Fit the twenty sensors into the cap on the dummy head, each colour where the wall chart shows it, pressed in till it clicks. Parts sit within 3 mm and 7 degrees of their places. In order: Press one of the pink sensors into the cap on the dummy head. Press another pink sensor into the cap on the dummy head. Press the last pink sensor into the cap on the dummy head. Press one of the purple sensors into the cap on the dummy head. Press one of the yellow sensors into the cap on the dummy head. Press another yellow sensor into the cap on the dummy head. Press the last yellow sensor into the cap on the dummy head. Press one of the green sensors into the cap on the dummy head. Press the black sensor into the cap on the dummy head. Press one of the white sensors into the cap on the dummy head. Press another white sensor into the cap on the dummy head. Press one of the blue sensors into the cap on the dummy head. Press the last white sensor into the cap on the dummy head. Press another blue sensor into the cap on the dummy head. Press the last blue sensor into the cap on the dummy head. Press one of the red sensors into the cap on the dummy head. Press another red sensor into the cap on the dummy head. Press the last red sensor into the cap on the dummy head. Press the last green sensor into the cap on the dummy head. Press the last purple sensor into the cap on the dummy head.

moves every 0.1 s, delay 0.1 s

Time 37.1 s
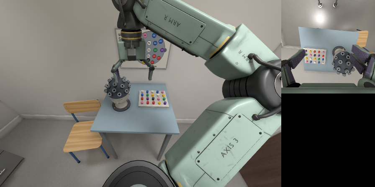C541 R492552333500600500400500497120e560529287

hold
R500497500
R500491500e500491500
R500485500e500484500
R500484500e501483500
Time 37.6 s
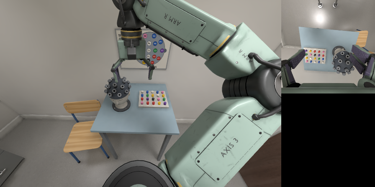C541 R491552333500600500400500497120e559530287

R500491500e501490500
R500496500
hold
hold
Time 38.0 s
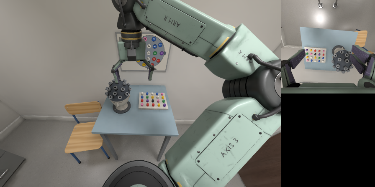C541 R492553333500600500400500497120e560529287

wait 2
B501501500
B502506499
B505512497
B508519496
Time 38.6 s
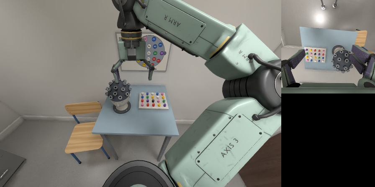C541 R491552333500600500400500497120e560529287

B511525495
B513531494
B515535492
B516539491
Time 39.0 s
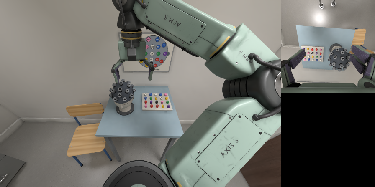C541 R492552333500600500400500497120e561529287

B517541491
B518542491
B519543491
B518543491
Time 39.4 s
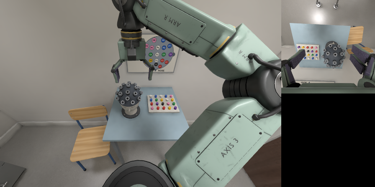C541 R491552333500600500400500497120e561529287

B517540492
B516538492
B515534492
B512530493
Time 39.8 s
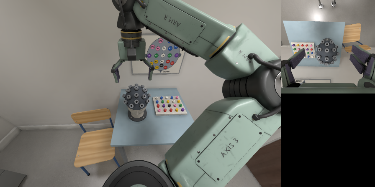C541 R491552333500600500400500497120e561529287

B510524495
B507518497
B505512498
hold
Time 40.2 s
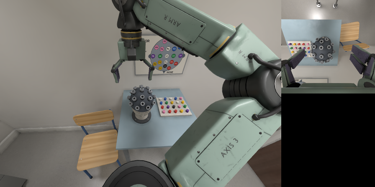C541 R492552333500600500400500497120e560529287

hold
hold
R503504502501500500460 B500501500
R506509505502500500460
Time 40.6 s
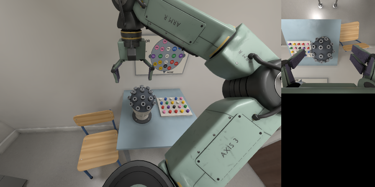C541 R492552333500600500400500497120e559529287

R513517509504501500460
R521524513506501501460
R531530515508501501460
R537533516509501500460e528529480
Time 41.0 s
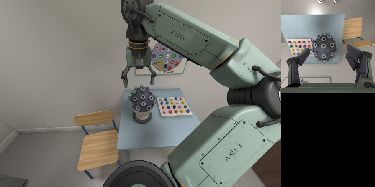C541 R498561337500600507400500498097e564534285

R540534514509501500460e527530476
R542534513508501500460
R542534512508500500460e523532472
R541535512507500500465e519520464
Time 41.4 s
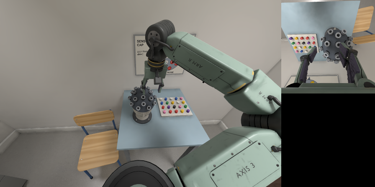C541 R515575343500598518400500499060e576547276

R538536511507501499500e516518465
R537539511507501499500e514525471
R533543512507500499500
R528545513506500499500
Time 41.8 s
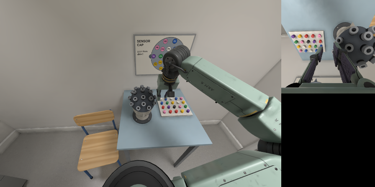C541 R531590348500596528400501499030e582557263

R522548514506500498500
R517549516506499499500
R513550516506499500500
R511549515505499501500
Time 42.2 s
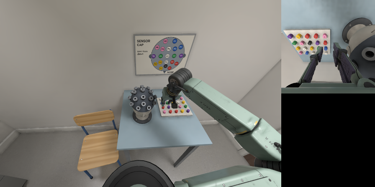C541 R540611354501593536400502499030e586571257

R509546514505499501500
R508538512504499501500
R506526508503499501500
R504516505
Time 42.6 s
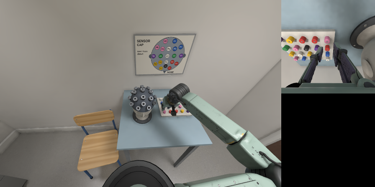C541 R544628359499591541400500497030e586583255

R502507502
hold
hold
hold
R500507500
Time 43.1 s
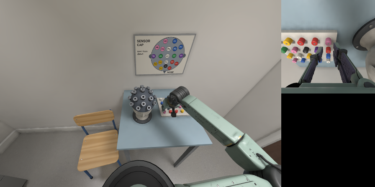C541 R544631360499591542400500497030e586586254

R500514500
R500518500
R500516500e499513498
R499511500e499510499
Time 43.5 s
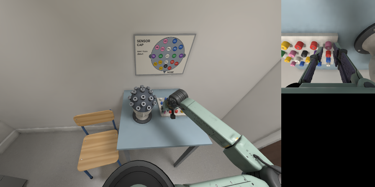C541 R544637360499591542400500497030e586588254

R500506500
hold
hold
R500500500500500500482
hold
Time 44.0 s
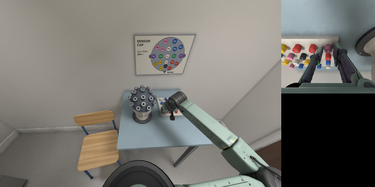C541 R544639360499591542400500497030e586591253

hold
hold
hold
hold
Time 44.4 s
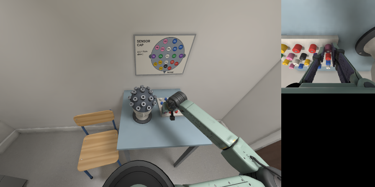C541 R544639360499591542400500497019e586591253

R500499500500500500492
R500495500
R500488501
R500477503499500500500
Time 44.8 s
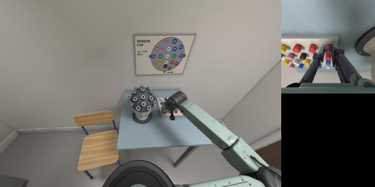C541 R544638360499591542400500497019e586590253

R500467507497500499500
R499460515493501497500
R496456523490502495500
R491454527489502494500
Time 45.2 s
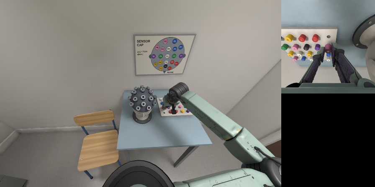C541 R544626363501592538400502497019e586581260

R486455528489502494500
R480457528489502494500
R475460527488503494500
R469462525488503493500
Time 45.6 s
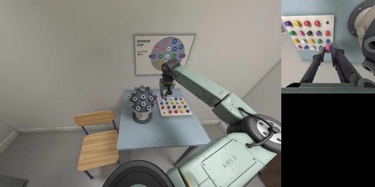C541 R539608374509597522400509499019e578563283

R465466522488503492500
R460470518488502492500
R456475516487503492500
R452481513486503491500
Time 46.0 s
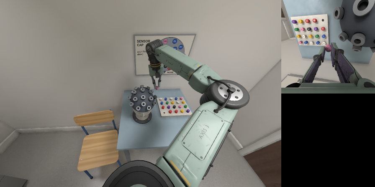C541 R525593384519598503402519501011e559550305

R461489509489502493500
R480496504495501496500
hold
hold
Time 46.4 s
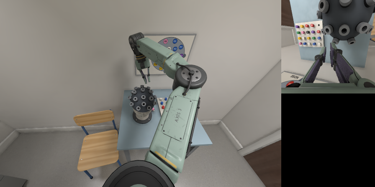C541 R510588388527595488404528500011e540546319

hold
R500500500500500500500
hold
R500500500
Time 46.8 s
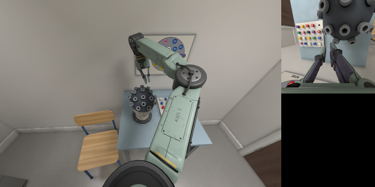C541 R511588388528595488404528500011e540546319

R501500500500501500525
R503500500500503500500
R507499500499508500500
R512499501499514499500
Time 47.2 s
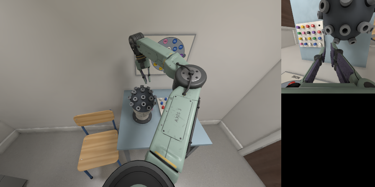C541 R511588388528595488404528502017e540546319

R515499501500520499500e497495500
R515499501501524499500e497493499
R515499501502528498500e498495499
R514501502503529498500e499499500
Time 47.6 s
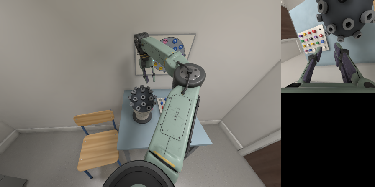C541 R517587388524595480408529527036e539545319

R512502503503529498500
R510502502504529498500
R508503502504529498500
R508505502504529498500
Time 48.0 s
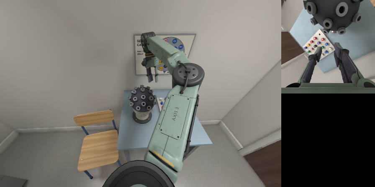C541 R522587389517595476429529564036e539545319

R507507502504530498500
R507508502504529498500
R506509502503529498500
R505510502503530497500
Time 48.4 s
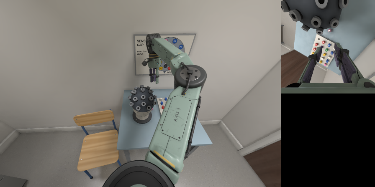C541 R525590389510596475462527589036e541546318

R504511501503529497500
R504512500502529497500
R505513500501529498500
R504515501501529497500
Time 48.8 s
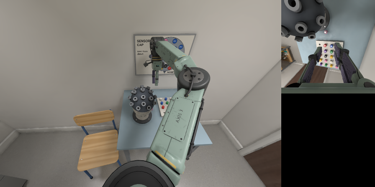C541 R527595390504597476504524597036e544548317

R504516500500529497500
R504516499499529497500
R505517498498530498500e507504497
R504518498497529498500
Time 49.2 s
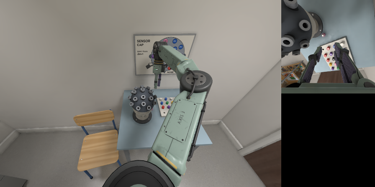C541 R529601390497597476544523587036e546551316

R504519497496529498500
R504519496495529498500
R504519496494529498500
R504519495493529498500
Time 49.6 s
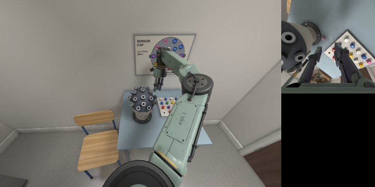C541 R530609389489596473576525560036e549554316

R503519494492528499500
R503519493491528499500
R502517493490527499500
R500517492489528499500
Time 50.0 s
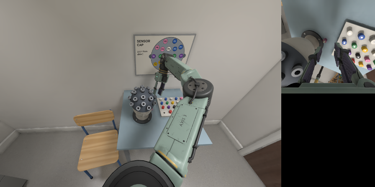C541 R532617386479593468593528522036e551559315

R499515492488528499500
R498513491488527499500
R496512491488526498500
R494511491488527497500
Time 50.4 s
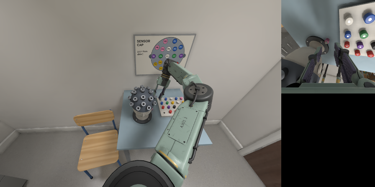C541 R531623383467587464594527479036e554563315

R493511491488527496500
R493512492489526494500
R493512493491525492500e509493490
R494513495493523491500e507490491
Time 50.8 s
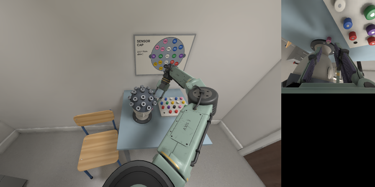C541 R528628379458583464580515442036e558565312

R496512497496519491500
R499510499498512493500
R500506499499507496500
hold
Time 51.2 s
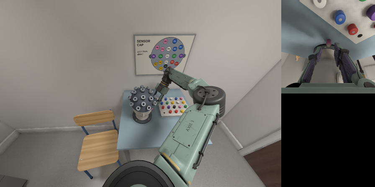C541 R527633378459586469562501422036e560561308

R500500500500501499500
hold
R500500500
R499503499
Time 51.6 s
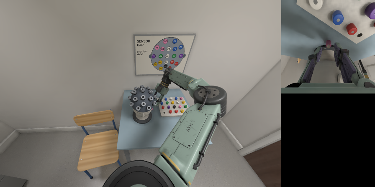C541 R527634378460587470560500420036e560561308

R496510496
R492516493
R491518493
R493515494
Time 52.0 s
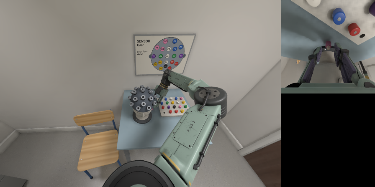C541 R525637376460587470560500420036e561562307

R495512495
R496509497
R497506498
R498503499
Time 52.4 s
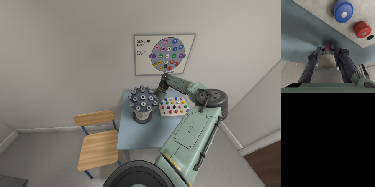C541 R523642374460587470560500420036e562564307

hold
R500500500500500500476
hold
hold
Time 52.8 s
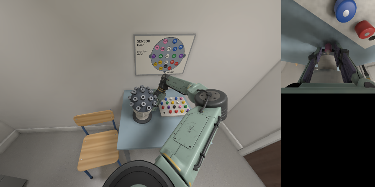C541 R522643374460587470560500420035e562564307

hold
hold
hold
hold
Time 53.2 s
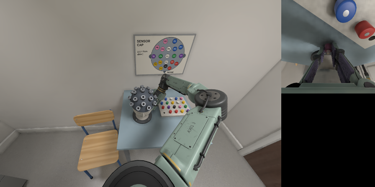C541 R522643374460587470560500420019e562564307

R501497501500500500492
R504492503
R510484503502498500500
R517476501504497500500
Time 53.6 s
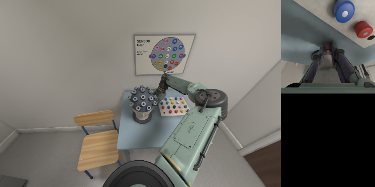C541 R523642374460587470560500420019e562563307

R522474495507494499500
R525476488510490498500
R523481483512487497500
R519485481513486496500
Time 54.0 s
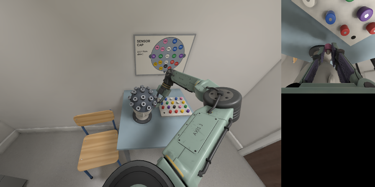C541 R531632372464590475567506426019e566557300

R515489481513486496500e517486466
R513491481513486496500e518493465
R511494482512487497500e517497466
R508496483512487497500e515499467
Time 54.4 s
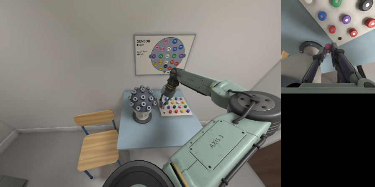C541 R538627364474596487581515443019e573550286

R507498483512487496500e516506466
R507499482513486495500e515508465
R507501483513486496500
R507503483512487496500
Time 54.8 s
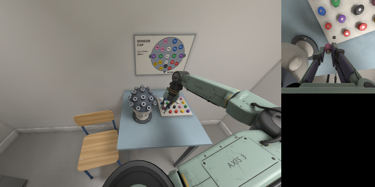C541 R541626357481598500591518462019e579551272

R507505483512487496500
R508506483513487496500
R509507484513487496500
R510508484513487496500
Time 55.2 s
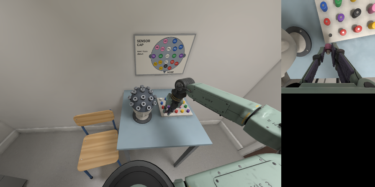C541 R544627350486598516597517484019e582552256

R511509484513487496500
R512510484513487496500
R513511484512487496500
R513511484513487496500
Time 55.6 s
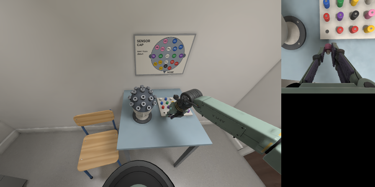C541 R548631343487594531599512505019e584557240

R512510486512488496500
R510509488510489496500
R507506491507492497500
R504504494505495498500
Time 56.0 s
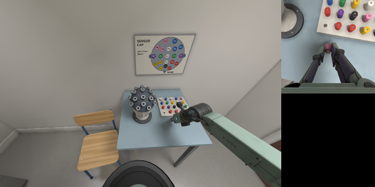C541 R553635338486589544597503524019e583565224

R502502497
R501501499
R500500500500500500500
hold
hold
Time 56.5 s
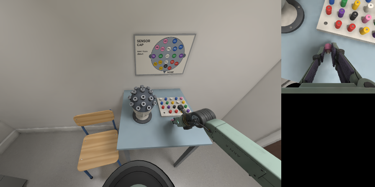C541 R554636336486587548596500529019e582568219

R500505500
R501513500499499500500
R500515500
R500514500
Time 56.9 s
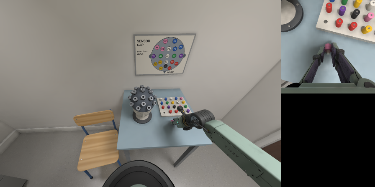C541 R554640336485587547596500530019e582570220

R500509500
R500506500500500500517
hold
hold
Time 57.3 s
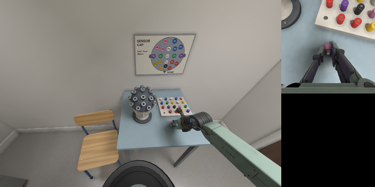C541 R554643336485587547596500530020e583571221

hold
hold
hold
hold
R500496500
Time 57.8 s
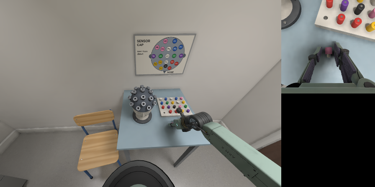C541 R554643336485587547596500530036e583571221

R500490500
R500478500499500500500
R500466500
R500455500497500499500
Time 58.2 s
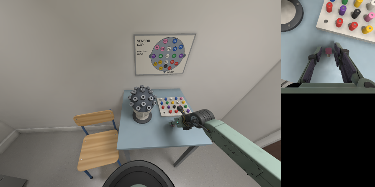C541 R554637336485587546596500530036e582569220

R500447501496500499500
R500445503494500498500
R499446503491500497500
R498474504487500496500
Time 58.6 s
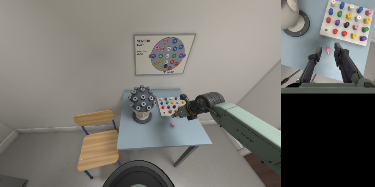C541 R554615336488591541596500529036e580556222

R498512504484500495500e506493541
R498538505482500495500e510508548
R498541505482500495500e506505551
R498528505481500494500e500496552
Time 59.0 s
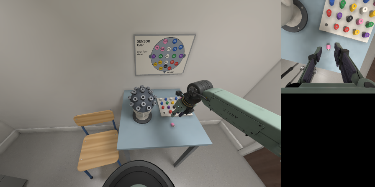C541 R553621338493598519596501529036e582551237

R499512504481500493500e498501550
R499512504483500493500e498508545
R499524504485500494500
R499525503488500496500
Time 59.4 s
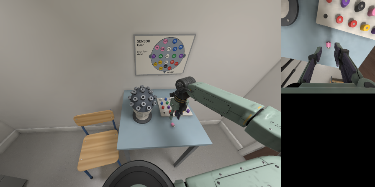C541 R553628340502600493596500529036e582552257

R499515502492500497500
R499505500
R500501500
R500500500500500500500
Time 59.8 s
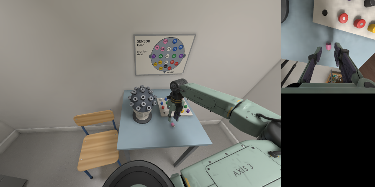C541 R553634340505598483596500529036e581554268

hold
hold
R500506499500498500500
R501515499500496500500
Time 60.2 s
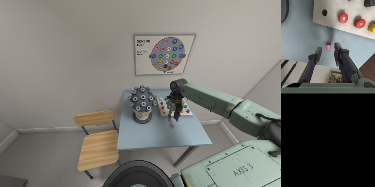C541 R553634341505598483596500529036e581554268

R501520499500496500500
R500518500
R499514500
R500512500
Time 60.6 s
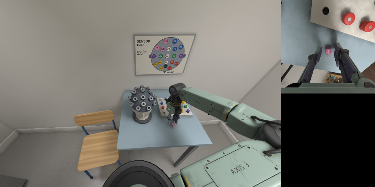C541 R553642340506598483594500533036e581558269

R500508500
R500505500
hold
hold
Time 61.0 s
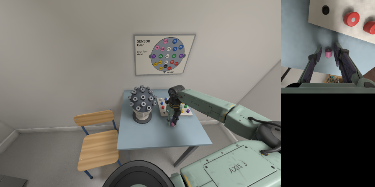C541 R553645340506598484594500533036e582560269

R501500500500500500476
hold
hold
hold
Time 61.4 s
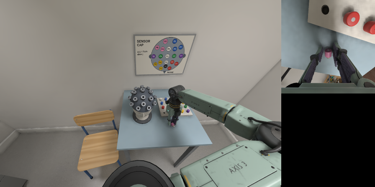C541 R553645340506598484594500533025e582560269

hold
hold
hold
R500496500500500500491
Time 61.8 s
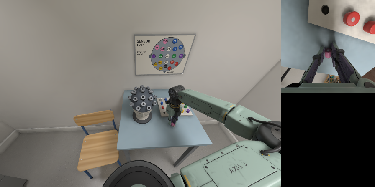C541 R553645340506598484594500533019e582560269

R499490500
R498479501500499501500
R496468502501499502500
R493458504502498504500
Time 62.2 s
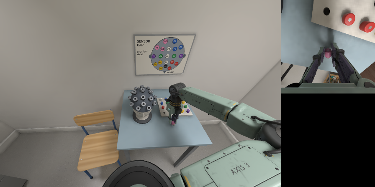C541 R553639340505599484594501534019e581558269

R487451507502496506500
R483447509503494507500
R480447511504494508500
R479450511504493510500
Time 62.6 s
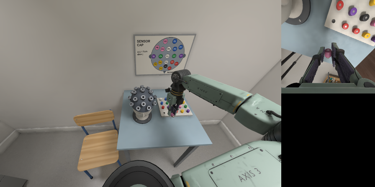C541 R547618343498599489592506540019e580550266

R477450513504492511500
R474451514505492512500
R473454515505492512500
R472457516506491513500
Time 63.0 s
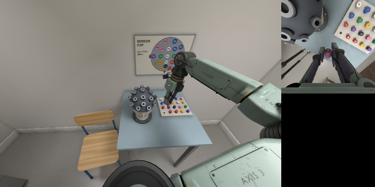C541 R537597349484599495585516550019e578547267

R469459517507490514500
R467464518507489515500
R467469518507489516500
R467477518507490516500
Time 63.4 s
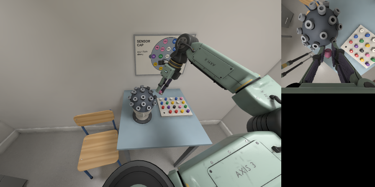C541 R525581356466594500572526564019e577548273

R467482519508490516500
R467488519508489515500
R468492518508489515500
R469497518508490515500
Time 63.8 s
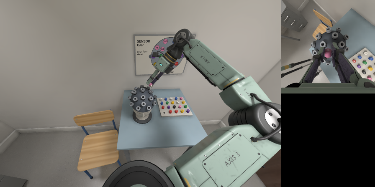C541 R511574364446584503555532577019e576554282

R468501518508490515500
R467505518508490515500
R469508517507490515500
R472511515507490514500
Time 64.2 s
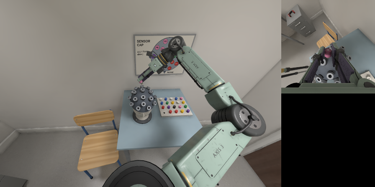C541 R498575371429571503536533587019e574565292

R476513514506492512500
R482511510505494509500
R488508506503496506500
R494505503
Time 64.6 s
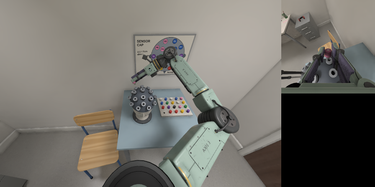C541 R489580377418558499520530593019e569579300

hold
hold
hold
hold
R503506498501500502500
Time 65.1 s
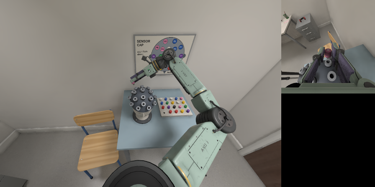C541 R488580377418557499520530594019e569580300

R506511495501501503500
R506513495
R504510496500500501500
R503507497
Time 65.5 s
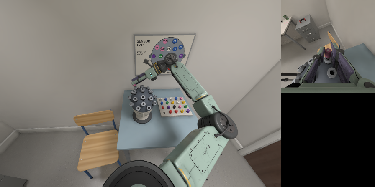C541 R490584375416555501520529594019e571584297

R503505498
hold
hold
hold
R500500500500500500511
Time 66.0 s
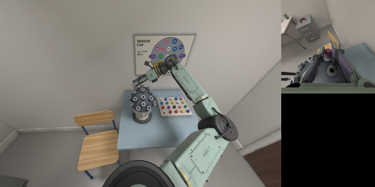C541 R491586375416555500519529594019e572586296

hold
hold
hold
hold
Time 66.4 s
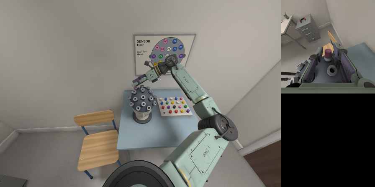C541 R491586375416555500519529594030e572586296

hold
R500500500500499498500
R500499500499498494500
R499499500498497490500
R498500500497496486500
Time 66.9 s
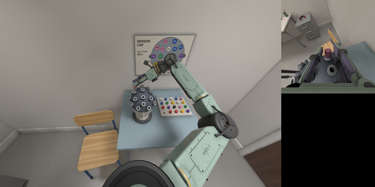C541 R491586375419559498519529594030e571584297

R499500500497495483500
R499500500497494482500
R499500500497495482500
R499500500496495483500
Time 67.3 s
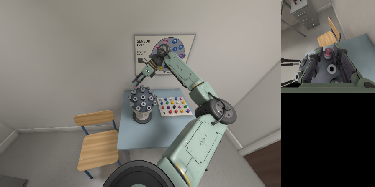C541 R490586375436576489519529594030e566571303

R499500500496495483500
R499500500497495482500
R498500500497494482500
R498500500497494483500
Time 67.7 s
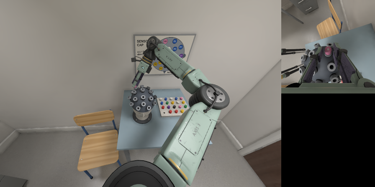C541 R490586375457589481520529594030e558560310

R498500500497495483500
R499501500497495482500
R499501500497494482500
R498501500497494482500
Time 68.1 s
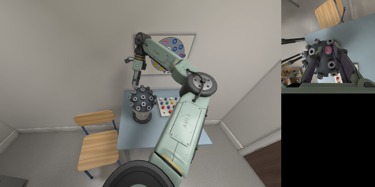C541 R489586375482595474519529594030e548552316

R498500500497495484500
R499500500498496487500
R500500500499498492500
R500501500
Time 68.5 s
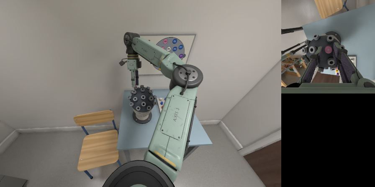C541 R489586375504595470519529594030e538547320

hold
hold
R499500500500500500482
hold
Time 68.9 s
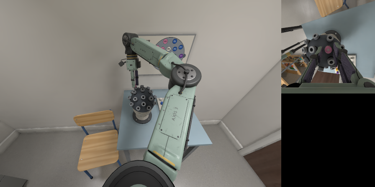C541 R489586375505595470520529594030e536546321

hold
hold
hold
hold
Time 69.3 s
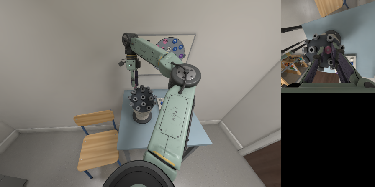C541 R489586375505595470520529594019e536546321

R500500500500500500492
hold
hold
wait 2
R501504499499499497500e496494499
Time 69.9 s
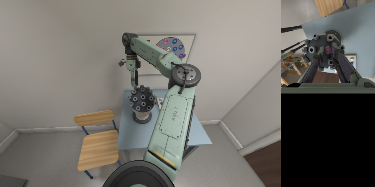C541 R489586375505595470520529594019e536546321

R502507497498498494500e494493499
R503510496
R505513495
R504513495
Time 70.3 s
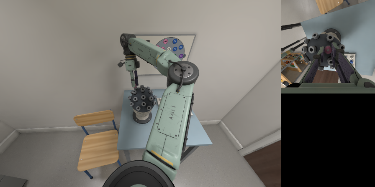C541 R489587375511594469520529594019e534544321

R503511496
R500502499
R499496501e493493501
R499494502
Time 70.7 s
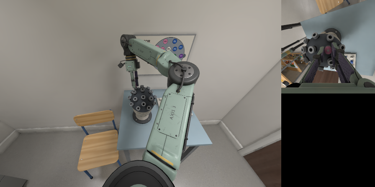C541 R489588374511594468520529594019e534544321

hold
hold
R499494501501499500511
hold
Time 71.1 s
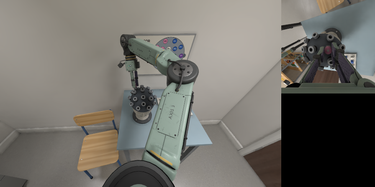C541 R489588374511594468520530593019e533543321

hold
hold
R500500501
R498496502
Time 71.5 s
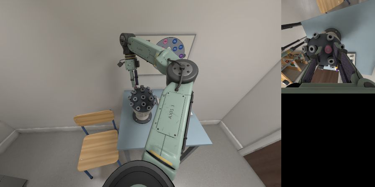C541 R489586375511594468519529594030e533542321

R497491504e490491500
R504486507502501501500
R516485510504501503500
R534492509505501506500
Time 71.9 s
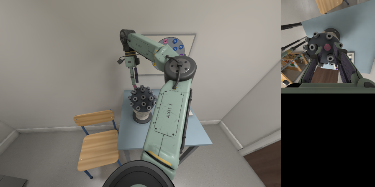C541 R490582377510595470519528594030e531540320

R549501507506501508500
R555508505506501509500
R556512503506502509500
R553517501505502509500
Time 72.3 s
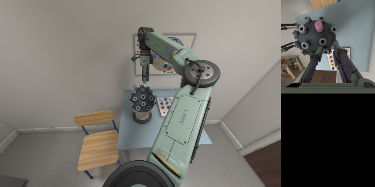C541 R512583380497598479518521596030e548542311

R552521499504501508500
R549524498504501507500
R547527498505502507500
R547532497506502507500e531520474
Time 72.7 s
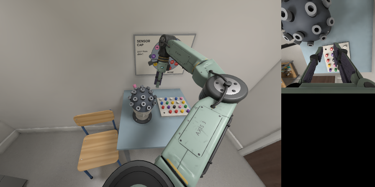C541 R530591379487598485518518597030e559547304

R545533497506502507500
R544535496506502507500
R543536496506502507500
R543536496506501507500
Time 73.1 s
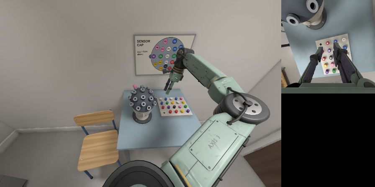C541 R549605377476597494519511598030e571557293

R543536496506501507500
R543536496506502508500
R542536495506502508500
R538532496506502507500
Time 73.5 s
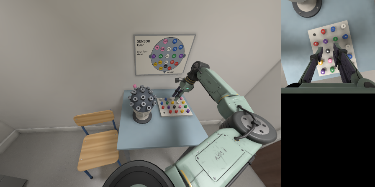C541 R567620375466594503520505598030e578569285

R532527497505502505500
R523518498503501503500
R514512498502501502500
R506505499
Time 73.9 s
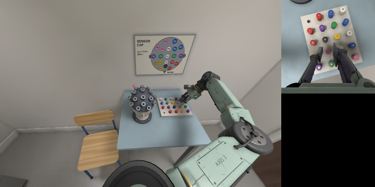C541 R579630374459591509522500598030e580578281

R502502500
hold
hold
R501507500
R501514499
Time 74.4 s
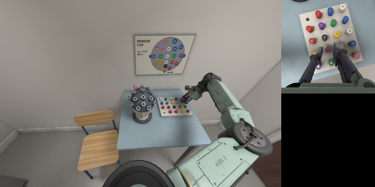C541 R580631374459591510522500597030e580579281

R501518499
R500516500
R500511500
R500506500
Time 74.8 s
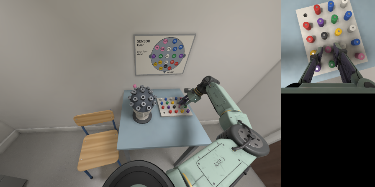C541 R580638374459591510522500597030e580582281

hold
R500501500
R500500500500500500482
hold
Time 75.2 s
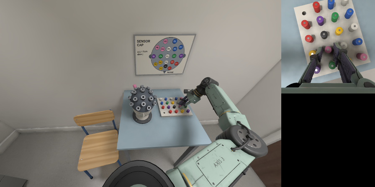C541 R580639374459591510522500597030e580583281

R500500500
hold
hold
hold
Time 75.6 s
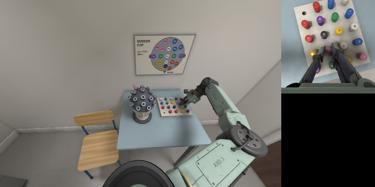C541 R580639374459591510522500597019e580583281

R500499500500500500492
R500494500
R499487500
R493477501499501498500
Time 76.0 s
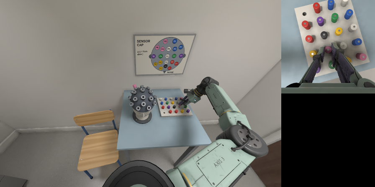C541 R580638374459591510522500597019e580583281

R485469502497504497500
R471467504495507494500
R459469505493511492500
R451472506492512490500
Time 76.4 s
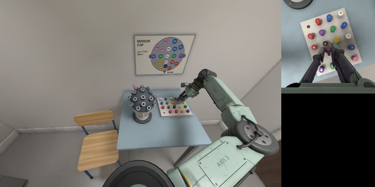C541 R569624375467594507532504595019e580572281

R451474506492513490500
R452473507492513491500e484464519
R453473507492513491500e480465523
R453471509492513490500
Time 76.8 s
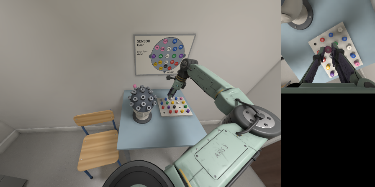C541 R552614378480598502548508588019e576562286

R454471511492513489500
R455471513492514489500
R456472514492514490500
R456473515492513490500
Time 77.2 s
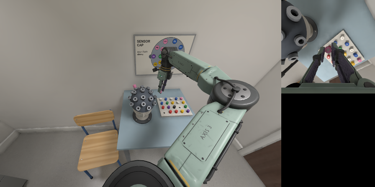C541 R533603383495600493565509575019e564549299

R456475515492513490500
R454479515492514489500
R453484514492514489500
R452489512492514489500
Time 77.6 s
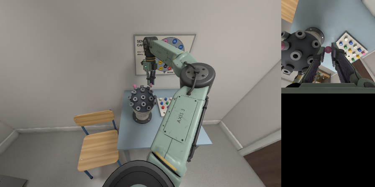C541 R514593389506598480580507560019e544543315

R452494508492514490500
R457500503491512491500e439503521
R466504499492510492500e443495512
R477503498495507494500e457492505
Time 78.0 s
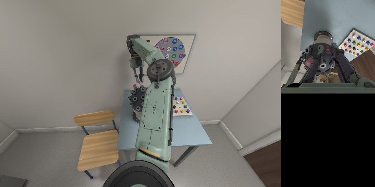C541 R495591392515593466590502543019e518545327

R487501498497504496500e474495500
hold
hold
R500501500
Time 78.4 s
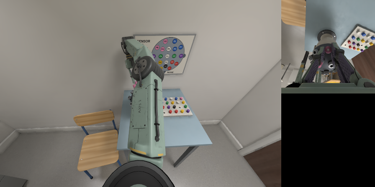C541 R491591391517591461592499538019e505542329

hold
hold
R500500500500501500500
R501502498
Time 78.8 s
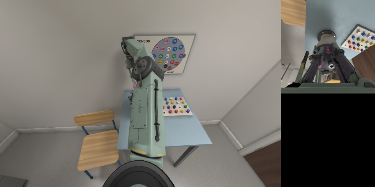C541 R490592391517590461592499538019e505543329

R503505494
R504507491
R504507491e519496495
R504507492e518499496
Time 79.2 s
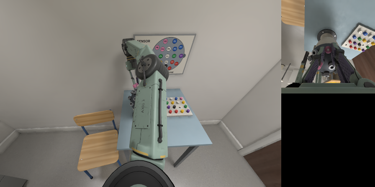C541 R491594389517590461593499538019e509541327

R503508493
R503508493
R503508494
R503509493
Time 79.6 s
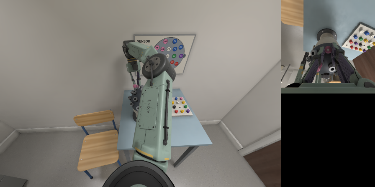C541 R493596387517591462593499538019e515539325

hold
R501505497
R499499501
R498496503
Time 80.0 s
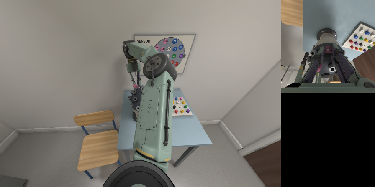C541 R493596386517591462593499537019e515539325

hold
R499495503
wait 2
R499495503501500501511
hold
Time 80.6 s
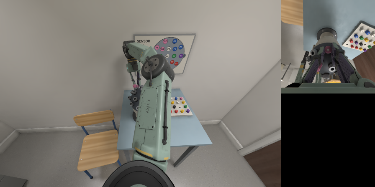C541 R492596386517590460593499537019e514540326

hold
R499500501
hold
hold
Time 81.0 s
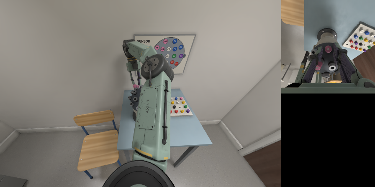C541 R492595387516591461593500537030e513540326

R499498502
R498495506
R500490510502499500500
R507485512506499502500
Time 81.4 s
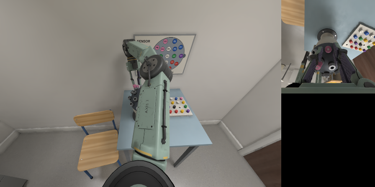C541 R492594388516591461593500537030e512541327

R522486511510498504500
R539493507514498506500e548483479
R549504505514497507500e563492475
R554511506514497507500e564503476
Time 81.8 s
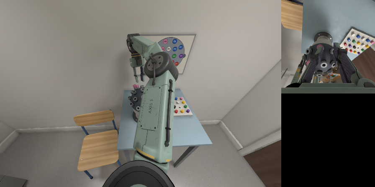C541 R500589393513595473592499540030e520537323

R554518508512497507500e557513479
R551522508510498507500e550522482
R551525508509498506500e544523482
R551526506509498506500
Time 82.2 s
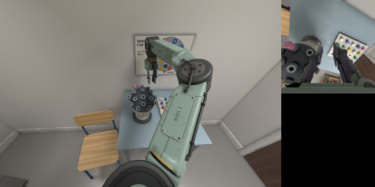C541 R522596395504600491590500543030e544541314

R550526504510498505500
R551528501510498505500
R549527500510498505500
R552527499510498506500
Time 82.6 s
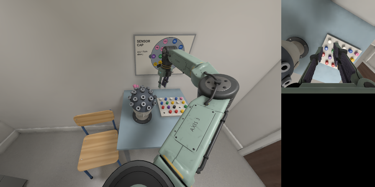C541 R543607397496600504589501546030e559549305

R551526499511497506500
R551526499511497506500
R550526499511498505500
R552526500511498505500
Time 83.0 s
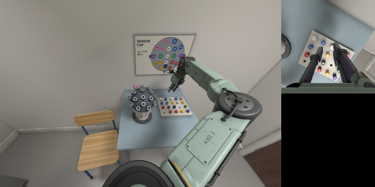C541 R564618396488597519587501550030e571559294

R549525501510498505500
R542522502509498505500
R532517502507499503500
R522512500504500502500
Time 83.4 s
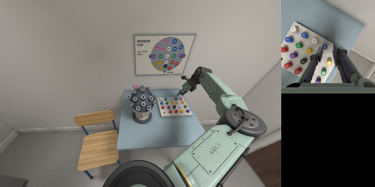C541 R584628396479593532585501553030e576571288

R511506500502500501500
hold
hold
hold
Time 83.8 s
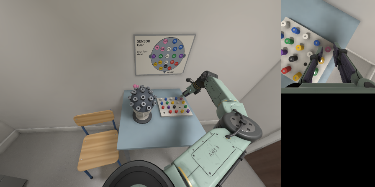C541 R590631396477591536585500553030e577575288

hold
R500507500
R499514500
R499518500
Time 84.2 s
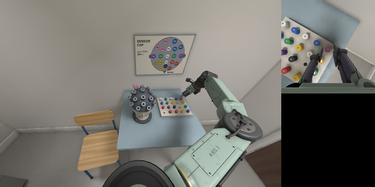C541 R590632396478591536585500553030e577575288

R500516500
R500512499
R500506500
R500502500
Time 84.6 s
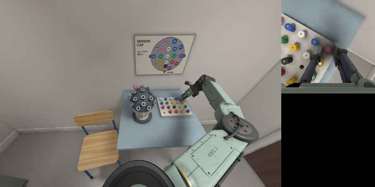C541 R590639396478591535585500553030e577579288

hold
R500501500501500500482
hold
R500500500500500500500
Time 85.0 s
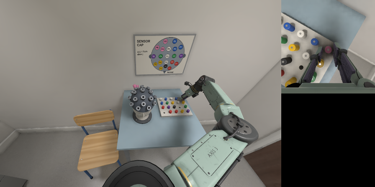C541 R590639396478591536585500553029e577579288

hold
hold
hold
R500499500500500500492
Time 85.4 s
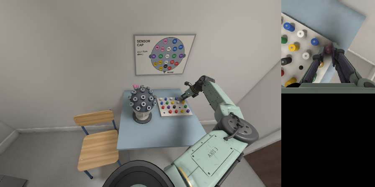C541 R590639396478591536585500553019e577579288

R500494500
R499487500
R493478500499499499500
R484471500498499498500
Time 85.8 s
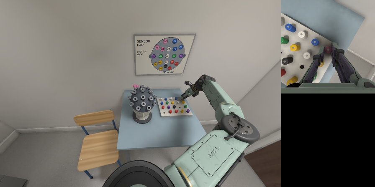C541 R590637396478591536585500553019e577578287

R470469500496498496500
R458471500495497494500
R450473500494496492500
R449475499493496492500
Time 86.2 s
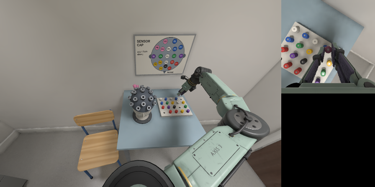C541 R578625396482593531583498555019e576568288

R450476498493496493500
R449475498493496493500
R449475498493496492500
R450475498493496492500
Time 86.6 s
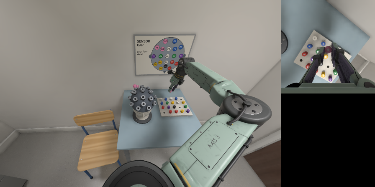C541 R557614396492597521580494560019e571556293

R450475498493496493500
R450474499494497493500e475488523
R449474499494497492500e475498527
R449475499494497492500e471497528
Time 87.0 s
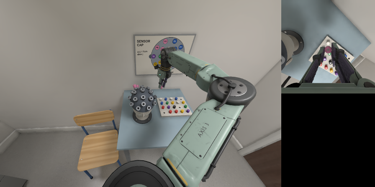C541 R534602395503599511575490565019e558547304

R449476499493496492500
R449476499493496492500
R448478499494496492500
R447480497494496492500
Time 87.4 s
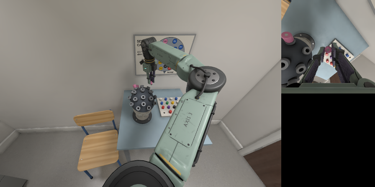C541 R515593395513599503571489570019e547544313

R448484493493497491500
R447488489492496491500
R448495482491495490500
R453503476492495489500e461496510
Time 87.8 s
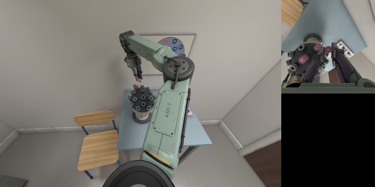C541 R493586393525597494566488574019e527540322

R464510471492496490500e473496505
R475513470493497492500
R486512477495498495500
R493508485497499497500
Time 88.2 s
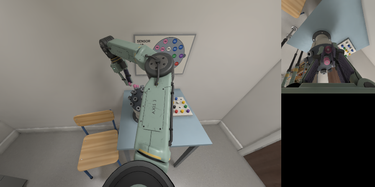C541 R476590381540590485558487580019e515539325

R497504493
hold
hold
hold
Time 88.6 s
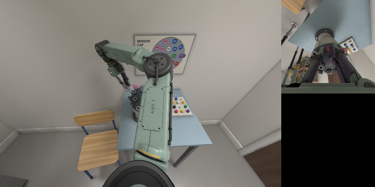C541 R475591378542589483558488581019e515539325

R505504497
R509508495
R511510494
R509508495
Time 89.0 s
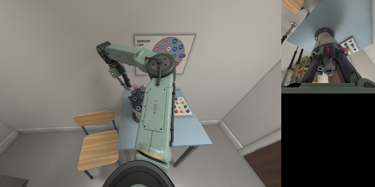C541 R477594377542589484558488581019e517539325

R507508496
R507507496
R506507497
R507509496
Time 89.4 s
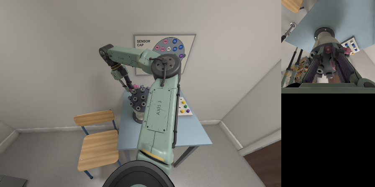C541 R480596375541590484558488581019e521539324

hold
R505508497
R501502500
R498497501
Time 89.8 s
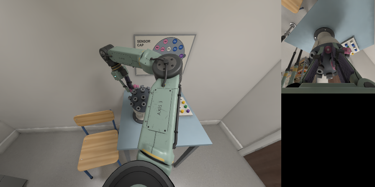C541 R480596375541590485558487581019e522539324

R497496501
hold
R498496501
hold
R498496501500499500511
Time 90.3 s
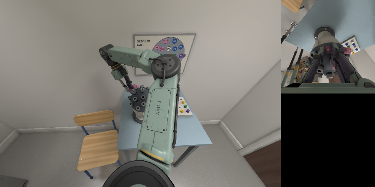C541 R480596375541589483559488580019e521539324

hold
hold
hold
R499500501
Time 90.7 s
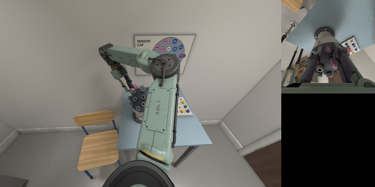C541 R479595375541589483558488581030e520539324

R496497502
R494493505
R495485511501499503500
R500479518502497506500
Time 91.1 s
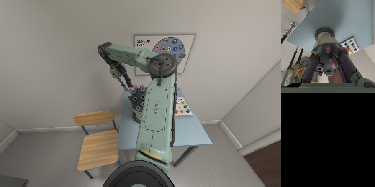C541 R478593377541590483558489581030e518539325

R514477522502494511500
R529477523502492514500
R540478520502491516500
R543480514502490516500
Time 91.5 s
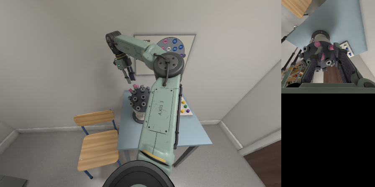C541 R485584385527596489552495585030e522538323

R545486506501489515500
R548491499501488515500
R550500492501488514500
R550509488501489513500
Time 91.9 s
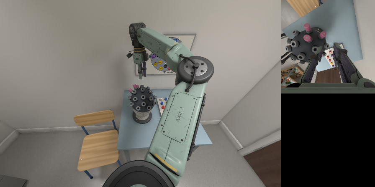C541 R504578387507600494538503593030e539538315

R548519487501489512500
R546526488502490512500
R542532489502491512500
R539536489502492511500
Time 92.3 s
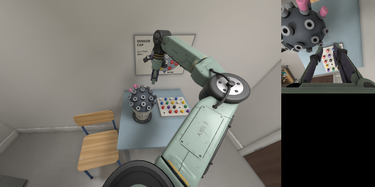C541 R523587382490599497522506597030e559546303

R537540491502493510500
R535543492502493510500
R532544493502493510500
R531545493502493509500
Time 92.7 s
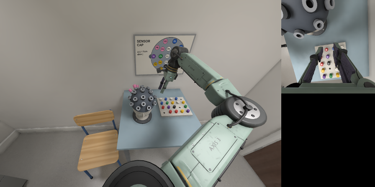C541 R538603378475597498511505599030e571560293

R530546493503494509500
R529545494503494508500
R526541494502495507500
R522534495502495506500
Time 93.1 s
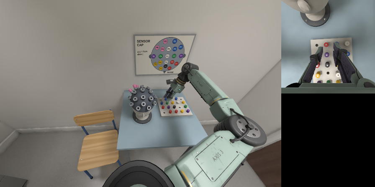C541 R552624374462593499500501600030e578578285

R516523496501496505500
R511514497
R505506498500499501500
hold
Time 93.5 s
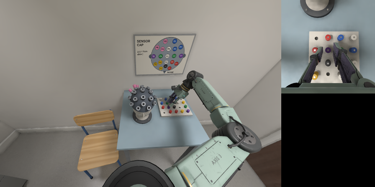C541 R557631373458591498496500600030e578583284

hold
hold
R500507501
R500514501
R500519501
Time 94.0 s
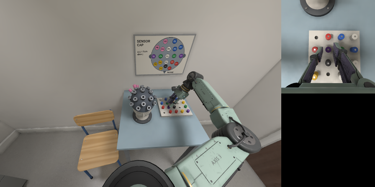C541 R557633373458591498496500600030e578584284

R500516500
R500511500
R501506500
hold
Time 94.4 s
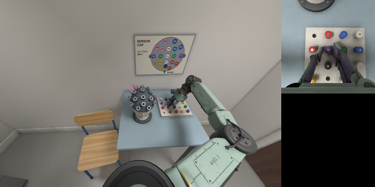C541 R557639373458591498496500600030e578587284

R500501500
R499500500500501500482
hold
R500500500
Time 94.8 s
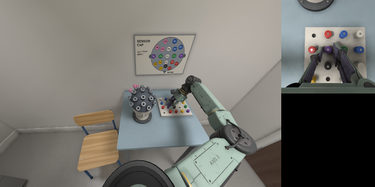C541 R557639373458591498497500600026e578587284

hold
hold
hold
R500499500500499500492
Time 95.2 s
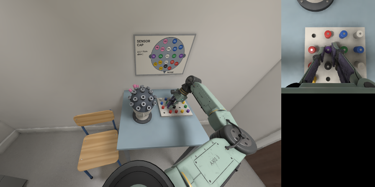C541 R557639373458591498497500600019e578587284

R500495500
R500488500
R498477499500501499500
R495466498501501498500
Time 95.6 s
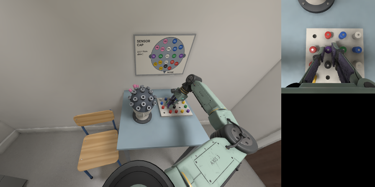C541 R557636373458591498496500600019e578586284

R488456498501501496500
R481451497501501495500
R476450496500501494500
R475451495501502493500e498464498
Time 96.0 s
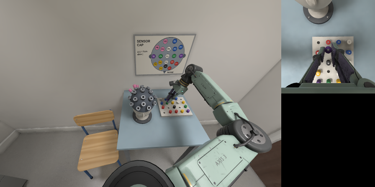C541 R551618372464593500498499600019e579577283

R472452495501502492500
R472454494501502492500
R469455494501502492500
R467456494501503491500
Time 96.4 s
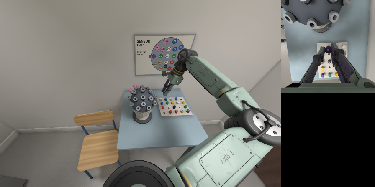C541 R538596370476597503501497600019e576559283

R464458494501503490500
R462462493501503490500
R460466492501503489500
R457469492502503488500
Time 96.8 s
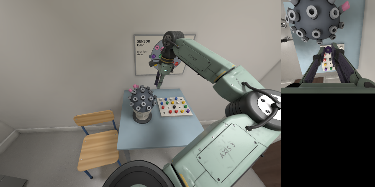C541 R525581367490599505505495600019e571547286

R453475492502503487500e473476520
R450481491502504487500e470480524
R449490491502504486500e467485528
R448497491503504485500e463487531
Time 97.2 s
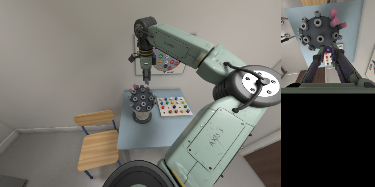C541 R505572364509599508509491599019e560535293

R449508491503503486500e461489529
R450517491503504486500e459495531
R455526491503504487500e460505533
R459532492503503488500e461507531
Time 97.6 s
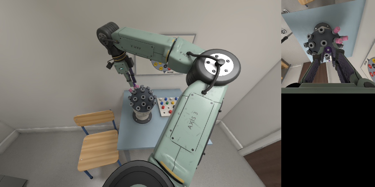C541 R482577360533594511512484598019e540532310

R468534493502502490500
R476531494502502492500
R485524496502501495500
R491515498501501497500
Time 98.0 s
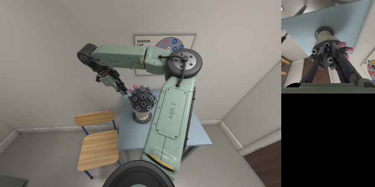C541 R471589358544589512513480597019e530533317

R496507499
hold
hold
hold
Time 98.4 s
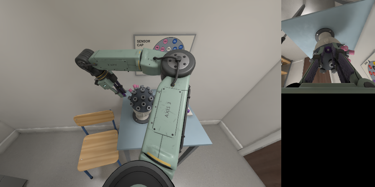C541 R470592358546588512513480597019e526534319

R505504500500500499500
R510507501500500497500
R512509501
R511508501
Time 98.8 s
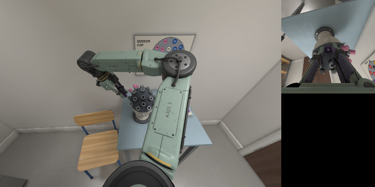C541 R472594358548587512513479597019e527535319

R509508501
R508507500
R507508500
R508508501
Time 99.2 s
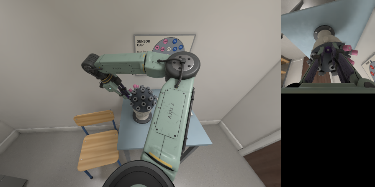C541 R475596358548587513512479597019e530536318

R508509501499501499500
R506508501
R501502501
R497497500
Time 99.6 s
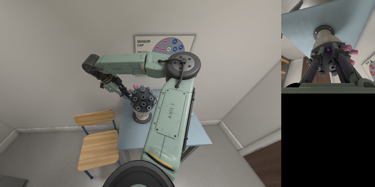C541 R476597358548587513512479597019e531536319

R497496500
hold
hold
R498496500500500500511
hold
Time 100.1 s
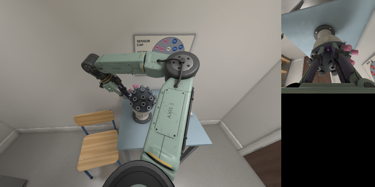C541 R475596358549587512513480597019e530536318

hold
hold
hold
hold
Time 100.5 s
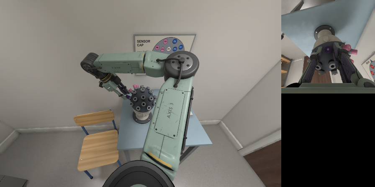C541 R475595358548587512513480597030e529535318

R497498499
R492495499
R493487502499499502500
R501478507498499505500
R516471511496499508500
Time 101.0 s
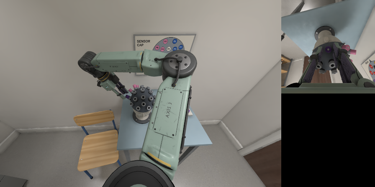C541 R473593358548587511513480597030e528535319

R532469515495498511500
R544471517494497513500
R549475517494497514500
R551483516495498513500
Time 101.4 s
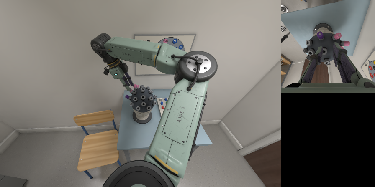C541 R484581364534594507512489599030e539534312

R554492516495498513500
R553505515496497513500
R552517514497497513500
R550527514498497512500
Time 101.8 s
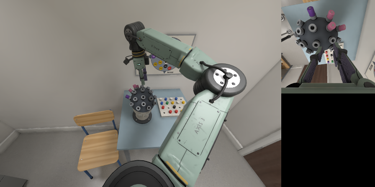C541 R505577370514599501510498599030e555541304

R546533513499498511500e526522482
R544537512500498511500e524521481
R543539511500498511500
R540539511501497510500
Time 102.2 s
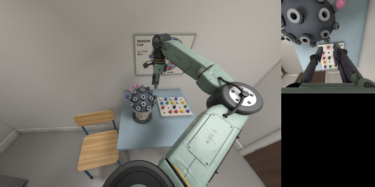C541 R526590375497600499506501600030e566552297

R540541511501497510500
R540541510501498510500
R541541510500498511500
R542540510500497511500
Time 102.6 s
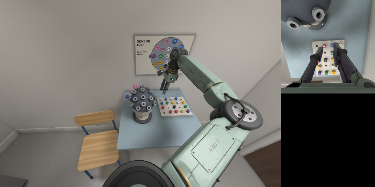C541 R544608380479598499502501600030e573569293

R542540510501497511500
R539537509501498511500
R535534508500498510500
R527526507500498507500
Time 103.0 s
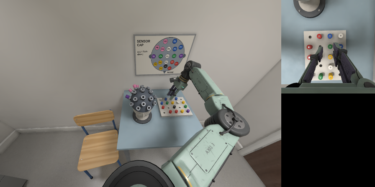C541 R560623383465594499498501600030e573578295

R517517505501499503500
R509509503501499501500
R504503501
hold
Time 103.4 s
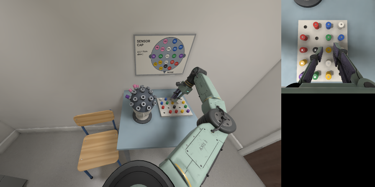C541 R568631385458591498496500600030e570582299

hold
hold
R499507501
R499514501
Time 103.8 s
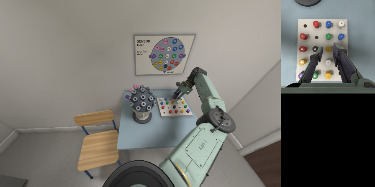C541 R568631385458591498496500600030e570582299

R499519501
R500517500
R500512500
R500505500500501500500
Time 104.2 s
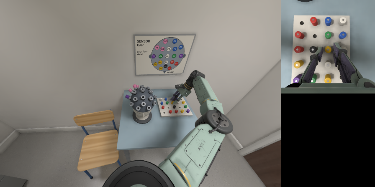C541 R568638385458591498496500600030e570585299

R500502500
hold
hold
R500500500500500500482
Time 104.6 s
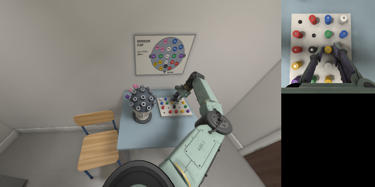C541 R568639385458591498497500600030e570586299

hold
hold
hold
hold
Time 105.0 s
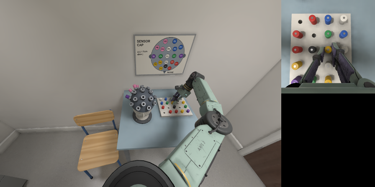C541 R568639385458591498497500600019e570586299

hold
R500497500500500500492
R500491500
R497482496
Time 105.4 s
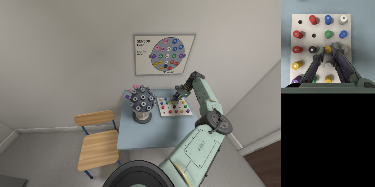C541 R568638385458591498497500600019e570586299

R493474489501499499500
R487470479502499497500
R479472467502499496500
R473477458502499495500
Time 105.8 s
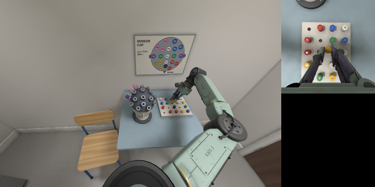C541 R564628379461592500496498600019e574582292

R470480454502498495500
R469481455502498495500
R468481455502498495500
R467480455503498495500
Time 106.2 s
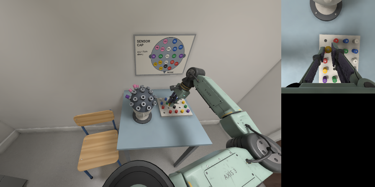C541 R551620361470595504494494600019e583580273

R467480456503498494500
R466481457503498494500
R465481458502498494500
R463480459503498493500
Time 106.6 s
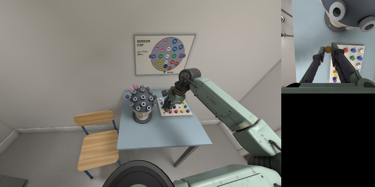C541 R537612343479597508491490599019e586575259

R462481462503498492500
R460480464503498492500
R458479467504498492500
R455479472505497491500
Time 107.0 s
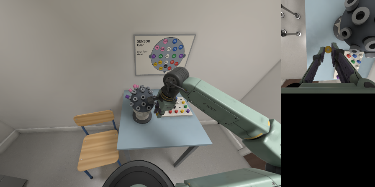C541 R521603327491599513487486598019e586565254

R452479478505497489500
R449480487505497488500
R447482499507497487500e465454562
R448485513508496487500e456466576
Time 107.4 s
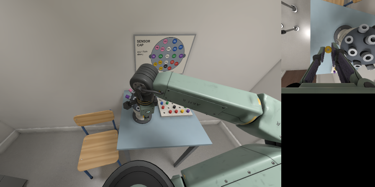C541 R501595320507597521480481596019e579547264

R451489527508496487500e449481583
R457494534508497488500e447487571
R465498534508497489500e452489551
R475500528508497492500e463495535
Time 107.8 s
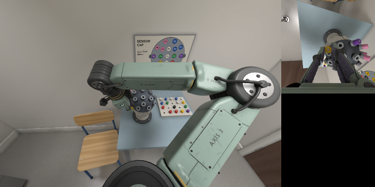C541 R483592331524592532472476593019e560537295

R483500520506498495500e476503525
R491501512503499497500e487506516
hold
hold
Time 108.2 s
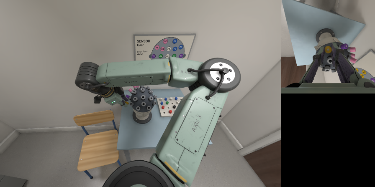C541 R476592338530588538468472590019e548536307

hold
R500500500
R500501501
R504504503
R508507505
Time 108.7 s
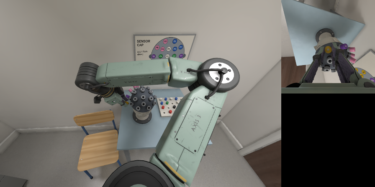C541 R477592338530587538467472590019e548537307

R510508505
R509508505
R507508505
R506508505
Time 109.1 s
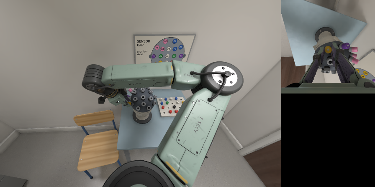C541 R480595340530587538468472590019e551539306

R505508505
R506509505
hold
R504507504500500500500
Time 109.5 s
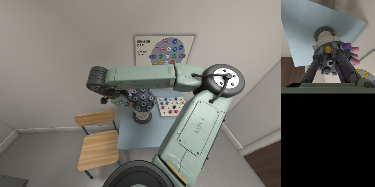C541 R482596342530587538467472590019e553540306

R501502501
R498497499
R497496498
hold
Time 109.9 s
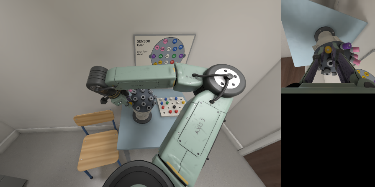C541 R481596341530588538467472590019e553540305

hold
R498496498500500500511
hold
hold
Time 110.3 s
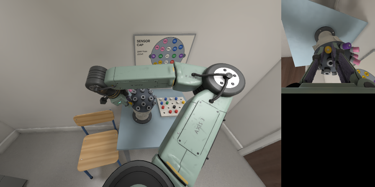C541 R481596341530588538468472590022e552540305

hold
R499500500
R496496498
R494491495
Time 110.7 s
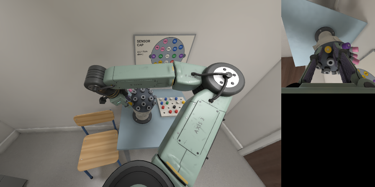C541 R480595341530588538467472590030e552539306

R499482495500501500500
R509474497498502500500
R526472504497503500500
R543474510496504500500
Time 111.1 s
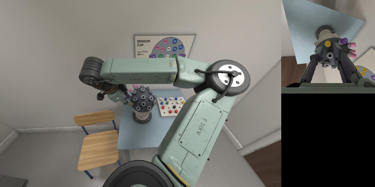C541 R482587339530588536469473591030e552536304

R552480514496504500500
R555486515496505500500
R555494515496505500500e526508469
R556500515495505500500e522502466
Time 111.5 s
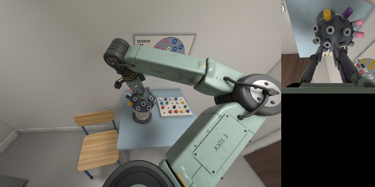C541 R503579344532590529475478594030e564540293

R556507515496505499500e519505471
R555513514496505499500
R553521514496504499500
R550526513496504500500
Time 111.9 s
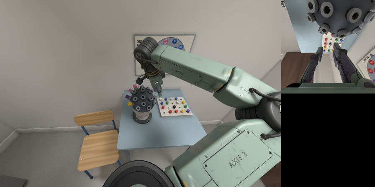C541 R526583350533592520482485597030e572543281

R548531512496504500500e511510483
R546534511496504499500e507503484
R544537511497504499500e507507488
R541538511497503500500
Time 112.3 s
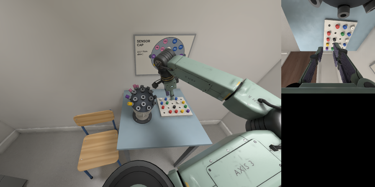C541 R547596355534593512487491599030e577548274

R539541511497503500500
R538543510497503500500
R537544510497503500500
R535544509498503500500
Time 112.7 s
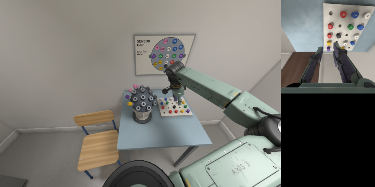C541 R563613359534594506492496600030e580556273

R531541509498502499500
R526536507498502499500
R518526506
R510517504500501500500
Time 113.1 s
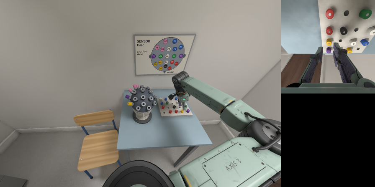C541 R576629362534594501496500600030e581564274

R504507502
hold
hold
R499507501
R500514501
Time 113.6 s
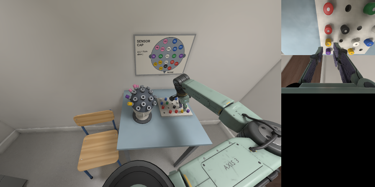C541 R578632362534594501497500600030e581566275

R500518500
R500516500
R499511500
R500506500
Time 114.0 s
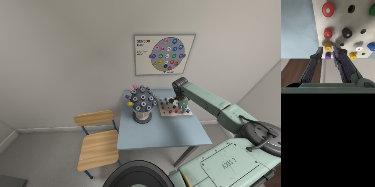C541 R578638362534594501496500600030e581569275

hold
R500501500
hold
R500500500500500500482
Re501503498
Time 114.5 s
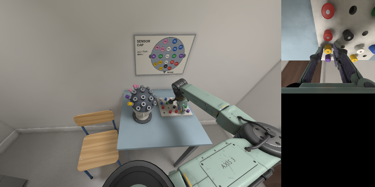C541 R578640363534594501496500600030e581570276

hold
hold
hold
hold
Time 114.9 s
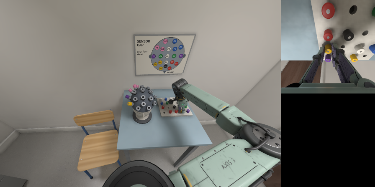C541 R578639362534594501496500600019e582571275

R500497500500500500492
R500492500
R498483498
R496474494501500500500
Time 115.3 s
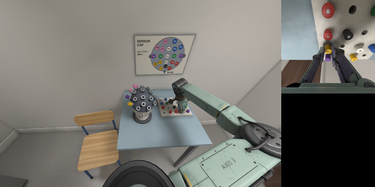C541 R578638362534594502496500600019e582570275

R490468486503501500500
R482465477505502501500
R475467470507502501500
R470470466509503501500e505489466
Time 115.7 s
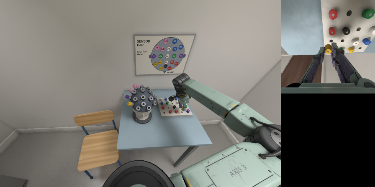C541 R573626357534594505497495600019e583563269

R465475467509503500500e504492470
R462478470510504500500
R458478473511505499500
R456479477511506499500
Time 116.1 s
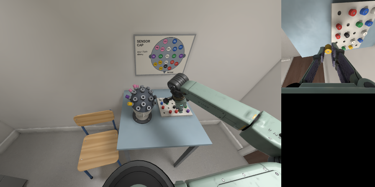C541 R559614344535592518501481598019e584559256

R453479482512507498500
R452479486512508497500
R452477489512510496500
R452474491512511496500
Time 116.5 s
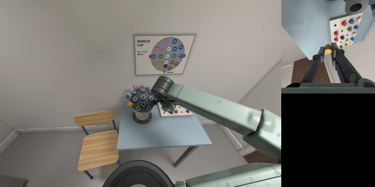C541 R541606336541586530509464593019e582552257

R454473492512512497500
R455473491512512498500
R456476488512513499500
R456480486513513500500
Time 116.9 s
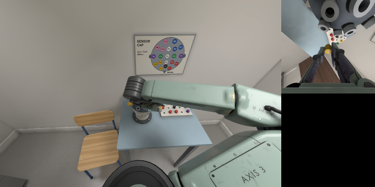C541 R519593332552577537523446581019e569534277

R457487486514512502500e460472535
R456495487515511503500e459484543
R457503490514508504500e460495548
R461508496513505504500e461501546
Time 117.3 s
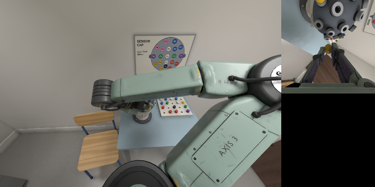C541 R501589326557570543536431563019e552526294

R471509501510503503500e469503534
R481508502507501502500e479503522
R490505502504500502500e489502511
R496502501502500501500e497501504
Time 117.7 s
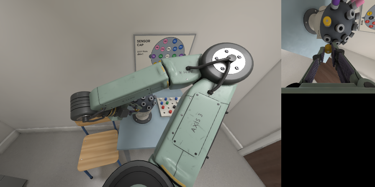C541 R491592326556565551541425552019e543527304

hold
hold
hold
R502504505
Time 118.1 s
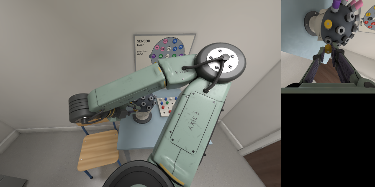C541 R490592326556565551541425551019e542527304

R504508509
R504509510
R503508509
R503507508
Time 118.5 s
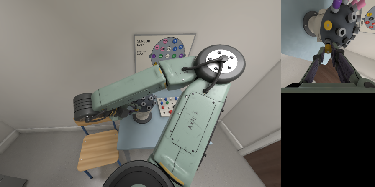C541 R492595329556565551541425551019e543528305

R504507508
R504507507500500500500
R505507507
R505507508
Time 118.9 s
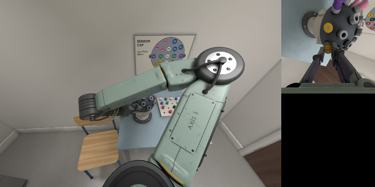C541 R493597332556565551541425551019e544529306

R504506506
R500501501
R498496497
R497495496
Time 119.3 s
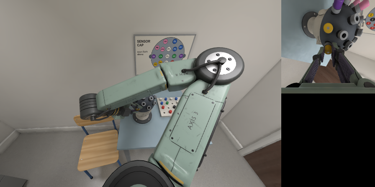C541 R493597332556565551541425552019e544529305

hold
hold
R498495496500500500511
hold
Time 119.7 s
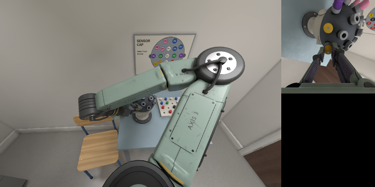C541 R492597332556566551541425552019e544529305

hold
hold
R500500500
R498496496
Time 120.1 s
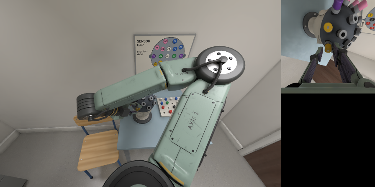C541 R492596331556566551541425552030e544529305

R499492492
R507486489498502503500
R519482489495503506500
R535487498492504510500e557528466
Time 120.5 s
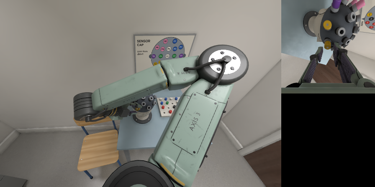C541 R493592327555568549544427552030e550529300

R548497508491505512500e564534451
R555507516492505512500e558532441
R555512519494504512500e547532441
R552517522496503511500e534525445
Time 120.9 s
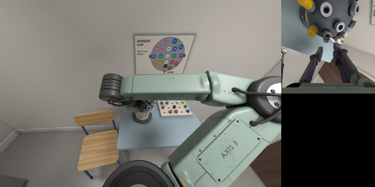C541 R510591330546580538557440557030e569540283

R549521524496503511500e525524454
R548523526497503510500
R546525528498502510500
R544526529498501509500
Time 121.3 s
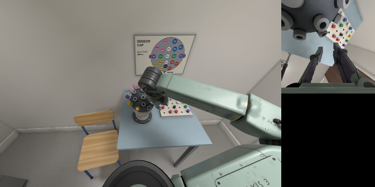C541 R533600340532590530569456557030e582555262

R544527530498502509500
R543527532498502509500
R542526533498502509500
R540525534497501509500
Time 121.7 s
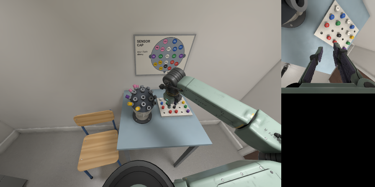C541 R549610351522594527575466556030e585564260

R541525536497502510500
R540524537497502510500
R540523537497502509500
R540522537497502509500
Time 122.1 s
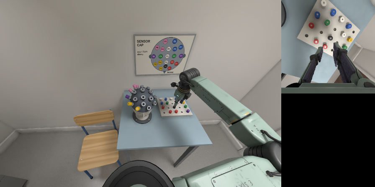C541 R566619365508597522581481556030e585573265

R540522537497502509500
R536521535497502508500
R530518529497501506500
R522513522498501504500
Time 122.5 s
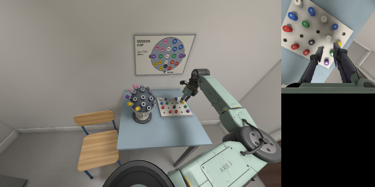C541 R583628379495599516584495554030e580578279

R513508513500501502500
R505504506
hold
hold
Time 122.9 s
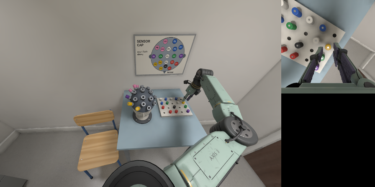C541 R590632385490598515585500553030e577580288

R499500501
R499501501
R499507501
R499515500
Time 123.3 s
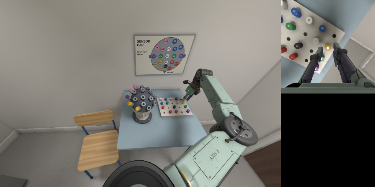C541 R590632385491598515585500553030e577580288

R499518500
R500517500
R500511500
R500506500
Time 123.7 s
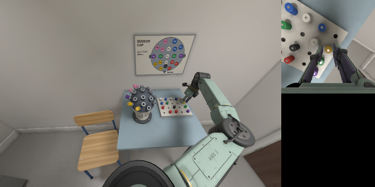C541 R589639385491598515585500553030e577583288

R500502500
hold
R500501500499500500482
hold
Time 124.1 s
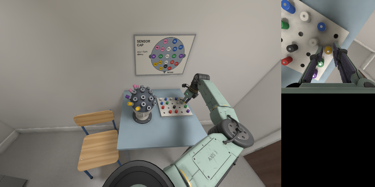C541 R590640385491598515585500553030e577584288

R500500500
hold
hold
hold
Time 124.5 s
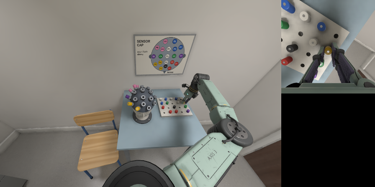C541 R590640385491599514585500553019e576584288

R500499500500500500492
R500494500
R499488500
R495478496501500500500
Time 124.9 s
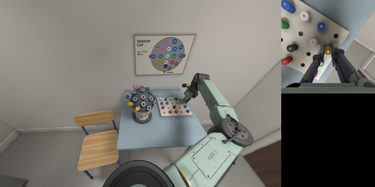C541 R590640385491599514585500553019e576583288

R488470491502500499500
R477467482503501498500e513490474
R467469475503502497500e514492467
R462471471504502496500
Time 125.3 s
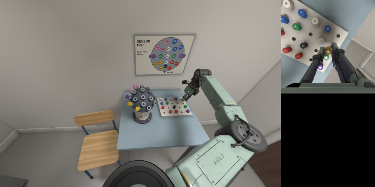C541 R584629382493598517585497552020e580579282

R461473469504502497500
R461474469503502497500
R461474469503502497500
R460474469503502497500
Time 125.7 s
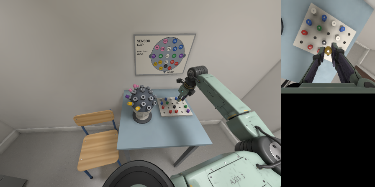C541 R568617369500597524586488549019e584574268

R459473468504502496500
R460473469504502496500
R460473470504502497500
R460474472503502497500
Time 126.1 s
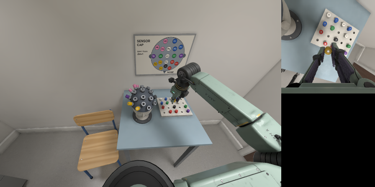C541 R552606357507595530587479545019e585567259

R460474473503502497500e497482499
R458473473504502496500
R456473474504502496500
R454475476504502496500
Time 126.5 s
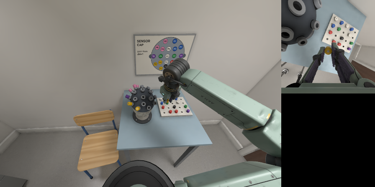C541 R535595345514593535587472541019e584559257

R452477479504502496500
R450479483505502496500
R448481488505502496500e475462534
R445485494506502496500e470471550
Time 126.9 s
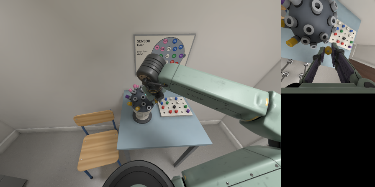C541 R516585337521589541586463536019e578545264

R445490501506502496500e463473556
R450496509506502496500e460481557
R460500513505502496500e464488548
R472502513504501498500e473496535
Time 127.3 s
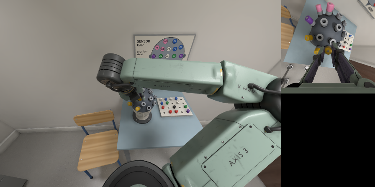C541 R494581337529583547584455530019e564533285

R483502510503500499500e484500521
Re494503510
R498501501
R500500500
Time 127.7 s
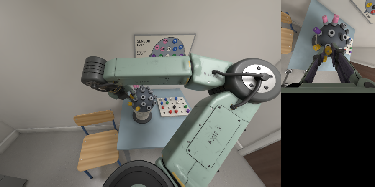C541 R486582341531581550583451527019e556532296

hold
R500501501
R502506503501500500500
R504511504502499500500
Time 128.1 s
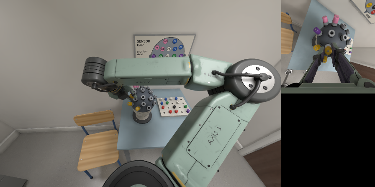C541 R486582341531581550583451527019e556533296

R506513505
R505511505
R504510504
R504510504
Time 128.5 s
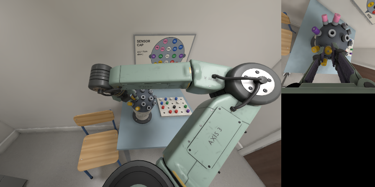C541 R488587343531580552583451527019e558535295

R504509505
R503509505
R503509506
R503508505
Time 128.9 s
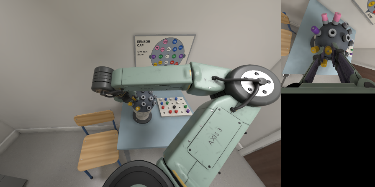C541 R489588344530579553583451527019e559536296

R500503502
R498497499
R498496498
hold
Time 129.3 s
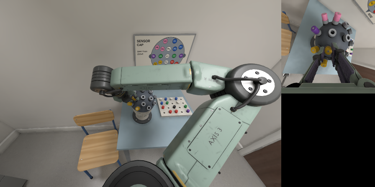C541 R488588343531580552583451527019e559535295

hold
R498496499500500500511
hold
hold
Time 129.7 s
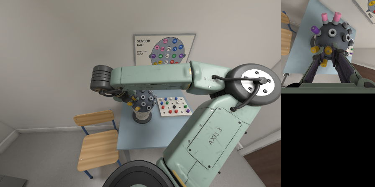C541 R488587343531580552583451527022e559535295

hold
R500499499
R498495497
R497489496
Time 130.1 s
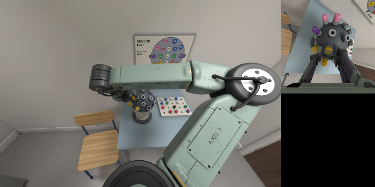C541 R488587343530580552583451527030e558535295

R501481499500499502500
R509474504498498503500
R525475514496497505500
R538482524496496507500
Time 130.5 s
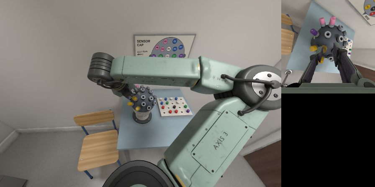C541 R490578343527582551584454529030e560534293

R547491530495496509500e534539478
R549497531495496509500e529540481
R547505530495496508500
R545512529496496507500
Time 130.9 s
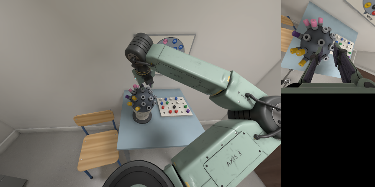C541 R509575355513588546587467537030e573549284

R545520529496496507500
R544527528496496507500
R540532525496497506500
R537537523496497506500
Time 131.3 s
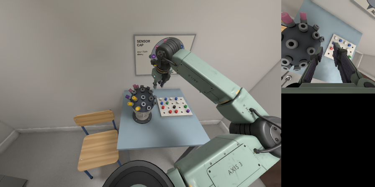C541 R527584366501592540587480544030e579563279

R533540521497497506500
R531543520497497505500
R528546518497498504500
R525547517497498504500
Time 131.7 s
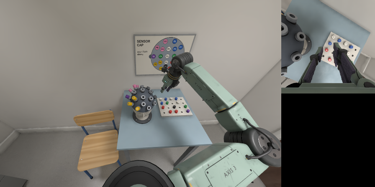C541 R541601375491593535586490549030e581576277

R524550516497498504500
R523549515498498504500e497531502
R519545513498498503500
R516539510498499502500
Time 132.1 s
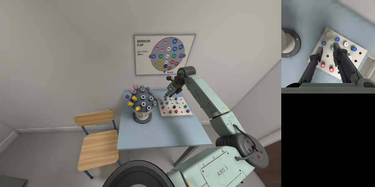C541 R551621381484594531585497552030e581587278

R510527507499499501500
R506517504
R503508502500500500500
hold
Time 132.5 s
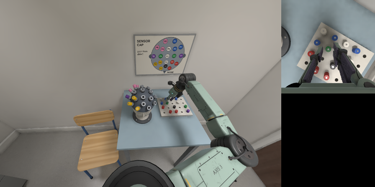C541 R555631384482594529585500553030e580594279

hold
hold
R499507499
R499514499
R500518499
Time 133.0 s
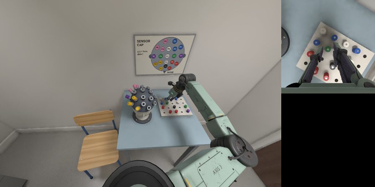C541 R555632384482594529585500553030e579594279

R501516499
R500511500
R500506500
R500502500
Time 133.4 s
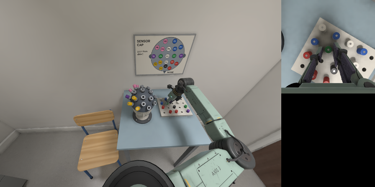C541 R555639383482594529585500553030e579598278

hold
R500500500500500500482
hold
hold
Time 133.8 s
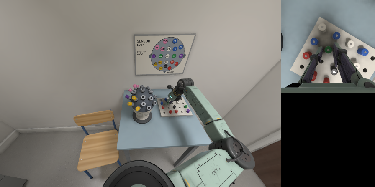C541 R555639383482594529585500553028e579598278

hold
hold
hold
R500499500500500500492
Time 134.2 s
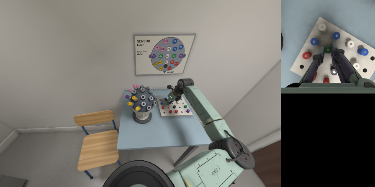C541 R555639383482594529585500553019e579598278

R500495500
R499488500
R497477499
R494468498500500499500
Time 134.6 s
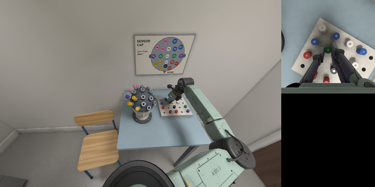C541 R555637383482594529585500553019e579597278

R486460495500500497500
R478455493500500496500
R474454491500500495500
R472454491500499494500
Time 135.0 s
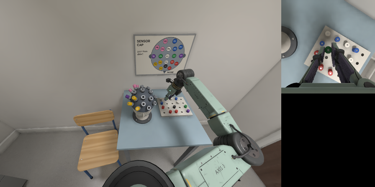C541 R550621382486595529585497553019e580588279

R471455491500499494500e496473511
R471455491500500494500
R469456490500500495500
R468458490500500494500
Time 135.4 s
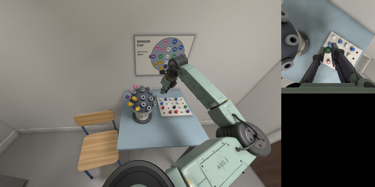C541 R538603378494595530584489553019e579576283

R465460490500500494500
R463463489500500494500e485459512
R458466488500500494500e482452509
R456471487501500494500
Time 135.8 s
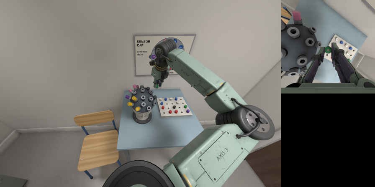C541 R524586374502595530583481553019e574561289

R454476485501500493500
R453483483500500493500
R452490481500500493500
R452497480500500493500e472483523
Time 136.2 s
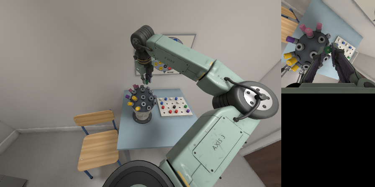C541 R505575368512594531581473552019e565545295

R458504480500500493500e474491523
R467507482499500495500
R478507486499500496500
R487506491
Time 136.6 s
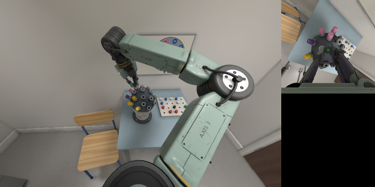C541 R487576360521593531578465552019e554539303

R494504496
R498501499500500500500
hold
R500500500
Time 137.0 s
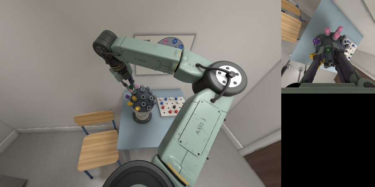C541 R484577357523592530577463552019e551537305

R501501500
R503506500
R505510501
R506512501
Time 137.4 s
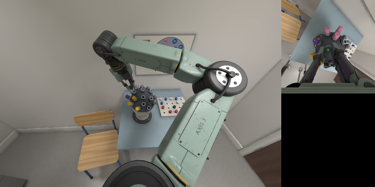C541 R484578357524592530577463552019e552538305

R506511501
R505511500
R504510501
R503510501
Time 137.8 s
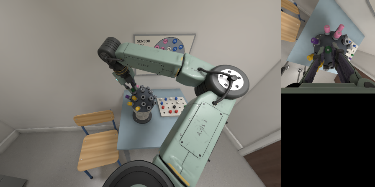C541 R486583358523592530577463552019e554540304

R503510502
hold
R503508502
R500502501
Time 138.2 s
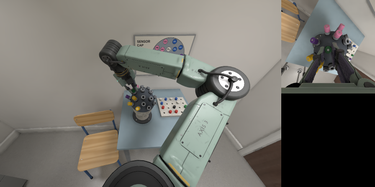C541 R487584358523592531577463552019e555541304

R498496500
R498495499
hold
hold
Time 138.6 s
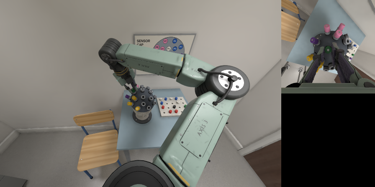C541 R486584357523593530577464552019e554540304

R498495499500500500511
hold
hold
hold
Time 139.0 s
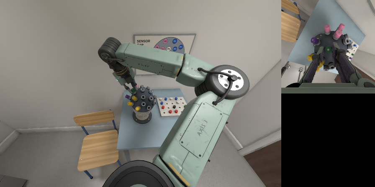C541 R486583357523593530577464552026e554540304

R499498500
R497492500
R498486496
R503482488498501501500
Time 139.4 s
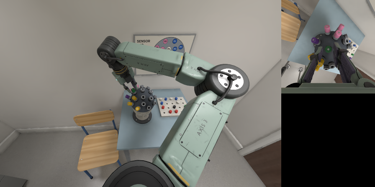C541 R486581357523593530577464552030e553539304

R515486478496503501500
R529495470494505502500
R539506467492506503500
R545512468491506503500
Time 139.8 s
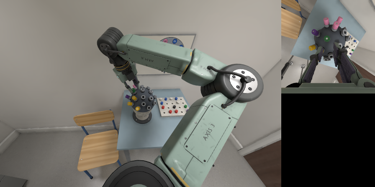C541 R491576349523594525580467551030e558538299

R546518473490506502500e531510461
R548523479490506502500e528510460
R546527489490507503500e522507463
R546531498491507503500e517507469
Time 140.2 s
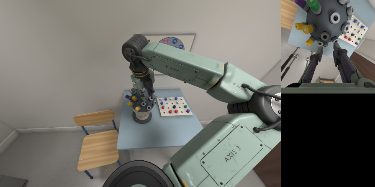C541 R510583338520597511585477548030e571543283

R544532508492506502500e512512482
R542534515492505502500e510519493
R540534521493505502500e506518501
R537533525494505501500e500505505
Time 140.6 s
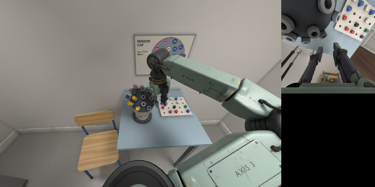C541 R530598341515599495590488542030e578551274

R535532528495504501500e498503509
R533531531496503501500
R532531532496503501500
R533532534496504501500
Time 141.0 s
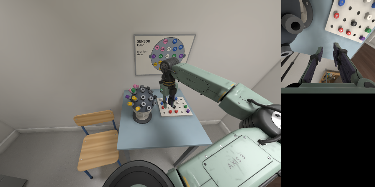C541 R543610350513598487592493537030e577553278

R532531534496504501500
R531531535496503501500
R529528533497502500500
R526525529497502500500
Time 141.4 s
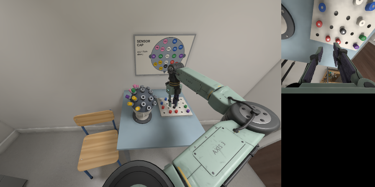C541 R557623364509597479595498533030e574562289

R520520522498502500500
R513513515499502500500
R506507509
hold
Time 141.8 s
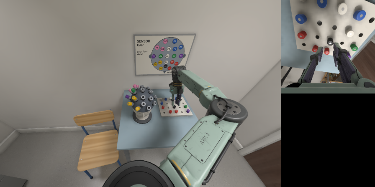C541 R566632373507596474596501529030e569568298

hold
hold
hold
R501506501
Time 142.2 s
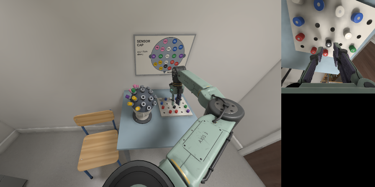C541 R566632374507597475596500529030e569568299

R501513501
R500517501
R500516500
R500511500
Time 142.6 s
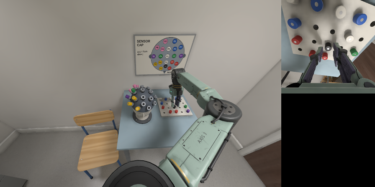C541 R567637374507597475596500529030e569570300

R500506500
R500503500
hold
R500500500
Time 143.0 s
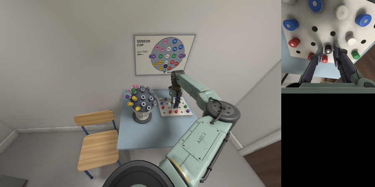C541 R567640374508597475596500529030e569572300

R500500500500500500482
hold
R500500500
hold
hold
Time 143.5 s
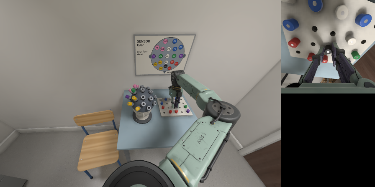C541 R567640374508597475596500529019e569572300

hold
R500499500500500500492
R500494500
R499488500
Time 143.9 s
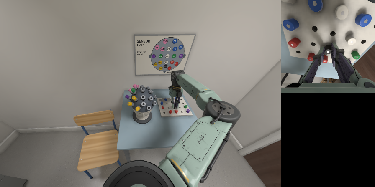C541 R567640374508597475596500529019e569572300

R496477497501500500500
R490468493503501500500
R480464485505503501500
R472465478507504501500
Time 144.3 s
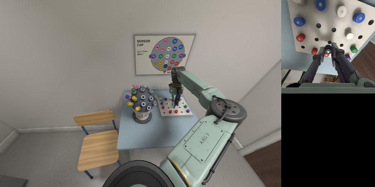C541 R564631373508597477596499529019e570567297

R467466474508505502500
R466466472508505502500
R467466470508505502500
R467465469508505502500
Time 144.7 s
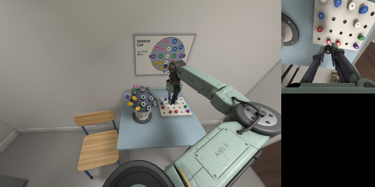C541 R550615362506599490597497522019e577556281

R468464470508505502500e508485468
R469464471508505503500
R468463472508505503500
R468463473509505502500
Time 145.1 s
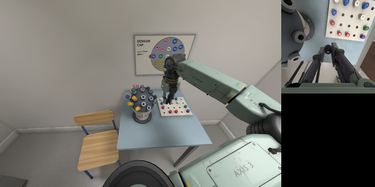C541 R538602351504600501599496516019e579551271

R466465476510504502500
R462467478510504503500
R456472480511504503500e499495495
R453479482513504503500e501504504
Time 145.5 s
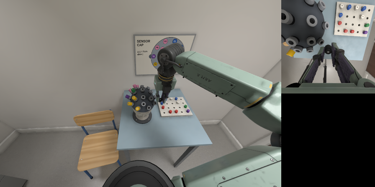C541 R524587341502599516600496509019e578544262

R457492483512503504500e502505503
R464502484510502504500e501501499
R475506486508501503500
R486506490505501502500
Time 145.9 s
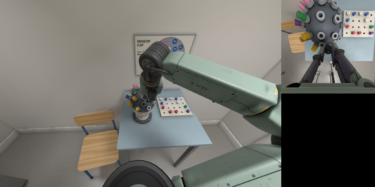C541 R507583333500595532600499504019e578544262

R495504495
hold
hold
hold
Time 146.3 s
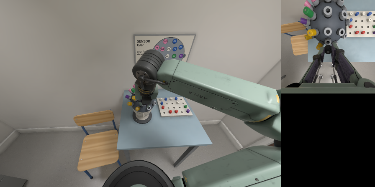C541 R503584331499593536600500503019e579544261

R499505504
R499510508
R499512509
R500510508
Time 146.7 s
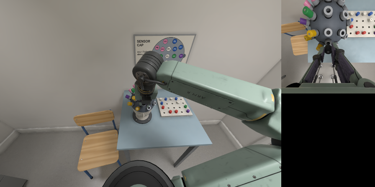C541 R503586332499593536600500503019e578544262

R500509507
R500509506
R499509505
R499509505
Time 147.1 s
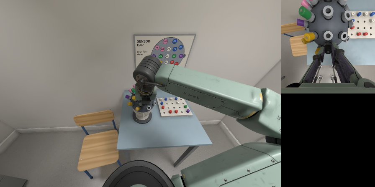C541 R503590335499593536600500503019e578545264

R500510506500499500500
R500509505
R500502501
R500496497
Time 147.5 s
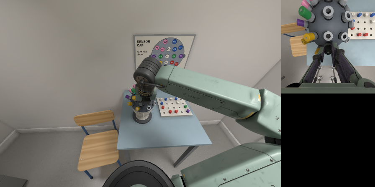C541 R503591336498593537600500504019e579546265

R500494497
hold
hold
R500494497500500500511
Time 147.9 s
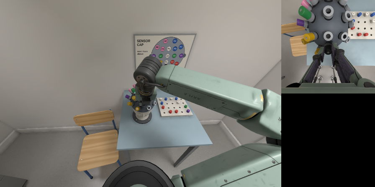C541 R503590335498593536600500504019e579546263

hold
hold
hold
hold
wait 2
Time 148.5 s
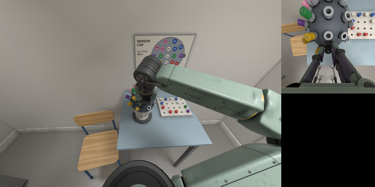C541 R503589335498593537600500504028e579545264

hold
R500500499
R500495496
R502491493
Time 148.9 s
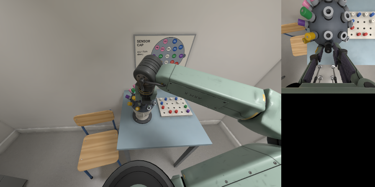C541 R503589334498593536600500504030e579545263

R511487488498500499500
R523487487495499498500
R538496496492499497500
R547509508489499496500
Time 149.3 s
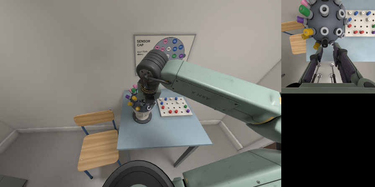C541 R507584330499594534600499504030e580546258

R548519521488499496500
R543522531490499496500
R536525539491499497500
R529527543493499498500
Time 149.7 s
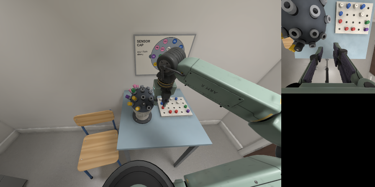C541 R526590337503598519600496506030e581550259

R523529546495500498500
R519531546496501498500
R515532546497501499500e492517538
R512535548497501500500
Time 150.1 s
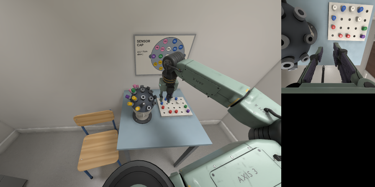C541 R537601355504599509600495507030e579554272

R509536548498501500500
R507535547499501501500
R505536548499501501500
R504536547498501501500
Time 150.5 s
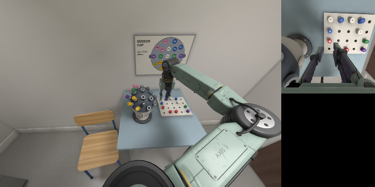C541 R541616374503600504600497506030e575562289

R502533542498501501500
R501528536499501501500
R500520527
R499512518500500500500
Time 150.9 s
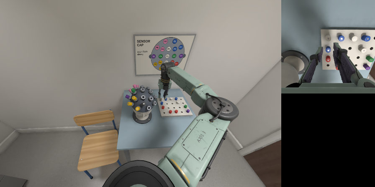C541 R543629391500600500600500504030e566570304

R499506509
hold
hold
hold
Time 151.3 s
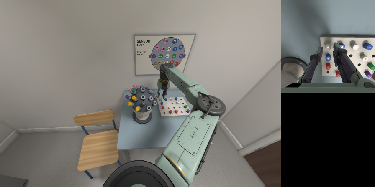C541 R543633396500600499600500504030e563572308

R500507500
R500514500
R501518500
R500517500
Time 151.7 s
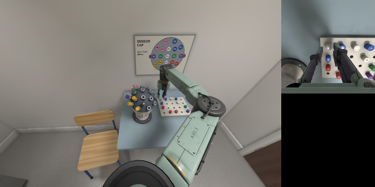C541 R543635396500600500600500504030e563573308

R500512500
R500506500
hold
hold
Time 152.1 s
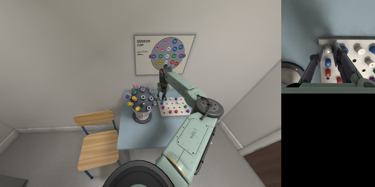C541 R543640396500600500600500504030e563576308

R500500500500500500482
hold
hold
hold
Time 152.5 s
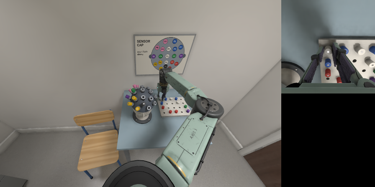C541 R543640396500600500600500504019e563576308

hold
hold
R500499500500500500492
R500494500
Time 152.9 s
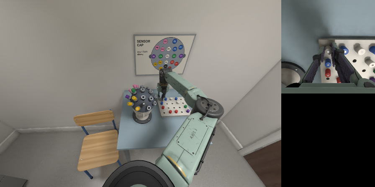C541 R543640396500600500600500504019e563576308

R500487499
R498476498501500500500
R496465495
R493456490502500501500
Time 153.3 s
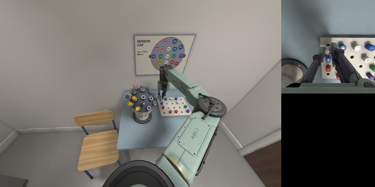C541 R542633395500600501600499504018e563573307

R490450485502500501500
R487449481503500500500
R485450480503500500500
R483450477504501501500
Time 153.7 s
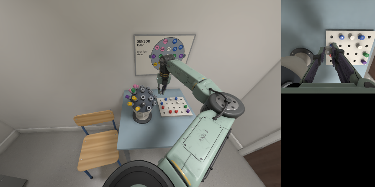C541 R538613389501600505600499504018e566563301

R482453475504501501500e507480482
R481454473504500501500
R479457471504500501500
R477461468505500501500
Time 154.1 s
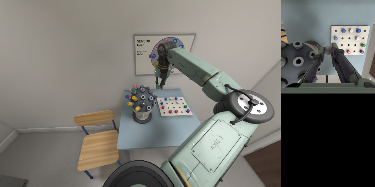C541 R530593378500599512600500503018e570553293

R475465465506500500500
R472471462506500501500
R470476459506500501500
R469484457507500501500
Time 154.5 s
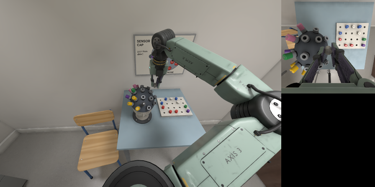C541 R519579363500598522600499503018e572546283

R469490457507500501500
R471498460506500501500
R474503466505500501500
R482505477504500501500
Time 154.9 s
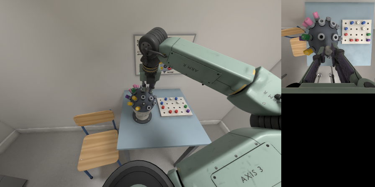C541 R507576346500595532600499503018e574542273

R489505486
R495503494
hold
hold
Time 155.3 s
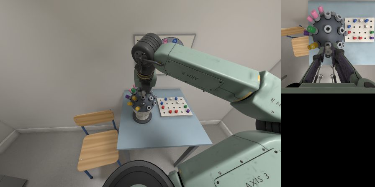C541 R502577341499594534600500503018e575541270

hold
R499506502
R499511505
R499513506
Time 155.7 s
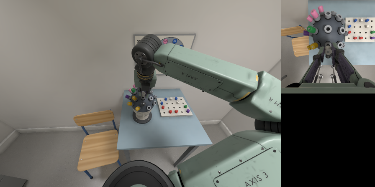C541 R502579342499594534600500503018e575542271

R499511505
R500511504
R500511504e502508505
R500510504e502507504
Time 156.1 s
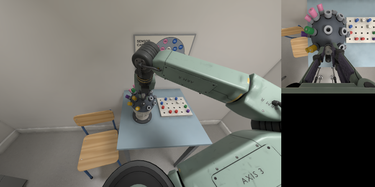C541 R502584344499594534600500503018e575543272

R500510504
R500511504
R500510503
R500504501
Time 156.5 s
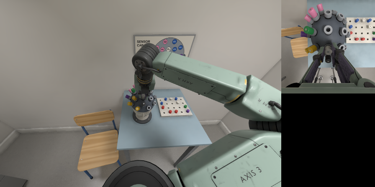C541 R502584345499594535600500503018e576544273

R500497499
R500496498
hold
hold
R500496499500500500511
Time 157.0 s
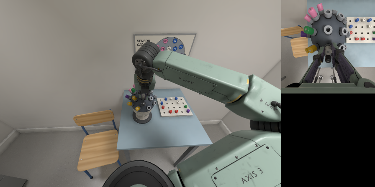C541 R502584344499594534600500503018e576544272

hold
hold
hold
R500499499
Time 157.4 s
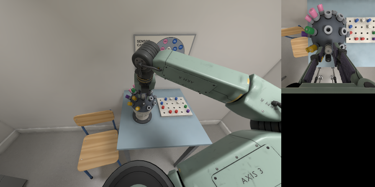C541 R502583344499594534600500503030e576544272

R500495498
R501490497
R506483501
R513480507498500500500
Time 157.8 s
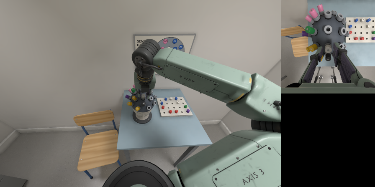C541 R502581343499594534600500503030e575543272

R524487519496500500500
R533498531495500501500
R538509537494500500500
R538516537494500500500
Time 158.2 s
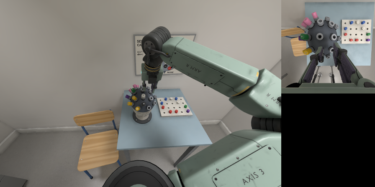C541 R511575350499595530600501503030e576544272

R537522535494500499500
R537526533495500499500
R535530531495500499500
R533533528496500499500
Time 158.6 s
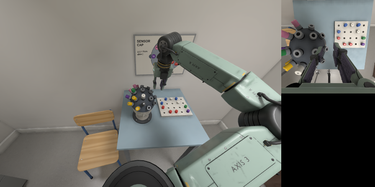C541 R527584364498598521600501503030e575549279

R532536527496500499500
R531538527496499499500
R531539526496500499500
R530540526496500499500
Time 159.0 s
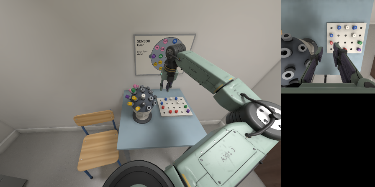C541 R541598375499599514600501504030e575556285

R528539525496500499500
R528540525496500499500
R528541525496500499500
R527540524497500499500
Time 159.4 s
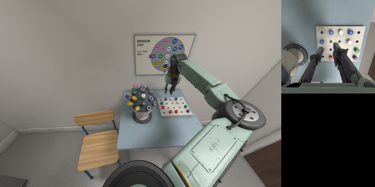C541 R553614385499600507600501504030e572564294

R525536522497500499500
R521530519497500499500
R514521513
R508513508
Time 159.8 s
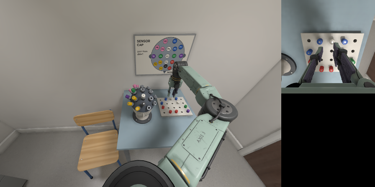C541 R563629394499600501600501504030e566571303

R504506504500500499500
R501502502500500499500
hold
hold
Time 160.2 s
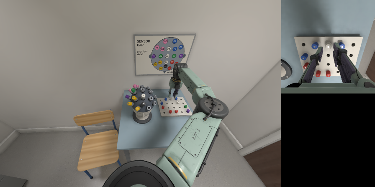C541 R566632396500600500600500504030e564573306

R501507500
R501514501
R500519501
R499516500
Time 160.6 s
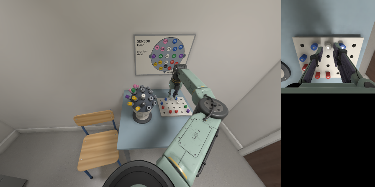C541 R566635396500600500600500504030e564574306

R500511499
R501506500
R500503500
hold
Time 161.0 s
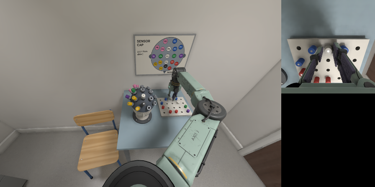C541 R566640396500600500600500504030e564577306

R500500500
R500500500500500500482
hold
R500500500
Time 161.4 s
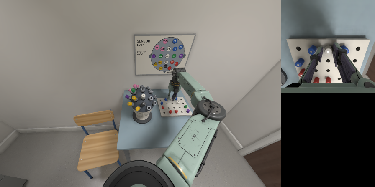C541 R566640396500600500600500504027e564577306

hold
hold
hold
R500499500500500500492
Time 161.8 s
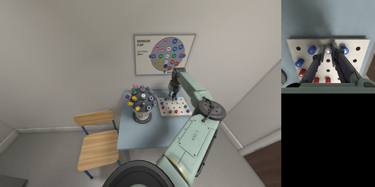C541 R566640396500600500600500504019e564577306

R500494500
R499487500
R496477498
R492468495
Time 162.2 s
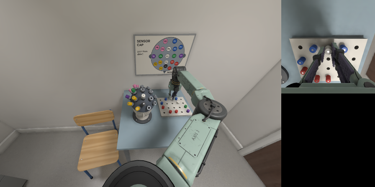C541 R565637396500600500600500504019e564576306

R483460489
R474457484
R467458480499500500500e506481490
R466460480498500500500
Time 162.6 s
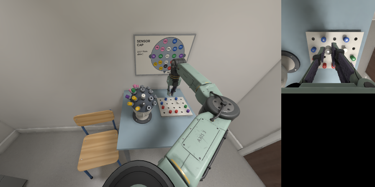C541 R557620392501600501600499504019e567568302

R465462479
R464462479
R464461478
R463462479
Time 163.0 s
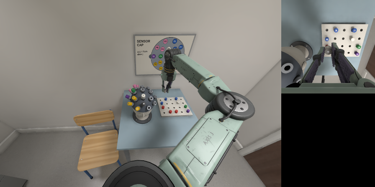C541 R543605383501600500600499504019e568560298

R463463478
R463463478
R463464479
R461464478
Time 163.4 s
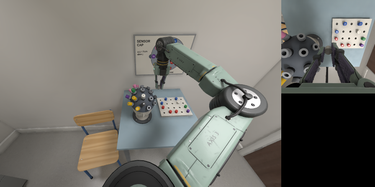C541 R528589374501600500600499504019e567551296

R460466477
R460470476500500501500
R462478477
R466486479
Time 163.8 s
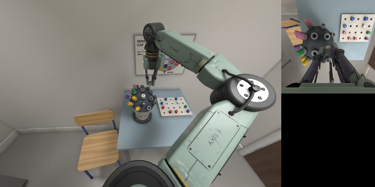C541 R511576365501600500600499504019e563542296

R475494484
R484499490
R493500496
R498500499
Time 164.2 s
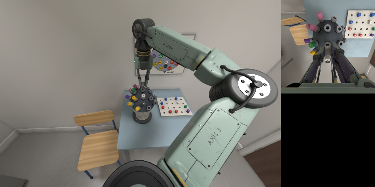C541 R502573359500600500600500504019e561539296

hold
hold
R500506501502500500500
R500512501
R501514500
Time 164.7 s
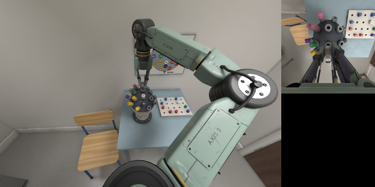C541 R502574359500600501600500504019e561539296

R500513500501500501500
R500512500
R500512500500500500500
R500510500
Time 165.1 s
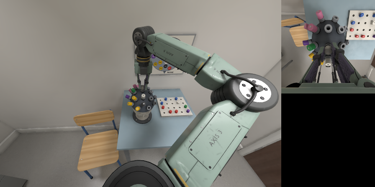C541 R502580359500600502600500504019e563542295

R500512500
R500512500
R500511500
R500504500
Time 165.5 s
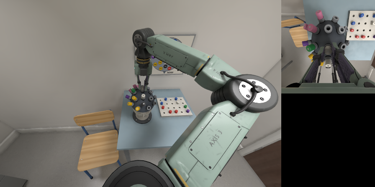C541 R502581360500600503600500503019e563542296

R500497500
R500495499
hold
hold
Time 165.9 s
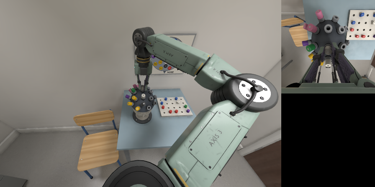C541 R502580359500600502600500504019e563542295

R500495499500500500511
hold
hold
hold
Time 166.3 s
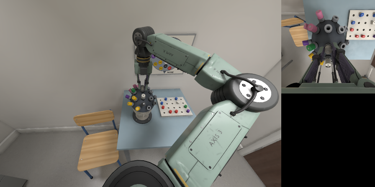C541 R502579359500600502600500504024e563541295

R500501501
hold
R500497500
R500493500
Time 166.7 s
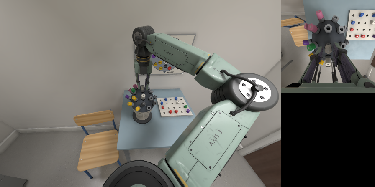C541 R502579359500600502600500504030e563541295

R503486502501500500500
R510479505503500500500
R521483511507500500500
R534498519512500501500
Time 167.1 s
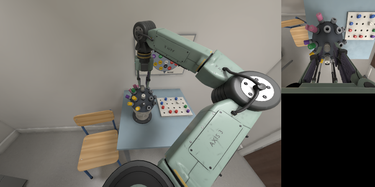C541 R503574360500600504600500504030e562539294

R542515524515500501500
R542526523514500501500
R537533521513500501500e525534481
R533539519512500501500e522535482
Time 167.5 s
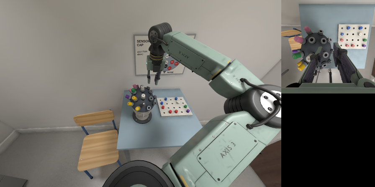C541 R519577368499598522600500504030e571546286

R530544517510500500500e519534483
R527546515509500500500
R523547514509500500500
R522550512508500500500
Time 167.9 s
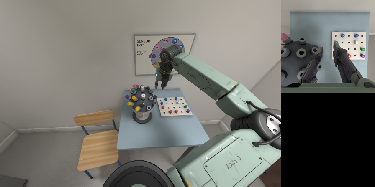C541 R532594375498593535600501504030e578560279

R519552511507500500500
R516551510507500500500
R513548508506500500500
R510544507505500500500
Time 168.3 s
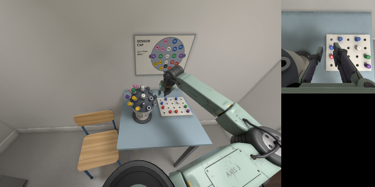C541 R540615380498589545600500504030e583573273

R507534505504500500500
R503522503
R502513501
R501505500501501500500
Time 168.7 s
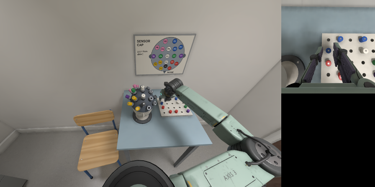C541 R543629382498587550600500504030e583583271

hold
R500500500500500500500
hold
hold
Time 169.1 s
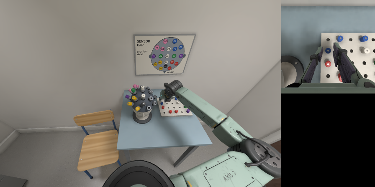C541 R543631383498586550600500504030e584584270

R500508499
R500515499
R500519499
R500517500
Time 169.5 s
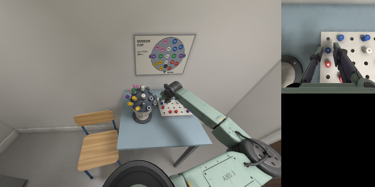C541 R543634382498587550600500504030e583585270

R500512500
R500506500
hold
R500501500
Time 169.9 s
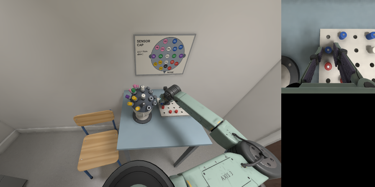C541 R543639382498586550600500504030e583588270

R499500500500500500482
hold
R500500500
hold
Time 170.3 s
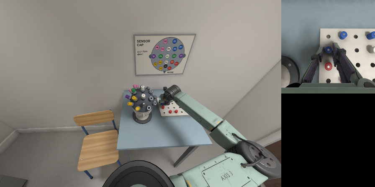C541 R543639382498586550600500504022e583588270

hold
hold
R500499500500500500492
R500494500
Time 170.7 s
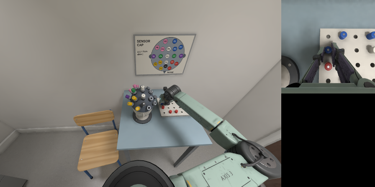C541 R543639382498586550600500504019e583588270

R499487500
R497475501498500501500
R494465502495499502500
R489458505490498504500
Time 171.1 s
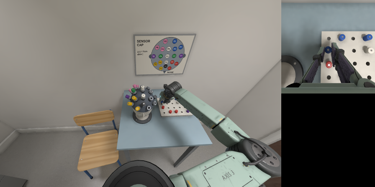C541 R542632383497587549600501504019e583585271

R482455507485497506500
R477455508483497507500
R475457508482496508500
R475460508482496508500
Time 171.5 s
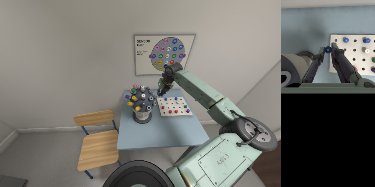C541 R535614385488595530599511507019e579573283

R475464508482496508500
R475468508482497507500
R476472508482497507500
R475477508482496507500
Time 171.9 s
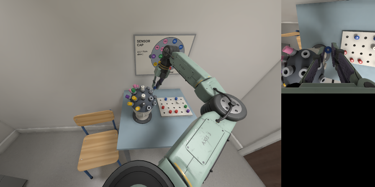C541 R525599389476597504597524507019e567564301

R475483507482496507500e457486536
R478489506484497506500e459486529
R481492505487498505500e463489524
R486495503491498504500
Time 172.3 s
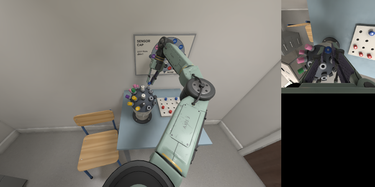C541 R515592391466592479593536505019e550558316

R491498501494499502500
R496500500497500501500
hold
hold
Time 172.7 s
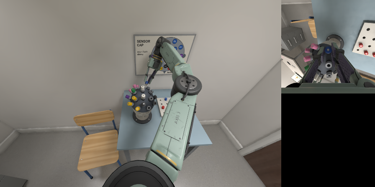C541 R512591392463589472592539503019e542557322

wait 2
R499504495
R497508491
R497509490
R497508491
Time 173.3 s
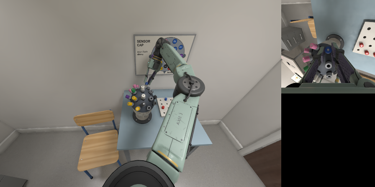C541 R511593390464589472592539503019e545558320

R497508492
R497508493
R497507494
R497508494
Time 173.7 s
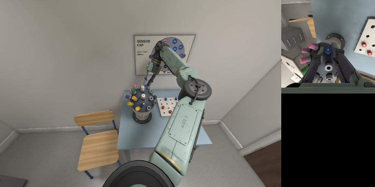C541 R510596387463589473592539503019e549559317

hold
hold
R499502499
R501497502
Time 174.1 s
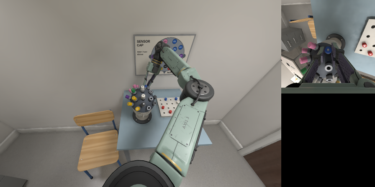C541 R510596387463589473592539503019e550560316

R501496503
hold
R501496502
hold
R501496502501500500511
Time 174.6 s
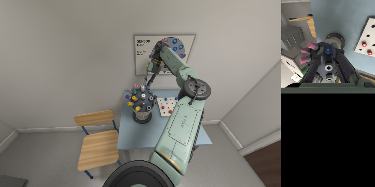C541 R510596387464589471592539503019e549560318

hold
hold
hold
R500500501
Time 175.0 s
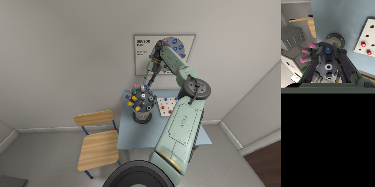C541 R510595388464589472592539503030e548559318

R502497505
R505493509
R514494512503501499500
R525498512506501497500
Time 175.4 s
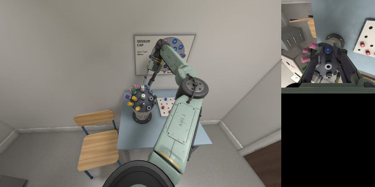C541 R511594390464589472592539503030e546558319

R538510505510502495500
R547521498513503493500
R552528493514503492500
R551528493514503492500
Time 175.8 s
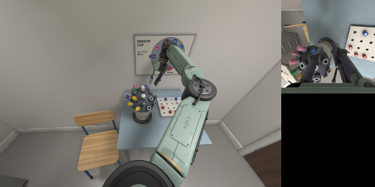C541 R526597392469594484595532505030e554558313

R551530494514503492500
R549530494514502492500
R549531494514502492500
R547532494513503493500
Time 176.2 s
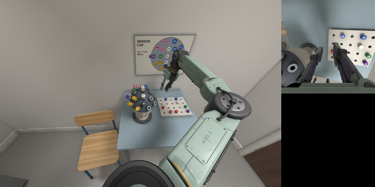C541 R546610389481598504598519507030e569561297

R547533494513503493500
R547534493513503492500
R541529494512502493500
R535526495510502494500
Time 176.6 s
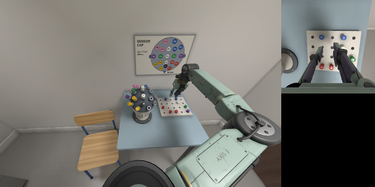C541 R566623386492597523600507505030e579568282

R525518497507501496500
R515511498504501498500
R507505499
R502502499501500499500
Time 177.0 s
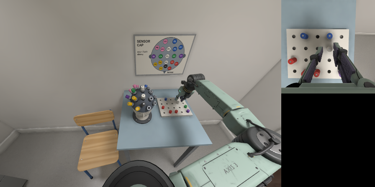C541 R577631384498594534600501504030e583573273

hold
hold
R500506501
R500514501
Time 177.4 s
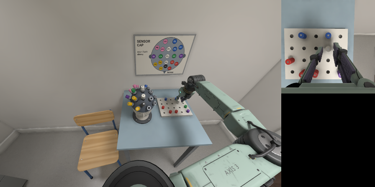C541 R578632384499594535600500504030e583573272

R500518500
R500517499
R500511500
R500506500
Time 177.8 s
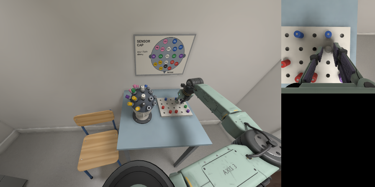C541 R578638384499594534600500504030e583576273

R500502500
hold
hold
R500500500500501500482
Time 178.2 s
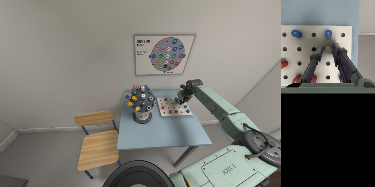C541 R578640384499594535600500504030e583577273

hold
hold
hold
hold
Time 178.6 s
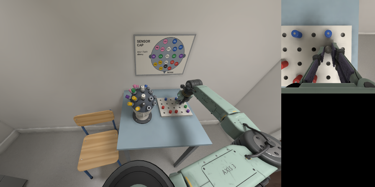C541 R578640384499594535600500503019e583577273

hold
R500497500500499500492
R500492500
R498483500499500500500
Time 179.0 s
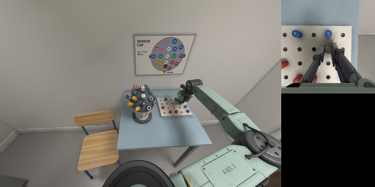C541 R578639384499594535600500504019e583577273

R494472500
R484464499498500500500
R471461498496500500500
R462462498494500500500
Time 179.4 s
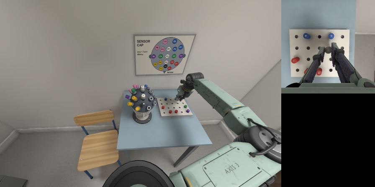C541 R573627384499595533600500504019e582571273

R458464497493500500500
R458465497493500500500
R456464497493500500500
R456464498494500500500
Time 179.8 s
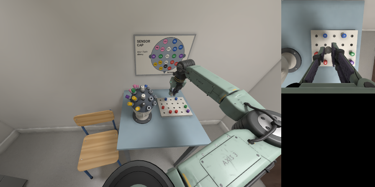C541 R556612383499597524600500503019e578560279

R456465497494500500500
R456466497493500500500
R456466497493500500500
R455466498493500500500e477485525
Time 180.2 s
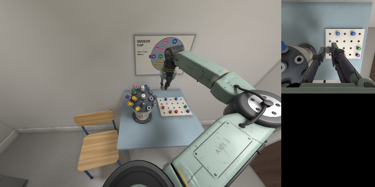C541 R538597382500599515600500503019e571550288

R455467497493500500500e477492527
R455469497493500500500e475491526
R453470496493500500500
R454476495493500500500
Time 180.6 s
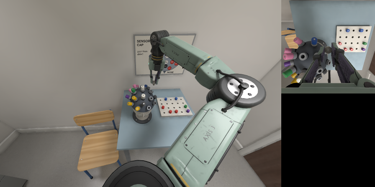C541 R517582381500600504600500503019e559542301

R458482494494500500500
R467490494495500500500
R478495495496500500500
R488499497
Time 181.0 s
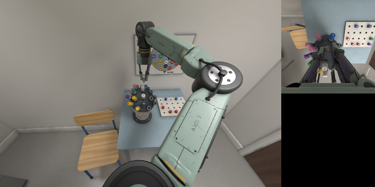C541 R503577379500600497600500503019e551539306

hold
R499500499
hold
hold
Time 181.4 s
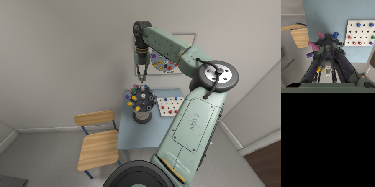C541 R501576378500600496600500503019e549538307

R500506498
R500512495501500500500
R501515494
R501512495
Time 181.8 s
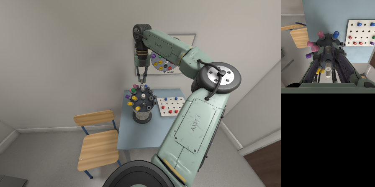C541 R501580377500600497600500503019e551539307

R500511496
R500511497
R500510497
R500511497
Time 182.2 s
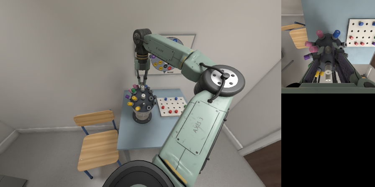C541 R501583376500600498600500503019e553541306

hold
hold
R500503500
R500497501
R500495501
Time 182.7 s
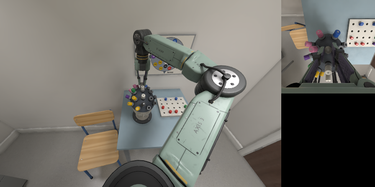C541 R501583375500600498600500503019e554541305

R500495501
hold
hold
R500495501501500500511
hold
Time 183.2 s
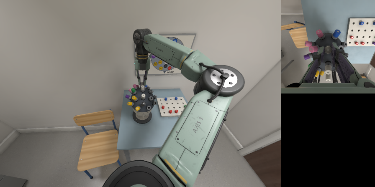C541 R501583375500600497600500503019e553541305

hold
hold
hold
hold
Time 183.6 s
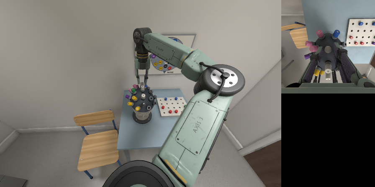C541 R501582376500600497600500503030e553540305

R500497501
R500493503
R503488508
R509485515501500500500
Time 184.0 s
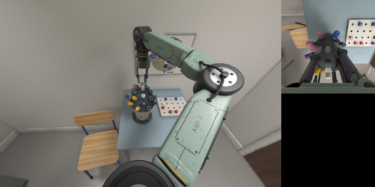C541 R501580376500600497600500503030e552540306

R518493520502500500500
R530509523503500500500
R537524522504500500500
R540534518505500501500
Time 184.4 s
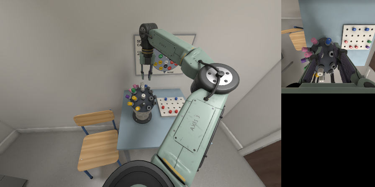C541 R511580385500600500600500503030e551540307

R535537512505500500500
R535541509504500500500
R534542508504500500500
R534542508504500500500
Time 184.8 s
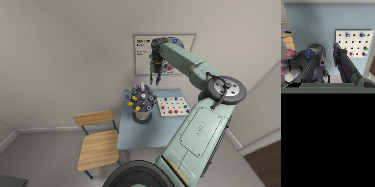C541 R526596390499600506600501503030e559549304

R534542507504500500500
R532541507504500500500
R533542507504500500500
R533542507504500499500
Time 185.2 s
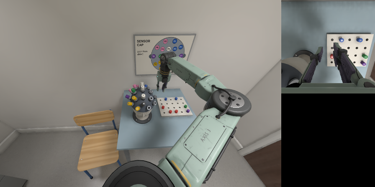C541 R539613392499599511600501503030e566558300

R532540506504500499500
R527534506504500500500
R521526504503500500500
R513517503
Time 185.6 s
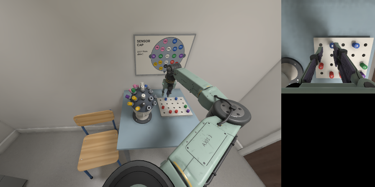C541 R552629395499599516600500503030e571567297

R507509502
R503503501501500500500
hold
hold
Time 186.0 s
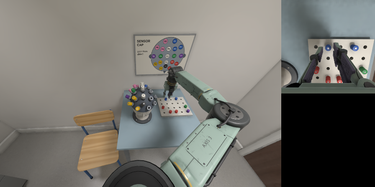C541 R554632395499598517600500504030e571570296

hold
R500507500
R500513499
R500517499
R500516500
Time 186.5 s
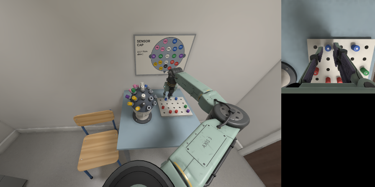C541 R554635395499598517600500504030e572572296

R500512500
R500506500
R500502500
hold
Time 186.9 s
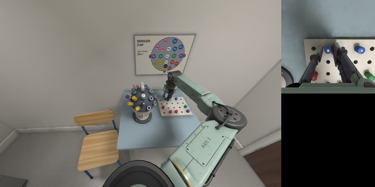C541 R554640395499598517600500504030e572574296

R500500500500500500482
hold
R500500500
hold
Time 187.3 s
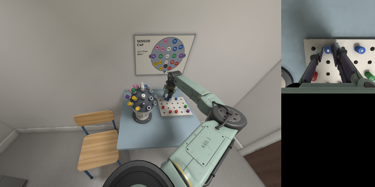C541 R554640395499598517600500504027e572574296

hold
hold
R500499500500500500492
R500494500
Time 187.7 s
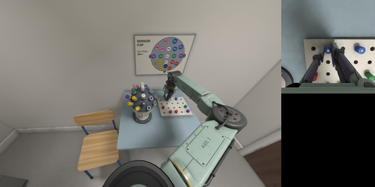C541 R554640395499598517600500504019e572574296

R499487500
R496475498498501502500
R493467495495503505500
R487465492491505509500
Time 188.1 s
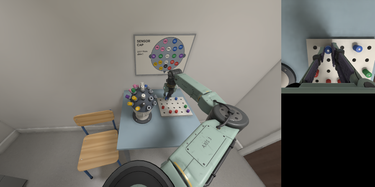C541 R554635395498599517600501503019e572571296

R483469490488506512500
R480470489486506514500
R480471488486506514500
R479470487486507514500
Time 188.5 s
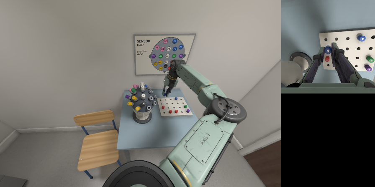C541 R546619390481598501598519492019e567566301

R480471488486507514500
R479471488486507514500
R480472488486506514500
R480472488486507514500
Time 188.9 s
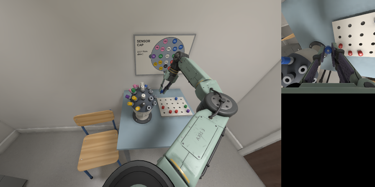C541 R539609386464592487592533480019e564565305

R481474488486506514500e492496507
R482476489487506513500e494495505
R484478491489505511500
R488485493492504508500
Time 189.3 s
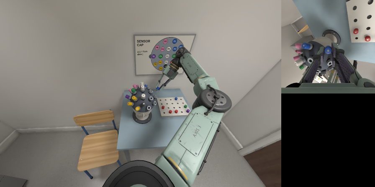C541 R531597381445579475582545464019e561564308

R492491496495502505500
R497496498
hold
hold
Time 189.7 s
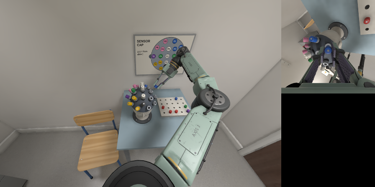C541 R527593379438573471576548457019e561564308

hold
R497504498500501501500
R493508495
R491510494
R492508494
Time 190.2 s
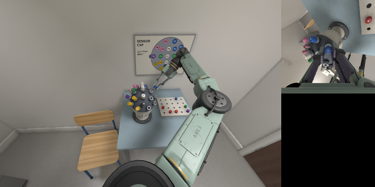C541 R526594378437572471576549456019e562565307

R493507495
R493507496
R494507496
R493508496
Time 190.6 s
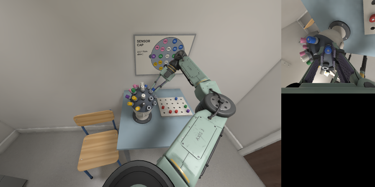C541 R523597377437572472575549456019e565567305

R493508496
R494507497
R499502499
R503497502
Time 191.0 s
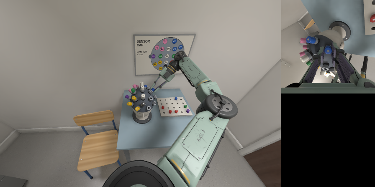C541 R522598376436572473575550456019e565567304

R504496502
hold
hold
R503495502501501500511
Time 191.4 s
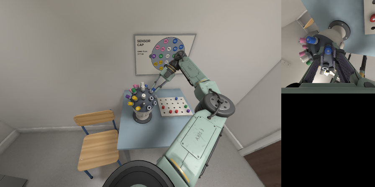C541 R523597376437572471576549457019e564567305

hold
R502497501500500500500
hold
R500500500
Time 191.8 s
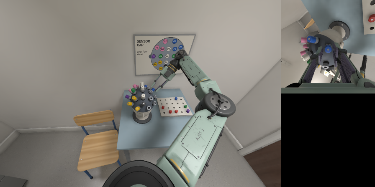C541 R524596377437572472575549456030e564566305

R504496502
R509494505
R517496510502500497500
R526501513505499494500
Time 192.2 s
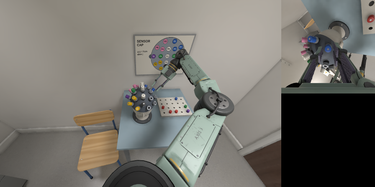C541 R525595378437572471575549456030e563566306

R533511514508499489500
R536523513510499486500
R536530513511498484500
R537531513512498484500
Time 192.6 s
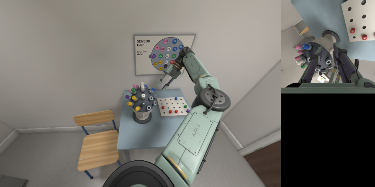C541 R538599383447582478582543462030e561563308

R537530513512498484500
R537530512512499484500
R537531513512499483500
R536531512512498484500
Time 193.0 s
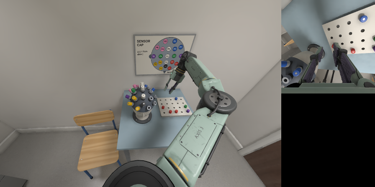C541 R553612388468594491591528470030e564564304

R535531512512498484500
R535530511512499484500
R532527511511499486500
R527523509510499488500
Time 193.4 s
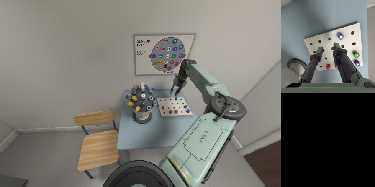C541 R568624393490599506596511475030e569566299

R519517507507499491500
R512510504504499494500
R505504502
R502502500501500499500
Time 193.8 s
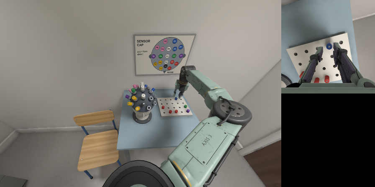C541 R577632396503599516597501478030e571567296

hold
hold
R500507501
R500514501
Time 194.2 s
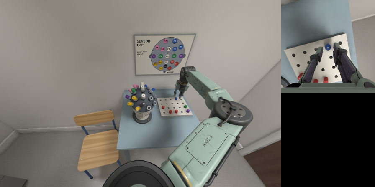C541 R577632396504599517597500478030e572568296

R499519501
R499517500
R500511500
R501506500
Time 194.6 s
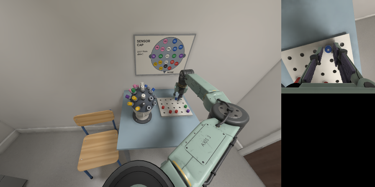C541 R577639396504599517597500478030e572571296

hold
hold
R500500500501500500482
hold
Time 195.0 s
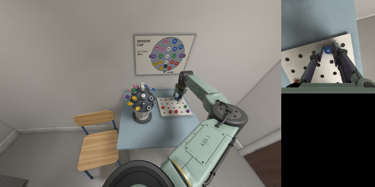C541 R577640396504599517597500478030e572571296

R500500500500500500500
hold
hold
hold
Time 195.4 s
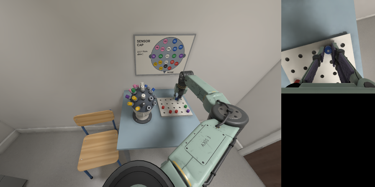C541 R577640396504598517597500478019e572571296

R500500500500500500492
R500495500
R499489499
R497477499
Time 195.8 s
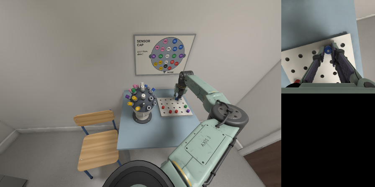C541 R577640396504598517597500478019e572571296

R493468498499500501500
R483460495496500504500
R474459491494499506500
R467458490494498506500
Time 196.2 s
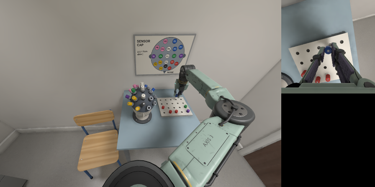C541 R574628395502599515597502478019e571565295

R465459489493498507500
R462460488493499508500
R462462488492499508500
R460462487492498508500
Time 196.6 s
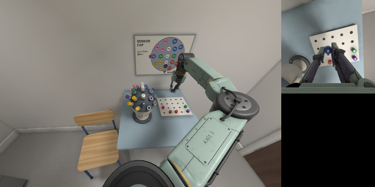C541 R558609390491599506597510479019e567555297

R459463487492498508500
R458466487492499508500
R457469487491499508500
R455471486491498509500
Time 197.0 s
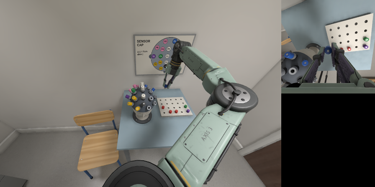C541 R543595386482598496596517480019e564551299

R454475485491498509500
R457479486492498509500
R464484489493499507500
R474489492495499506500
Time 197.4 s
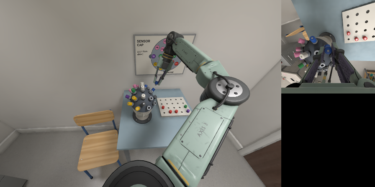C541 R525585380471594485594526479019e560548303

R484493495496499504500
R493497498498500502500
hold
hold
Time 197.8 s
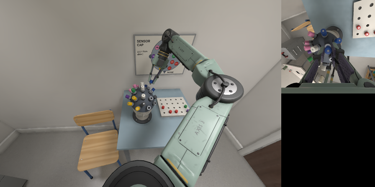C541 R517581378465591479593530479019e558548305

hold
R498506497
R496511495
R495513494
R496511495
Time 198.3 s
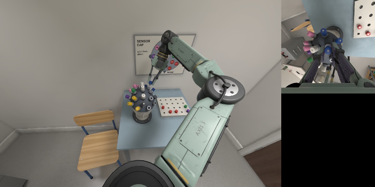C541 R516583377465591479593530478019e559549304

R496510496
R496510496
R496510497
R496510497500500500500
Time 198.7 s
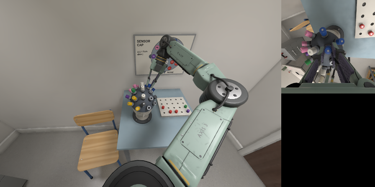C541 R514587375465592480593530478019e561551303

R496510497
hold
R500502500
R502496501
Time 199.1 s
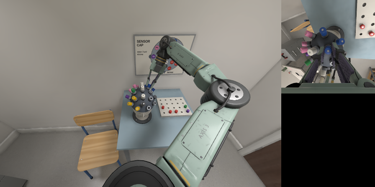C541 R514588375465592481593531478019e562551303

R502495502
hold
hold
R502495501501500500511
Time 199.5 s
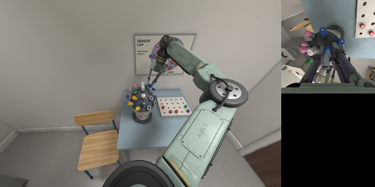C541 R514587375465591479593530478019e561551303

hold
hold
hold
R500499501
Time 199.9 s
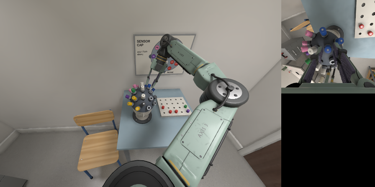C541 R515586375465592480593531479030e561550303

R502495502
R505491504
R515488504499500498500
R525491503497499496500
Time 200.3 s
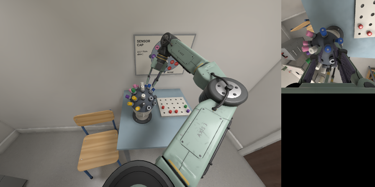C541 R516584376465592480593531479030e560549304

R536505498494499493500
R542522493493499491500
R538538492493499490500
R529546493494499491500
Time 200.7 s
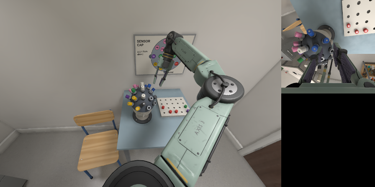C541 R531588375475593472596519478030e560550304

R518552495494499492500
R511554497495499493500e501511504
R508555499496499494500e498508506
R508554501497500495500e497512508
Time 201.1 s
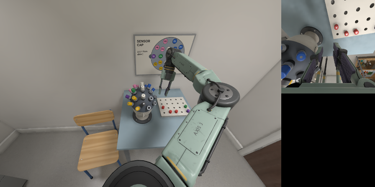C541 R538607373484592464597509478030e561556305

R509548502497500496500e498520508
R510541503497500497500
R510528503498500497500
R508516502
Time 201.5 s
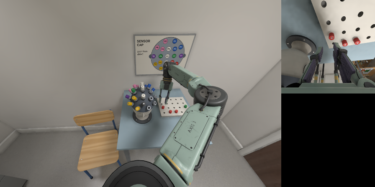C541 R542627373489591459597502478030e560563309

R504507501
hold
hold
hold
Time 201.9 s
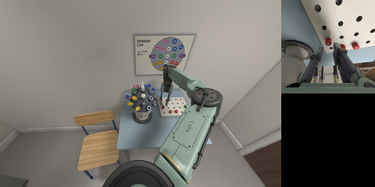C541 R544631374490591459597500478030e559565310

R500506500
R500512500
R500517500
R500515501
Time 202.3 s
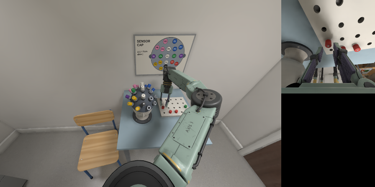C541 R544635374490591459597500478030e559566310

R500511500
R500507500
hold
hold
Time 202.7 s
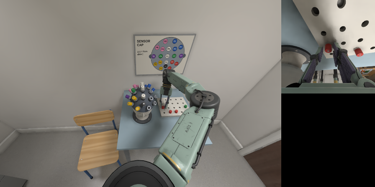C541 R544639374490591459597500478030e559569310

R500500500500500500482
hold
hold
hold
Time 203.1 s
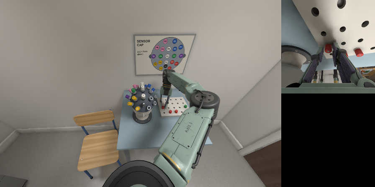C541 R544639374490591459597500478023e559569311

hold
hold
R500499500500500500492
R500494500
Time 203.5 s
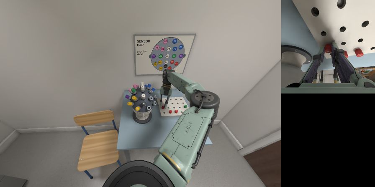C541 R544639374490591459597500478019e559569311

R500487499
R499477497502500500500
R496467493504499501500
R492459484508497502500
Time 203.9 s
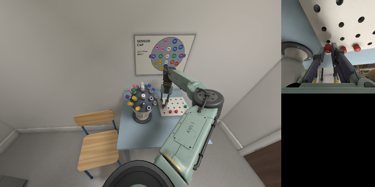C541 R544632373491591461598501478019e560566309

R489457475511495503500
R488457471513495504500
R487457470514495505500
R487458468515494505500
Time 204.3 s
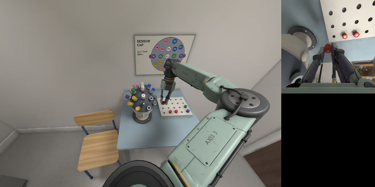C541 R538612362489597479599508486019e571550288

R486460467515494505500e521489447
R485462466516494506500e522503447
R484466466516494506500e519508448
R482472464516493506500
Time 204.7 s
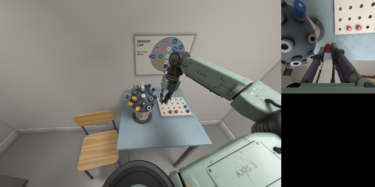C541 R533598350485599498599515496019e577547271

R478479464516493506500
R475487466516493506500
R472494468516493506500
R473499474515494506500e505518461
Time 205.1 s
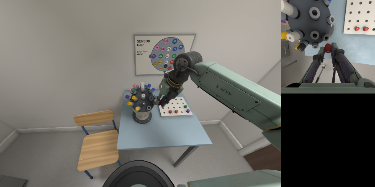C541 R522590333477595522597521512019e583554246

R478502481513495506500e503517467
R485502488509496505500
R491502494506497503500
R496501498
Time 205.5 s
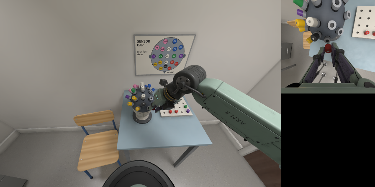C541 R515591328470589534595524520019e584558236

hold
hold
hold
R499505505
R497510509499499501500
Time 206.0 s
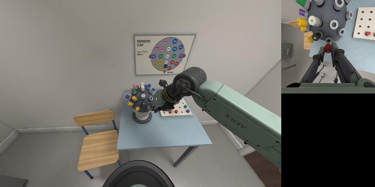C541 R514591327470589534595524521019e584560235

R496510510
R496509509500500500500
R497508507
R497508506
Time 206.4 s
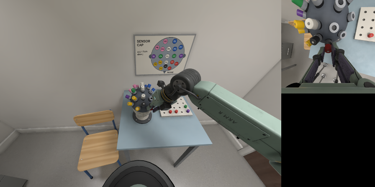C541 R513595331469589533594525522019e585560240

R497507506
R496509506
R497509506
R498508505
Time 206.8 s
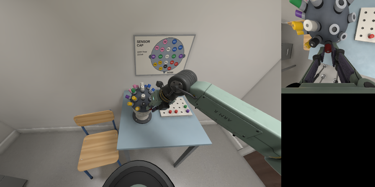C541 R512597333469589534594525522019e585560242

R500502501
R502497497
R502495497
R502495497
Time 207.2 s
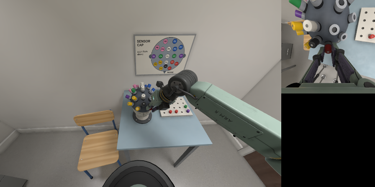C541 R513596332469589534594525522019e585560240

hold
hold
R502495497500500500511
hold
hold
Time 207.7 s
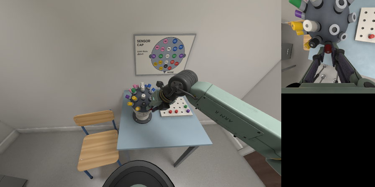C541 R513596332469589534594525522021e585560241

hold
hold
hold
R501499498
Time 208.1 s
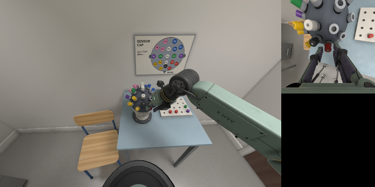C541 R513595332469589534594525522030e585560240

R502496495
R508492492499500499500
R517489491498501498500
R527494499495502497500
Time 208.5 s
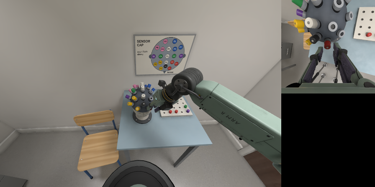C541 R515593329470589533595524521030e584560238

R535506513491503494500
R537519524489503493500
R534529528490503492500
R530534528492503492500
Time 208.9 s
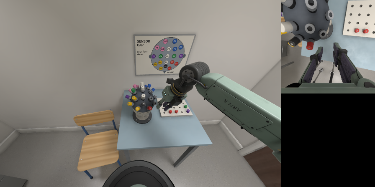C541 R529597335478595523597519515030e584557241

R528536528493503492500
R528538529493503493500
R528537528493503493500
R527537528494503493500
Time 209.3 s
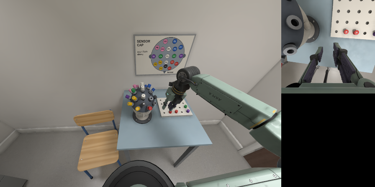C541 R541612346487598512599512509030e584556254

R526538529494503493500
R524536526494502493500
R521532523495502494500
R515524517497502495500
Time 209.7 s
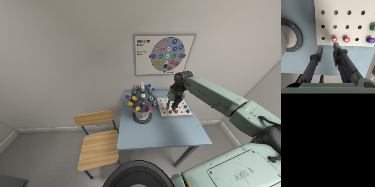C541 R552626357496600503600504505030e582559268

R510516512498501497500
R505508507499500498500
R502503503
R500501501
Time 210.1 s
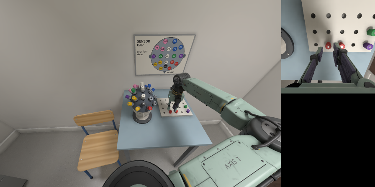C541 R556632361499600500600501504030e580562275

hold
hold
R500508500
R500515499
R500519499
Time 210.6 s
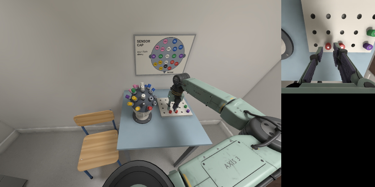C541 R556633362500600500600500504030e581562275

R500517500
R499511500
R500506500
hold
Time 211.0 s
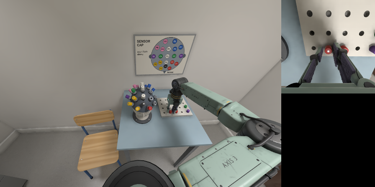C541 R556640361500600500600500504030e581566276

hold
R500500500500500500482
hold
hold
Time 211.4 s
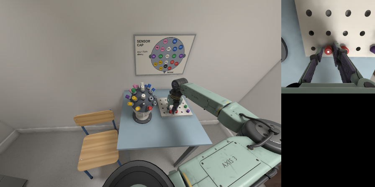C541 R556641361500600500600500504026e581566276

hold
hold
hold
R500499500500500500492
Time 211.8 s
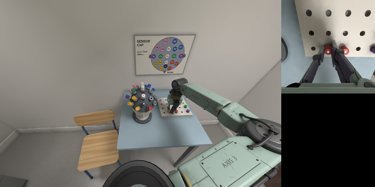C541 R556641361500600500600500504019e581566276

R500494500
R500486500
R497474497502499502500
R493465494505498505500
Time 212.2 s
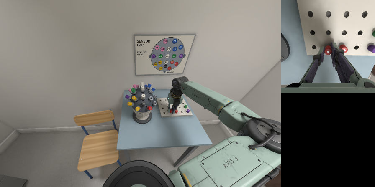C541 R556637361500600500600500504019e581565275

R488462489508496510500
R484465486510494513500
R481467484511493515500
R481469484512493516500
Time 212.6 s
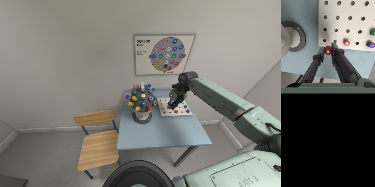C541 R550622357486598512598513511019e583562264

R481470484512493516500
R480469483512493517500
R480470483512493516500
R481472483512493516500
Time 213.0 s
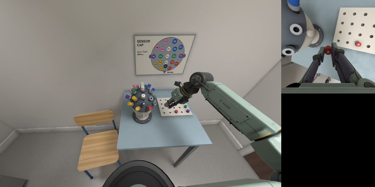C541 R542609350463589527592531525019e586569249

R480474484512493516500
R480476485512493516500
R481479486511494515500
R483484488509494512500
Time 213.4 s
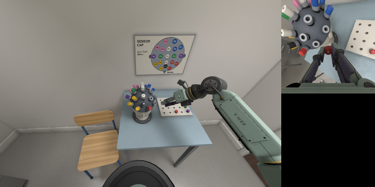C541 R534598343443573537581543540019e586581238

R486489492506496509500
R491494496504497506500
R496498499
hold
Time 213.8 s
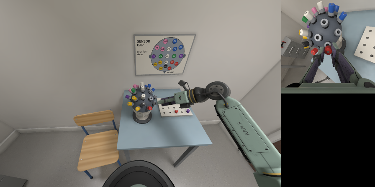C541 R529594340433563539573548548019e585590234

hold
hold
R495504502
R491508505500499501500
R490510506
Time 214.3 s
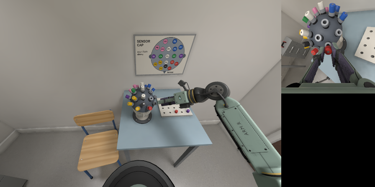C541 R528594341433563539573549548019e585591235

R492508505500500500500
R492507504
R492507504
R493507504
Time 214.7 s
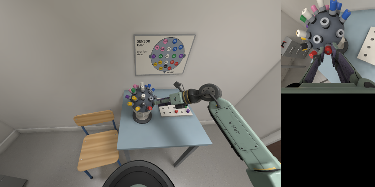C541 R524598343432562539573549548019e585593237

R493507504
R493507504
hold
R498503501
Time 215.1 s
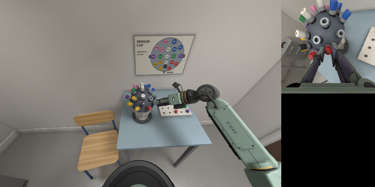C541 R523599344432562539573549548019e585593238

R503498498
R503497498
R503497498
hold
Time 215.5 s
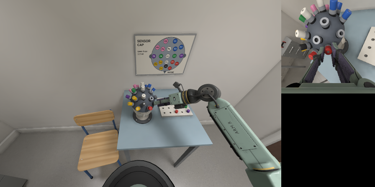C541 R524598343432563539573549548019e585592237

hold
R503497498500500500511
hold
hold
hold
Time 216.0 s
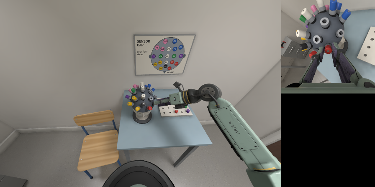C541 R525598343432562539573549548027e585592237

hold
hold
R502498499
R505495497
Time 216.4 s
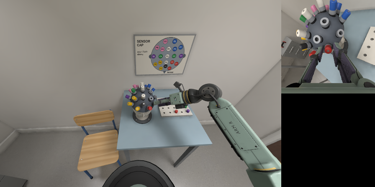C541 R525598343432563539573549548030e585592237

R513493496499500498500
R522494497498499495500
R528502502496498491500
R529514510494497487500
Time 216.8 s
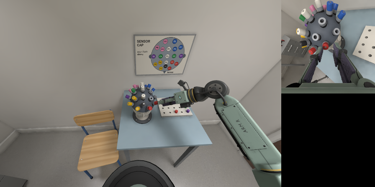C541 R531595341435566537575546548030e586590236

R528523516492496483500
R527525517492496482500
R527527518492496481500
R527528517492497481500
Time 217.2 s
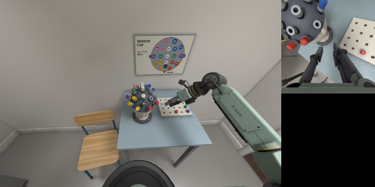C541 R543604347450583526581534548030e587580244

R527530517492497481500
R527531517493496482500
R527533517493496482500
R528535517493496481500
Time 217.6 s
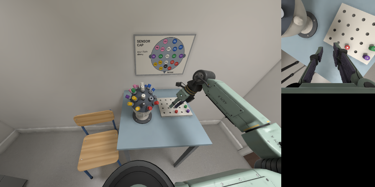C541 R555617354472595513585519549030e586572256

R526533516493497482500
R522529515494497484500
R517522511496498488500
R512515507497499491500
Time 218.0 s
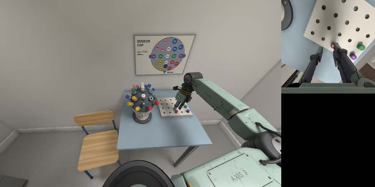C541 R565629360494600502585504552030e584569268

R506508504
R502504502500499498500
hold
R500500500500500499500
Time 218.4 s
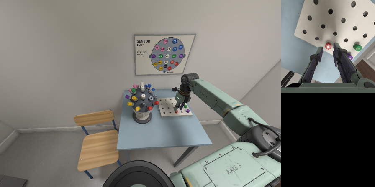C541 R567633362500600500585500553030e582569272

hold
hold
R500508500
R500515501
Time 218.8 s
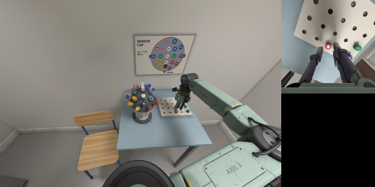C541 R567632362500600500585500553030e582568272

R500519501
R500516500
R500511499
R500506500
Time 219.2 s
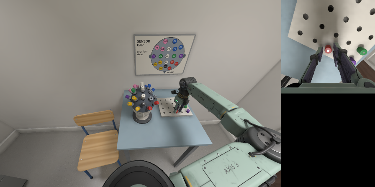C541 R567640362500600500585500553030e583571273

hold
hold
R500500500500500500482
hold
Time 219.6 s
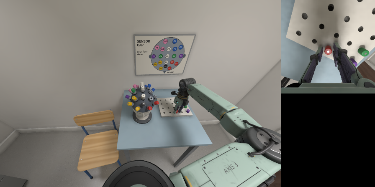C541 R567641362500600500585500553030e583572273

hold
hold
hold
hold
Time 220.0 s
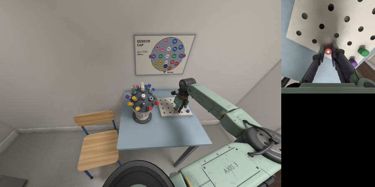C541 R567641362500600500585500553019e583572273

R500499500500500500492
R500494500
R499488500
R497476498501500501500
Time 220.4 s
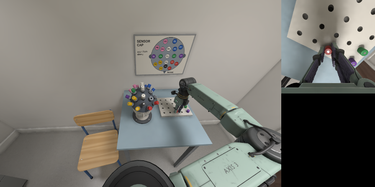C541 R567638362500600500585500553019e582571273

R493466496501499502500
R485457493503498504500
R475455490505497506500
R470454487507497508500
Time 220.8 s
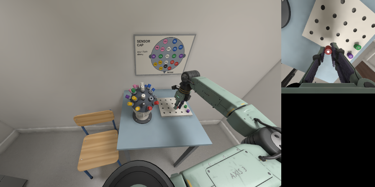C541 R563624360497600504584501555019e583566270

R468455486507497509500e503493481
R467456486507497509500e503496482
R466458486507496509500
R464459485507496509500
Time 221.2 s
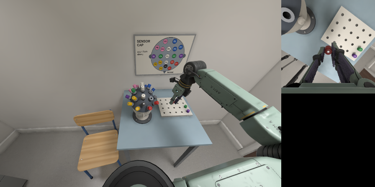C541 R549606354485598514581503558019e584562261

R462460484508496510500
R460463482509495511500
R459467482509495511500
R460474484508496510500
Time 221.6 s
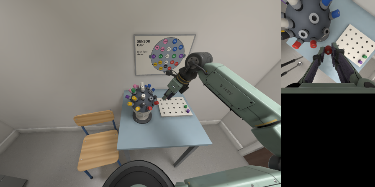C541 R533590348472593525577506564019e585562254

R463481486508496509500
R472489490506497508500
R483494494504498505500
R492498498501499503500
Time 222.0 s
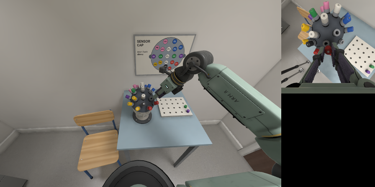C541 R520583343461586532573508568019e586565251

hold
hold
hold
R498505502
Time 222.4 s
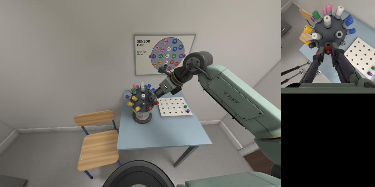C541 R519583342459585533572508569019e586566251

R495510505
R494512505
R495511504
R495510504
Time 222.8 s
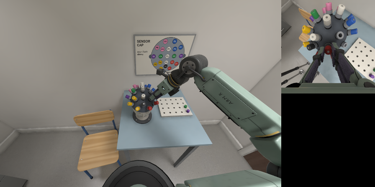C541 R517586344459585532572508569019e586567252

R495510504
R496509503
R496509504
R496510504
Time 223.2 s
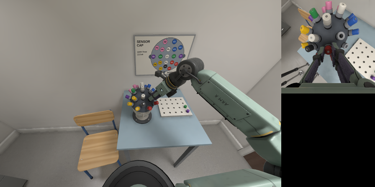C541 R516589345459585533572508568019e586568254

R496509503
R499503501
R502497499
R502496498
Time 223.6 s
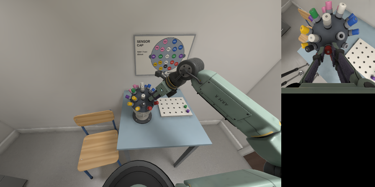C541 R516588345459585533572508568019e586568253

hold
hold
R502496499500499500511
hold
R501498499500500500500
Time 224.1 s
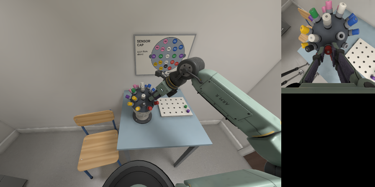C541 R516588345459585532572508569021e586568253

R500500500
R501497499
R504492497
R512490497500500499500
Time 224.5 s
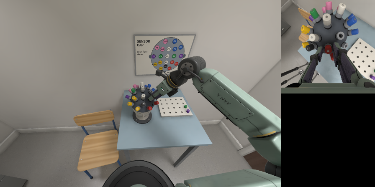C541 R517587344459585532572508569030e586567253

R524491499498499497500
R536500505496499495500
R543514514495499494500
R546526520494498492500
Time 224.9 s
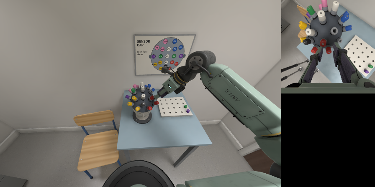C541 R526584344462588530572507569030e586566251

R546531522494498491500
R545532521494499491500
R545534522494499491500
R544535522495499491500
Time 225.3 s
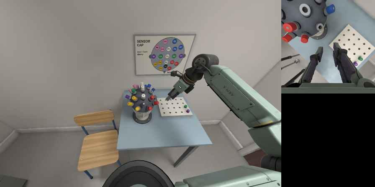C541 R545596352471593521571506570030e585567257

R543535523495499490500
R543535523495499490500
R544536523494499491500
R542537522495498491500
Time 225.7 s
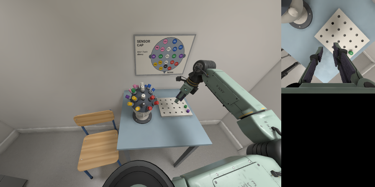C541 R563610361483598512570503571030e584568266

R542537522495498491500
R540535521496499491500
R537531519496499492500
R529524515497499493500
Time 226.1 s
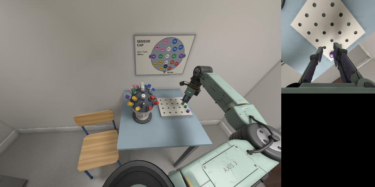C541 R581625370493600504569502573030e581571277

R519517510498499495500
R510509506499500497500
R504503503500500498500
R501501501
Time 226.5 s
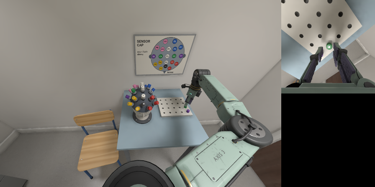C541 R590632374499600500568501573030e578573285

hold
hold
R499508500
R499515501
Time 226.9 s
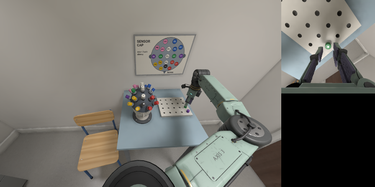C541 R590633374500600500568500573030e578573285

R500519501
R500516501
R500511500
R500506500
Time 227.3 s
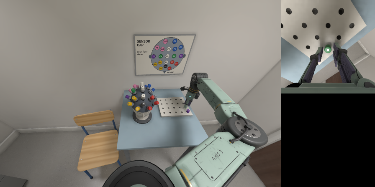C541 R590639374500600500568500573030e578577285

hold
R500501500
R500500500500500500482
hold
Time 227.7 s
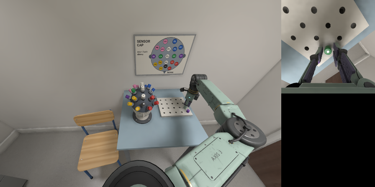C541 R590641374500600500568500573030e578577285

hold
hold
hold
hold
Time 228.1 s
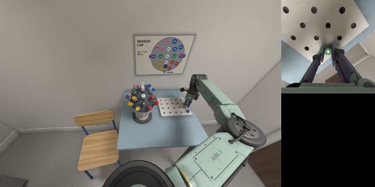C541 R590641374500600500568500573019e578577285

R500499500500500500492
R500494500
R499487499
R494476498500500501500
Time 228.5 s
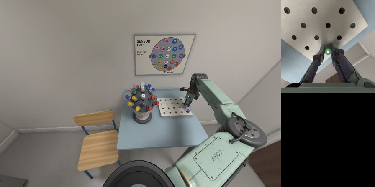C541 R590639374500600500568500573019e578577285

R488467497500500502500
R476460495500500504500
R465460492500500507500
R458461490499500508500
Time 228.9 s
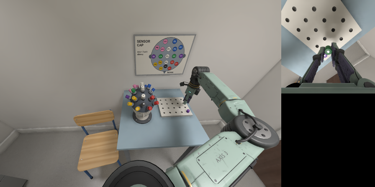C541 R583625373496600501568502573019e579571283

R457463490499500509500
R456463490499500509500
R455463490499500509500
R455463490499500509500
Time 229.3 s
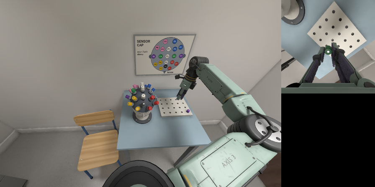C541 R562608368484599500567511573019e579564280

R454463490499500510500
R454465490499500510500
R453465490499500509500
R453467490499500509500
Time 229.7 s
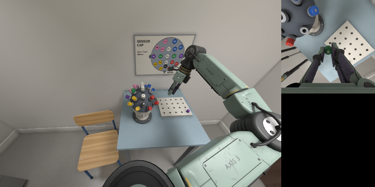C541 R546594365473596500566519573019e579561279

R452468489499500510500
R455473490499500509500
R460478492499500508500
R471486495499500506500
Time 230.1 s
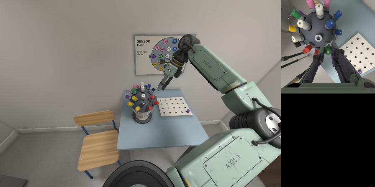C541 R527582361462592499563527573019e577557281

R482492497
R492496498500500502500
hold
hold
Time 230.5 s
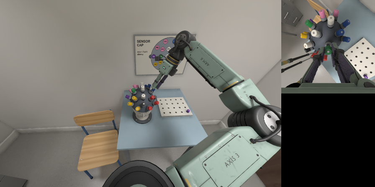C541 R520579360458591499562530573019e576557282

hold
R497506501
R495512501
R494514501
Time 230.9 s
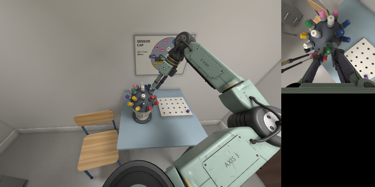C541 R519580360458591499562530573019e577557282

R495511500
R495510499
R495511500
R495510500
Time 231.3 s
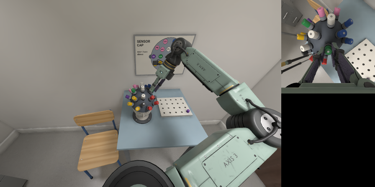C541 R517585360458591499562530573019e577560282

R495510500
hold
hold
R499503501
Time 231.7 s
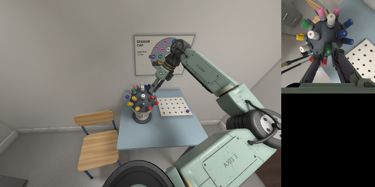C541 R517586360457590500562529573019e577561282

R502497501
R502496501
R502495500
hold
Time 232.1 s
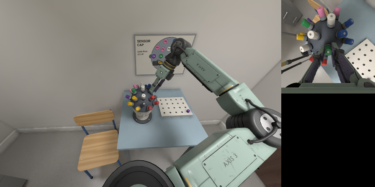C541 R517585360458591498562530573019e577560282

hold
R502495500500500501511
hold
hold
hold
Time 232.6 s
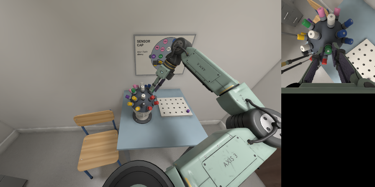C541 R518584360457590499562530573026e577560282

hold
hold
R501498500
R503493501
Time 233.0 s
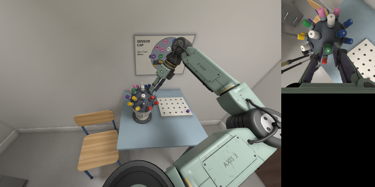C541 R518584360457590498561530573030e577560282

R511490501500500499500
R522491501500500497500
R534501502500500495500
R542517502500500493500
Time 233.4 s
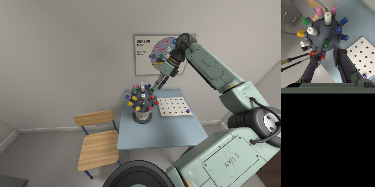C541 R524581360459591499562529573030e577558282

R546530503500500492500
R547534503501500491500
R546535502501500491500
R545535502501500491500
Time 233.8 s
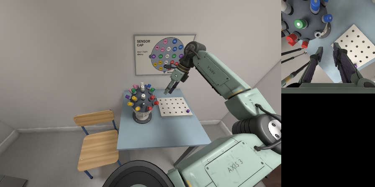C541 R543592361470595499565521573030e579561278

R545536503500500491500
R545536503500500491500
R544536502501500491500
R544537502501500491500
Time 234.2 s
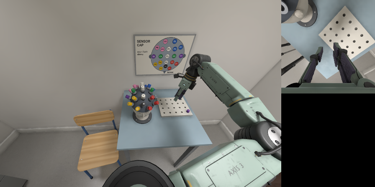C541 R562608362481598499567514573030e581565275

R542537503501500492500
R542538503501500492500
R540537502501500492500
R535532502501500493500
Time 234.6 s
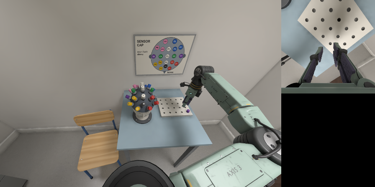C541 R580623362492600499568506573030e582570273

R527524502501500494500
R518516501501500496500
R510509501
R503503500500500499500
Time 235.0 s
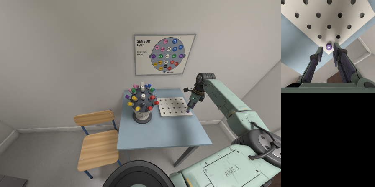C541 R590633363499600500568501573030e583574273

R500500500500500499500
hold
hold
R500507501
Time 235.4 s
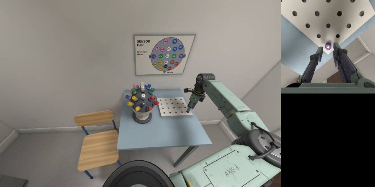C541 R590633363500600500568500573030e583574272

R500514501
R500518500
R500515500
R500511500
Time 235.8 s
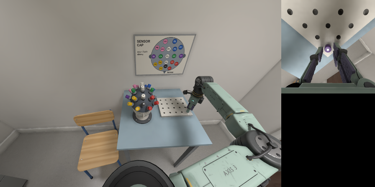C541 R590638363500600500568500573030e583577273

R500507500
hold
hold
R500500500500500500482
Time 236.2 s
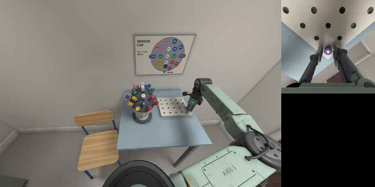C541 R590641363500600500568500573030e583578273

hold
hold
hold
hold
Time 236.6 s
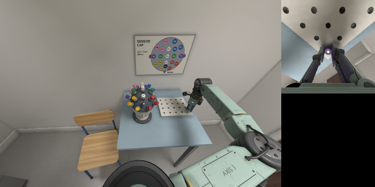C541 R590641363500600500568500573019e583578273

hold
R500498500500500500492
R500494500
R499487500
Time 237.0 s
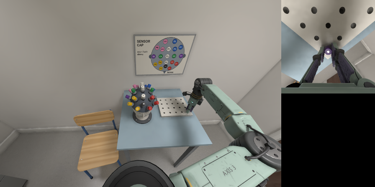C541 R590640363500600500568500573019e583578273

R494477500500500502500
R486468499499500506500
R473466498499500512500
R463469498499500517500
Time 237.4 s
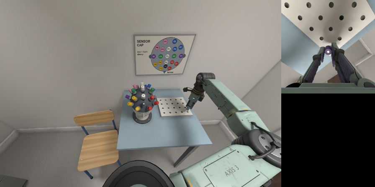C541 R586630363494600500568504573019e583574273

R458471498499500520500
R457471498499500521500
R457471497498500521500
R456471497498500521500
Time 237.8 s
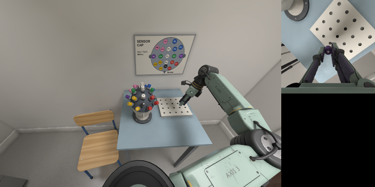C541 R569617362468595500565522573019e583574273

R456472498499500521500
R456472498499500521500
R456472497499500521500
R457473497499500521500
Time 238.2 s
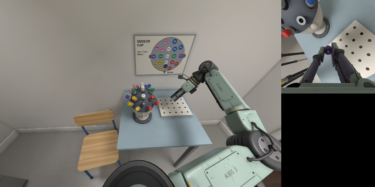C541 R551605361443582498556540573019e582577274

R462475498499500519500
R467478499499500516500
R476484499499500512500
R485491499499500508500
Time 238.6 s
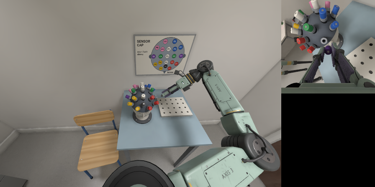C541 R536596360425566498544553572019e582583276

R494496500
R498499500
hold
hold
R495504500
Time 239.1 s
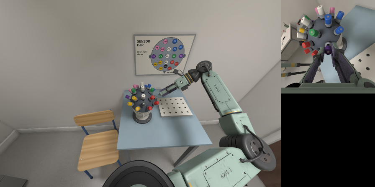C541 R534594360421562497541556572019e582584276

R490509500
R488510500
R490508500
R491507499
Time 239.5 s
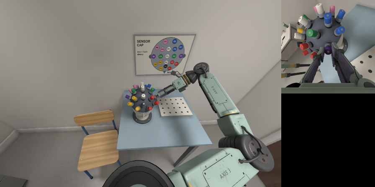C541 R530597360421562497541556572019e582586276

R491507499
R492507500
R491508500
R491508500
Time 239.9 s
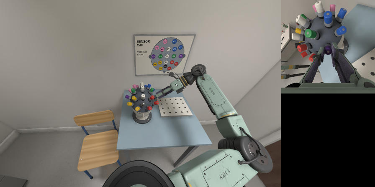C541 R528599360421562498542555572019e581588276

R493506500
R498502500
R503498500
R504497500
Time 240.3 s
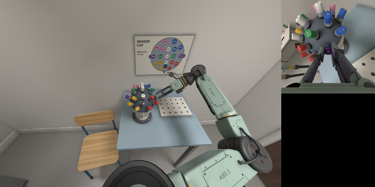C541 R528599360421562498542556572019e581588276

hold
hold
R502497501500500501511
hold
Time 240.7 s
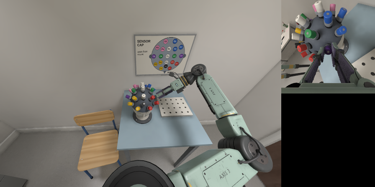C541 R528598360422562497542556572019e582587276

R502498500
hold
R501500500
R504498500
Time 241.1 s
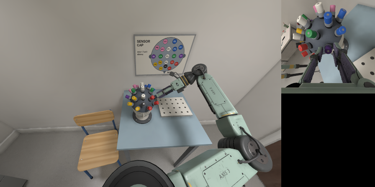C541 R529598360421562497541556572030e582587276

R508493500
R515485501
R521477501
R525468501
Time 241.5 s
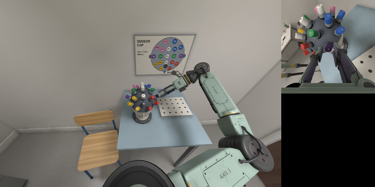C541 R532595360421561497541556572030e582585276

R526463501
R525464501
R521469501
R514478501
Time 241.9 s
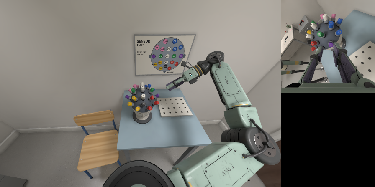C541 R543581361421561497541556572030e581576279

R508487501
R504494500
hold
R500500500
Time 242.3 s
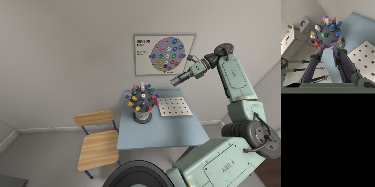C541 R547574361421561497541556572030e580572281

hold
hold
hold
hold
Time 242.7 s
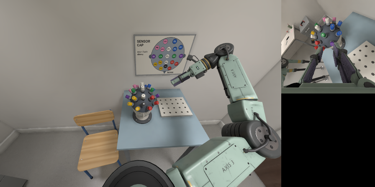C541 R547574361421561497541556572030e580572281

hold
hold
hold
hold
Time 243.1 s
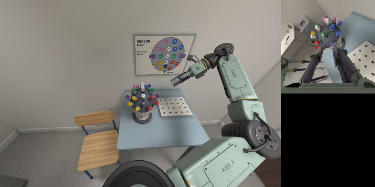C541 R547574361421561497541556572030e580572281

done
